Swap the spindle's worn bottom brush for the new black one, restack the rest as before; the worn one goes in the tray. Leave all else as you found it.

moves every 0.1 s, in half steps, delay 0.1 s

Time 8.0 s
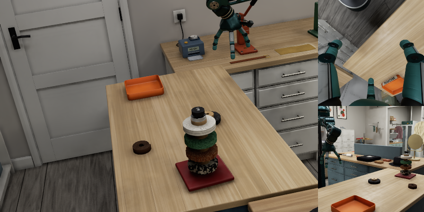C527 R561661686500600500409500459148t500416653i573542653m427542653e606583664

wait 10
B503500498
B512500492
B525500484
B537499475
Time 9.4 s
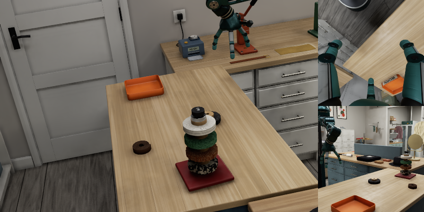C527 R560661687500600500408500460148t500416653i573542653m427542653e604583664

B547499469
R490506500 B555498465
B561498461
B565497458
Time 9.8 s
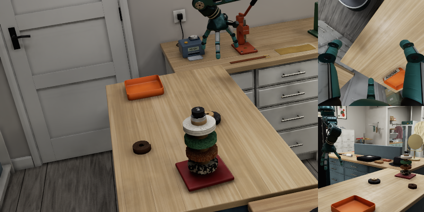C527 R545661692500600500405500468148t500416653i573542653m427542653e588583666

B565497459
B563498460
B559498464
B552498466
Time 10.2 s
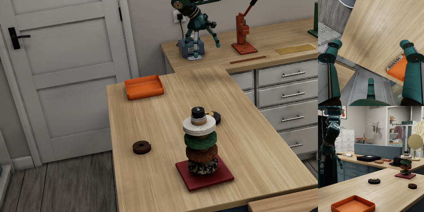C527 R525661702500600500402500480148t500416653i573542653m427542653e564584671

B544498471
B533499479
R507496499 B521499488
R506496498 B509500495
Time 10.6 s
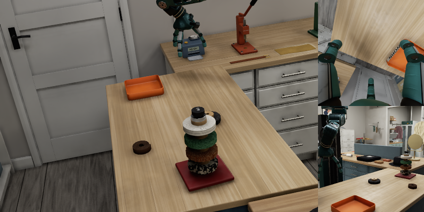C527 R511662711501600500401501489148t500416653i573542653m427542653e548584677

hold
R506496498
hold
hold
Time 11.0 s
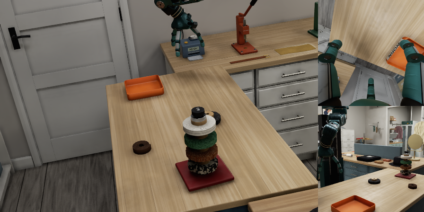C527 R510661711500600500401500489148t500416653i573542653m427542653e546584677

hold
hold
hold
hold
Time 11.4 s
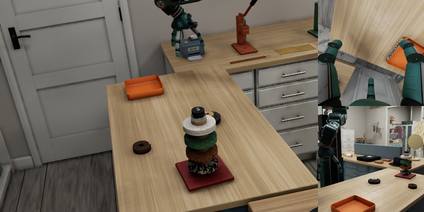C527 R510661712500600500401500490148t500416653i573542653m427542653e546583677

R502498499500496500500t500502500i498499500m502499500
R498500501500492500500t500508500i493496500m507496500
Rt500512500i490494500m510494500
Rt500511500i490494500m510494500
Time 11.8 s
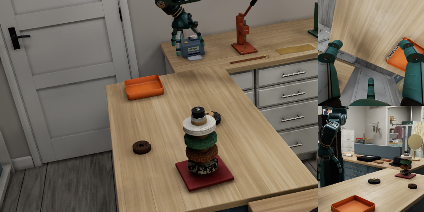C527 R510661712500600500401500487146t500419653i570541653m430541653e546583677

Rt500508500i491495500m509495500
Rt500505500i491495500m509495500
Rt500505500i491495500m509495500
Rt500506500i491495500m509495500
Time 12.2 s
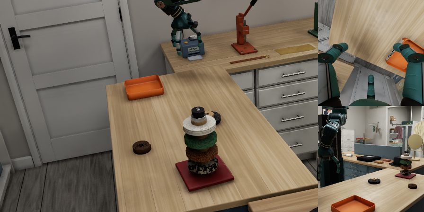C527 R510661712500600500401500486119t500431653i558534653m442534653e546583677

Rt500507500i491495500m509495500
R499500498t500508500i490494500m510494500
R494498492500496500500t500508500i490494500m510494500
R480494480498490501500t500508500i490494499m510494499
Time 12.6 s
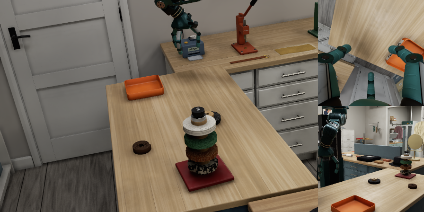C527 R510661712500600500401500486097t500439653i548527653m452527653e546583677

R463490463498482504500t500508500i490494493m510494493
R447488442496474505500t500508500i489494489m511494489
R434482422496464505500t500509499i495497493m505497493
R425478401496454505500t500512493i496498493m504498493
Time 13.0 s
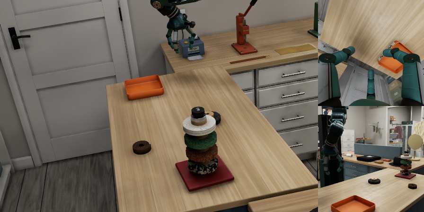C527 R503659704498600498404497474070t500449653i534520647m466520647e543583672

R417472380495448506500t500512490
R414466357493442508500t500509493i497498497m503498497
R419464335495434506500t500508501i490494495m510494495
R427460316495428506500t500499500i501500500m499500500e481492391
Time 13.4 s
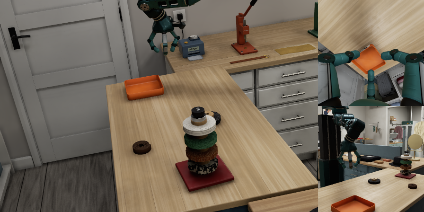C527 R485653679495600493421492440055t500463644i530517640m470517640e537584655

R440456299495424506500t500502496i501500500m499500500e485496380
R455454286496422505500t500499496i504502500m496502500e500498376
R476450278496420505500t500501496i503502501m497502501
R498450276498418504500
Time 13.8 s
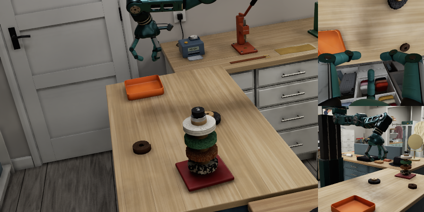C527 R472644636497599488465487407051t500465642i529516640m471517640e534582630

R518448276500418503500
R535448285502420503500
R552450297504422505500
R567452309504426505500
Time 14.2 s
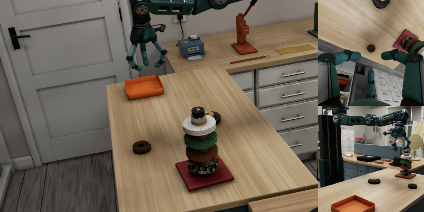C527 R475633589502599488525488404054t500465641i530518640m469518640e540581602

R576454324504430505500
R580456346505436506500
R582460368506442505500
R578466389505450504500
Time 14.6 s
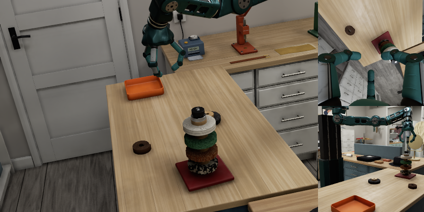C527 R491623550503600494571493430054t500465641i530518640m469518640e552581581

R570470408504458505500
R560474428504466505500
R548480445502474503500
R533486464501482502500
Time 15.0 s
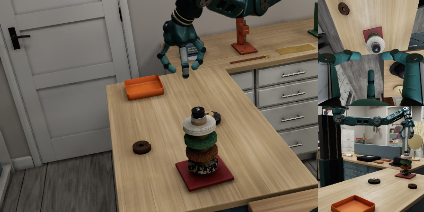C527 R506617530501600499590499456054t500465641i530518640m469518640e563581569

R516494482500490500500
hold
hold
hold
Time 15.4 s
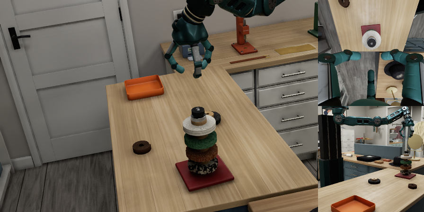C527 R511615524500600500593500465054t500465641i530518640m469518640e566580566

hold
hold
R500510500e503512500
R500528500e501528502
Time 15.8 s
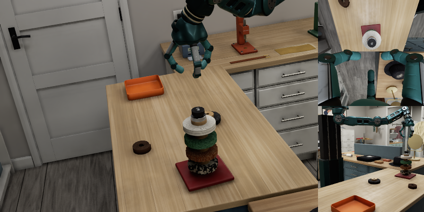C527 R510615524500600500593500464054t500465641i530518640m469518640e566580566

R500544500e500544500
R500552500e500552500
R500554500e500554500
R500548500e500548500
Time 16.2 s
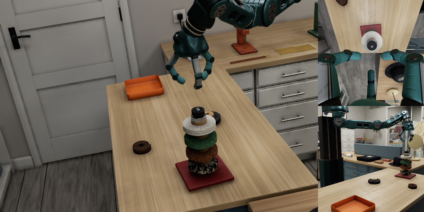C527 R511625524500600500593500464054t500465641i530518640m469518640e566589566

R501544502e500546500
R501540502e500542500
R498528501e500530500
hold
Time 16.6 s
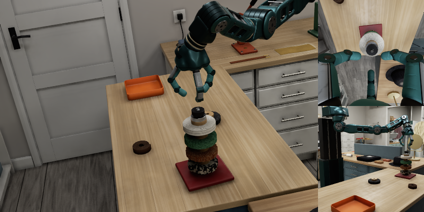C527 R511634525500600500593500464054t500465641i530518640m469518640e566599566

hold
hold
R503502500
hold
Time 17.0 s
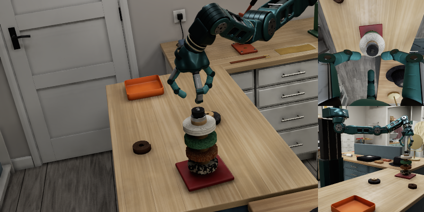C527 R510635525500600500593500464054t500465641i530518640m469518640e566600566

R500504500
R500512503500502500500
R501524504500506500500
R502542506500508500500
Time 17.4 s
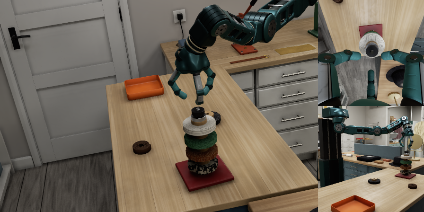C527 R511637525500600500593500463054t500465641i530518640m469518640e566601566

R504552505500510500500
R504552505500508500500
R502542503500504500500
R501532502
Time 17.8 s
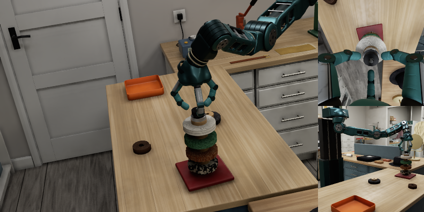C527 R511647526500600500591500458054t500465641i530518640m469518640e566609567

R500522500
R500510500
hold
hold
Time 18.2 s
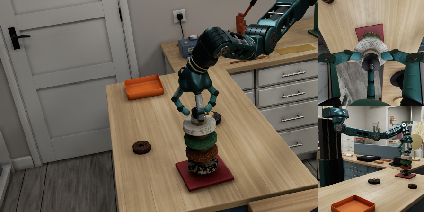C527 R511651526500600500591500457054t500465641i530518640m469518640e567612568

R500498500500504500500t500502497i497498496m503498496
R498496501500506500500t500505496i496498496m504497496
R500496503500508500500i496498497
R500496503500508500500i496498499m504498499
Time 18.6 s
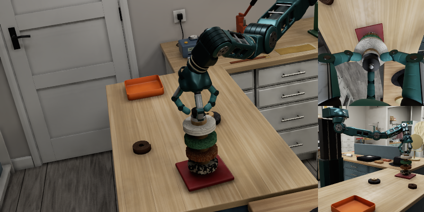C527 R511650526500600500589500455047t500468638i528516637m472516637e567611568

R500498500500508500500i495497500m505497500
R500498500500508500500t500501500
R500500500500508500500t500502500i495497500m505497500
R500500500501506502500t500503500i495497500m505497500
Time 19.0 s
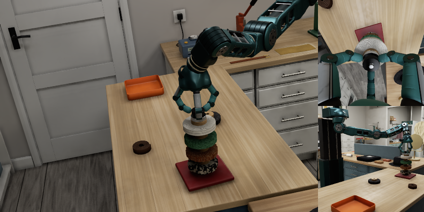C527 R511650526500600500586500449039t500470637i523513637m477513637e566609567

R500500500501506502500t500506500i499500500m500500499
R500500500500506500500i500500499
R498500501499502498500t500501499i496498498m504497498
R500502500500490500500t500505496i488493493m512493494
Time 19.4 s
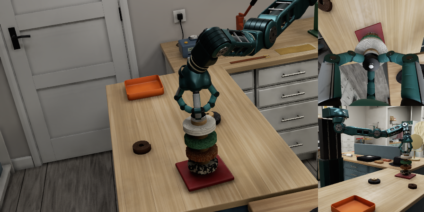C527 R511650526500600500584500446036t500474637i523513637m477513637e566607567

R502502499500464500500t500507494i484491490m516491491
R500500500500438500500t500508495
R500500500500426500500t500509495i484491490m515492491
R500498500500426500500m515492491
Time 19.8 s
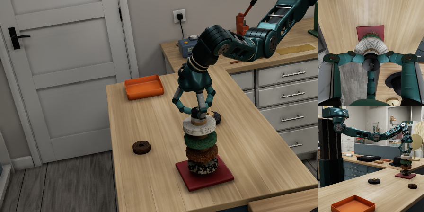C527 R511650526500600500597500475032t500475635i521512636m479512636e567615569

R501498502500426500500m516492491
R501500502500424500500i483491489
R501500502500424500500t500509495i483491489m516491490
R501498502500430500500t500510494i482490488m517491489
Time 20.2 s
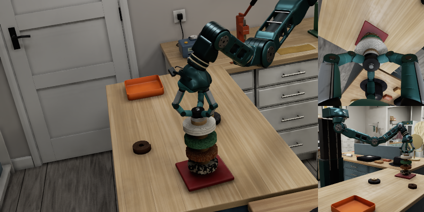C527 R511650526500600500595500530032t500475636i521512636m479512636e566625573

R498498501498456501500i481490488m518491489
Ri481490488m518491489
R500498503500498500500i481490488m518491489
hold
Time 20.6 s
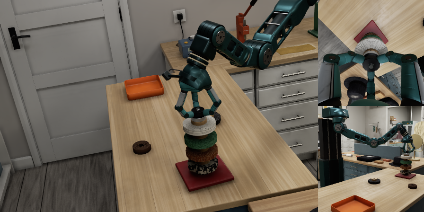C527 R511650526500600500584500554032t500475636i521512636m479512636e565627576

Rt500508495i486492491m514493492
R501498502500504500500t500503499i495497498m505497498
R501498502500508500500t500499500i500500501m500500501
R501500502500510500500t500499500i501500500m499500500
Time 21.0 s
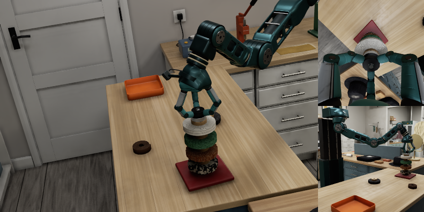C527 R511650526500600500585500552033t500475636i521512637m479512637e565627576

R500500500500510500500t500498499i501501499m499501499
R500498500500516500500t500498499i502501499m499501499
R499494498500524500500t500494500i505503499m495503499
R498490497500528500500t500492506i511506507m489506507
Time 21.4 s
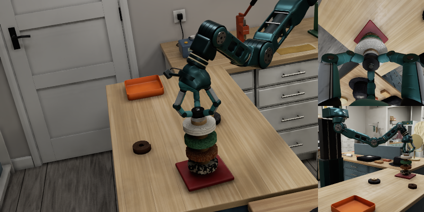C527 R511649526500600500590500543038t500472635i523513637m476514636e565626575

R498490497500526500500t500486515i510506512m489506512
R496492498500526500500t500486515i511506513m489506513
R496490498501526502500i509505510m492505510
R497490500501528502500t500496504
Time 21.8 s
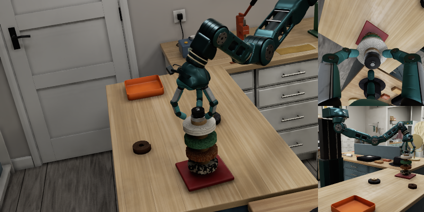C527 R510648525500600500597500524068t500456650i536521649m464521649e565623573

R497492500500526500500
R484494505
R473498514500504500500t500499500
R481500530
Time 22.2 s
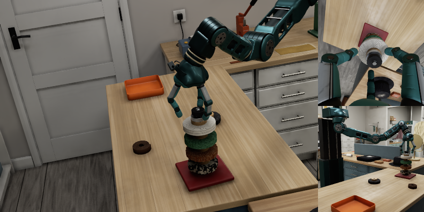C527 R508646526500600500599500510076t500455652i541523653m460523652e565619571

R497500545
R511500557
R516500566
R504500568m510494500
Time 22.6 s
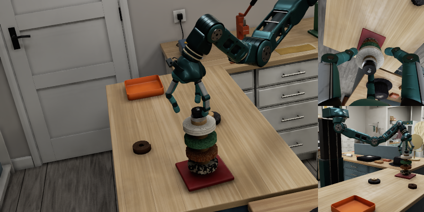C527 R508646535500600499600500510083t500454653i540523653m451529653e564624575

R485500555m513493499
R461500518m512493499
R452502477m504498500
R462500441m499501500
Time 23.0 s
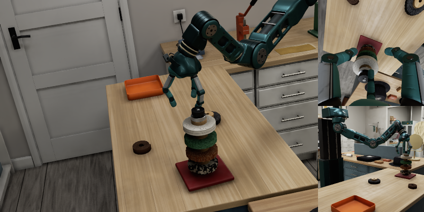C527 R504646543500600500600500510073t500454653i540523653m464521652e561628580

R483500422m494503501
R506504419m489506502
R525506435m487508502
R539502485m488507501
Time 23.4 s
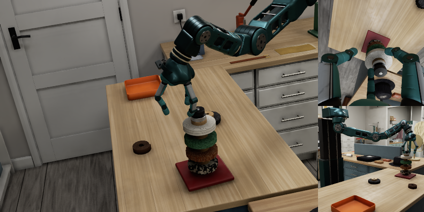C527 R500646529501600500600499510074t500454653i540523653m463521652e560614574

R541496539m498501500
R532500571m502499500
R519500574
R502500567m509495500
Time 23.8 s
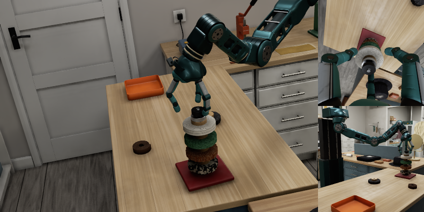C527 R509646535500600499599500510083t500454653i540523653m451528653e564624575

R484500551m512493499
R463500514m511494499
R453502476m503498500
R461498444m499501500
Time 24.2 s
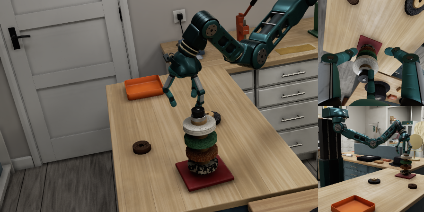C527 R504646542500600500600500510073t500454653i540523653m464521652e561628580

R481500424m494504501
R503504419m489506501
R523506432m486508502
R539504482m487508502
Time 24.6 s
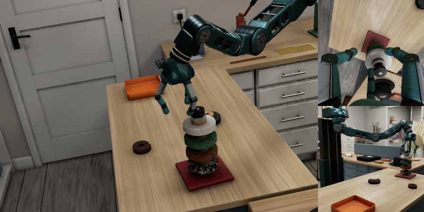C527 R500645529501600500600499510073t500454653i540523653m463521652e560614575

R541496536m497502500
R532500571m502499500
R519500576
R502500567m509495500
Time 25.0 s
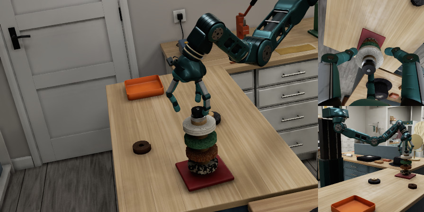C527 R509645535500600499599500510083t500454653i540523653m451529653e564624575

R485500549m512493499
R464500513m511494499
R453500476m503498500
R460498445m499501500
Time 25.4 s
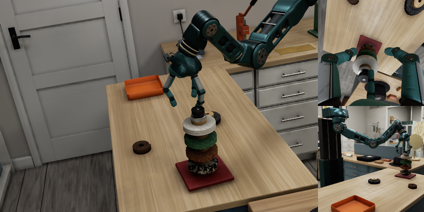C527 R504645543500600500599500510073t500454653i540523653m464521652e562628580

R478500423m493504501
R502504418m489506502
R524506430m486508502
R539504482m487507502
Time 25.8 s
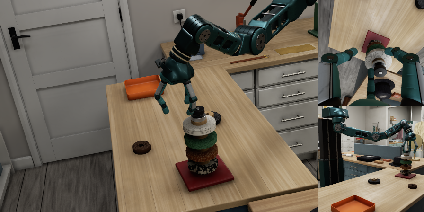C527 R500645529501600500600499510074t500454653i540523653m463521652e560614574

R541496536m498501500
R532498571m502499500
R519500576
R502500567m508495499
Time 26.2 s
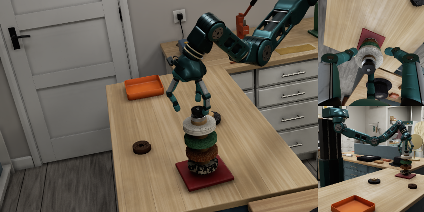C527 R509645535500600499599500510083t500454653i540523653m451528653e564624575

R484500548m512493499
R464500513m510494499
R453500476m503498500
R461498444m499501500
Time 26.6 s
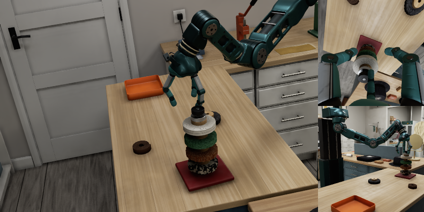C527 R504645542500600500599500510073t500454653i540523653m464521652e561628580

R479502425m494503501
R501504420m490506502
R520506428m486508503
R521504456m487508502
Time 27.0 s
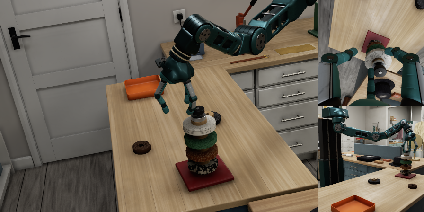C527 R500645529501600500600499510073t500454653i540523653m464521652e560614574

Rm497502500
Rm502499499
hold
hold
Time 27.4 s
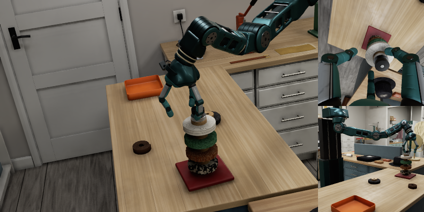C527 R502645525500600500600500510078t500454653i540523653m458524653e562611572

hold
R500502497
R500500497
hold
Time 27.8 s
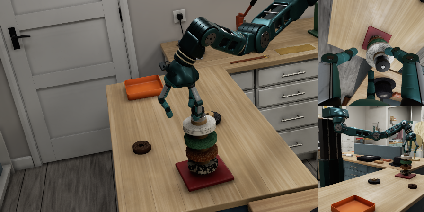C527 R502645525500600500600500510077t500454653i540523653m459524652e562611572

hold
hold
hold
R518500524
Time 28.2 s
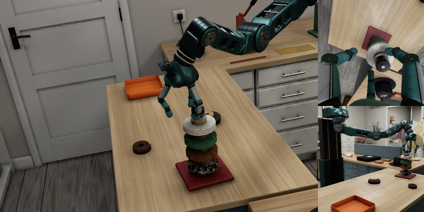C527 R502645525500600500600500510077t500454653i540523653m459524652e562611572

R535500551
R534502567
R522500571
R506500569m508495500
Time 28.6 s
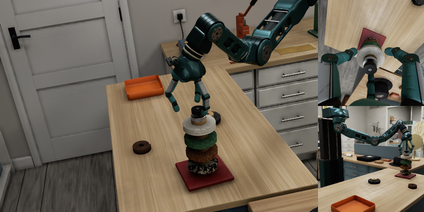C527 R508645534500600499599501510083t500454653i540523653m451528653e564623575

R487500558m512493500
R464500523m512493500
R451502480
R459500444m500500499
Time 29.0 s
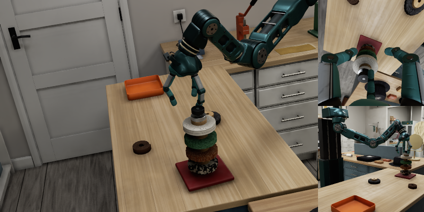C527 R504645543500600500599500510073t500454653i540523653m464521652e561628580

R478502423m495503500
R501504420m489506501
R523504432m486508502
R537502479m487507502
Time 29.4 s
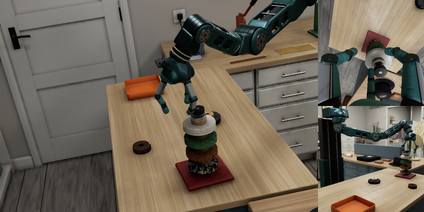C527 R500645529501600500600499510073t500454653i540523653m464521652e560614574

R541498534m497502501
R533500568m502499500
R521500575
R504500568m508495499
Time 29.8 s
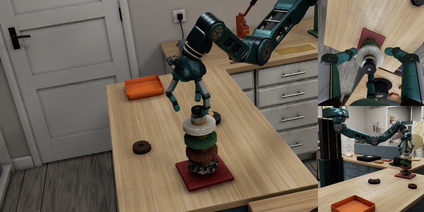C527 R508645535500600499599500510083t500454653i540523653m451528653e564623575

R486500554m512493499
R465500517m511494499
R453500478m504498500
R458498446m499500500
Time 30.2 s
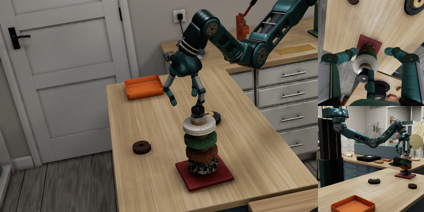C527 R505645542500600500599500510073t500454653i540523653m464521652e561628580

R475500423
R500504419m490506502
R522506430m487507503
R538504478m487507502
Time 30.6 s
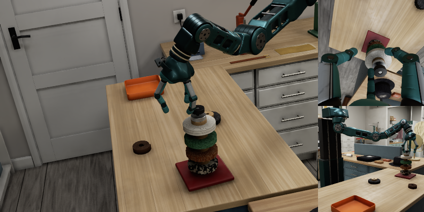C527 R500644529501600500600499510073t500454653i540523653m464521652e560613574

R541496534m497501500
R534500570m502499500
R521500575
R503502569m508496499
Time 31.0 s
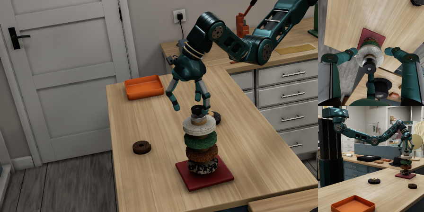C527 R509644535500600499599501510083t500454653i540523653m452528653e563623575

R486500554m511494499
R465500517m511494499
R453500478m504498500
R459498448m499500500
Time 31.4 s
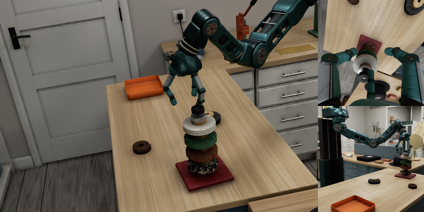C527 R505644542500600500599500510073t500454653i540523653m464521652e561628580

R475500423
R499506417m490506502
R522508427m487507502
R537502479
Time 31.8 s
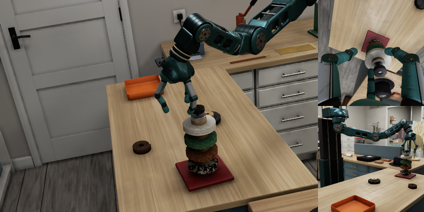C527 R500644529501600500600499510074t500454653i540523653m463522652e560613574

R541496536m498501500
R532498571m501499500
R519500574
R502502564m507496500
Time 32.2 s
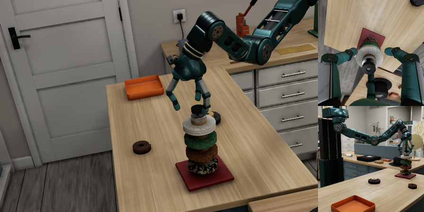C527 R509644535500600499599500510082t500454653i540523653m452528653e563623575

R485502549m510494499
R464502515m508495499
R453500478m502499500
R461498447m499501500
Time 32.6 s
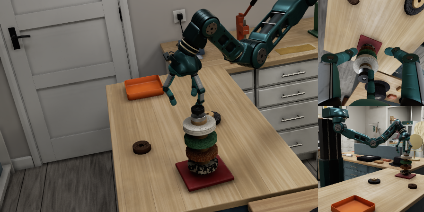C527 R504644542500600500600500510073t500454653i540523653m464521652e561628580

R479500425m493504501
R503504422m490506502
R522506427m487507502
R520502454m491505501
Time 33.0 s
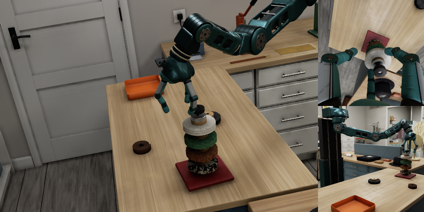C527 R500644529501600500600499510075t500454653i540523653m461522653e560613574

Rm499501500
R496498505m502499500
hold
R498502501t500503499i498499500
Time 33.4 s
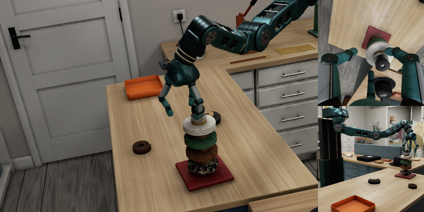C527 R502644525500600500600500510078t500454653i540523653m458524653e562610572

R513504497500496500500t500505495i496497496m505497497
R524506499500492500500t500505495
R530508502500492500500t500505493i495497494m504497496
R529508505500492500500t500505494i496498493m505497493
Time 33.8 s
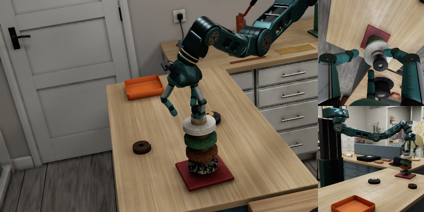C527 R505645525500600500599500513067t500459648i536521649m463521650e563614572

R529510505500490500500t500506492i496498493m504498493
R526510505500490500500i496498493m504498493
R518510501500490500500i496498493m504498493
R507508499502490499500i496498494m504498493
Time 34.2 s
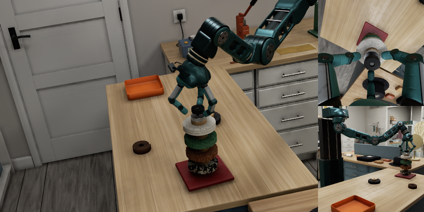C527 R511647526499600500598501520054t500465640i531518641m468518643e566622572

R500504500502492499500i496498497m504498495
R498500501500492500500t500501498i496498499m504498497
R498500501500490500500t500503497i496497500m504498499
R500500500500490500500t500504498i496497500m505497500
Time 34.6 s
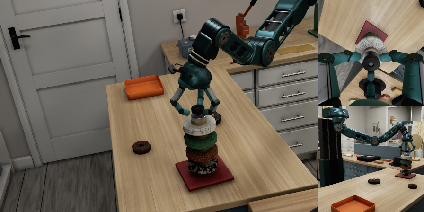C527 R511648526500600500596500527047t500466638i526515637m473516636e566624573

R500500500500492500500t500504499i496497500
R500500500500492500500t500503500i495497500m504498500
R500500500499494498500t500503500i500500499m504497500
Rt500505500m504497500
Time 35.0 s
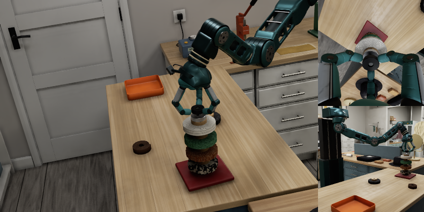C527 R511648526500600500594500533038t500471637i523513637m477513637e566625573

R500502500500500500500t500505500i501501499m500500499
Rt500502500
R500500500t500501498i495497498m505497497
Rt500504497i491495496m510494495
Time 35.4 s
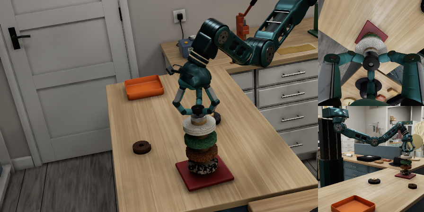C527 R511648526500600500594500533036t500474637i524514636m478513636e566625574

hold
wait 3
R500500503
R500498503
hold
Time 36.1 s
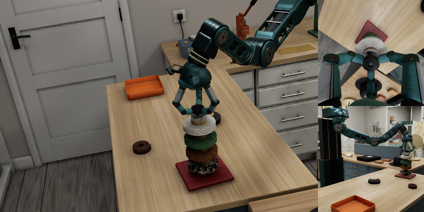C527 R511648526500600500594500533034t500474636i522513636m479512636e566625574

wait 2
R501498502
R501494502
R500492503
R498490501
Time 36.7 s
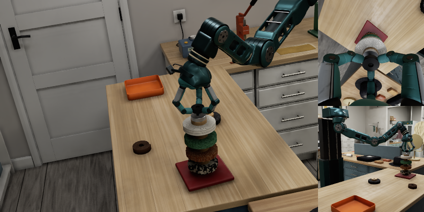C527 R511647526500600500594500533033t500474636i522513636m479512636e566625574

R500490500
R501494502i493497496m508495496
Ri493497496
Ri493497496
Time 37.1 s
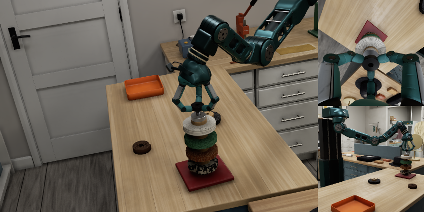C527 R511646526500600500594500533033t500474636i522513636m479512636e565624573

hold
R500492500
R500480500
R505474504
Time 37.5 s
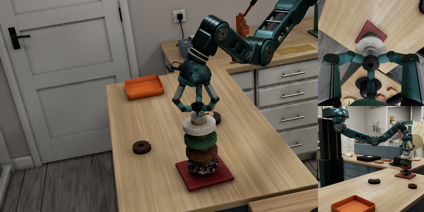C527 R511645526500600500594500533033t500474636i522513636m479512636e565623573

R516480505500498500500
R536492507500494500500
R559508510500490500500
R578520513500488500500i492497496m508495496
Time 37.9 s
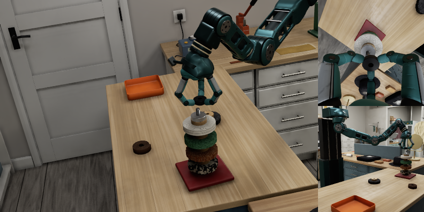C527 R515641527500600500594500535033t500474636i522513636m479512636e566624573

R592528517502488499500i492497496m508495496
R597532521502488499500t500505497i491496495m509494495
R597534521502486499500t500506497i490496495m510493495
R596540522502488499500i489495494m511493494
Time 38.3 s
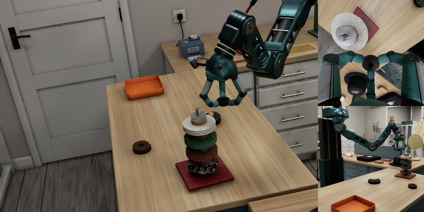C527 R534647530499600500590501543033t500474636i522513636m479512636e576638574

R591548526502490499500i489495494m511493494
R583558529i489496494m511493494
R575568531i489496494m511493494
R564576534t500505497i491497495m509494495
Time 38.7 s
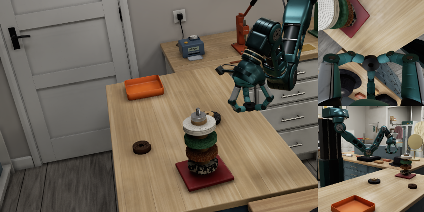C527 R553657536499600500587501550033t500474636i522513636m479512636e588652579

R554580537499502498500t500504498i493497496m507495496
R545584538499506498500i493498496m508495496
R539590538502508499500i493498496m508495496
R534594534502506499500i492497496
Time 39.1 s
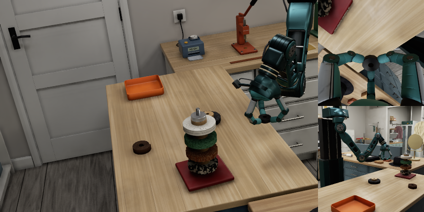C527 R565674543500600499588501548033t500474636i522513636m479512636e600666591

R526596528502506499500i492498497m508495496
R516590518500504500500i492498497m508495496
R509578511i492498497m508495496
R504556505i492498496
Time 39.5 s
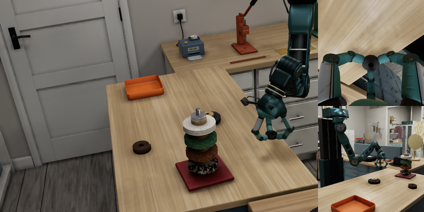C527 R571694549500600500590500544033t500474636i522513636m479512636e608675606

R501536502i492498496m508495495
R502520499i492498496m508495495
Ri493498496m508494495
R500502500i493498497
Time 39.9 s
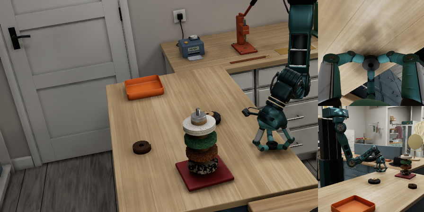C527 R572703550500600500590500544033t500474636i522513636m479512636e610676611

Ri493498497
Ri493498497
R500498500500502500500t500502499i496499498m505497498
R500498500500506500500t500501500i499500500m501500500
R499498498500508500500t500499500i501500500m499500500
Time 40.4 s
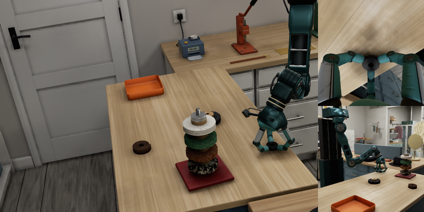C527 R572704550500600500590500544034t500474636i522513636m479512636e610676611

R500500500500510500500t500498500i501501500m499501500
R500496500500508500500t500497499i502501499m499501499
R500488500i502501499m498501499
R500474500t500497500i503502500
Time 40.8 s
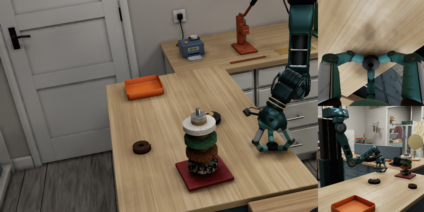C527 R572703550500600500592500538038t500472636i524514636m478513637e610676611

R501462502t500499500i502501500m497502500
R500458500t500499501i501500501
R500466500
R498480501
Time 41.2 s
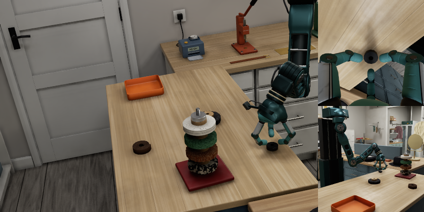C527 R572696550500600500593500538043t500470636i526515636m475514636e609675607

hold
hold
R500500500
hold
Rt500477510m502499504
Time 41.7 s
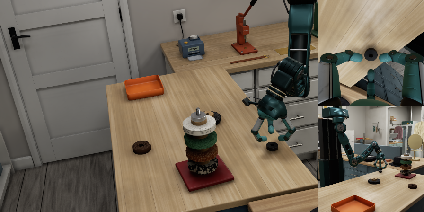C527 R572693550500600500593500538044t500470636i526515636m474515636e608674606

Rm490506505
Rt500477509m489507505
Rt500482505m487508505
Rt500488504m491505504
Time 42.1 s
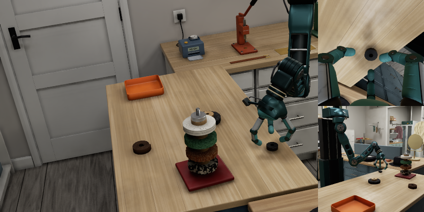C527 R572693550500600500593500538063t500448646i526515636m468518641e608674606

Rt500491503m493504504
Rt500492502m494504503
Rt500491502m494504503
Rm494503503
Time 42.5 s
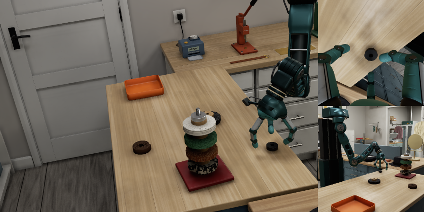C527 R572693550500600500593500538080t500434651i526515636m458524646e608674606

Rm494503503
Rm494503502
Rt500499500m494503502
Rm494504502
R500494500m494503502
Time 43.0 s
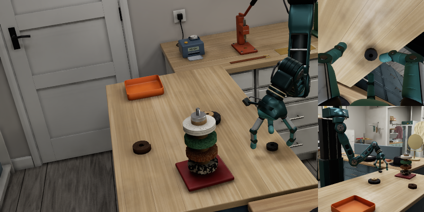C527 R572693550500600500593500538091t500427652i526515636m449529650e608674606

R500480500m494503501
R493460501498502501500m494504501
R478438504496502501500m494504501
R460426511493504501500m494504501
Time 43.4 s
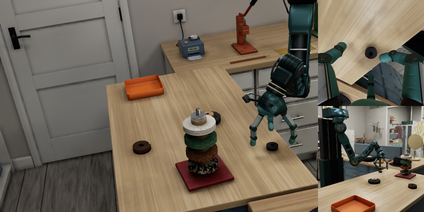C527 R571689550500600500593500537097t500426652i526515636m442534652e607673604

R437428516491506502500m494503500
R421436519488508501500
R412440518487508503500
R409442513485506504500
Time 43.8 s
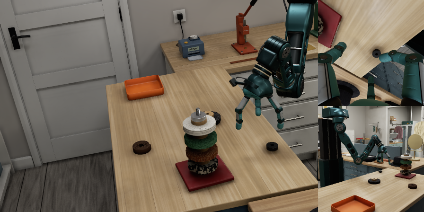C527 R559674553499600493594504533103t500426652i526515636m435538653e598669598

R411444506485504504500
R410444499485502504500
R411442490485500504500
R412442485484498502500
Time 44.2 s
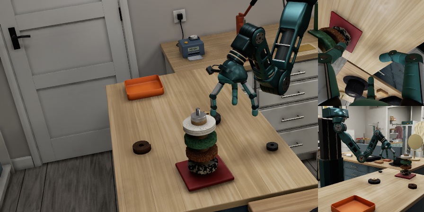C527 R539662554496598482595509530103t500426652i526515636m434538652e583662595

R413444479482496504500
R418450470485494504500
R428458457488494504500
R445472446490496503500
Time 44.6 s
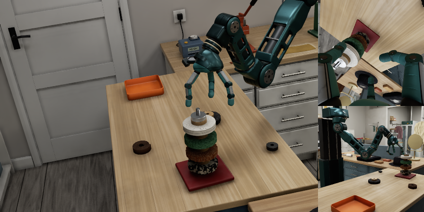C527 R521650549495596471594514531103t500426652i526515636m434538652e569652594

R467488442
R485500448
R495504464
R498502478
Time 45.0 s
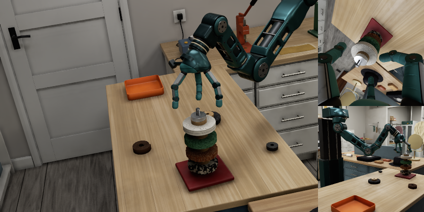C527 R512646538495594467593516532103t500426652i526515636m434538652e565644590

hold
R500500500
hold
hold
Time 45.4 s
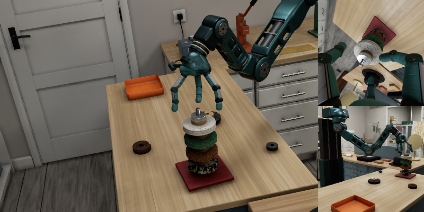C527 R512646535495594467593517532103t500426652i526515636m434538652e566644588

hold
R500512497
R500526497
R499542496
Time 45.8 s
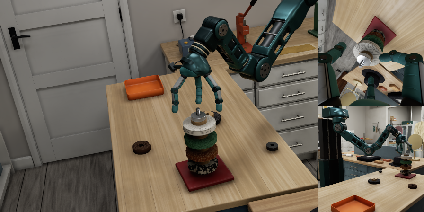C527 R512648535495594467593517532103t500426652i526515636m434538652e566644589

R498552491
R499546493
R500532497
R500516500
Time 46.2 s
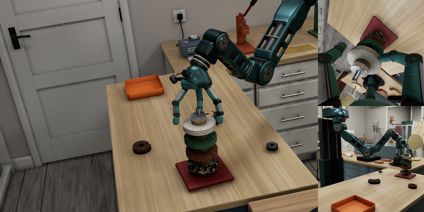C527 R512658533495594467593517532103t500426652i526515636m434538652e569649591

hold
hold
Rt500511500i501501500m503498500
R500500497t500518500m508496500
Rt500521500m511494500
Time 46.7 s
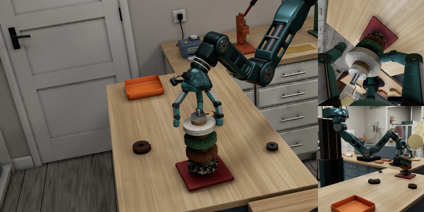C527 R511659533495594467593517532102t500428652i526515636m434538652e570650591

R500500497t500515500m511494500
R500498497t500501500i498499500m503498501
R500498497t500505500i494497498m510495502
R500498500t500510500i491495496m516491502
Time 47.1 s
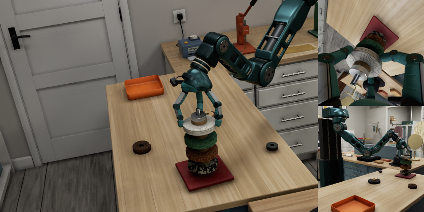C527 R511659533495594467593517532089t500442653i527516636m440535652e570650591

R501496502t500513499i491495495m519489501
R500486503i493496496m518490501
R498470501
R500444500
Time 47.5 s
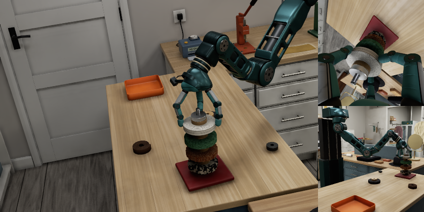C527 R512658533495594467593517532086t500442652i524514635m441534653e570649591

R501422502
R501418502
R503426500
R507446499
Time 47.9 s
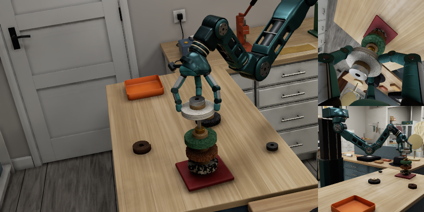C527 R511644533494594466593517532086t500442652i524514635m441534653e565641587

R516462498500502500500
R529478495500506500500
R542490492498510501500
R555502490500512500500
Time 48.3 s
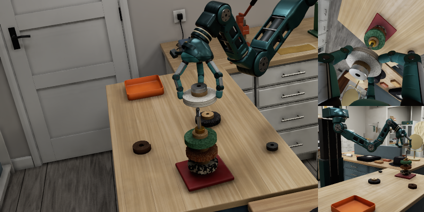C527 R515635532494594467594517530086t500442652i524514635m441534653e564637583

R567512488500514500500
R574526488500518500500
R579540487500522500500
R576558487502524499500
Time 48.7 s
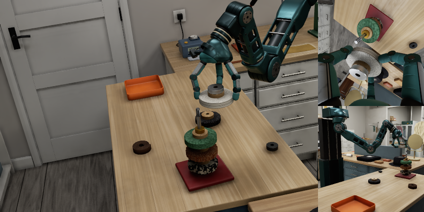C527 R528638530490594467596518519086t500442652i524514635m441534653e574643579

R569572487502526499500
R559584487500526500500
R553590489500526500500
R551592491502526499500
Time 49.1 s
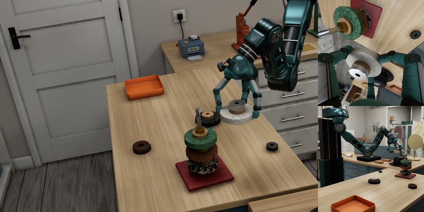C527 R543653527484594470598517501086t500442652i524514635m441534653e589654580

R551594491500526500500
R548594490500524500500
R544596491500520500500
R534598491500516500500
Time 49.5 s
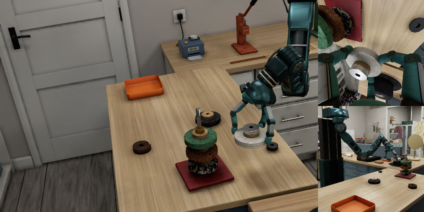C527 R554673525478594474597517482086t500442652i524514635m441534653e601663585

R526598495499514498500
R516586498499508498500
R507572499500504500500
R503550500
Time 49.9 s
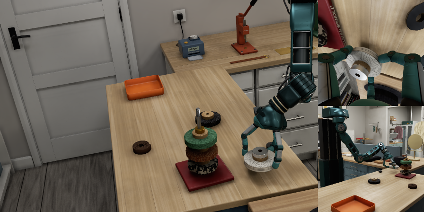C527 R559694524476594476595517472086t500442652i524514635m441534653e607668591

R502528499
R500512500
R501502502
hold
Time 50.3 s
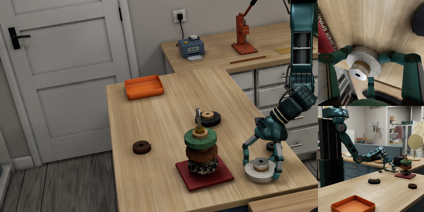C527 R560701523476594476594517472086t500442652i524514635m441534653e608669593

Ri494497497m517490501
Rt500491499i499500500m497502500
Rt500489499
Rt500489498m497502500
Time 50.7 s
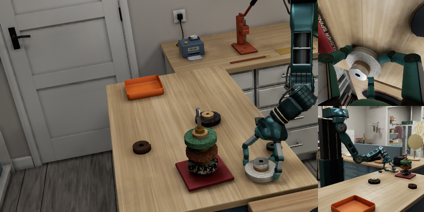C527 R560701524476594476594517472088t500439652i523513635m440535653e608669593

Rt500491499m497502500
Rt500496500
R500502500t500499501m497501500
Rt500500501m497501500
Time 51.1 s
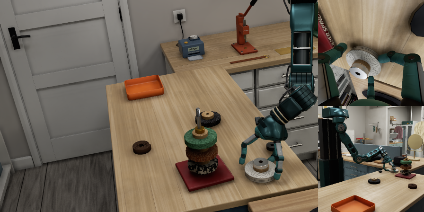C527 R560701524476594476594517472098t500428651i523513635m437537653e608669593

Rt500499501
Rt500498501
Rt500497500
Rt500497500
Rt500496500
hold
R501498502t500496500
R506490508
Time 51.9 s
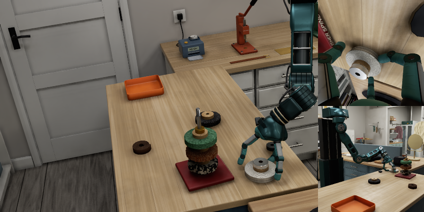C527 R560701524476594476594517472103t500423652i523513635m434538653e608669593

R513478513t500499500
R508452514t500501500
R501430517500498500500t500502500
R483422531500492500500
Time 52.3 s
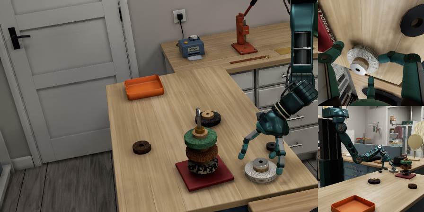C527 R561696526476594476594517472104t500421652i523513635m434538653e608669594

R470426549500486500500
R453438567500482500500
R442448575500478500500
R430450570500474500500
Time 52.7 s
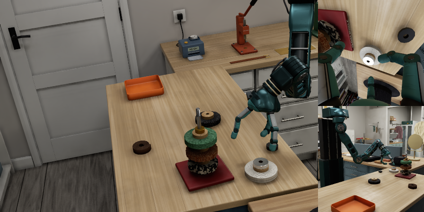C527 R556680535478594474597517481103t500423652i523513635m434538653e605670596

R423450557500470500500
R412448540500468500500
R406448525501466502500
R404450507501466502500
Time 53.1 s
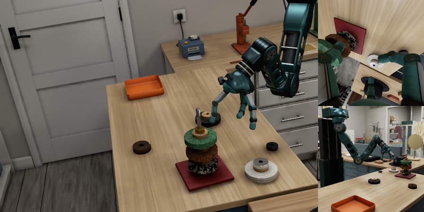C527 R540669548485594469599517502103t500423652i523513635m434538653e593668600

R403454492500468500500
R412462475500472500500
R426472461500476500500
R452486448498484501500
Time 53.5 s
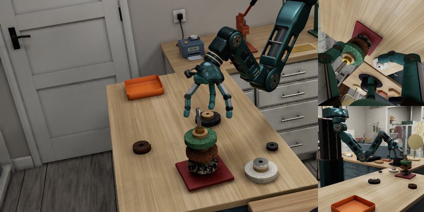C527 R519660547492594467595517525103t500423652i523513635m434538653e575658597

R474498444
R490502455
R498502471
R500500487500500500500
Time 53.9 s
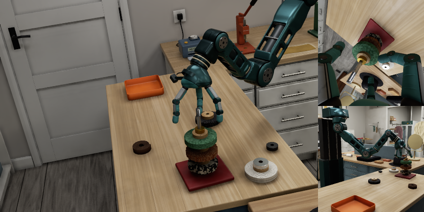C527 R512658537495594466593517532103t500423652i523513635m434538653e570651593

R499500496
hold
hold
hold
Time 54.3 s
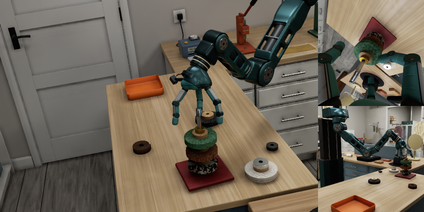C527 R512658535495594466593517532103t500423652i523513635m434538653e569650592

R502512499
R500526497
R501544494
R498552491
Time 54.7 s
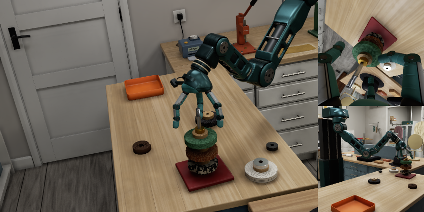C527 R512662535495594466593517532103t500423652i523513635m434538653e570651592

R499548493
R500532497
R501516502
R500504500
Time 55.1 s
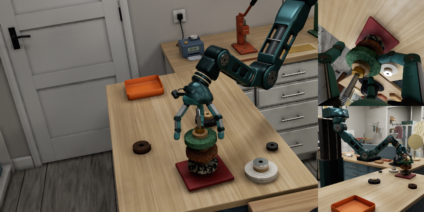C527 R512671533495594467593517532103t500423652i523513635m434538653e573655594

hold
R500500500
Rt500514501i504502502m502499500
R500500500t500520501m507496500
Rt500522500i504502501m510494500
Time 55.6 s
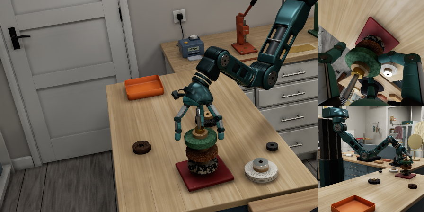C527 R512671533495594466593517532099t500429653i524514636m435538653e574655594

R500498497t500516499m510494500
Rt500500499i499499499m501500500
R500498497t500503500i495497498m507496502
R500498497t500508500i491495496m514492502
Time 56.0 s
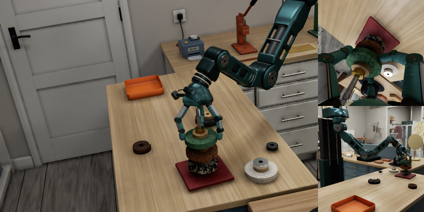C527 R511671533495594467593517532090t500441652i526515636m439535652e574655594

Rt500513500i490494495m519490502
R501496502
R500484500
R500470500
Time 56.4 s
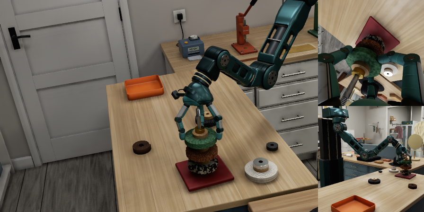C527 R512670533495594466593517532085t500442653i522513635m441534653e573655594

R500444500
R500420500
R500402500
R500398500
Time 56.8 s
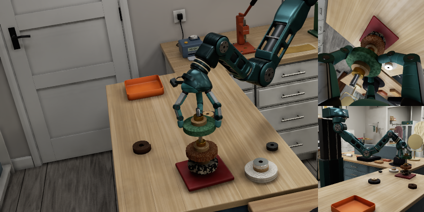C527 R511657533495594466593517532085t500442653i523513635m441534653e570650591

R500406500
R503422500
R506442505
R513462513500498500500
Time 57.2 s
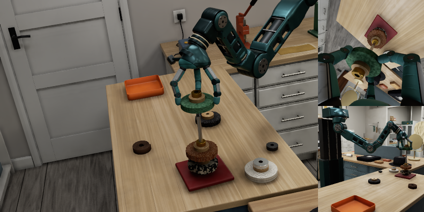C527 R512639533495594466593517532085t500442653i522513635m441534653e564639586

R520480522500496500500i495497498m516491501
R530492532500496500500
R540504542
R548514549
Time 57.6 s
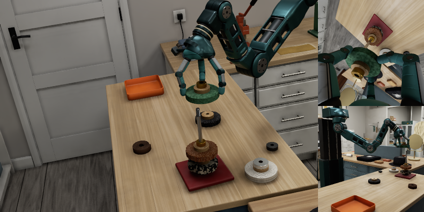C527 R517635538495594466592517534084t500442653i521512634m441534653e563639586

R553530552500506500500
R555544551500512500500
R556562545500520497500
R552574541500528497500
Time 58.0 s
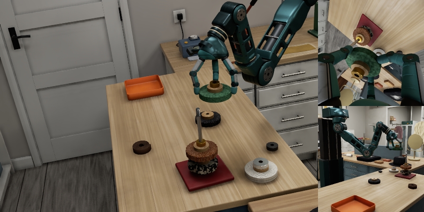C527 R528642549492594466594518528083t500442653i521512634m441534653e569649591

R548584536502534499500
R545586531500536500500
R543588530500536500500m515490501
R543590530502536499500m515490500
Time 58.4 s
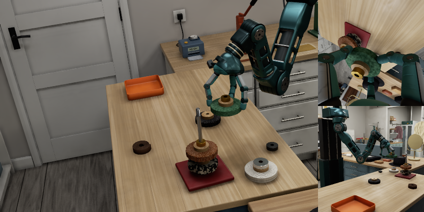C527 R538661556485594469598517504083t500442653i521512634m441534653e585664598

R542592528502534499500m515490500
R539594528500532500500t500513499m515490500
R533598523500528500500m515489501
R524600517500520500500m515489501
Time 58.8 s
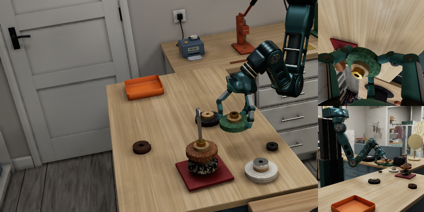C527 R547681563478594474596517479083t500442652i521512634m441534653e602675610

R515590509500512500500m515489501
R506572505500506500500m515489501
R503550500m515489501
R502530499m515489501
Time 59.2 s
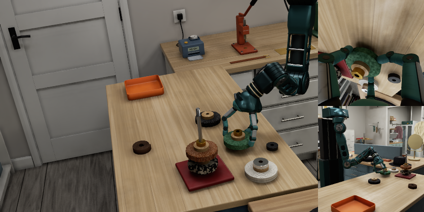C527 R549699565476594476594517472083t500442652i521512634m441534653e612678621

R500512500m515489501
Rm515489501
Rm514489501
Rm514488501
Rt500491499i499500500m497502500
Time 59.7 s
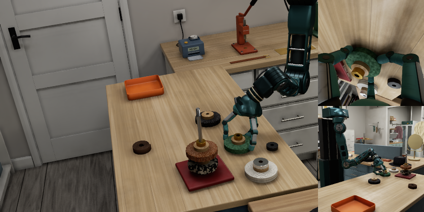C527 R549701564476594476594517472083t500442652i521512634m441534653e613679623

Rt500489499
Rt500489498m497502500
R501502502t500491499i501500500m497502500
Rt500497500m497502500
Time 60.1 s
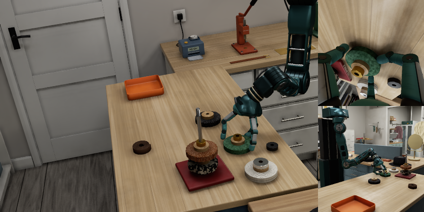C527 R549701564476594476594517472092t500432651i520512634m438536653e613679623

Rt500500501m497502500
R500500500t500501502m497502500
Rt500500501
Rt500499501
Rt500497500
Rt500497500
Rt500497500
Rt500497500
R501498502t500497500
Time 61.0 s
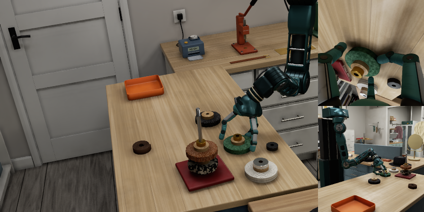C527 R549701565476594476594517472100t500426653i521512634m434538653e613679623

R508490507t500497500
R511478511
R509456511
R500438503500496500500
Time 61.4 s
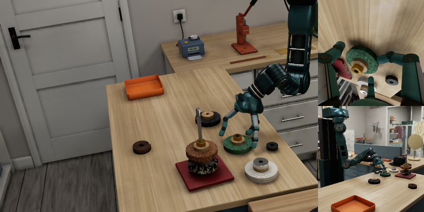C527 R551698566476594476594517472102t500423652i521512634m434538653e613679624

R479428489500488500500
R457430478502480499500
R437442468502470499500
R425456462500466500500
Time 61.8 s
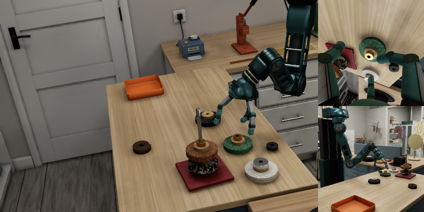C527 R545683563479594473597517482102t500423652i521512634m434538653e606677616

R421464460498464501500
R422464462498464501500
R422464462498464501500
R424466458500464500500
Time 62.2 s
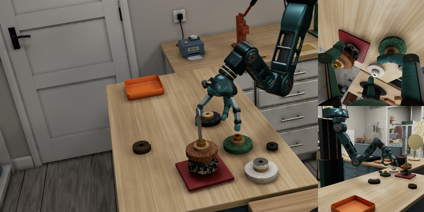C527 R528675555487594469598517509102t500423652i521512634m434538653e591670607

R428472447500468500500
R436478438498474501500
R458490436498484501500
R479500443498492501500
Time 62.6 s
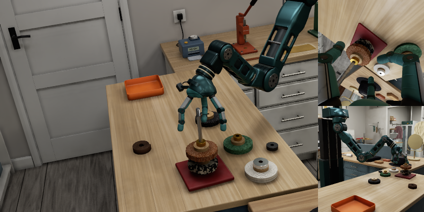C527 R514670543494594467594516531102t500423652i521512634m434538653e576660600

R492504458
R498502474
R500500490
R500500497
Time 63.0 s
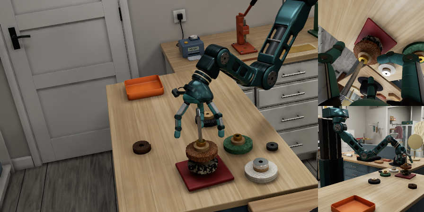C527 R512670535495594467593517533102t500423652i521512634m434538653e573656595

hold
hold
hold
R500512500
R499526498
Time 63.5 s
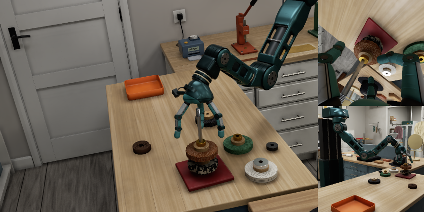C527 R512670535494594466593517532102t500423652i521512634m434538653e574656595

R499544496
R498552491
R498546494
R500532497
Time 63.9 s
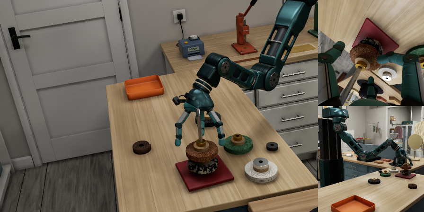C527 R512678534495594466593517532102t500423652i521512634m434538653e576658597

R500516500
hold
hold
hold
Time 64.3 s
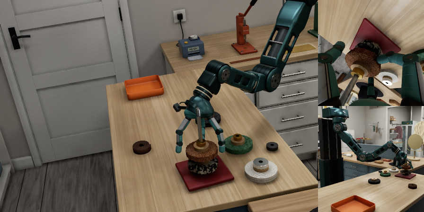C527 R512683534495594466593517532102t500423652i521512634m434538653e577659597

Rt500517500i506504502m504498500
R499498498t500522500m509495500
R500498497t500521500m509495500
R499500496t500514500m509495500
R499500496t500501500i498499500m502499501
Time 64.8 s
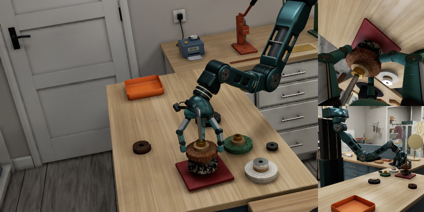C527 R511682533494594466593517532090t500441653i526515636m439535653e577659597

Rt500505500i494496498m509495502
Rt500510499i490494495m517490502
R500498500t500512499i491495495m519490501
R501486502
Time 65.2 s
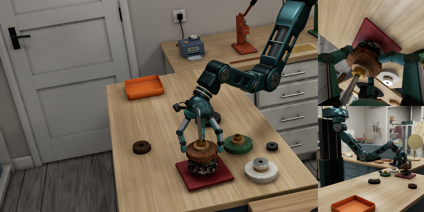C527 R511682533494594466593517532085t500442653i522513635m440535653e577659597

R500468500
R500442500i494497497
R500420500m517491501
R500404500
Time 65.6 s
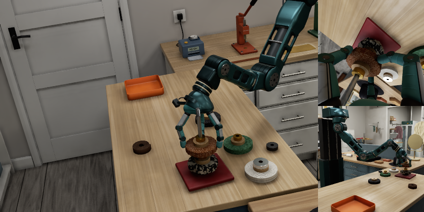C527 R511676533494594466593517532084t500442652i522513634m441534653e575657596

R500396500
R500392500
R500394500
R500404500
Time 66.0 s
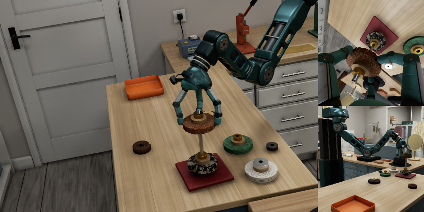C527 R511655533494594466593517532084t500442652i521512634m441534653e568648590

R500420500
R496442505500504500500
R493462513500510500500i495498498
R486478524500518500500
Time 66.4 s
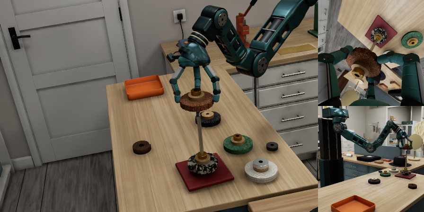C527 R511638533494594466593517531084t500442652i521512634m441534653e563638585

R480490533500524500500
R478502540500530500500
R478512543500534500500
R476520541500536500500
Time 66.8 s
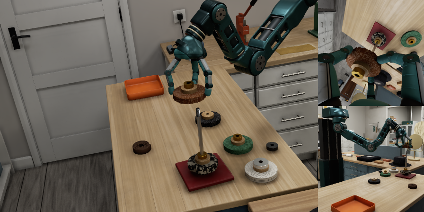C527 R507635540488594468597517515084t500442652i521512634m441534653e562637586

R477524538500538500500
R477530536500538500500
R479538532500536500500
R481546528500536500500
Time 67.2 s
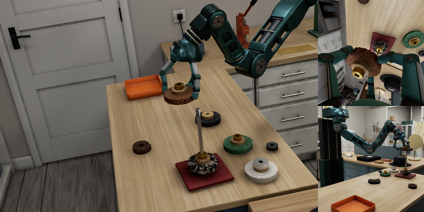C527 R502640549480594472598517488084t500442652i521512634m441534653e563641588

R484552525501536502500
R486558521501536502500
R488562520500536500500
R488564520500536500500
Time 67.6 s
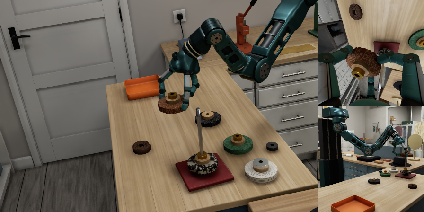C527 R498652554473594479591517462084t500442652i521512634m441534653e566646590

R486566518500536500500
R486566518500536500500
R486566518500536500500
R486572518500536500500
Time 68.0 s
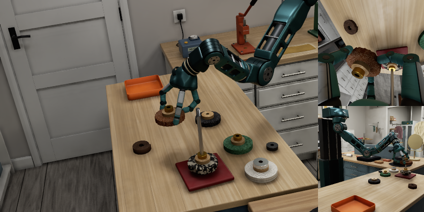C527 R495666559469594486577517439084t500442652i521512634m441534653e569650591

R486580518501536502500
R488590517501532502500i496498499m516490501
R490596513500526500500
R493588508500516500500
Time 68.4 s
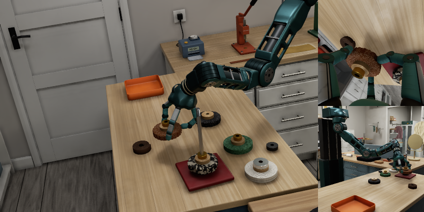C527 R492684563466594496559517421084t500442652i521512634m441534653e570651592

R498570504498508501500
R501548502498504501500
R501528502
R500510500
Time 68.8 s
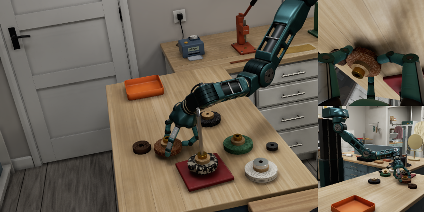C527 R491700564466594498552517416084t500442652i521512635m441534653e570651592

R500502500
hold
hold
Rt500490499i499500500m497502500
Rt500489499
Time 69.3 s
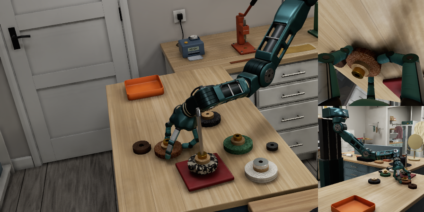C527 R491701564466594498552517416084t500442652i521512635m441534653e570651592

Rt500489499
Rt500492499i501500500m496502500
Rt500497500m496502499
Rt500499501
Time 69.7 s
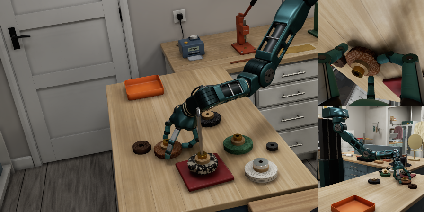C527 R491701564466594498552517416095t500430651i521512635m437536653e570651592

Rm497502499
Rt500499501m498501500
Rt500498500
Rt500497500
Rt500497500
hold
R503500500t500498500
R510492500t500497500
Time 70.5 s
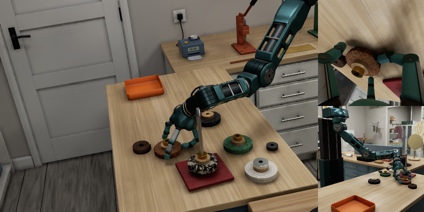C527 R491701564466594498552517416101t500426652i521512635m433539653e570652592

R518480501
R517460499500498500500
R512446499500494500500
R512448496500486500500
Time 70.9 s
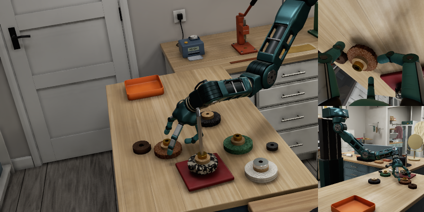C527 R494695564466594497553517417103t500423652i521512635m433539653e573654593

R514458492500478500500
R516468488500470500500
R517474486500464500500
R517484486502464499500
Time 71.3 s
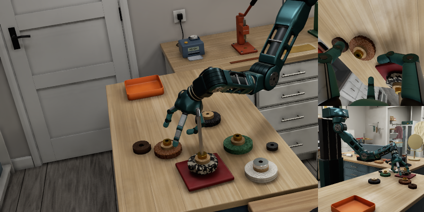C527 R497686562467594491567517428103t500423652i521512635m433539653e575656594

R517488486500464500500
R517490486500464500500
R517492486500464500500
R516494485500464500500
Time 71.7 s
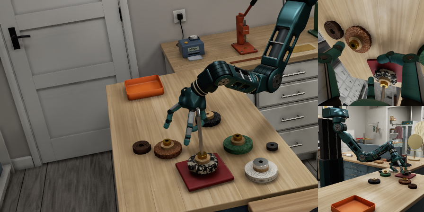C527 R501684558470594483584517449103t500423652i521512635m433539653e578660597

R516496485498464501500
R518496484500464500500
R519494485500464500500
R519494485499464498500
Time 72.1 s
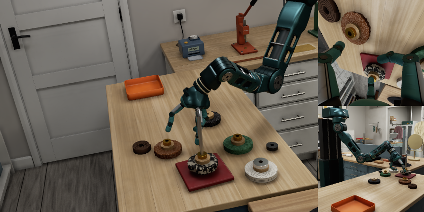C527 R505683555476594476595518473103t500423652i521512635m433539653e580663600

R516496485499464498500
R515494483500464500500
R516496482500464500500
R516496478499464498500
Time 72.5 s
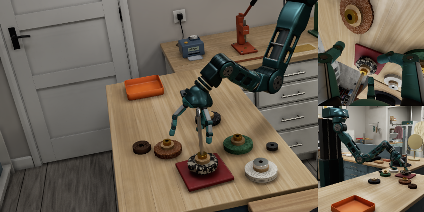C527 R509682551483594471598517500103t500423652i521512635m433539653e581664603

R515496473497464500500
R513498467498468501500
R509500463500472500500
R503502455500480500500
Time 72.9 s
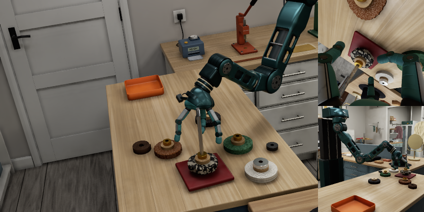C527 R512681545491594467595517524103t500423652i521512635m433539653e580664603

R499504453500488500500
R498504461500494500500
R499502476
R497498490
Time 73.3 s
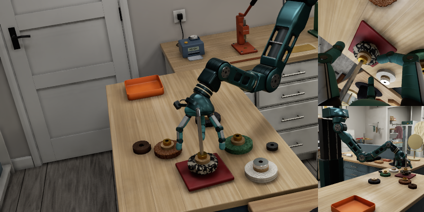C527 R512682536494594467593517533103t500423652i521512635m433539653e577660599

R499498498
hold
hold
hold
R502512499
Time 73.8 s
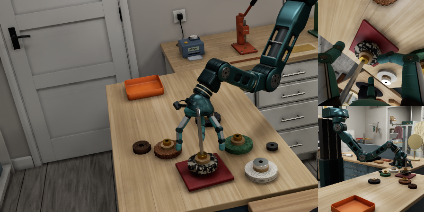C527 R512682535494594467593517532103t500423652i521512635m433539653e577660598

R502526499
R500544497
R499552493
R501546494
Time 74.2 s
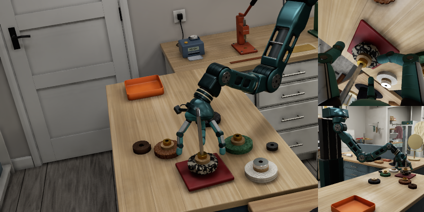C527 R512687535494594467593517532103t500423652i521512635m433539653e578661599

R500532497
R500514500
hold
hold
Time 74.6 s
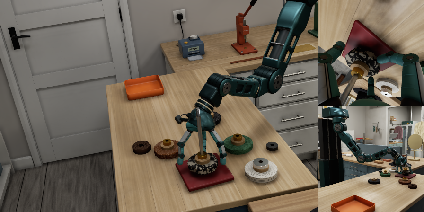C527 R512694534494594467593517532103t500423652i521512635m433539653e580662600

R500500500
Rt500514500i506503502m502499500
R499500498t500520500m507496500
R498500497t500522500m510494500
R499498496t500516500m510494500
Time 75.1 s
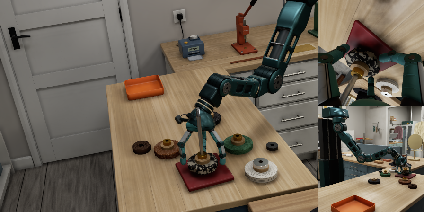C527 R512694534494594467593517532093t500438652i526515636m437536653e580662600

Rt500500501i499500500m501500500
R499500496t500503500i495497498m507496502
Rt500509500i491495496m514492502
R502498499t500514499i490494495m519489502
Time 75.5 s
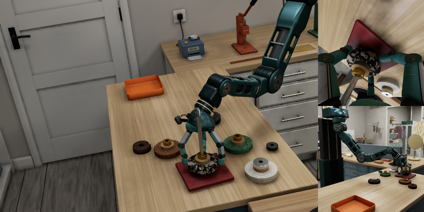C527 R511694533494594467593517532088t500441653i524514636m440535653e579662599

R501496502
R501484502m517491501
R500466500
R500440500
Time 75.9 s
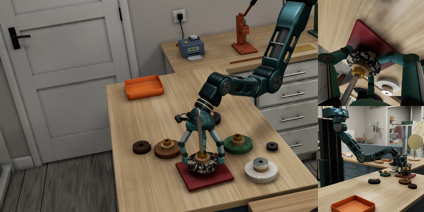C527 R512692533494594467593517532084t500442653i522513635m441534653e579662599

R500418500
R500398500
R500390500
R500388500
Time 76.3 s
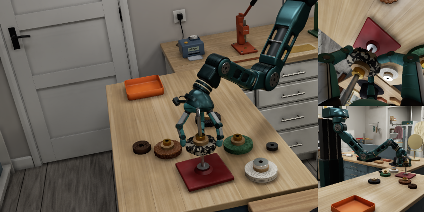C527 R511674533494594466593517532084t500442653i522513635m441534653e576657596

R500388500
R500390500
R500392500
R501408502
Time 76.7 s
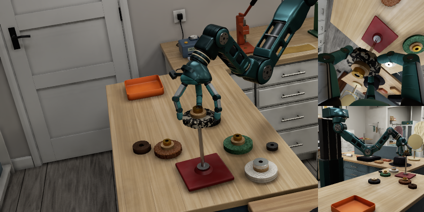C527 R511650533494594466593517532084t500442653i522513635m441534653e568647589

R500426503
R501448512499504498500i495497497m516490501
R503466520499510498500
R506484534500516500500
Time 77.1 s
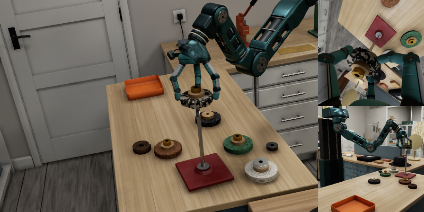C527 R512636535494594466594517530084t500442653i522512635m441534653e563637585

R508496547500520500500
R510508558500526500500
R512516564500532500500
R512530567502534499500
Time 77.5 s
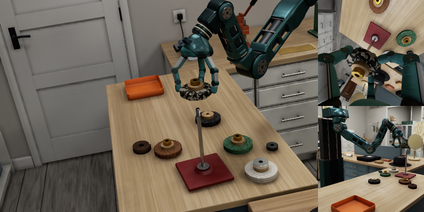C527 R513636545488594468598517514084t500442653i522512634m441534653e564640587

R512542564502536499500
R511556560500538500500
R511568553500538500500i496497498m515490501
R511578547502538499500i496497498m515490501
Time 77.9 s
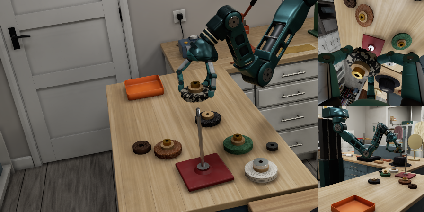C527 R516646559480594472598517487084t500442653i522512634m441534653e569650593

R512584544502538499500m515490501
R510586543501538502500m515490501
R510588543501538502500m515490501
R512590541500536500500m515489501
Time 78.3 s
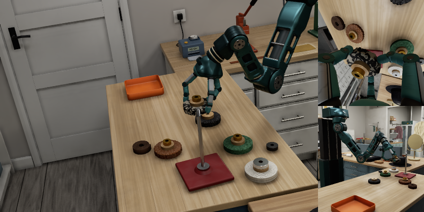C527 R518664568472594479590517460084t500442653i522512635m441534653e580663600

R511594540500534500500m515489501
R509600534502530499500i496497499m515489501
R505604526502524499500m515489501
R502592516500514500500m515489501
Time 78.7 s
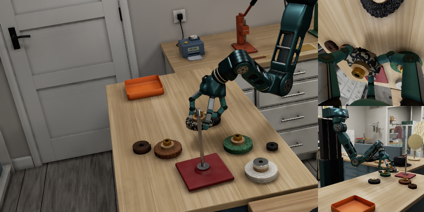C527 R520685577469594486578517439084t500442653i522513635m441534653e591671608

R503576508500506500500i496497498m515489501
R502552503i496497498m515489501
R501532502i496497498m515489501
R500512500i496497498m515489501
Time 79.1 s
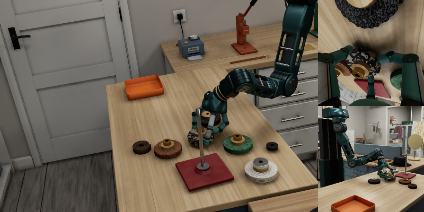C527 R520700578469594488575517436084t500442653i522513635m441534653e597674614

R500502500i496497498m515489501
Ri496497498m515489501
Ri496497498m514489501
Rt500491499i499500500m497502500
Rt500489499
Rt500489498m497502500
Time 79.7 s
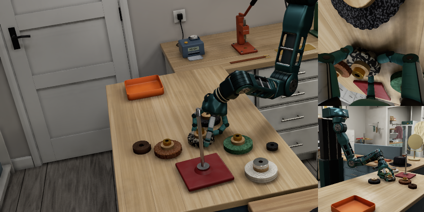C527 R520701578469594488575517436085t500442653i522512635m441534653e598675614

Rt500491499i501500500m497502500
Rt500496500m497502500
Rt500500501m496502499
Rt500500501
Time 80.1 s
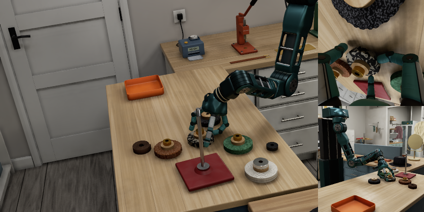C527 R520701578468594488575517436097t500429651i522512635m436537653e597675614

hold
Rt500498501
Rt500498500
Rt500498500
Rt500497500
hold
Rt500497500
R507494502t500498500
R514486505t500498500
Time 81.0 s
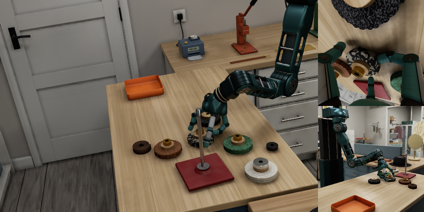C527 R520701578468594488575517436101t500424652i522513635m434538652e598675614

R515472506
R511458504
R507448502
R503446500500500500500
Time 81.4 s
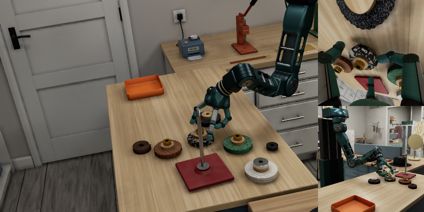C527 R523694579468594488575517436102t500423652i522513635m434538652e598675614

R503456500
R500472500
R500486500
hold
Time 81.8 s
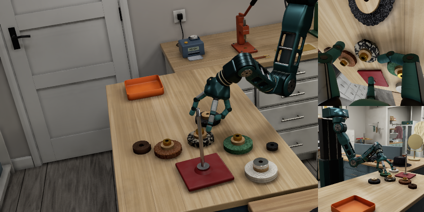C527 R523686579468594488575517436102t500422652i522513635m434538652e595673611

hold
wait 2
R496502498502500496500t500517500i504502501m505497500
R489502496504500492500t500523500m510494500
R478504492505500484500t500521500m511494500
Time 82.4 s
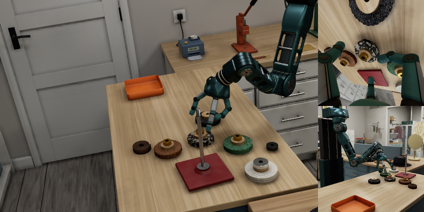C527 R523686579469594488575516436100t500425653i522513636m435538652e594673610

R470508488509500475500t500514499m511494500
R466508486511502471500t500509500m511494500
R465510484511500471500t500509500m511494500
R470514488509500475500t500511494m511494500
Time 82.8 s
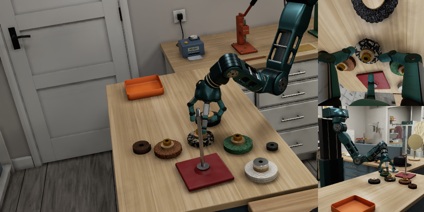C527 R518687577485599494577508436077t500449652i525515636m448530652e584666604

R478518492508500481500t500512490m511494499
R488524494504500489500t500511487m511494495
R495530496502500496500t500511489m510494491
R500528500m511494486
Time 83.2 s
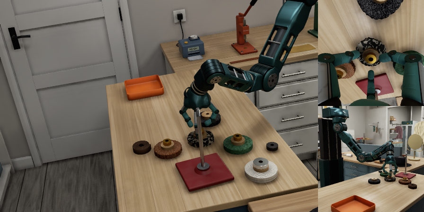C527 R513691575500600500577500437057t500463643i525515636m461522651e576660600

R500520500t500505498m508495491
R500510500t500502503i493496496m507496500
Rt500494505i500500501m500500498
Rt500498499i501501501m502499497
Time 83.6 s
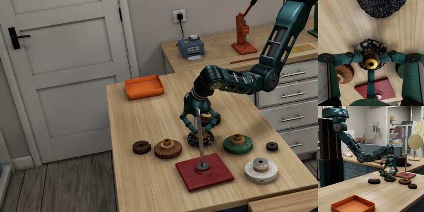C527 R513696575500600500577500437043t500471638i525514636m472516640e576661601

Rt500500497m499500495
Rt500504496m501499497
Rt500504497i492495497m504498497
Rt500500499i498499500m502499500
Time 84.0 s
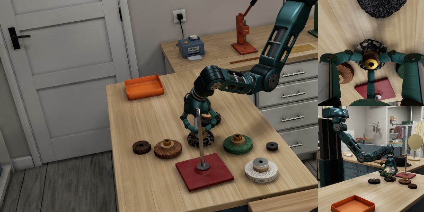C527 R513696575500600500577500437044t500469637i525515637m473515637e576661601

Rt500504500i496498500m504498501
Rt500505501i497498501m503498501
Rm504498500
Rt500504500i496498500m505497500
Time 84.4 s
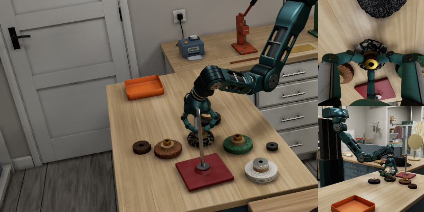C527 R513696575500600500577500437035t500473636i521512636m477513637e576661601

Rt500504500i496497500
Ri496497500m504498500
Rt500504500i500500499m500500499
Rt500500499i498499498m503498498
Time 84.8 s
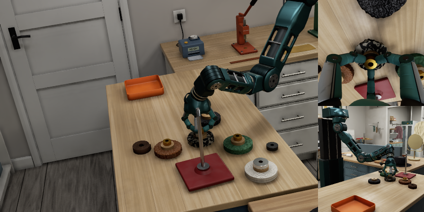C527 R513696575500600500577500437026t500478637i517510637m481511637e576661601

Rt500502497i494497496m506497496
Rt500504496i491495494m509495495
Ri492495495
hold
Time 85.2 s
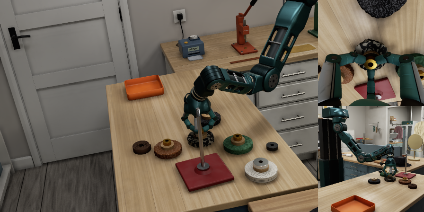C527 R513696575500600500577500437024t500478635i516510636m482510636e576661601

hold
R500488500
R501474502
R502458506
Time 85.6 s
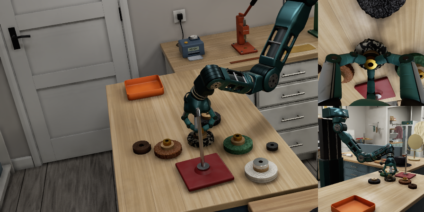C527 R513694575500600500577500437024t500479635i516510636m482510636e576661601

R505448516500498500500
R509452538500494500500
R515466559500492500500
R521484580502492499500
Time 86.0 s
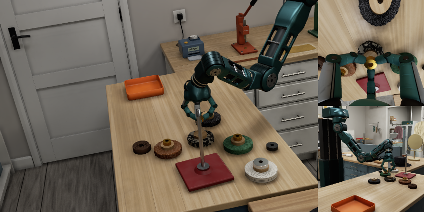C527 R515685580500600500579500439024t500479635i516510636m482510636e575660602

R526494592502490499500
R528500595500488500500
R527500590500488500500
R521502575502490499500
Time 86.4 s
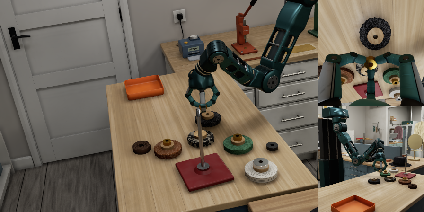C527 R520684600499600499584500445024t500479635i516510636m482510636e580667612

R515504555502494499500
R509512531500496500500
R504520515
hold
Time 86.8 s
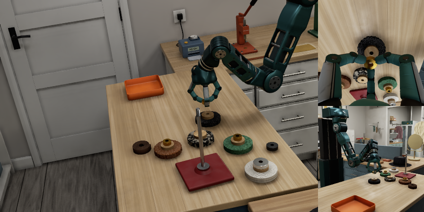C527 R523685610500600500586500449024t500479635i516510636m482510636e584671619

R500504500502500499500
hold
hold
hold
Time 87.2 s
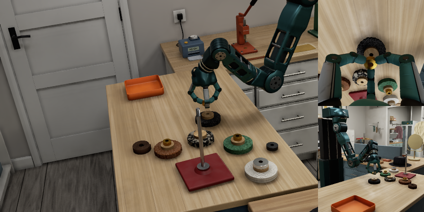C527 R523686610500600500586500449024t500479635i516510636m482510636e585671620

R500512497
R502524496
R504536495
R502540496
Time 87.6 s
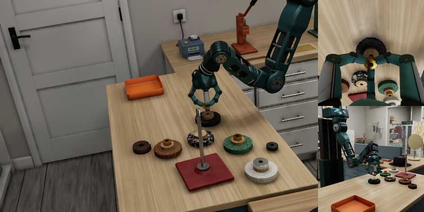C527 R523690610500600500586500449024t500479635i516510636m482510636e587672620

R500532497
R500518500
R500508500
hold
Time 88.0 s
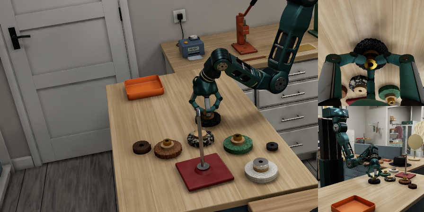C527 R524696609500600500586500449024t500479635i516510636m482510636e590673621

R500500500
hold
Rt500503499i494496497m506497497
R500498500500504500500t500501500i498499499m502499499
R500498500500508500500t500499500i501500500m499500500
R500500500500510500500t500499500
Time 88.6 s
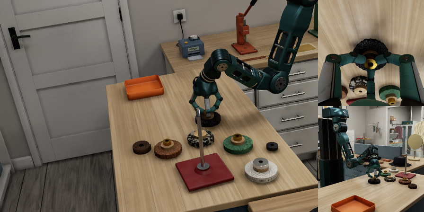C527 R524696609500600500585500447025t500478636i517510636m482511636e590674621

R500500500500508500500t500498499i501501499m499501499
R500492500500506500500t500497499i502501499m498501499
R500480500t500494500i507504500m495503500
R500468500t500494501i508505501m494504501
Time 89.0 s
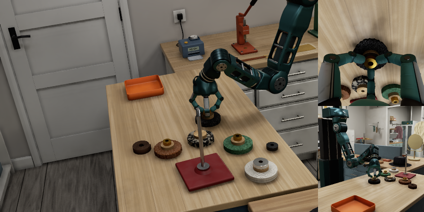C527 R524695609500600500582500443030t500475635i519511636m480512636e589673620

R500462500
R500468500i503502500
R500478500
R500488500
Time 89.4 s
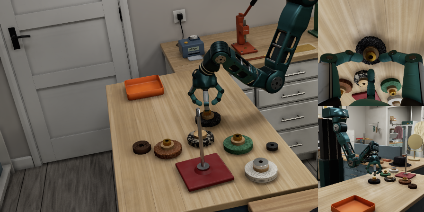C527 R524688609500600500582500443043t500470636i526515636m474515636e586672619

hold
hold
hold
Rt500476511m501499505
Rm490506505
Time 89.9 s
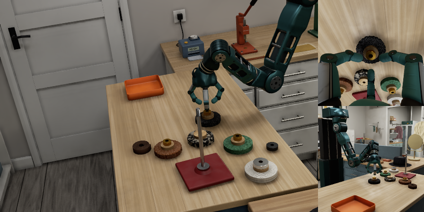C527 R524687609500600500582500443043t500470637i526515636m474515637e585671619

Rt500477509m489507505
Rt500482505m487508505
Rm491505504
Rt500491503m493504504
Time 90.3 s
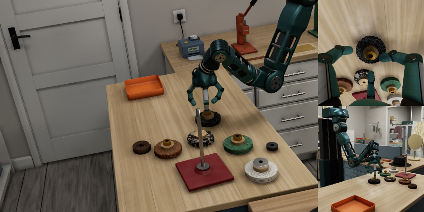C527 R524687609500600500582500443072t500440649i526515636m463522644e585671619

Rt500492502m493504503
Rt500491502m494504503
Rm494504503
Rm494503503
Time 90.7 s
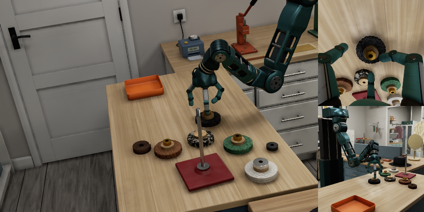C527 R524687609500600500582500443086t500429652i526515636m455526648e585671619

Rm494503502
Rt500499500m494504502
R501500502m494504502
R504498502498502504500m494504502
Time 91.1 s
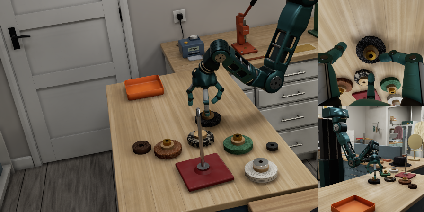C527 R524687609500600500582500443093t500426653i526515636m447530651e585671619

R508496504496504508500m494504501
R514494505494508515500m493504501
R521492507493512521500m493504500
R525492509491514525500m493504500
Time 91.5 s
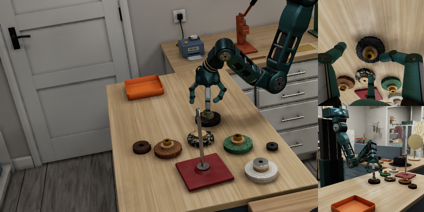C527 R525686610492600497579505439100t500426653i526515636m439535652e588673620

R527492509491516525500
R525494509491514525500
R522500508492512522500
R515512506494510515500
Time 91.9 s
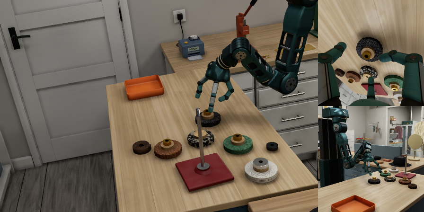C527 R530684612473596493571514431104t500426653i526515636m434538652e600677624

R510520503497506510500
R504522502
R500520500
R499512498
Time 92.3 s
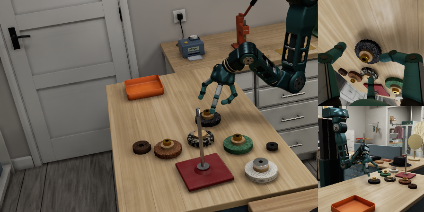C527 R532688612467594492567517428104t500426653i526515636m434538652e608679627

hold
hold
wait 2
R498512501
R497526500
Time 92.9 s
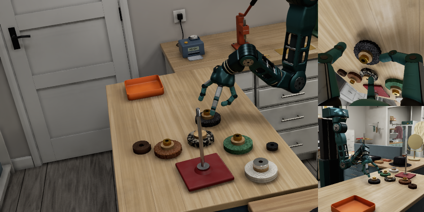C527 R532689612467594492567517428104t500426653i526515636m434538652e609679628

R494542499
R493550498
R494544499
R497530500
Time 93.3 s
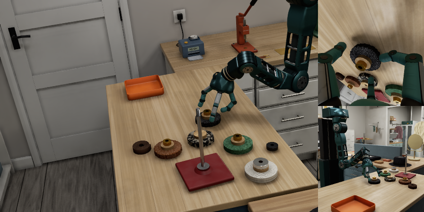C527 R531697612467594492567517428104t500426653i526515636m434538652e613679630

R500516500498502501500
hold
R500500500500500500500
hold
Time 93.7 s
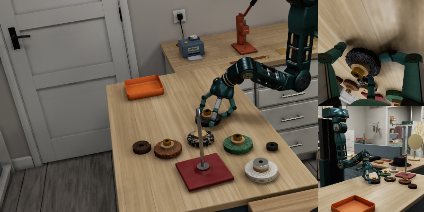C527 R531702612467594492566517427104t500426653i526515636m434538652e615679631

Rt500511500i501501500m503498500
Rt500518500m507496500
Rt500521500m511494500
Rt500515500m510494500
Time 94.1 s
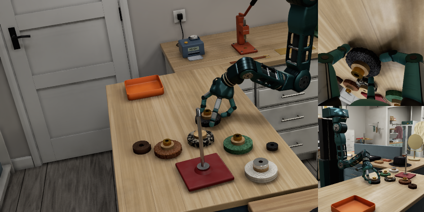C527 R531702612467594492567517427093t500439653i527515636m438536652e614679631

Rt500500499i499500500m502499501
Rt500503500i495497498m509495502
Rt500508499i492495496m516491502
Rt500513500i490494495m520489502
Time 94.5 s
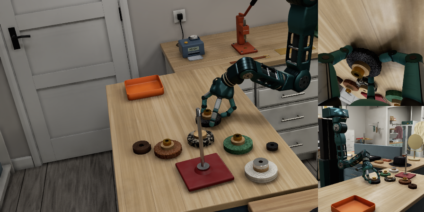C527 R531702612467594492567517427088t500441652i525514636m440535653e614679631

Rm518490501
R498500501i494496497
R497500500
R496500498
hold
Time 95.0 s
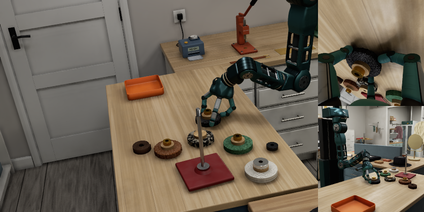C527 R530702612467594492567517427086t500442652i523513635m441534653e614679630

R497498500
R498494501
R500482500
R500466500
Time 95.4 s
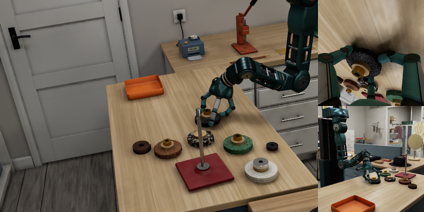C527 R530701612467594492567517427086t500442653i523513635m441534653e614679630

R498442494500498500500
R497424487500494500500
R493416472500488500500
R491416459500484500500
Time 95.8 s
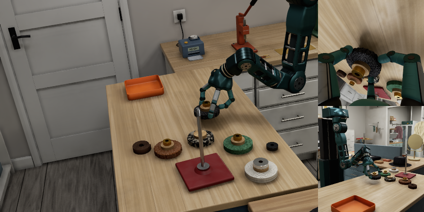C527 R529690611467594491568517429086t500442653i523513635m441534653e607678627

R487418441500478500500
R485424428500472500500
R483428422500468500500
R483430419500468500500
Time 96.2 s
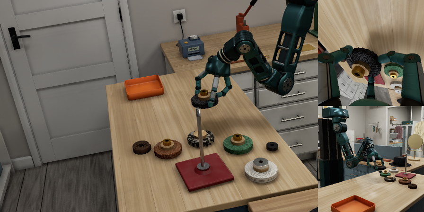C527 R527673599469594486578517440086t500442653i523513635m441534653e593674617

R482430418500468500500
R482430418498468501500
R482430418497468500500
R482430418499468498500
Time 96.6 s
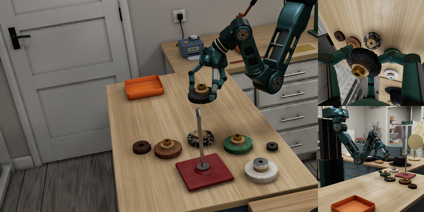C527 R523658581473594480590518461086t500442653i523513635m441534653e580664604

R482432418498466501500
R482434418498466501500
R480444419498464501500
R479454418498464501500
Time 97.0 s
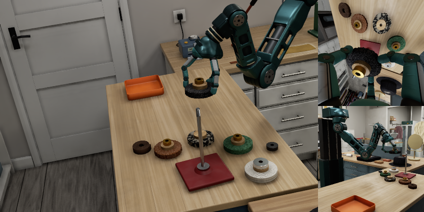C527 R519643563479594474597517485085t500442653i522513634m440534653e570652593

R479468420498464501500
R479478425497464500500
R480488432497464500500
R482494441498468501500
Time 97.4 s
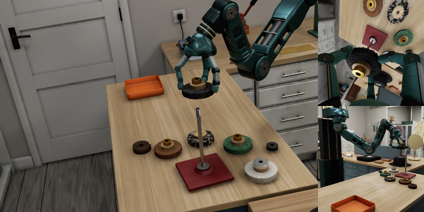C527 R515636545488594469598516512085t500442653i522513634m440534653e565641587

R487504454498476501500
R491514466498482501500
R494522479498490501500
R498524491497496500500
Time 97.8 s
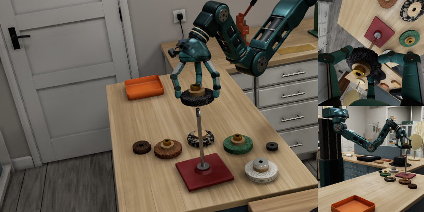C527 R512636535494594467594517530085t500442653i522513634m440534653e563637585

R499516498497498500500
Ri495497498m517490501
hold
hold
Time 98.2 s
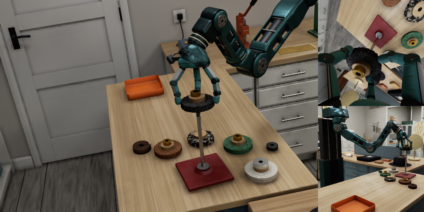C527 R511640533495594466593517533085t500442653i522513634m440534653e563639586

hold
R501500502501500502500
R500500500506500501500
R500498500507500499500
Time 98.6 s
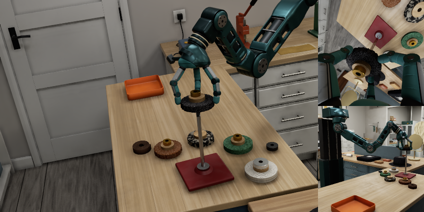C527 R511640533494594467593517533085t500442653i523513635m440534653e564639586

R500498500509500498500
R500502500507500499500
R500506500
R501508502
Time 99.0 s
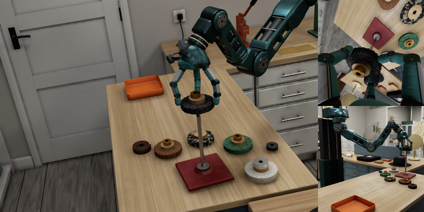C527 R511640533495596473593514534085t500442653i523513635m440534653e563637584

R500508503
R498508501
R500508500
hold
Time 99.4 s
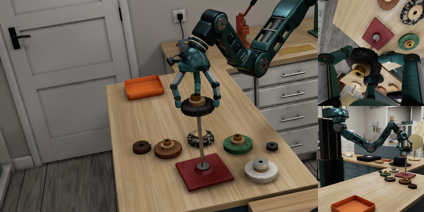C527 R511643533495596473593514534085t500442653i522513635m440534653e564638585

hold
hold
R500512500
R500524500
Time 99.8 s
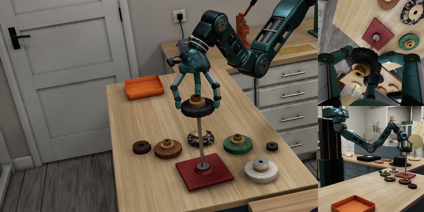C527 R511643533495596472593515534085t500442653i522513635m440534653e564639585

R501530502
R501526502
R500524500
R500520500
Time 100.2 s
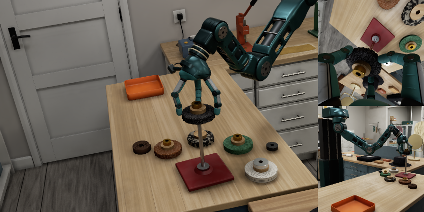C527 R511649533495596473593514534085t500442653i522513635m440534653e566642586

hold
R501502502
hold
hold
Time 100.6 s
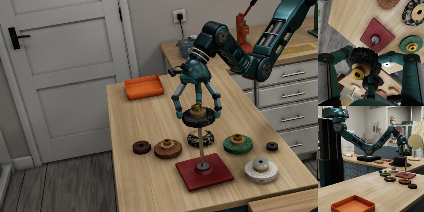C527 R511651533495596472593515534085t500442653i522513635m440534653e567644587

R500494500
R500488500
R500484500
R500486500
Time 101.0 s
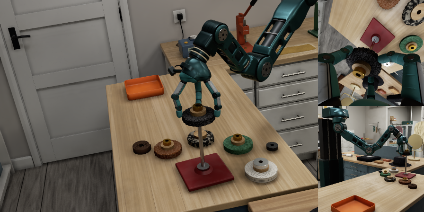C527 R511650533495596473593514534085t500442653i522513635m440534653e567643587

R498490501
hold
hold
hold
R501504502i495498498m516490501
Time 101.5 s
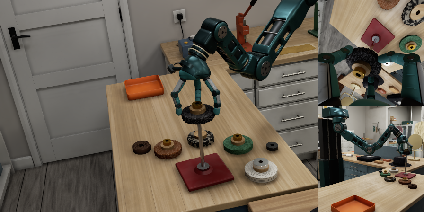C527 R511649533495596473593514534085t500442653i522513635m440534653e566642586

R501510502
R500514500
R500512500
hold
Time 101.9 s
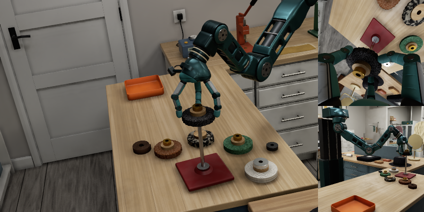C527 R511651533495596472593515534085t500442653i523513635m440534653e567643587

Ri495498498m516490501
Ri495498498m516490501
R501500502i495498498m516490501
Ri494498498m516490501
Ri494498498m516490501
R500500500i494498498m516490501
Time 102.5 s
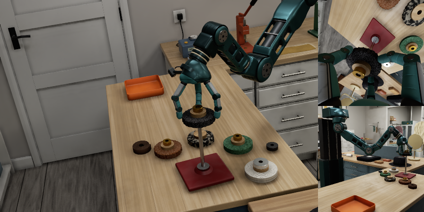C527 R511652533495596472593515534085t500442653i522513635m440534653e567644587

R500512500i494498498m516490501
R500530500i494498498m516490501
R500554500i494498498m516490501
R500576500i494498497m516490501
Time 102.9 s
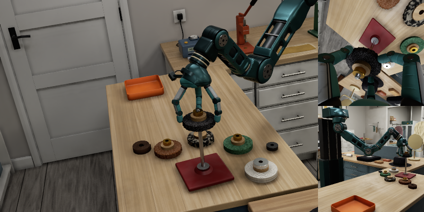C527 R511656533495596472593515534085t500442653i522513636m440534653e568645588

R501592502i494498497m516490501
R501600502i494498497m516490501
R500600500i494499497m516489501
R500594500i494499497m516489501
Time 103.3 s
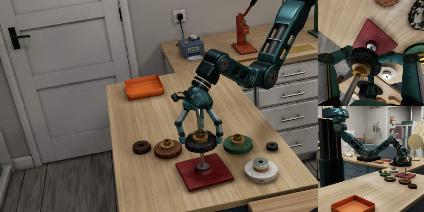C527 R511676533495596473593514534085t500442653i522513635m440534653e573654593

R501576502i494499497m516489501
R501554502i494499497m516490501
R501532502i494499497m516490501
R500520500i494499498m516489501
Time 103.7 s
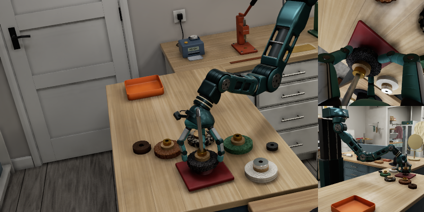C527 R511692533495596473593514534085t500442653i522513635m440534653e577659596

Ri494499498m516489501
Ri494499498m516489501
Ri494499498m516489501
Ri494499497m516489501
Rt500491499i499500500m497502500
Rt500489499
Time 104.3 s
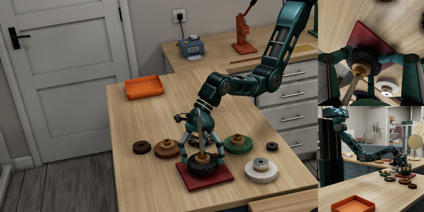C527 R511693533495596472593515534085t500442653i522513635m440534653e578660597

Rt500489498m497502500
Rt500491499m497502500
R500502500t500496500
Rt500499501m497502500
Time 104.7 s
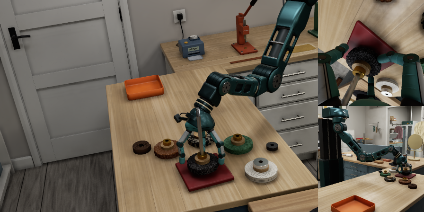C527 R511693533495596472593515534095t500431651i522513635m437536653e578660597

Rt500500501
Rt500499501
Rt500498500
Rt500497500
Rt500497500
hold
Rt500497500
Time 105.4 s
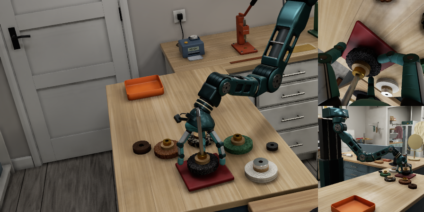C527 R511693533495596472593515534101t500425652i522513635m434538653e578660597

R500498503t500497500
R503492513t500497500
R504486528
R506472543
R507462555500502500500t500501500i501500500
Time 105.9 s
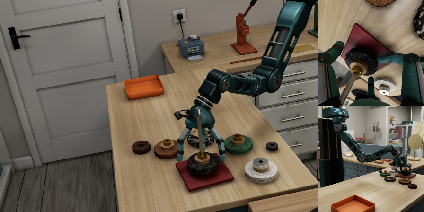C527 R512691537495596472593515533103t500422652i522513635m434538653e579661598

R505464552500508500500
R499472541500514500500
R495482532500524500500
R490488526500530500500
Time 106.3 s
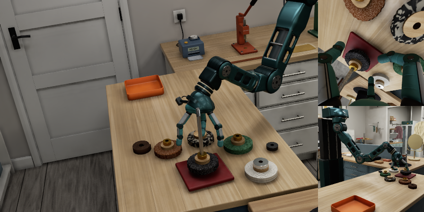C527 R512684548492596472595515526103t500423652i522513635m434538653e580664603

R486492518500534500500
R484494515498536501500
R485498514500536503500
R484498512501536502500
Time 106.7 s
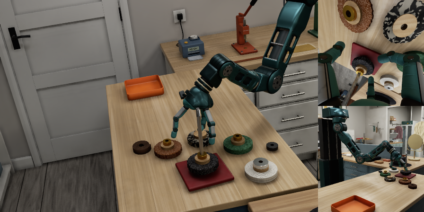C527 R509683552485595474599516501103t500423652i523513635m434538653e580664602

R485500509500536500500
R483500508498536501500
R485502509500536503500
R485500509500536503500
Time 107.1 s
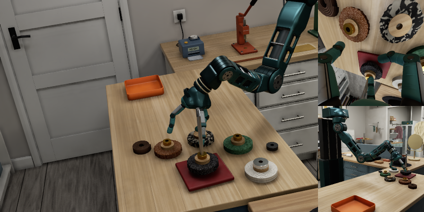C527 R505683554478595479595517474103t500423652i523513635m434538653e580662600

R485500509500536500500
R483500511500536500500
R482500509498536501500
R483502508498536501500
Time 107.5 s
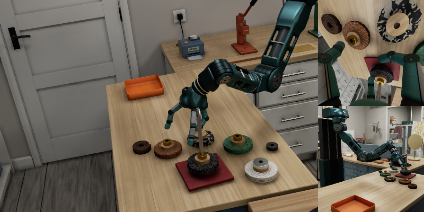C527 R502683557472595485584517449103t500423652i523513635m434538653e578659596

R485500509498536501500
R485500509501536502500
R485500509501536502500
R483502508498536501500
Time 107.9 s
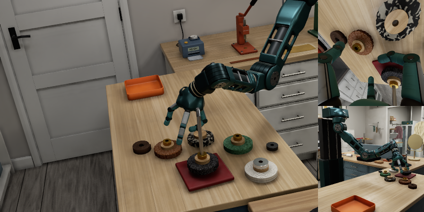C527 R498683559468594493568518428103t500423652i523513635m434538653e575655593

R483502508498536501500
R483502511498536501500
R485504509498534501500
R486510508500530500500
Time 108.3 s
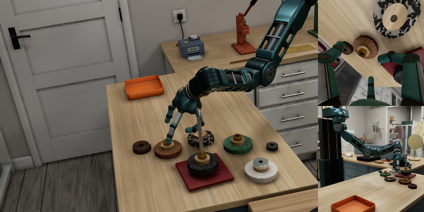C527 R495683561466594501546517413103t500423652i523513635m434538653e570649589

R489516506500524500500
R492522503500516500500
R497522502
R498518501500502500500
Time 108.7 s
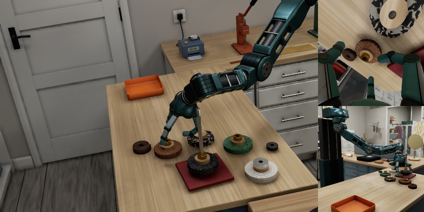C527 R492687562466594506531517407103t500423652i523513635m434538653e567643586

R500512500
hold
hold
hold
hold
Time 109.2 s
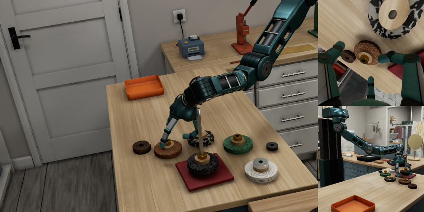C527 R492689562466594506531517407103t500423652i523513635m434538653e566642586

R500512500
R497526500
R493542501
R490550500
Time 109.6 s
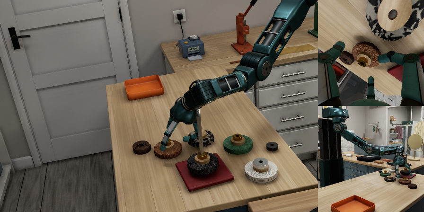C527 R492693562466594506531517407103t500423652i523513635m434538653e566642586

R493544501
R497530500
R500516500
hold
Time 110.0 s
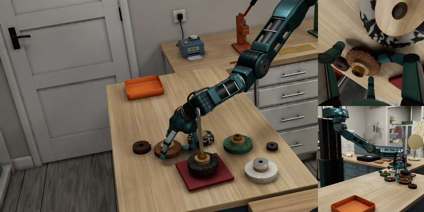C527 R491701562466594506531518407103t500423652i523513635m434538653e565639585

hold
hold
Rt500514500i505503501m502499500
R498500501t500520500m507496500
Rt500522500i504502501m510494500
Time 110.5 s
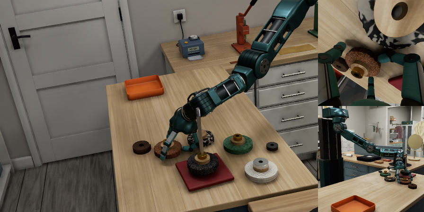C527 R491702562466594506531517407099t500429653i524514636m435538653e565639585

R497498502t500516500m510494500
Rt500500501m501500500
R496498501t500503500i496498498m507496501
R497498500t500508500i492495497m514492502
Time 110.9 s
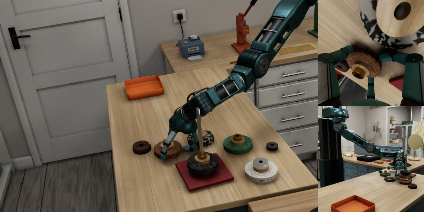C527 R490702563466594506531517407090t500441653i527515636m439535652e564639585

R498494501t500513499i490494495m519490502
R500482500
R501466502t500515499i492496497m519489501
R507444502498496501500
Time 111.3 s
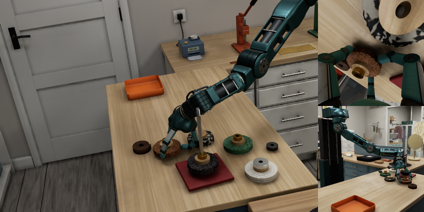C527 R490699563466594506531517407084t500443653i522513634m441534653e564639585

R515428506500492500500t500514499
R527422512500486500500
R538428519500480500500
R554440527500474500500
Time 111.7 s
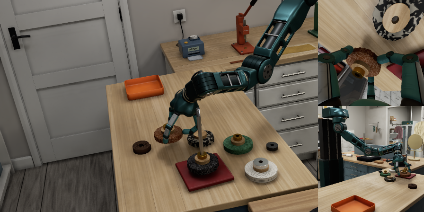C527 R494685564466594503538517409082t500443653i521512634m441534653e568646588

R562448530501468502500
R561452529501466502500
R554452521500464500500
R543450510500464500500
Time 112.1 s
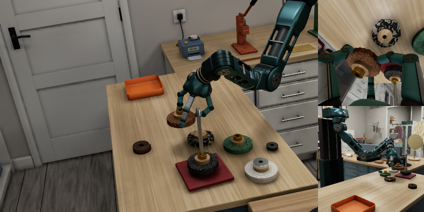C527 R507674570466594495558517421082t500443653i521512634m441534653e577658595

R530450499500464500500
R517446489500464500500
R505442481500466500500
R493438472500466500500
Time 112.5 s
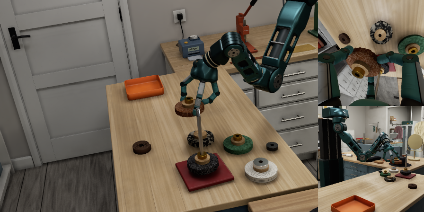C527 R513663569469594486578517439082t500443653i521512634m441534653e579660597

R485438464500466500500
R474434454500464500500
R469432448500464500500
R473438445498464501500
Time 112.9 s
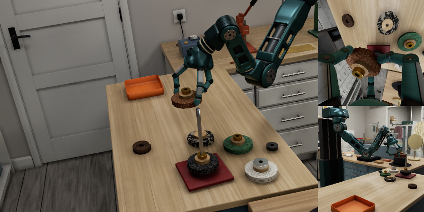C527 R509649560474594479591517462082t500443653i521512634m441534653e572652592

R481446446498462501500
R492458451498462501500
R500466452498462501500
R507476454497462500500
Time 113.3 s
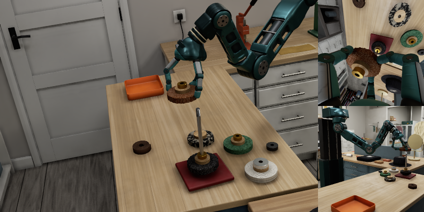C527 R505639549480594473598517489082t500443653i521512634m441534653e564641587

R511482456497462500500
R515488458498462501500
R518494458500464500500
R520504464500470500500
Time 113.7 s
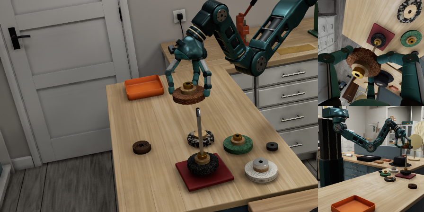C527 R508635539489594468597517517082t500443653i521512634m441534653e562637586

R516512472498476501500
R512520483497484500500
R505522494499492498500
R502516499
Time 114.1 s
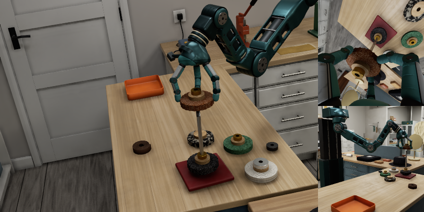C527 R512639533494594467593517532082t500443653i521512634m441534653e563638585

R500504500i494498497m519489500
R501500502498500501500i494498497
R501498502i494498497
Ri494498497m518489500
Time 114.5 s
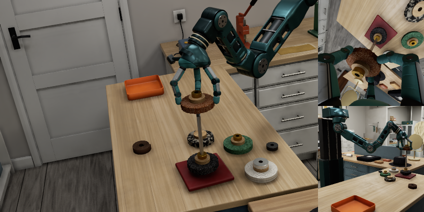C527 R512640533494594466593517532082t500443653i521512634m441534653e564639586

Ri493498497
Ri493498497
Ri493498497
Ri493498497
R500500503501500502500i493498497
R498504504i493498497
R498508504501500502500i493498497
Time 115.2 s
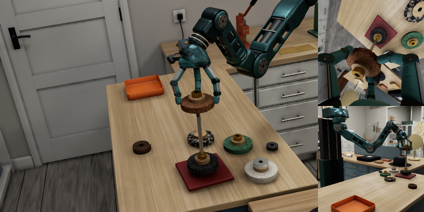C527 R511640533494594467593518532082t500443653i521512634m441534653e564639586

R500508503i493498497
R500508500i493498497
R500508500i493498497
R500508500i493498497
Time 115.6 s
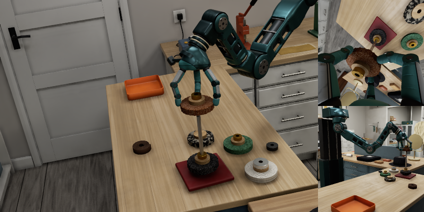C527 R511642534493594467593518532082t500443653i521512634m441534653e564641586

R500506500i493498497
Ri493498497
Ri493498497
R501500502i493498497
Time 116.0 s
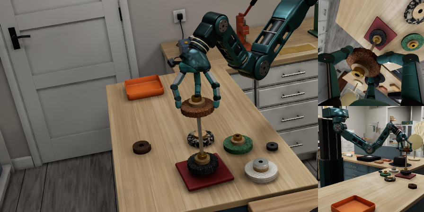C527 R511643534493594467593518532082t500443653i521512634m441534653e565641587

Ri493498497
Ri493499497
R500510500i493499497
R500522500i493499497
R501528502i493499497
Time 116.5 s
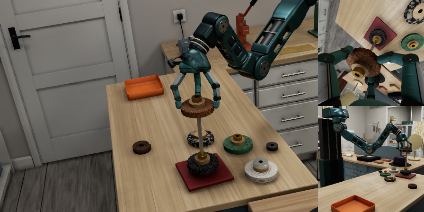C527 R511644534493594467593518532082t500443653i521512634m441534653e565642587

R500526500i493499497
R500530500i493499497
R500536500i493499497
R501556502i493499497
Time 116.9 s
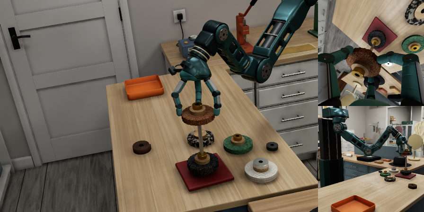C527 R511651534493594467593518532082t500443653i521512634m441534653e567646589

R498578501i493499497
R498594501i493499497
R500596500i493499497
R501582502i493499497
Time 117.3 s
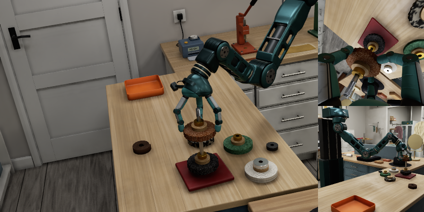C527 R511666534493594467593518533082t500443653i521512634m441534653e572653593

R500562500i493499497
R500540500i493499497
R501522502i493499497
Ri493499497
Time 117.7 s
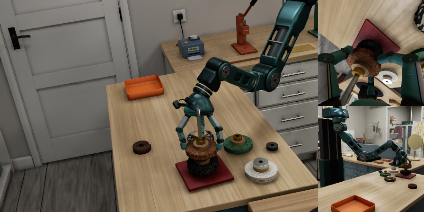C527 R511681534493594467593518533082t500443653i521512634m441534653e577659597

Ri493499497
Ri493499497
Ri493499497m518489501
R500498500t500491499i499500500m497502500
Rt500489499
Rt500489499m497502500
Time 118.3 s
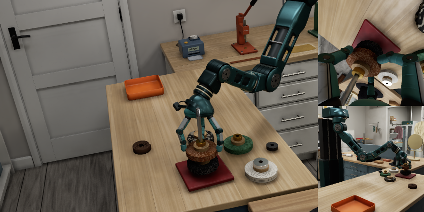C527 R511682534493594467593518532083t500443652i521512634m441534653e577659597

Rt500492499m497502500
R500502500t500496500
Rt500498501m497502500
R500502500
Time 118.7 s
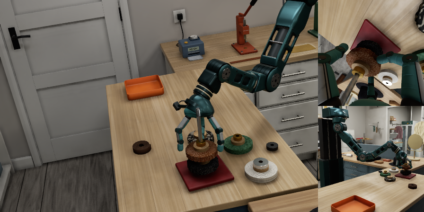C527 R511682534493594467593518532094t500431651i520512634m437536653e577659597

Rt500499501
Rt500497500
hold
Rt500496500
hold
Rt500497500
R500498503t500497500
R503492513
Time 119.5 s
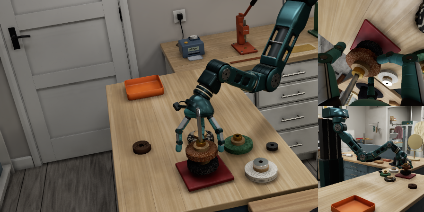C527 R511682534493594467593518532099t500425652i520512634m435538653e577659597

R504486528
R508472547m499501500
R511458560
R519460561500508500500
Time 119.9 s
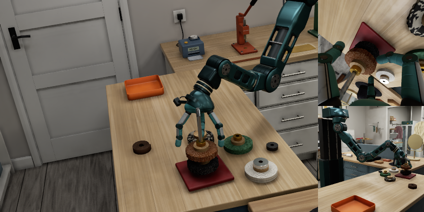C527 R512679539493594467593518532101t500422652i520512634m435538653e577661600

R529474553502516499500
R541492539502524499500
R549506528499530498500t500501500
R554514521499534498500
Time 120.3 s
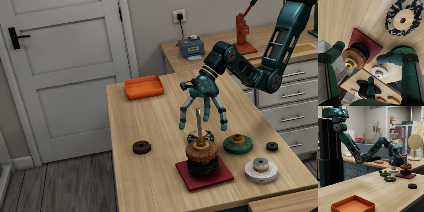C527 R518673551489594468596518522102t500422652i520512634m434538653e581665604

R554516521502536499500
R553518519502538499500
R555518518500538500500
R555518518500536500500
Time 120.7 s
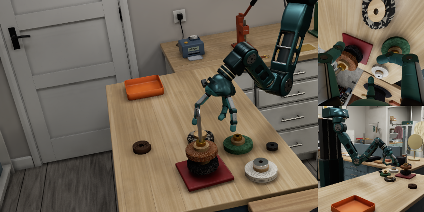C527 R529676556481594471598518496101t500423652i520512634m434538653e592670605

R555518518502536499500
R553518519500536497500
R553516519499536498500
R549516518500534500500
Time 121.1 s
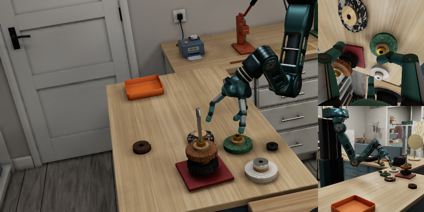C527 R541680560474594477593518469101t500423652i520512634m434538653e601673607

R545518516502530499500
R534528511502522499500
R521534507502514499500
R510532503
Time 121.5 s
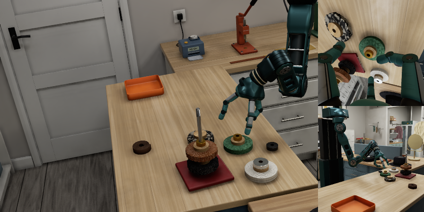C527 R550684563470594483584518449101t500423652i520512634m434538653e607675609

R503522500499502498500
R500512500
hold
hold
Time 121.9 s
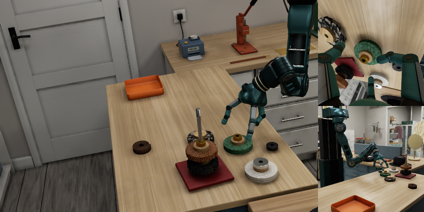C527 R552689564470594483583517446101t500423652i520512634m434538653e608676612

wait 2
R500512500
R499526498
R496542498
R495550496
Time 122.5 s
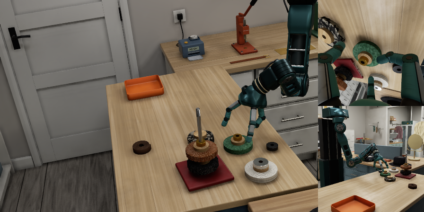C527 R551692564470594483583517446101t500423652i520512634m434538653e609677613

R496546498
R499532498
R500516500
hold
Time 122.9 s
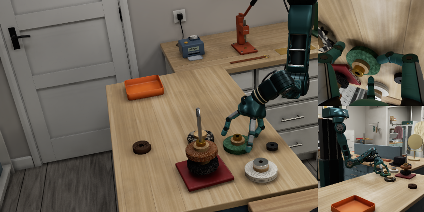C527 R551701563470594484583517446101t500423652i520512634m434538653e610677616

R500500500
hold
Rt500514500i507504502m502499500
Rt500520500m506496500
R496500498t500522500m510494500
Rt500516500m509495500
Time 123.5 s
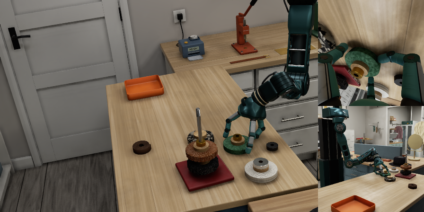C527 R551702563470594483583517447095t500434653i524514636m436537653e611677617

R496500498t500499500m504497500
R496498498t500503500i496498499m506497501
R496498498t500507500i492495497m513493502
Rt500514499i489494495m517490502
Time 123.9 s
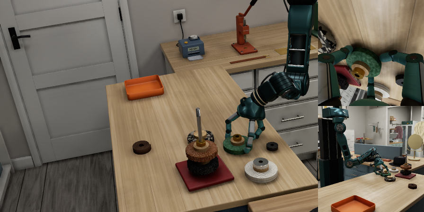C527 R550702563470594483583517447089t500441653i526515636m440534652e610677616

R500494500
R500482500t500515499i493496497m518490501
R499466498t500515499
R496442498500496500500
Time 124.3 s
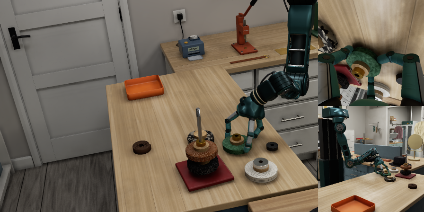C527 R549700563470594484583517447083t500443653i521512634m441534653e610677615

R494418495500490500500
R485406491500482500500
R477402487500474500500
R471410485501468502500
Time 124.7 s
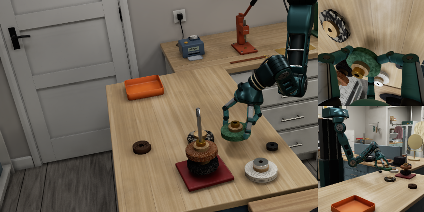C527 R548684561471594481587517453083t500443653i521512635m441534653e605675608

R468422482501464502500
R468430482500462500500
R469434483498462501500
R468436485498464501500
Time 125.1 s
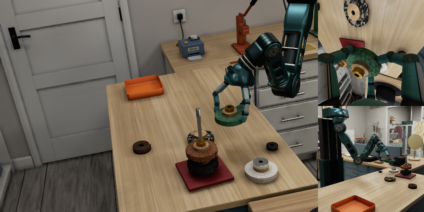C527 R541667557477594475596517477083t500443653i521512635m441534653e595669599

R469436483500464500500
R468436482500464500500
R468436482498464501500
R470442481497468500500
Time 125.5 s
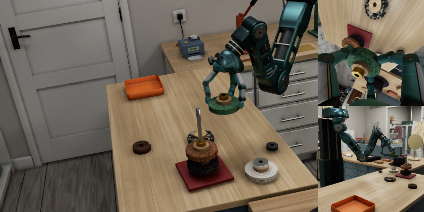C527 R535653553485594470598517504083t500443653i521512635m441534653e582660594

R468448479499472498500
R465452474500474500500
R460454468498478501500m517489500
R452462458498484501500m517489500
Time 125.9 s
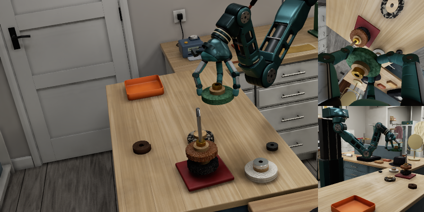C527 R528642549492594467595517526083t500443653i521512635m441534653e571650590

R449470454498488501500m517489500
R452480454m517488501
R457490458498502501500m517488501
R466502466m517488501
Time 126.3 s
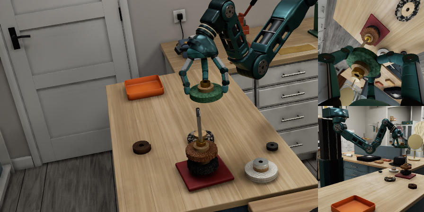C527 R517635539495594467592517535083t500443653i521512635m441534653e564640587

R478512474498504501500m517488501
R486520485m517488501
R495524494m517488501
R499516498m517488501
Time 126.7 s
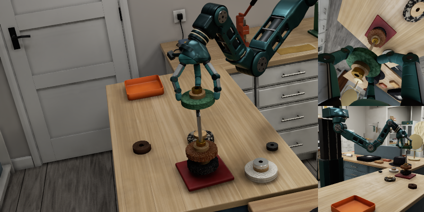C527 R512638533494594467593517533083t500443653i521512635m441534653e563638585

R500504500m517488501
Rm517488501
Rm517488501
Rm517488501
Rm517488501
Rm517488501
Rm517488501
Rm517488501
R500502503m517487501
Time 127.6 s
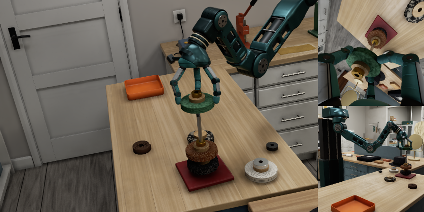C527 R511640533494594466593518533083t500443653i521512635m441534653e564639586

R499506506497500500500m517487501
R499508506m516487501
R500508503m516487501
R500508500m516487501
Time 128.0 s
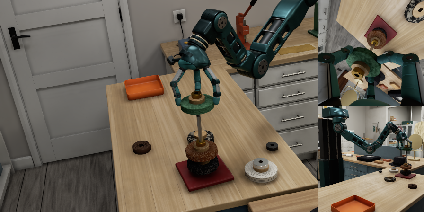C527 R511641534494594465593518532083t500443653i521512635m441534653e564640587

R500510500m517487501
R500510500m517487501
R500508500m516487501
Rm516487501
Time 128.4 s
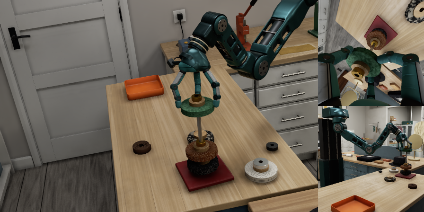C527 R511643534494594465593518532083t500443653i521512635m441534653e565642588

R501500502m516487501
Rm516487501
Rm516487501
R500500500m516487501
R500510500m516487501
R501522502m516487501
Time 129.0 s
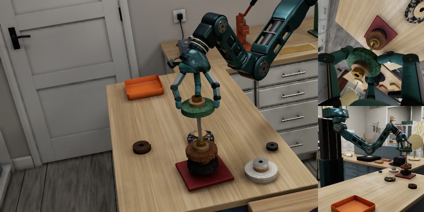C527 R511644534494594465593518532083t500443653i521512635m441534653e565642588

R501528502m516486501
R500528500i494497498m516486501
R500530500m516486501
R500536500m516486501
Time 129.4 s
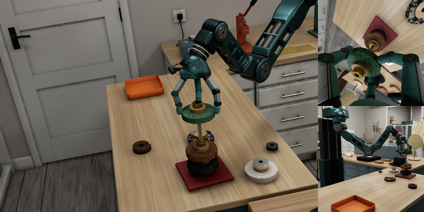C527 R511650534494594465593518532083t500443653i521512635m441534653e567645589

R501554502m516486501
R500570500m516486501
R500570500m516486501
R501556502m516486501
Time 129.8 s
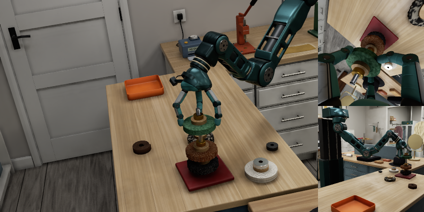C527 R511661534494594465593518532083t500443653i521512635m441534653e570651592

R501538502m516486501
R500522503m516486501
R498510501m516486501
R500502500m516486501
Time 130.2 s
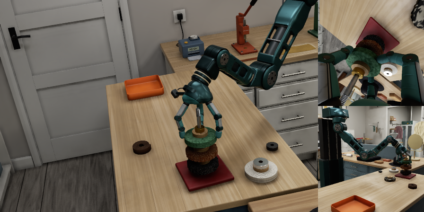C527 R511670534494594465593518532083t500443653i521512635m441534653e573655595

Rm516486501
Rm516486501
Rt500491499i499500500m497502500
Rt500489499
Rt500489499m497502500
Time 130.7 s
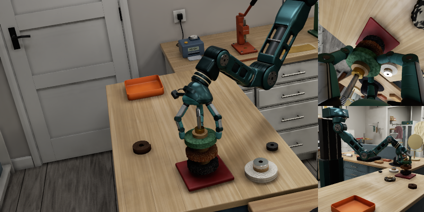C527 R511671534494594465593518532085t500441652i521512635m440535653e574656595

Rt500491499m497502500
Rt500496500
Rt500498501m497502500
hold
Rt500499501
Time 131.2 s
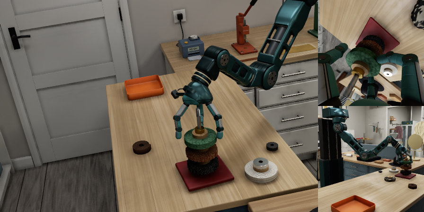C527 R511670534494594465593518532095t500430652i521512635m436537653e574656595

Rt500497500
hold
Rt500497500
Rt500497500
Rt500497500
R500500503t500497500
R503494513
R504484528
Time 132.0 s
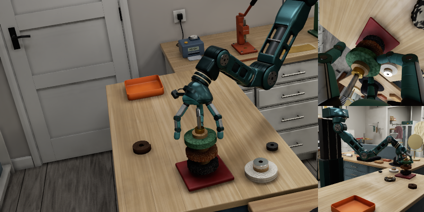C527 R511670534494594465593518532100t500424652i520512635m435538653e574656595

R508470547m499501500
R511460560
R518462552500506500500
R526472533502514499500
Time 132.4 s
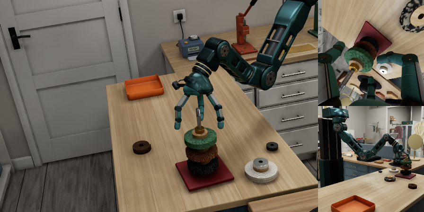C527 R513665543494594465593518532101t500423652i520512635m434538653e573657599

R539488508502522499500
R549500488502528499500
R556508477502534499500
R559512472502536499500
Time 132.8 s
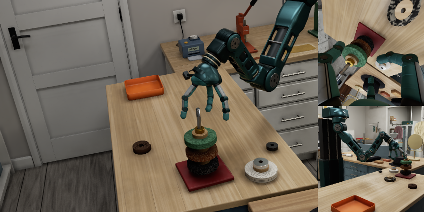C527 R520661546489594466597518518102t500423652i520512635m434538653e577660597

R561516468500536500500
R563518466500536500500
R570524463502536499500
R578532460502536499500
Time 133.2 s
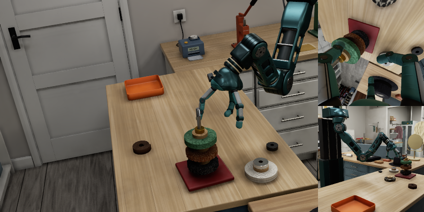C527 R533665540480594471598518491102t500423652i520512635m434538653e588662591

R584544458502530499500
R582552459500520500500
R576558461
R565560467502500499500
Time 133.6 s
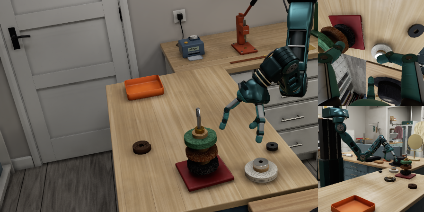C527 R550673531475594476594517470102t500423652i520512635m434538653e601664587

R546558477502496499500
R525552486500494500500
R509540495
R502526499
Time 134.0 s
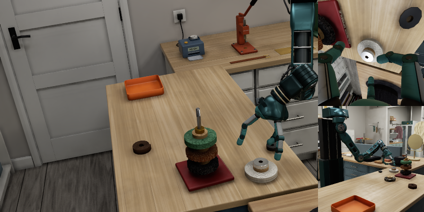C527 R561686525475594476594518471102t500423652i520512635m434538653e607667590

R500514500
hold
hold
hold
hold
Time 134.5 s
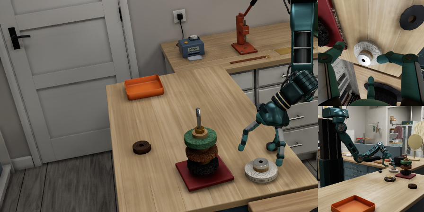C527 R561689525475594476594518472102t500423652i520512635m434538653e608668591

R498510501
R497524500
R498542497
R495552494
R496546495
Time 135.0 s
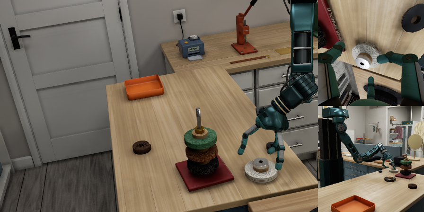C527 R561694525475594476594518472102t500423652i520512635m434538653e608668592

R499530498
R501518502i502501502
Ri502501503
hold
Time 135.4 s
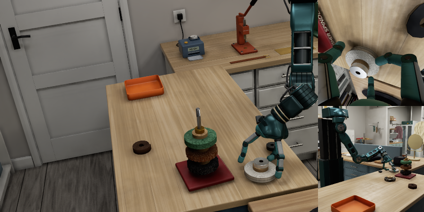C527 R560700525475594476594518472099t500423652i516510631m434538653e608669594

R498508497i504502504
hold
R499498498
R499492498i502501503
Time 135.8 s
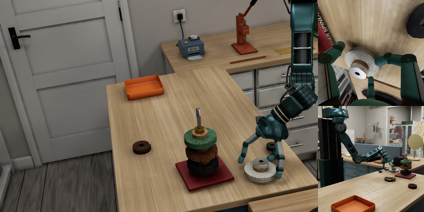C527 R560701524475594476594518472098t500423652i516509630m434538653e608669594

R501486502i502501502
R502482503
R504488505
hold
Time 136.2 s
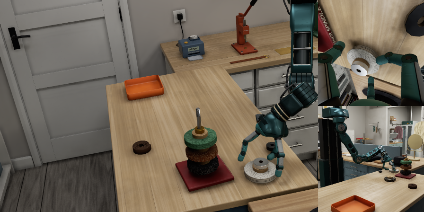C527 R561698525475594476594518472100t500423652i518511633m434538653e608669594

hold
hold
hold
R502508499
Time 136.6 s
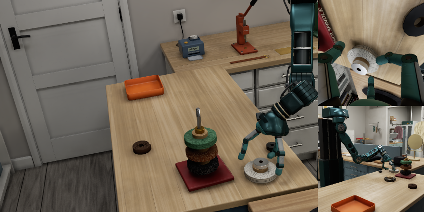C527 R561698525475594476594518472100t500423652i518511633m434538653e608669594

R503516500
R500520500
R498516497
hold
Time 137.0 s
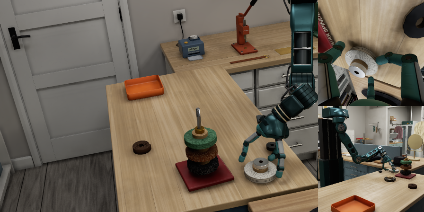C527 R561701525475594476594518472100t500423652i518511633m434538653e609670594

R499502498
hold
hold
R496500498t500514500i509505504m502499500
R494500495t500520500m506496500
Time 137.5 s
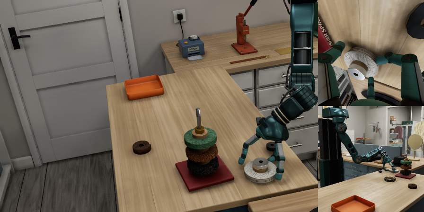C527 R561702524475594476594518472100t500423652i518511633m434538653e609670594

R492500493t500522500m509495500
R495500494t500516500m509495500
R495500494t500501500i499500500m501500500
R496498495t500503500i495497498m507496501
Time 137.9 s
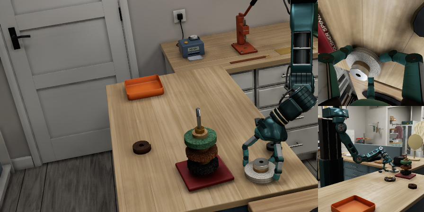C527 R559702523475594476594518472089t500442653i527515637m439535652e608669593

R498498497t500508500i491495496m514492502
R499494498t500513499i490494495m519489502
R498482501m518490502
R498466501t500515499i493496497m519489501
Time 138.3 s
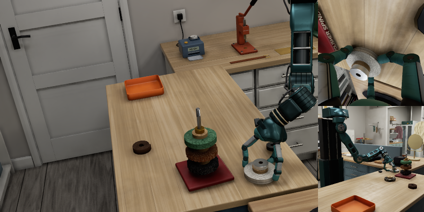C527 R559701522475594476594518472085t500442653i521512634m440535653e607668592

R497440502500498500500
R492418503500496500500
R482404504500492500500
R472400507500486500500
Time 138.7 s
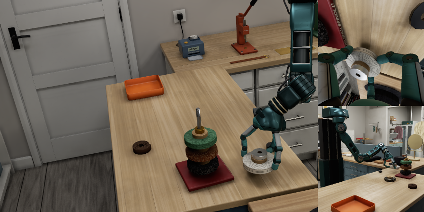C527 R558689523476594475595518473083t500443652i520512634m440535653e606666589

R462398509500480500500
R454400513500476500500
R451402512500474500500
R450404514500474500500
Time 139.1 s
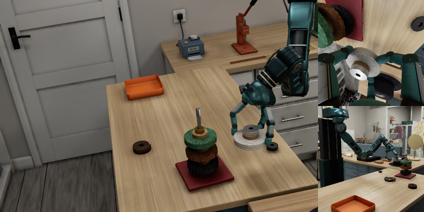C527 R551668524480594472598517487083t500443652i520512634m440535653e599661584

R449406512500474500500
R447410513500474500500
R438418515500474500500
R429430517498476501500
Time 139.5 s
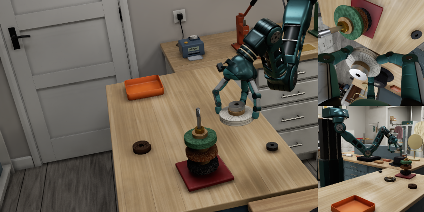C527 R540648527486594469598517506083t500443653i520512634m440535653e585651578

R424448516498478501500
R422464517500478500500
R428480515500482500500
R437492514498486501500
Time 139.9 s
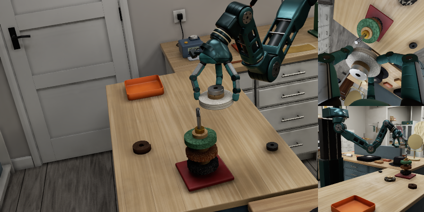C527 R524636531491594468596517524083t500443653i520512634m440535653e570640580

R452504510498490501500
R465512507497494500500
R480520503498496501500
R491522502
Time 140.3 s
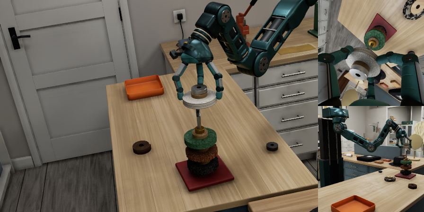C527 R513637533494594466593517531083t500443653i520512634m440535653e564637584

R498514501
hold
Ri494498498m518488501
hold
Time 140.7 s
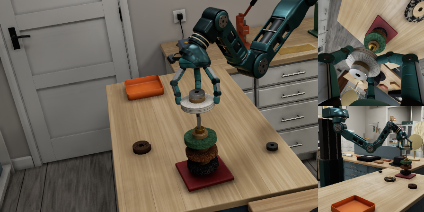C527 R511640533494594466593518532083t500443653i520512634m440535653e564639586

hold
R500500503
R496502505502500499500
R498504507
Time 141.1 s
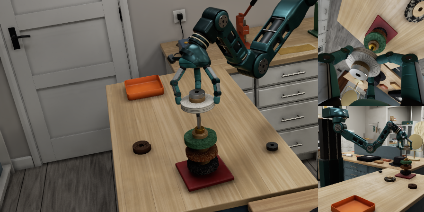C527 R511640533494594466593518532083t500443653i520512635m440535653e564639586

R499506506i494498497m518488501
R500510503i494498497m518488501
R498510501i494498497m518488501
R500510500i494498497m518488501
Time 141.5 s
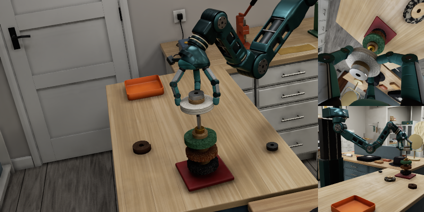C527 R511641534494594467593517532083t500443653i520512635m440535653e564640587

R500508500i494498498m518488501
R500508500i494498498m517488501
R498504501i494498498m518488501
Ri494498497m518488501
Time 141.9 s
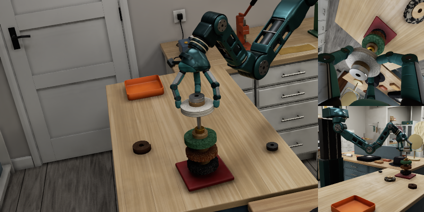C527 R511643534494594467593517532083t500443653i520511635m440535653e565641587

Ri494499497m517488501
Ri494499497m518488501
Ri494499497m518488501
R500500500i494499497m518488501
R500510500t499514499i494499497m518488501
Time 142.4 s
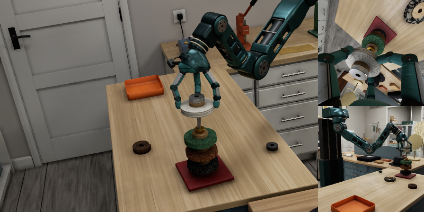C527 R511644534494594467593517532083t500443653i520511635m440535653e565641587

R498522501t499514499i495499498m518488501
R500528503t499514499i495499498m518487501
R500528503t499514499i495499498m518487501
R498526501t499514499i495499498m518487501
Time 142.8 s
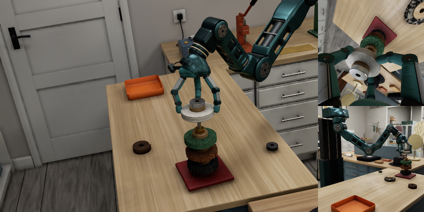C527 R511648534494594467593517532082t500443652i520511635m440535653e566644588

R498520501t499514499i495499498m518487501
R500512503t499514499i495499498m517488501
Rt499514499i495499498m517488501
Rt499514499i495499498m517488501
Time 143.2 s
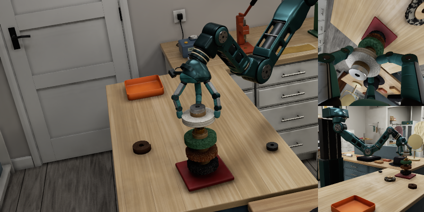C527 R511652534494594467593517532082t500443652i520511635m440535653e567646589

Rt499514499i495499498m517487501
Rt499514499i495499498m517487501
Rt499514499i495500498m517487501
R498500501t499514499i495500498m517487501
R498508501t499514499i495500498m517487501
R498516501t499514499i495500498m517487501
R498524501t499514499i495500498m517487501
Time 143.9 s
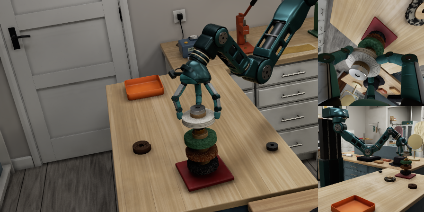C527 R511653534494594467593517532082t500443652i520511635m440535653e568647590

R500524503t499514499i495500498m517487501
R500520503t499513499i495500498m517487501
R498514501500500500500t499513499i495500498m517487501
Rt499513499i496500498m517487501
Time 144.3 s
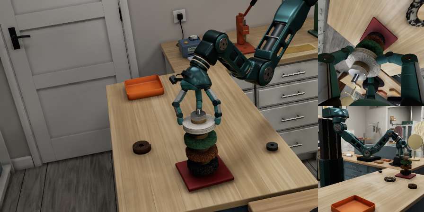C527 R511658534494594467593517532082t500444652i519511634m440535653e569649591

Rt499513499i496500499m517487501
Rt499513499i496500499m517487501
Rt499513499i496500499m517487501
Rt500491499i499500500m497501500
Rt500489499
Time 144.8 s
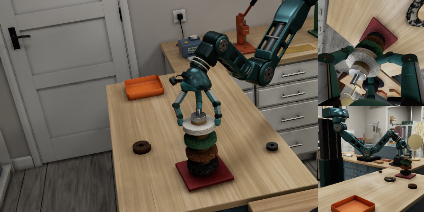C527 R511659534494594467593517533082t500444652i519511634m440535653e569650591

Rt500489499
Rt500492499m498501500
Rt500497500
Rm499500501
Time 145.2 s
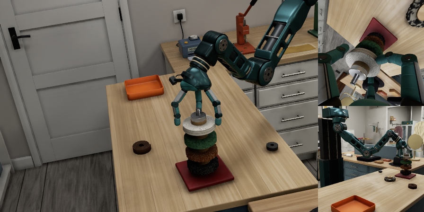C527 R511659534494594467593517532092t500432651i519511634m437536653e569650591

Rt500499501m499501500
hold
Rt500499501m498501500
Rt500498501
Rm499501500
Rt500497500
Rt500496500
R501500502t500496500
R503496510t500496500
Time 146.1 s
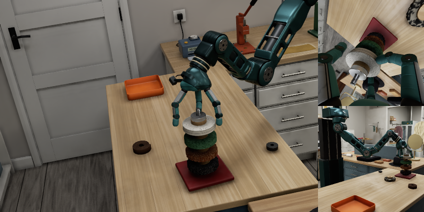C527 R511659534494594467593517532098t500426653i519511634m434538653e569650591

R503490520
R505478536i501500500
R507466548
R508462552
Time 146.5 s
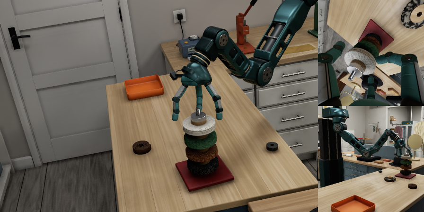C527 R512655540494594467593517532100t500423653i519511634m434538653e569650593

R508462549
R505472539
R504482525
R501492512
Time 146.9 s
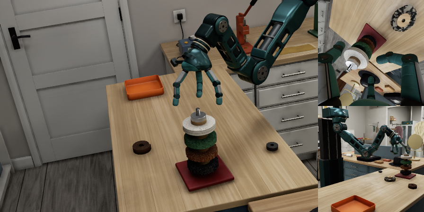C527 R513648549494594467593517532101t500423653i519511634m434538653e566650596

hold
hold
R512508499503500500500t500513500i509505504m501499500
R524516499504498499500t500519500m506497500
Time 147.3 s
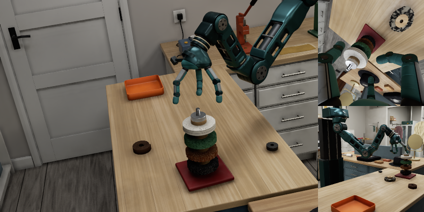C527 R514648550494594467593517532101t500423653i520511634m434538653e566650597

R544530498507496499500t500522500i508505503m509495500
R563542499512496499500t500516499m509495499
R577552498514496499500t500512500m509495500
R583558496514494499500t500509500m509495500
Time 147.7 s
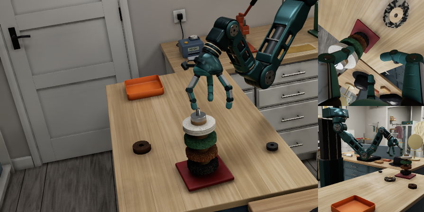C527 R524655550495596473592514536084t500447653i528516638m443533653e572655596

R584560498514494499500t500512494m510494500
R584558498513494497500t500512490m510494500
R584558498515494496500t500511487m510494500
R586560499516496498500t500505494m510494498
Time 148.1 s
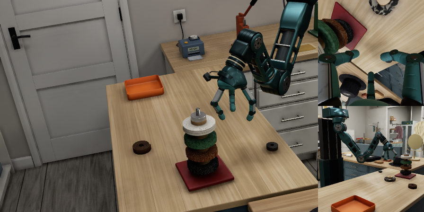C527 R543668549497599483591510541066t500461646i529517638m454527653e586664597

R584558498514496499500t500503496m510494494
R584558498514494499500m510494489
R580558499513494497500m506496492
R573556499513494497500t500500499m504498494
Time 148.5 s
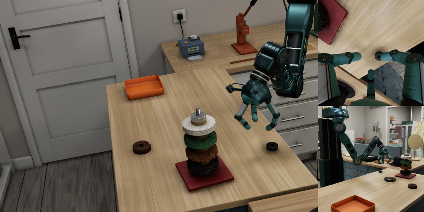C527 R561681549498600494589504545053t500466640i529517638m467519645e599670600

R553552499510496497500t500501500m501499499
R530546499t500502502i495497497m506497498
R512536499t500499502i500500499m501499497
R502524499t500501499i499499499m501500499
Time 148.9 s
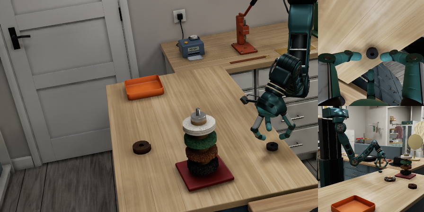C527 R571692549500600500588500547048t500467640i527515637m471517642e607674605

R498512501500500500500t500500497i503502501m499500497
Ri502501501
hold
hold
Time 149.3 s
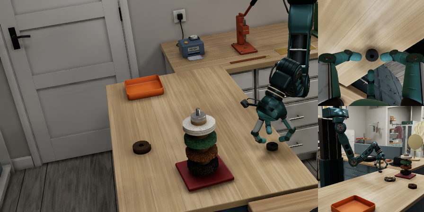C527 R571694549500600500588500547049t500467638i528516637m471517638e608675607

R502510499
R503522500
R502536503
R502542503
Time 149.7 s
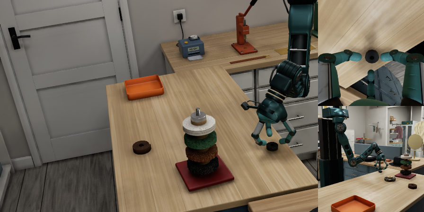C527 R571697549500600500588500547050t500467638i529517638m471517638e609675608

R501536502
R500522500
R500512500
hold
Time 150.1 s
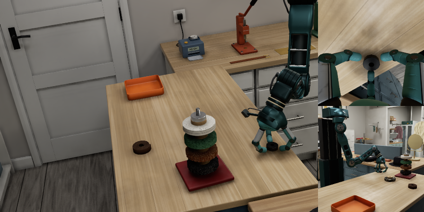C527 R571704550500600500588500547050t500467638i529517638m471517638e610676612

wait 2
Rt500504499i496497499m504498499
hold
Rt500504499
Ri496497499m503498499
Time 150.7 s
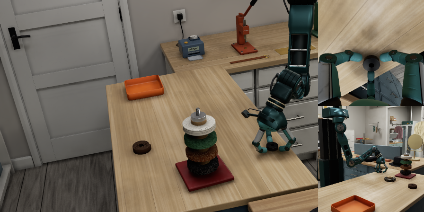C527 R571704550500600500588500547044t500470637i526515637m473515638e610676612

Ri495497499m505497499
Rt500503500i495497500
Rt500506500i496498500m505497500
Rt500505500i501500500m500500499
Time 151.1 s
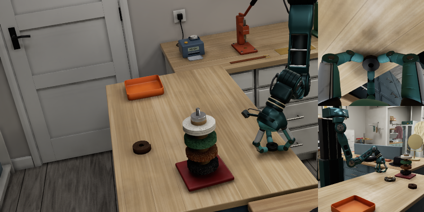C527 R571704550500600500588500547036t500472637i522513636m477513637e610676612

Rt500501499i497498498m503498498
Rt500503497i492496495m508496495
Rt500506495i488493493m512493493
hold
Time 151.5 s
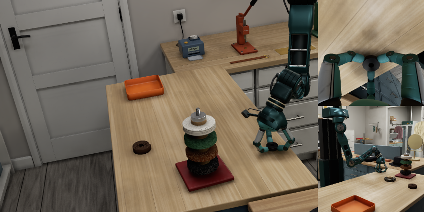C527 R571704550500600500588500547035t500474637i521512636m478513636e610676612

hold
hold
R500486500
R499468498
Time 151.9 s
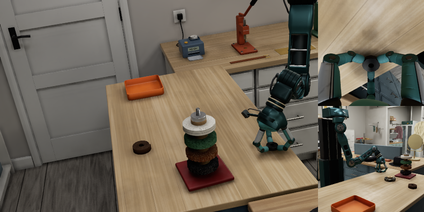C527 R571704550500600500588500547033t500475636i521512636m479512636e610676612

R492444496
R483426498500502500500
R468414495500504500500
R453412491502504499500
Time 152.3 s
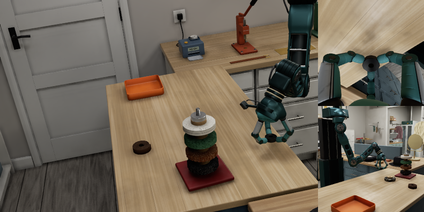C527 R570693549499600500588501547033t500475636i521512636m478512636e607674606

R439418487502506499500
R429424487500506500500
R426426487500506500500
R426428487501508502500
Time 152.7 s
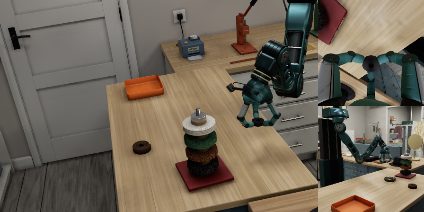C527 R557675547500600500590500543033t500475636i521512636m479512636e596666593

R426428487501508502500
R425428485500506500500
R424430481500504500500
R423432476498504501500
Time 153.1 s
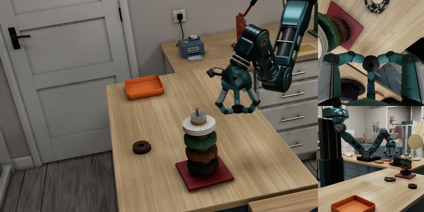C527 R541660544500600500592500538033t500475635i521512636m479512636e582653583

R424438468498500501500i489494493m511495494
R425444459i488494493m511495494
R426450451498494501500i488495493m511495494
R431458447498490501500i488495493m511495494
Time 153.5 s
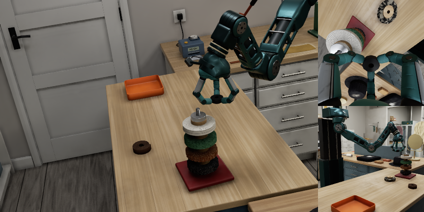C527 R525646537500600501593499538033t500475635i521512636m479512636e570637577

R446474453498490501500i488495493m511495494
R461488462500492503500i488495493m511495494
R479506476i488495493m511495494
R491516489498498501500i488495493m511495494
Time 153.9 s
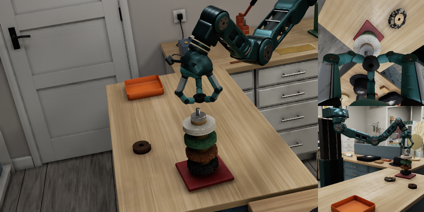C527 R513640528500600501590499544033t500475635i521512636m479512636e564622573

R499516496i488495493m511495494
Ri488495493m511496494
R500500500498500501500i488495493m511496494
Ri488495493m511496494
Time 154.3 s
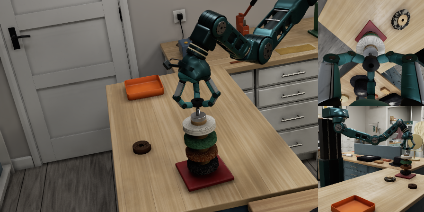C527 R511642526500600500590500545033t500475635i521512636m479512636e564622574

Ri488495493m511496494
R500502500i488495493m511496494
R498504501t500505498i488495493m511496495
R498508501i488495493m511496495
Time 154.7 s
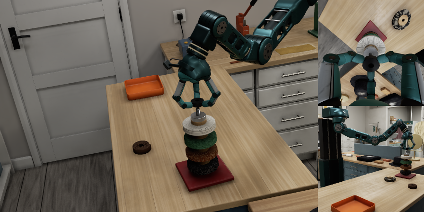C527 R511643526500600500590500545033t500475635i521512636m479512636e564622574

R500510503i488495493m511496495
R500510503i488495493m511496494
R500508500i488495493m512496494
R500508500i488495493m512496494
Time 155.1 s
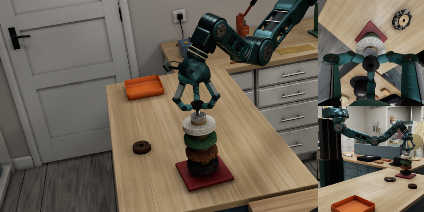C527 R511645526500600500590500545033t500474636i521512636m479512636e564624574

R500510500i488495493m512496494
R500510500i488495493m511496494
R500510500i488495493m512496494
R500510500i488495493m512496494
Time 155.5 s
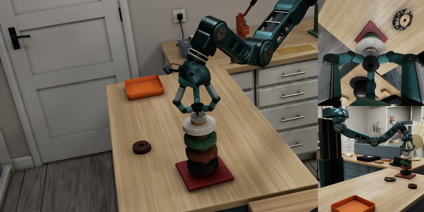C527 R511647526500600500590500545033t500474636i521512636m479512636e565625575

R500508500i488495493m512496495
R500508500i488495493m512496495
Ri488495493m512496495
Ri488495493m512496494
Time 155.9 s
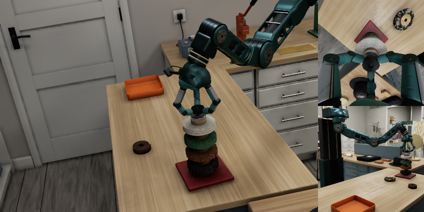C527 R511648526499600500590500545033t500474636i521512636m478512636e565626575

Ri488495493m512496494
Ri488495493m512496494
R500502500500502500500i488495493m512496494
R500504500500520500500i488496493m512496494
R500504500500540500500i488496493m512496494
R500504500500550500500i488496494m512496494
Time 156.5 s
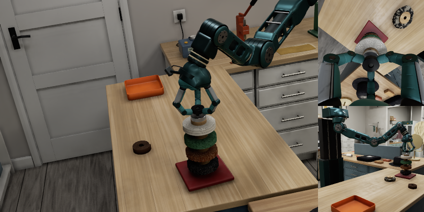C527 R511648526499600500593501536033t500474636i521512635m478512636e566626574

R500504500500550500500i488496494m512496494
R498504501500532500500i488496494m512496494
R498502501i488496493m512497494
Ri488496494m512497495
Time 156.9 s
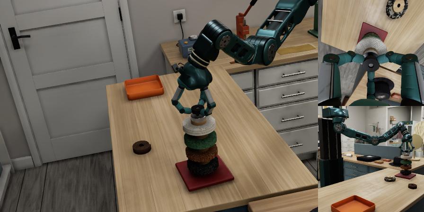C527 R511648526499600500600501509033t500474636i521512635m479512636e567623572

Ri488496494m512497494
Rt500504498i491497496m509497496
R498502501500498500500t500501500i497499499m503499499
R498502501500494500500t500499500i501500500m500500501
R498504501502490499500t500499500m499500500
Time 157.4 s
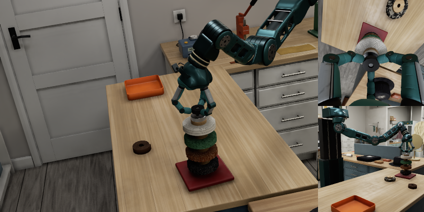C527 R511648526499600500600501510034t500474636i521512636m478513636e567623572

R500502500502490499500t500498500i501501500m499501500
R501498502500496500500t500497500i502501500m498501500
R501492502t500494501i506503501m495503500
R504488502500504500500t500492506i511506508m489506508
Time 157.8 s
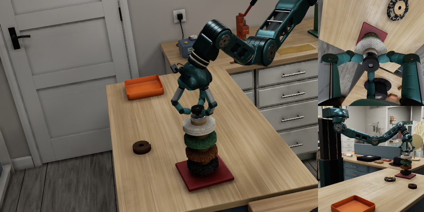C527 R511648526500600500599500514039t500471636i523513636m476514637e567623572

R504486502t500488515i511506514m485509516
R504488502500504500500t500488514i513507515m488507514
R503488500m493504508
R503488500500504500500i505503504
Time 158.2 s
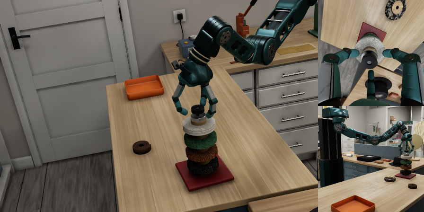C527 R512646527499600500599500512071t500458650i537521650m461523651e567622572

R502490503
R501494517500502500500
R496498531t500498500
R478500527t500498501
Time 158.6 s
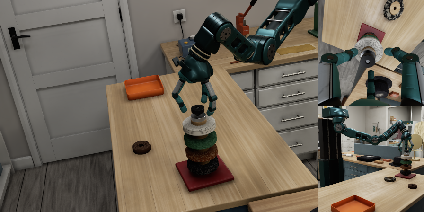C527 R512644529499600500600501510075t500456652i540523652m460523652e567622572

R458500518
R441500508
R432500507
R436502519m509495500
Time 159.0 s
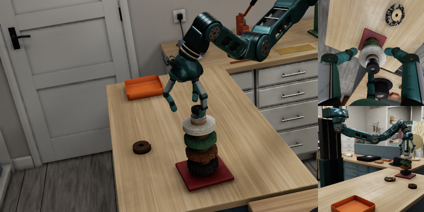C527 R504644531500600500599500510083t500454653i540523652m451528652e562620574

R453502531m512493500
R494500541m512493500
R538498539m505497500
R570500519m499500500
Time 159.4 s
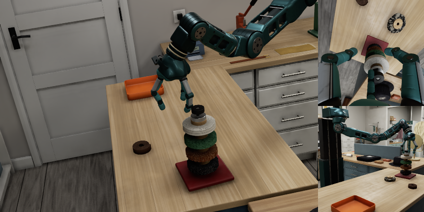C527 R498644538500600500600500510074t500454653i540523652m463521652e558617578

R581502493
R575506469m490506501
R552506457m487508502
R499506460m489506501
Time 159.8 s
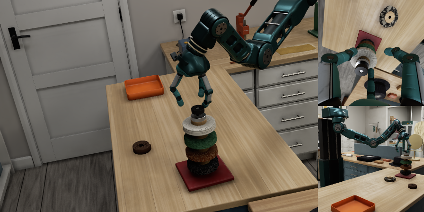C527 R513644537499600500600501510074t500454653i540523652m463521652e565628576

R448502472m498501500
R425500492
R427498507m503498500
R436498519m508495500
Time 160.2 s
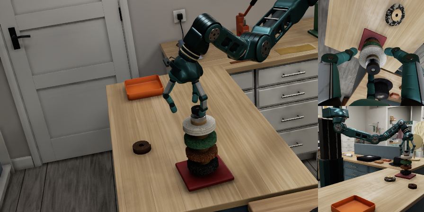C527 R504645531500600501599500510083t500454653i540523652m451528653e563620574

R455498530m512493500
R497500538m512493499
R538500539m505497500
R566500520m499500500
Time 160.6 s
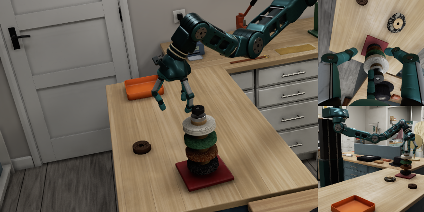C527 R498644538499600500600501509073t500454653i540523652m463521652e558617578

R580502496
R576504471m489506502
R557506456m486508502
R502506458m488507501
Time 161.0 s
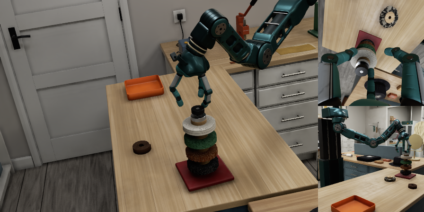C527 R513644537499600499600501510073t500454653i540523652m463521652e565628577

R448502472m498501500
R424500493
R427498507m503498500
R438498521m508495500
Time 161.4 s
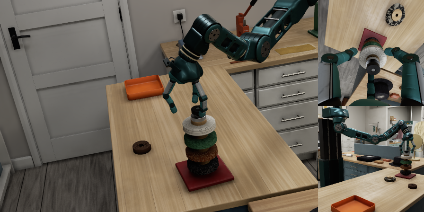C527 R504645531500600501599500510083t500454653i540523652m451528653e563620574

R455498530m512493499
R494500538m512493499
R536500540
R566500522m501500500
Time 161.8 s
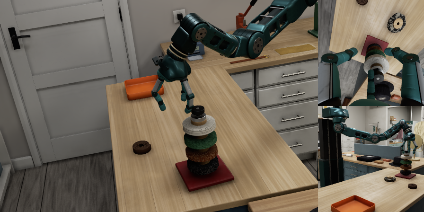C527 R498645538499600500600501510073t500454653i540523652m463521652e558617577

R580502496m495503501
R576504471m490506502
R555506457m487508502
R502506458m489506501
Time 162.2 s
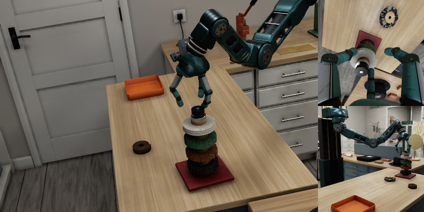C527 R513644537499600499600501510073t500454653i540523652m463521652e565628577

R448502472m497501500
R424500493m501499500
R427498507
R436498519m508495500
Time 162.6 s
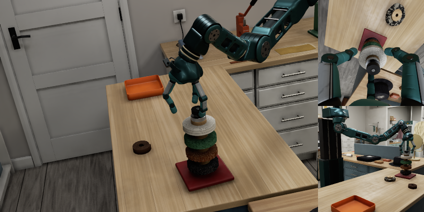C527 R504645531500600501599500510083t500454653i540523652m451528653e563620574

R455500530m512493499
R497500538m512493499
R538500539m505497499
R564500521m499500500
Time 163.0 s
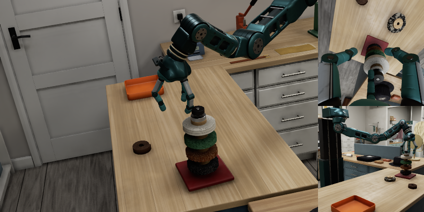C527 R498645538499600500600501509073t500454653i540523652m463521652e558618578

R580502496
R578504473m490506502
R562506456m487508503
R533506467m489507502
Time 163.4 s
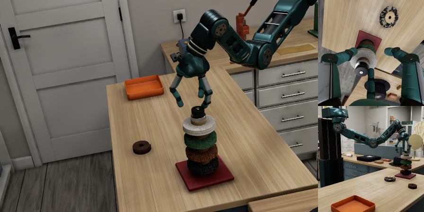C527 R513645537499600499600501510073t500454653i540523652m463521652e565628577

Rm498501500
hold
hold
R500498503m502499500
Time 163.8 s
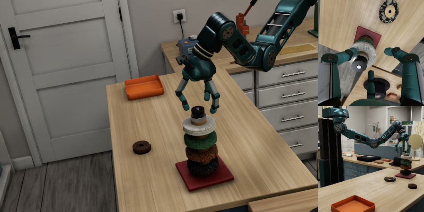C527 R515645534499600500600500510077t500454653i540523652m458524653e567629574

hold
hold
R499500496
hold
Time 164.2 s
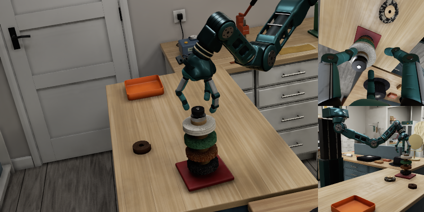C527 R515645534499600501600500510076t500454653i540523652m460523653e567629574

hold
hold
hold
R470502491
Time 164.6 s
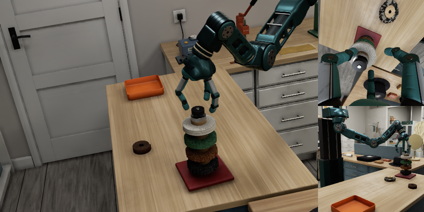C527 R515645534499600500600501510076t500454653i540523652m460523653e567628574

R436502484
R424500491
R426500502
R436500519m508495499
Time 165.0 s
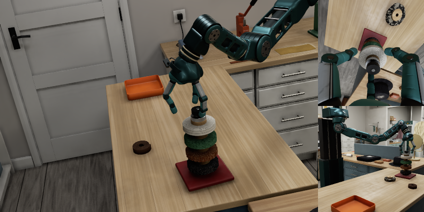C527 R504645531500600501599500510082t500454653i540523652m452528653e563620574

R455500533m511494499
R496500541m510494499
R539500538m502499500
R568500518m499501500
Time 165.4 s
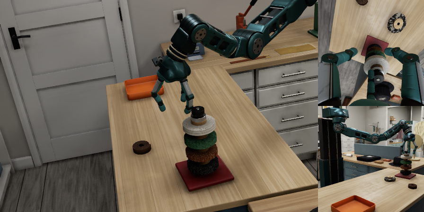C527 R498645538499600500600501510073t500454653i540523652m463521652e558618578

R581504493m494503501
R575506469m489506502
R554508455m485508503
R501506456m487508502
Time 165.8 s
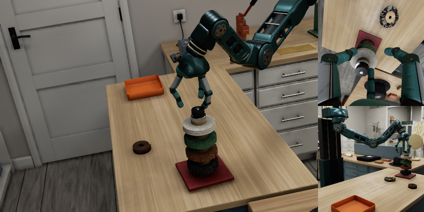C527 R512645537499600499600501510073t500454653i540523652m463521652e565629577

R449502471m498501500
R424500493m502499500
R426498509m504498499
R439498522m507496499
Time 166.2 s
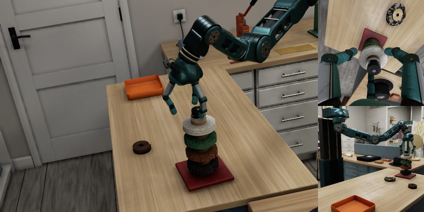C527 R503646531500600501599500510082t500454653i540523652m452528653e563620574

R457500529m511494499
R497500535m511494499
R537498537m504497500
R566500522m500500501
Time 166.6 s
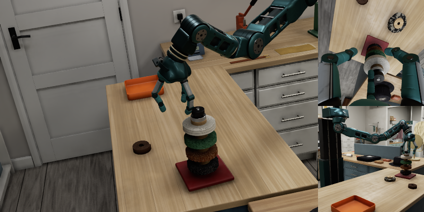C527 R498645537499600500600501509073t500454653i540523652m463521652e558618578

R582504497m495503501
R578506473m489506502
R558508455502498499500m485508502
R506506449m486508502
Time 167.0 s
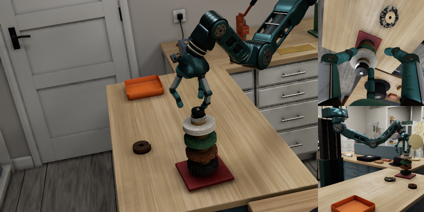C527 R512645537499600499600501510073t500454653i540523652m464521652e565629577

R455504462m497502500
R424500491m502499500
R420498514
R431496531
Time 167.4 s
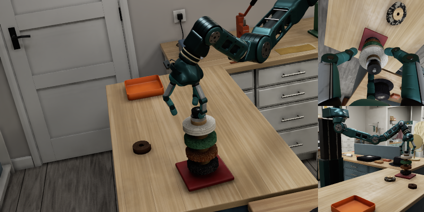C527 R504646531500600500599500510081t500454653i540523652m454527653e563620574

R449498542m508495499
R496500544m508495499
R544500537m503498500
R574502516m501500500
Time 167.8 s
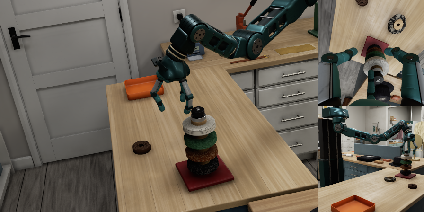C527 R498646539500600500600500510075t500454653i540523652m461522652e558619578

R584504490m496502501
R577506465m491505501
R559506449m488507502
R529504462
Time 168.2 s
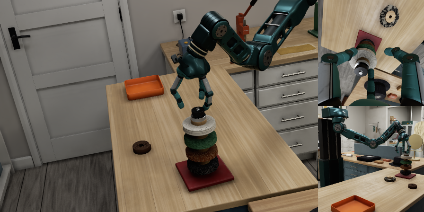C527 R513646537499600499599501510074t500454653i540523652m462522652e565630577

R509502488m498501500
Rm501499500
R498498507
R498498501t500503498i498499499m502499500
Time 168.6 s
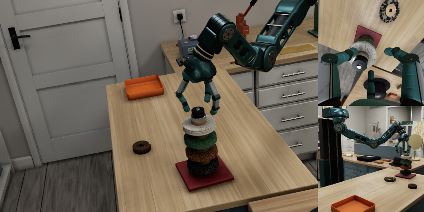C527 R515646534500600500600500510077t500454653i540523652m459524653e568629574

R496502488500494500500t500505495i496498496m504497497
R492508476500488500500
R488510474500486500500t500506493i495497493m504498495
R487508477500486500500t500505494i496497493m505497493
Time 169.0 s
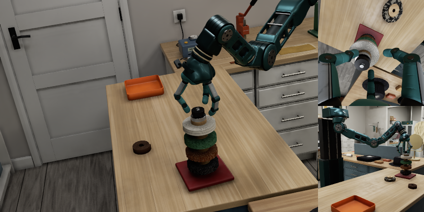C527 R514647531500600500599500516067t500459648i536521649m463521650e567628574

R487508477500486500500t500506492i496498493m504498493
R490508477500486500500i496498493m504498493
R493508485498486501500i496498494m504498494
R498508494498486501500i496498495m504498493
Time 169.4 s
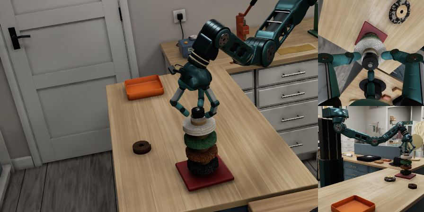C527 R511649526500600501597500526054t500465640i530517640m468518642e566624573

R498504501500486500500t500501499i496498497m504498495
R498500501500486500500t500502498i496498499m504498498
R498500501500488500500t500503498i495497500m504498500
R501500502500486500500t500504498m504497500
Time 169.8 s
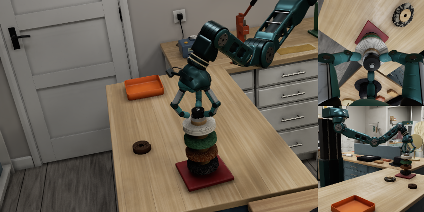C527 R511650526499600500593500536046t500467638i526515636m473516637e566625574

R500500500500486500500t500504499i498499500m505497500
R500500500499486498500i501500500m505497500
R500500500499486498500t500502500m505497500
R499500498500486500500t500506500m500500499
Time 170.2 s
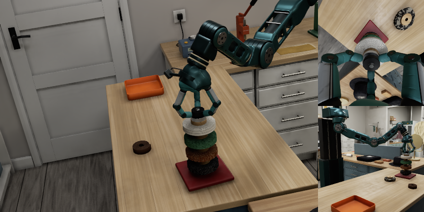C527 R511650526500600500589500545039t500471637i525514637m478513637e565626575

R497500500500486500500
R498500501500488500500m499501499
R501500502500496500500t500499499i499499499m501499499
R501500502500510500500t500502497i493496496m508496496
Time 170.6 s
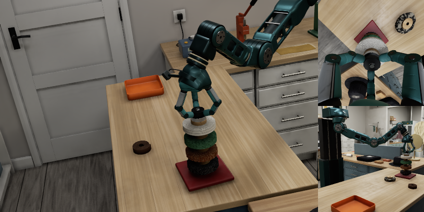C527 R511650526500600500585500553037t500476637i525515637m477513637e565627576

R501500502500538500500t500507495i487493492m514492492
R500500500500564500500t500509495i486492492m514492491
R500498500500578500500t500507497i490494495m512493494
R500498500500580500500i490494495
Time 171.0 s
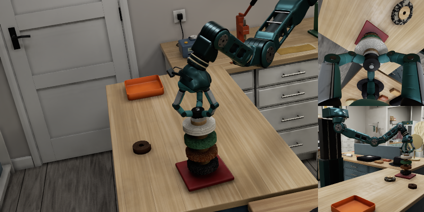C527 R511650526500600500597500523033t500476635i523513635m479512636e566625574

R502498499500580500500t500508496i488493493m513492492
R502498499500578500500t500507497i490494494m512493493
R502498499501570502500t500508496i488493493m513492492
R500498497501562502500t500509495i487492492m514491490
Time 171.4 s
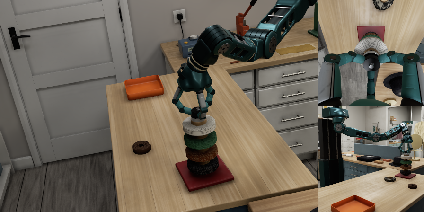C527 R511650526500600500594500466033t500476636i523513636m479512636e567616569

R500498497500552500500i486492491
R502498499499530498500m515491490
hold
R502498499500502500500
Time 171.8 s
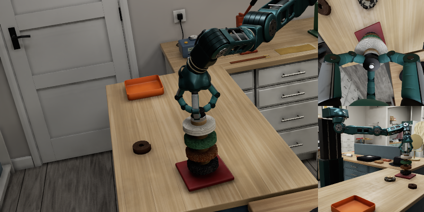C527 R511650526500600500580500440033t500476636i523513636m479512636e566601566

hold
hold
R502498499497498500500t500507496i490494494m511494493
R502498499497494500500t500502499i497498499m503498499
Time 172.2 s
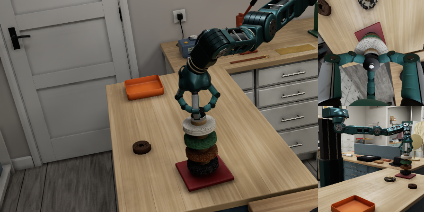C527 R511650526499600501580501440033t500476636i523513636m479512636e566601566

R502498499500492500500t500499500i501500500m499500500
R500496497500492500500t500498500
R500486497500494500500t500498500i501501500m499501500
R500472500t500498499i502501499m498501499
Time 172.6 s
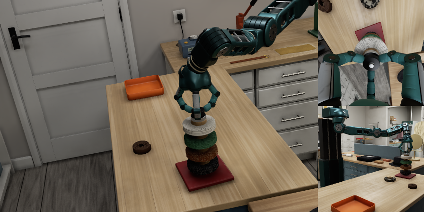C527 R511649526499600500583501444037t500474636i525514636m478513637e566605566

R501456502500498500500t500494501i505503504m494504501
R504454505500496497500t500493502i506503504m493504502
R507466509500490500500i503502502
R511484517500484500500
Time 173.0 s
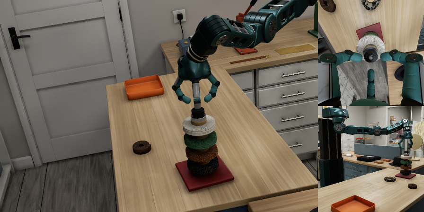C527 R511640526500600500585500447049t500468637i529517639m473516638e566601566

R518506524502476499500t500499501
R522516528502468499500
R526522533500464500500
R525520536500464500500
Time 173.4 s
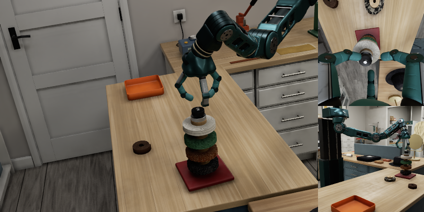C527 R516642531500600500594500465051t500466639i529517639m471517638e567616568

R525522539500464500500
R525524542500464500500
R524530544502464499500
R521538550502464499500
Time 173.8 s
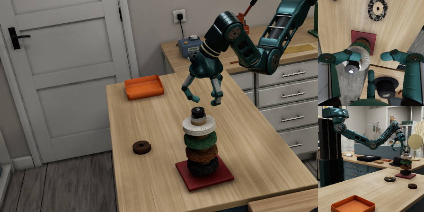C527 R521647540499600500600501491051t500466639i529517638m471517638e570632574

R515550559500466500500
R510560568500472500500
R498570572
R484574571
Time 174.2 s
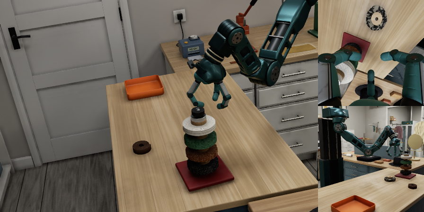C527 R524658553499600500599501514051t500466639i529517638m471517638e573648585

R472576568500512497500
R464578564500522500500
R460578559500528500500
R463572554500526500500
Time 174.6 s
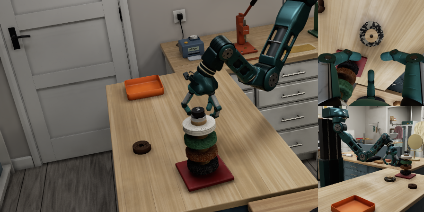C527 R518675567500600500600500503051t500466639i529517638m471517638e575659598

R475564540500520500500
R487554523501510502500
R493540508501504502500
R498524501
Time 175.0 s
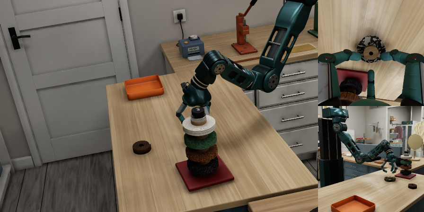C527 R513688575500600500600500491051t500466639i529517638m471517638e578663605

R500510500
R500504500
hold
hold
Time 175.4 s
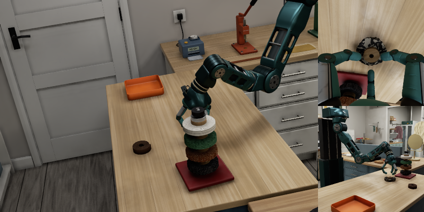C527 R513690574500600500600500491051t500466639i529517638m471517638e579664605

hold
hold
hold
R500498503
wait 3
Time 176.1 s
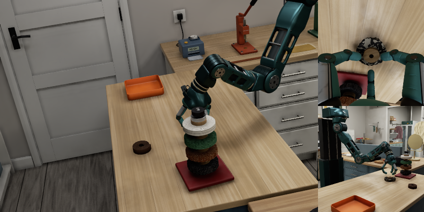C527 R513690575500600500600500491051t500466639i529517638m471517638e579664606

R500510500
R500520500
R500532500
R500536500
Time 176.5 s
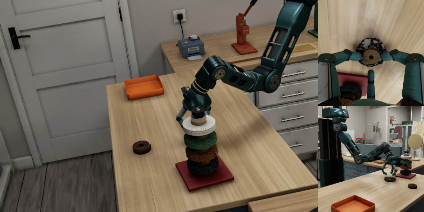C527 R513692575500600500600500491051t500466639i529517638m471517638e579665606

R500530500
R500520500
R500510500
hold
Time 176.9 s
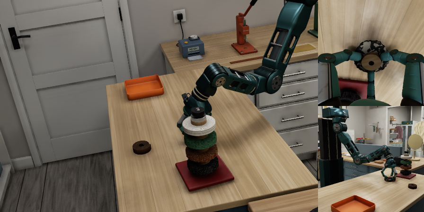C527 R513699575500600500600500491051t500466639i529517638m471517638e581666607

hold
Rt500503498i498499498m502499498
Rt500505498i496498498m504498498
Ri496498498
Ri496498499m504498499
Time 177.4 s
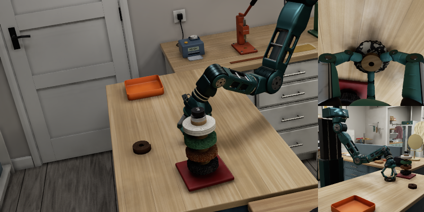C527 R513699575500600500600500491046t500469637i527516637m473516637e581666607

Rt500499500i499499498
Rt500502499i495497497m507496497
Rt500506497i491495494m511494494
Rt500507497i490494495
hold
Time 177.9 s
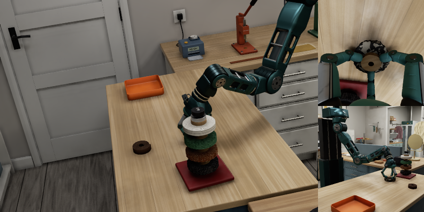C527 R513699575500600500600500491043t500470637i526515635m475514636e581666607

Ri491495496
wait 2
R500486500
R500470500
R501452502
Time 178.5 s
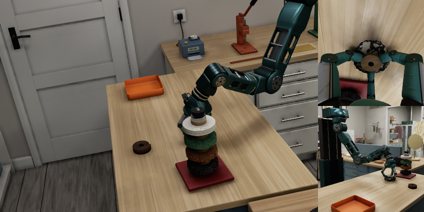C527 R513697575500600500600500491042t500470637i526515635m475514636e581666607

R501440502
R500446500
R500464500
R500482500
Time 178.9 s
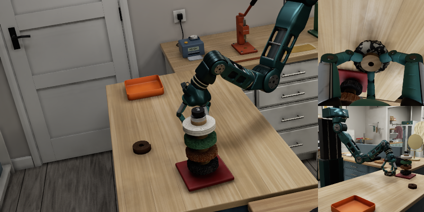C527 R513686575499600500600501491042t500470637i526515635m475514636e578663605

R500492500i492494497m509494495
hold
hold
Rt500507497i492494496m509494495
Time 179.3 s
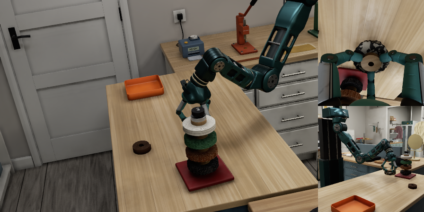C527 R513685575500600500600500491042t500470637i526515636m475514636e577663604

Ri492494496m509494495 B500500494
Ri492494496m509494495 B501500483
Ri492494496m509494495 B502500469
R498500504i492494496m509494495 B504500457
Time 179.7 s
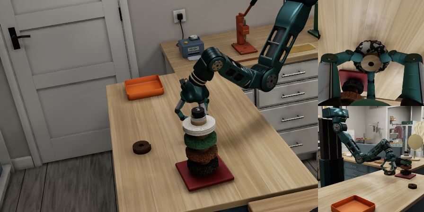C527 R511685579500600500599501488042t500470637i526515636m475514636e576663606

Ri492494496m509494495 B504500446
Ri492494496m509494495 B505500438
Ri492494496m509494495 B505500431
Ri493494496m509494495 B506500427
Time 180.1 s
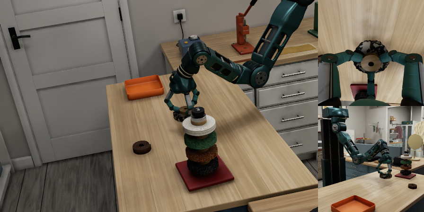C527 R501685601500600500596500472042t500470637i526515636m475514636e571663616

R500500503i493493496m509494495 B506500423
R500500503500502500500i493493496m509494495 B506500422
Ri493493496m509494495 B505500422
Rt500507496i493493496m509494495 B505500426
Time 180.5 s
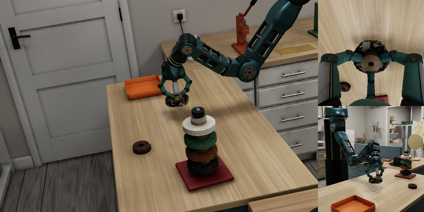C527 R495685634500600500587500450042t500470637i526515636m475514636e566663632

Ri493493496m509494495 B505500432
Ri493493496m509494495 B505500440
R500498497i493493496m509494495 B504500449
Ri493493496m509493495 B503500460
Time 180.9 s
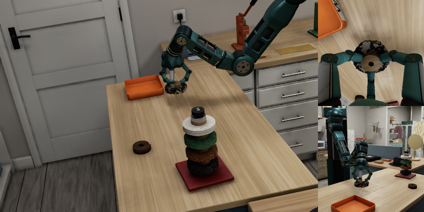C527 R495685662500600500575500434042t500470636i526515636m475514636e564663647

Ri493493496m509493495 B502500472
R500498497i493493496m509493495 B502500485
R499500496500498500500i493493496m509493495 B504500495
Ri493493496m509493495 B515500500
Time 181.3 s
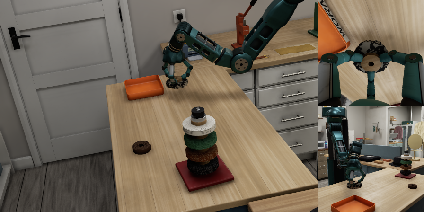C527 R497685672500600500570500429042t500470636i526515636m475514636e565663653

Ri493493496m509493495 B529500501
Ri493493496m509493495 B537500500
Ri493493496m509493495 B533500499
Ri493493496m509493495 B519500499
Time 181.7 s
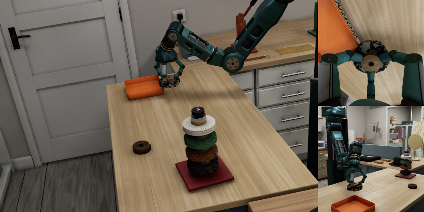C527 R486685678500600500571500430042t500470636i526515636m475514636e556663659

R508494497i493493496m508493495
Ri493493496m508493495
Ri493493496m508493495
Ri493493496m508493495
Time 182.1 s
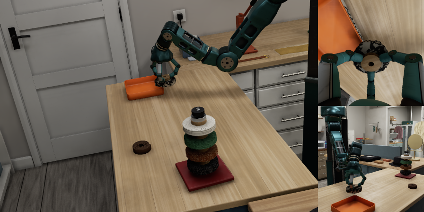C527 R485684680500600500571500429042t500470636i526515636m475514636e552662662

Ri493492496m508493495
Ri493492496m508493495
Ri493492496m508493495
Ri493492496m508493495
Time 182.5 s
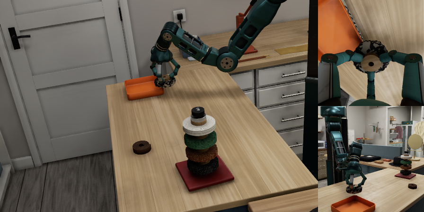C527 R483685680500600500571500429042t500470636i526515636m475514636e552663661

Ri493492496m508493495
Ri493492496m508493495
R491502507i493492496m508493495
R480502513500502500500i493492496m508493495
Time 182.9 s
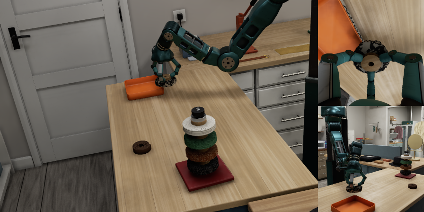C527 R484685680500600500571500429042t500470636i526515636m475514636e552663661

R464498525500504500500i493492496m508493495
R449496535500506500500i493492496m508493495
R433498544500506500500i493492496m508493495
R422500553500506500500i493492496m508493495
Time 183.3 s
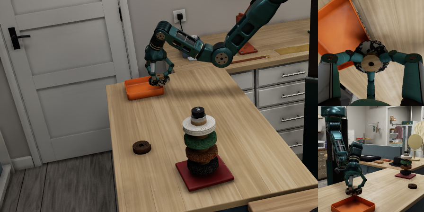C527 R475685686501600500568500427042t500470636i526515636m475514636e547658664

R423500555501506502500i493492496m508493496
R433498547500506503500i493492496m508493496
R450498534500506503500i493492496m508493496
R466498521i494492496m508493495
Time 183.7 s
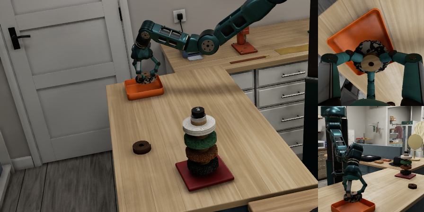C527 R460685697501600500565499424042t500470636i526515636m475514636e535644670

R481498512501502502500i494492496m508493495
Ri494492496m508493495
Ri494492496m508493495
Ri494492496m508493496
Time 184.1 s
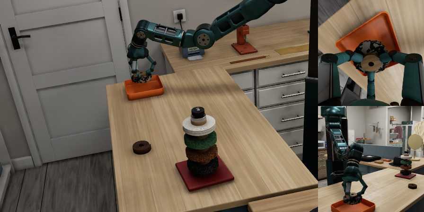C527 R457685699500600500564500423042t500471636i526515636m475514636e531638672

Ri494492496m508493496
Ri494492496m508493496
Ri494492496m508493495
R500506500i494492496m508493495
R500516500i494492496m508493495
R502530499i494492496m508493496
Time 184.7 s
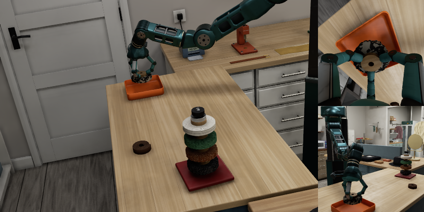C527 R457685699500600500564500423042t500471636i526515636m475514636e532639672

R502544499t500507496i494492496m508493496
R500546500i494492496m508493496
R500536500i494492496m508493495
R500526500i494492496m508493495
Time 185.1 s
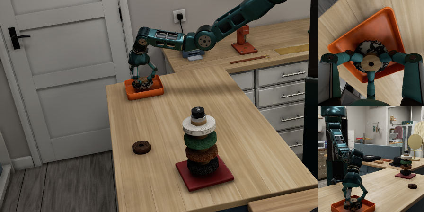C527 R457694699500600500564500423042t500471636i526515636m475515636e532640671

R500518500i494492496m508493495
R500510500i494492497m508493496
Ri494492497m508493496
Ri494492496m508493495
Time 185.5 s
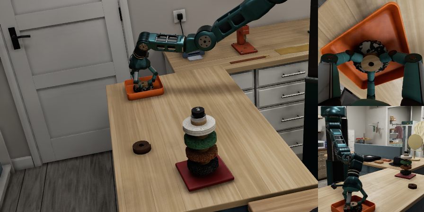C527 R457698699500600500564500423042t500471636i526515636m475514636e532640671

Ri494492496m508493496
Ri494493496m507494496
R500500500500502500500t500503499i497496499m503497499
R500500500500506500500t500499500i500500501m500500501
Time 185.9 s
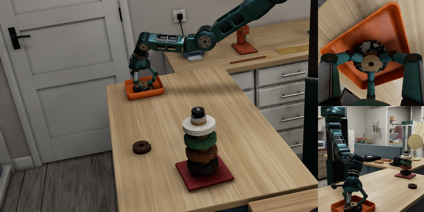C527 R457698699500600500564500423042t500471636i526515636m475515636e533640671

R500498500500510500500i501501500m499500500
R500498500500510500500t500498500i502501500m499501500
R500490500500506500500t500498501i502501501m498501500
R500474500t500497503i503502504m497502503
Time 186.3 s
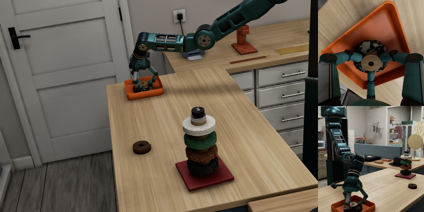C527 R457698699500600500559500419047t500468636i528516637m473515637e532639671

R500448500t500498502
R500424500m497502503
R500410500
R502408499
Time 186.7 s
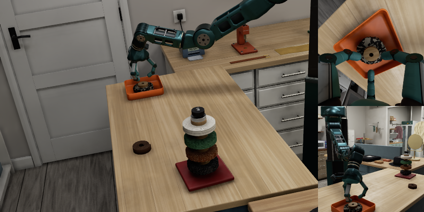C527 R456685699500600500559500419053t500466639i531518641m470517640e531638671

R503424500
R500450500
R498474501
R500490500
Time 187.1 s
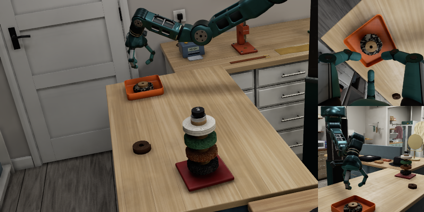C527 R457671699500600500559500419053t500466639i531518641m469518640e529634672

hold
hold
hold
hold
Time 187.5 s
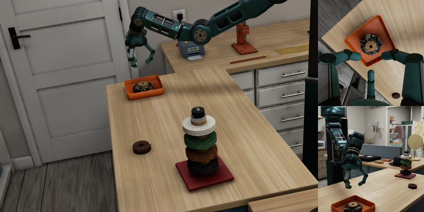C527 R457670699500600500559500419053t500466639i531518641m469518640e528633672

hold
hold
hold
hold
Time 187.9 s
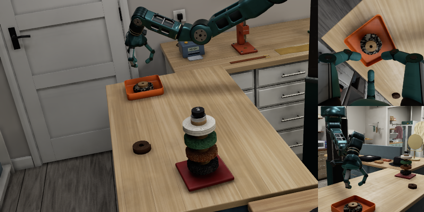C527 R457670699500600500559500419053t500466639i531518641m469518640e528633672

done
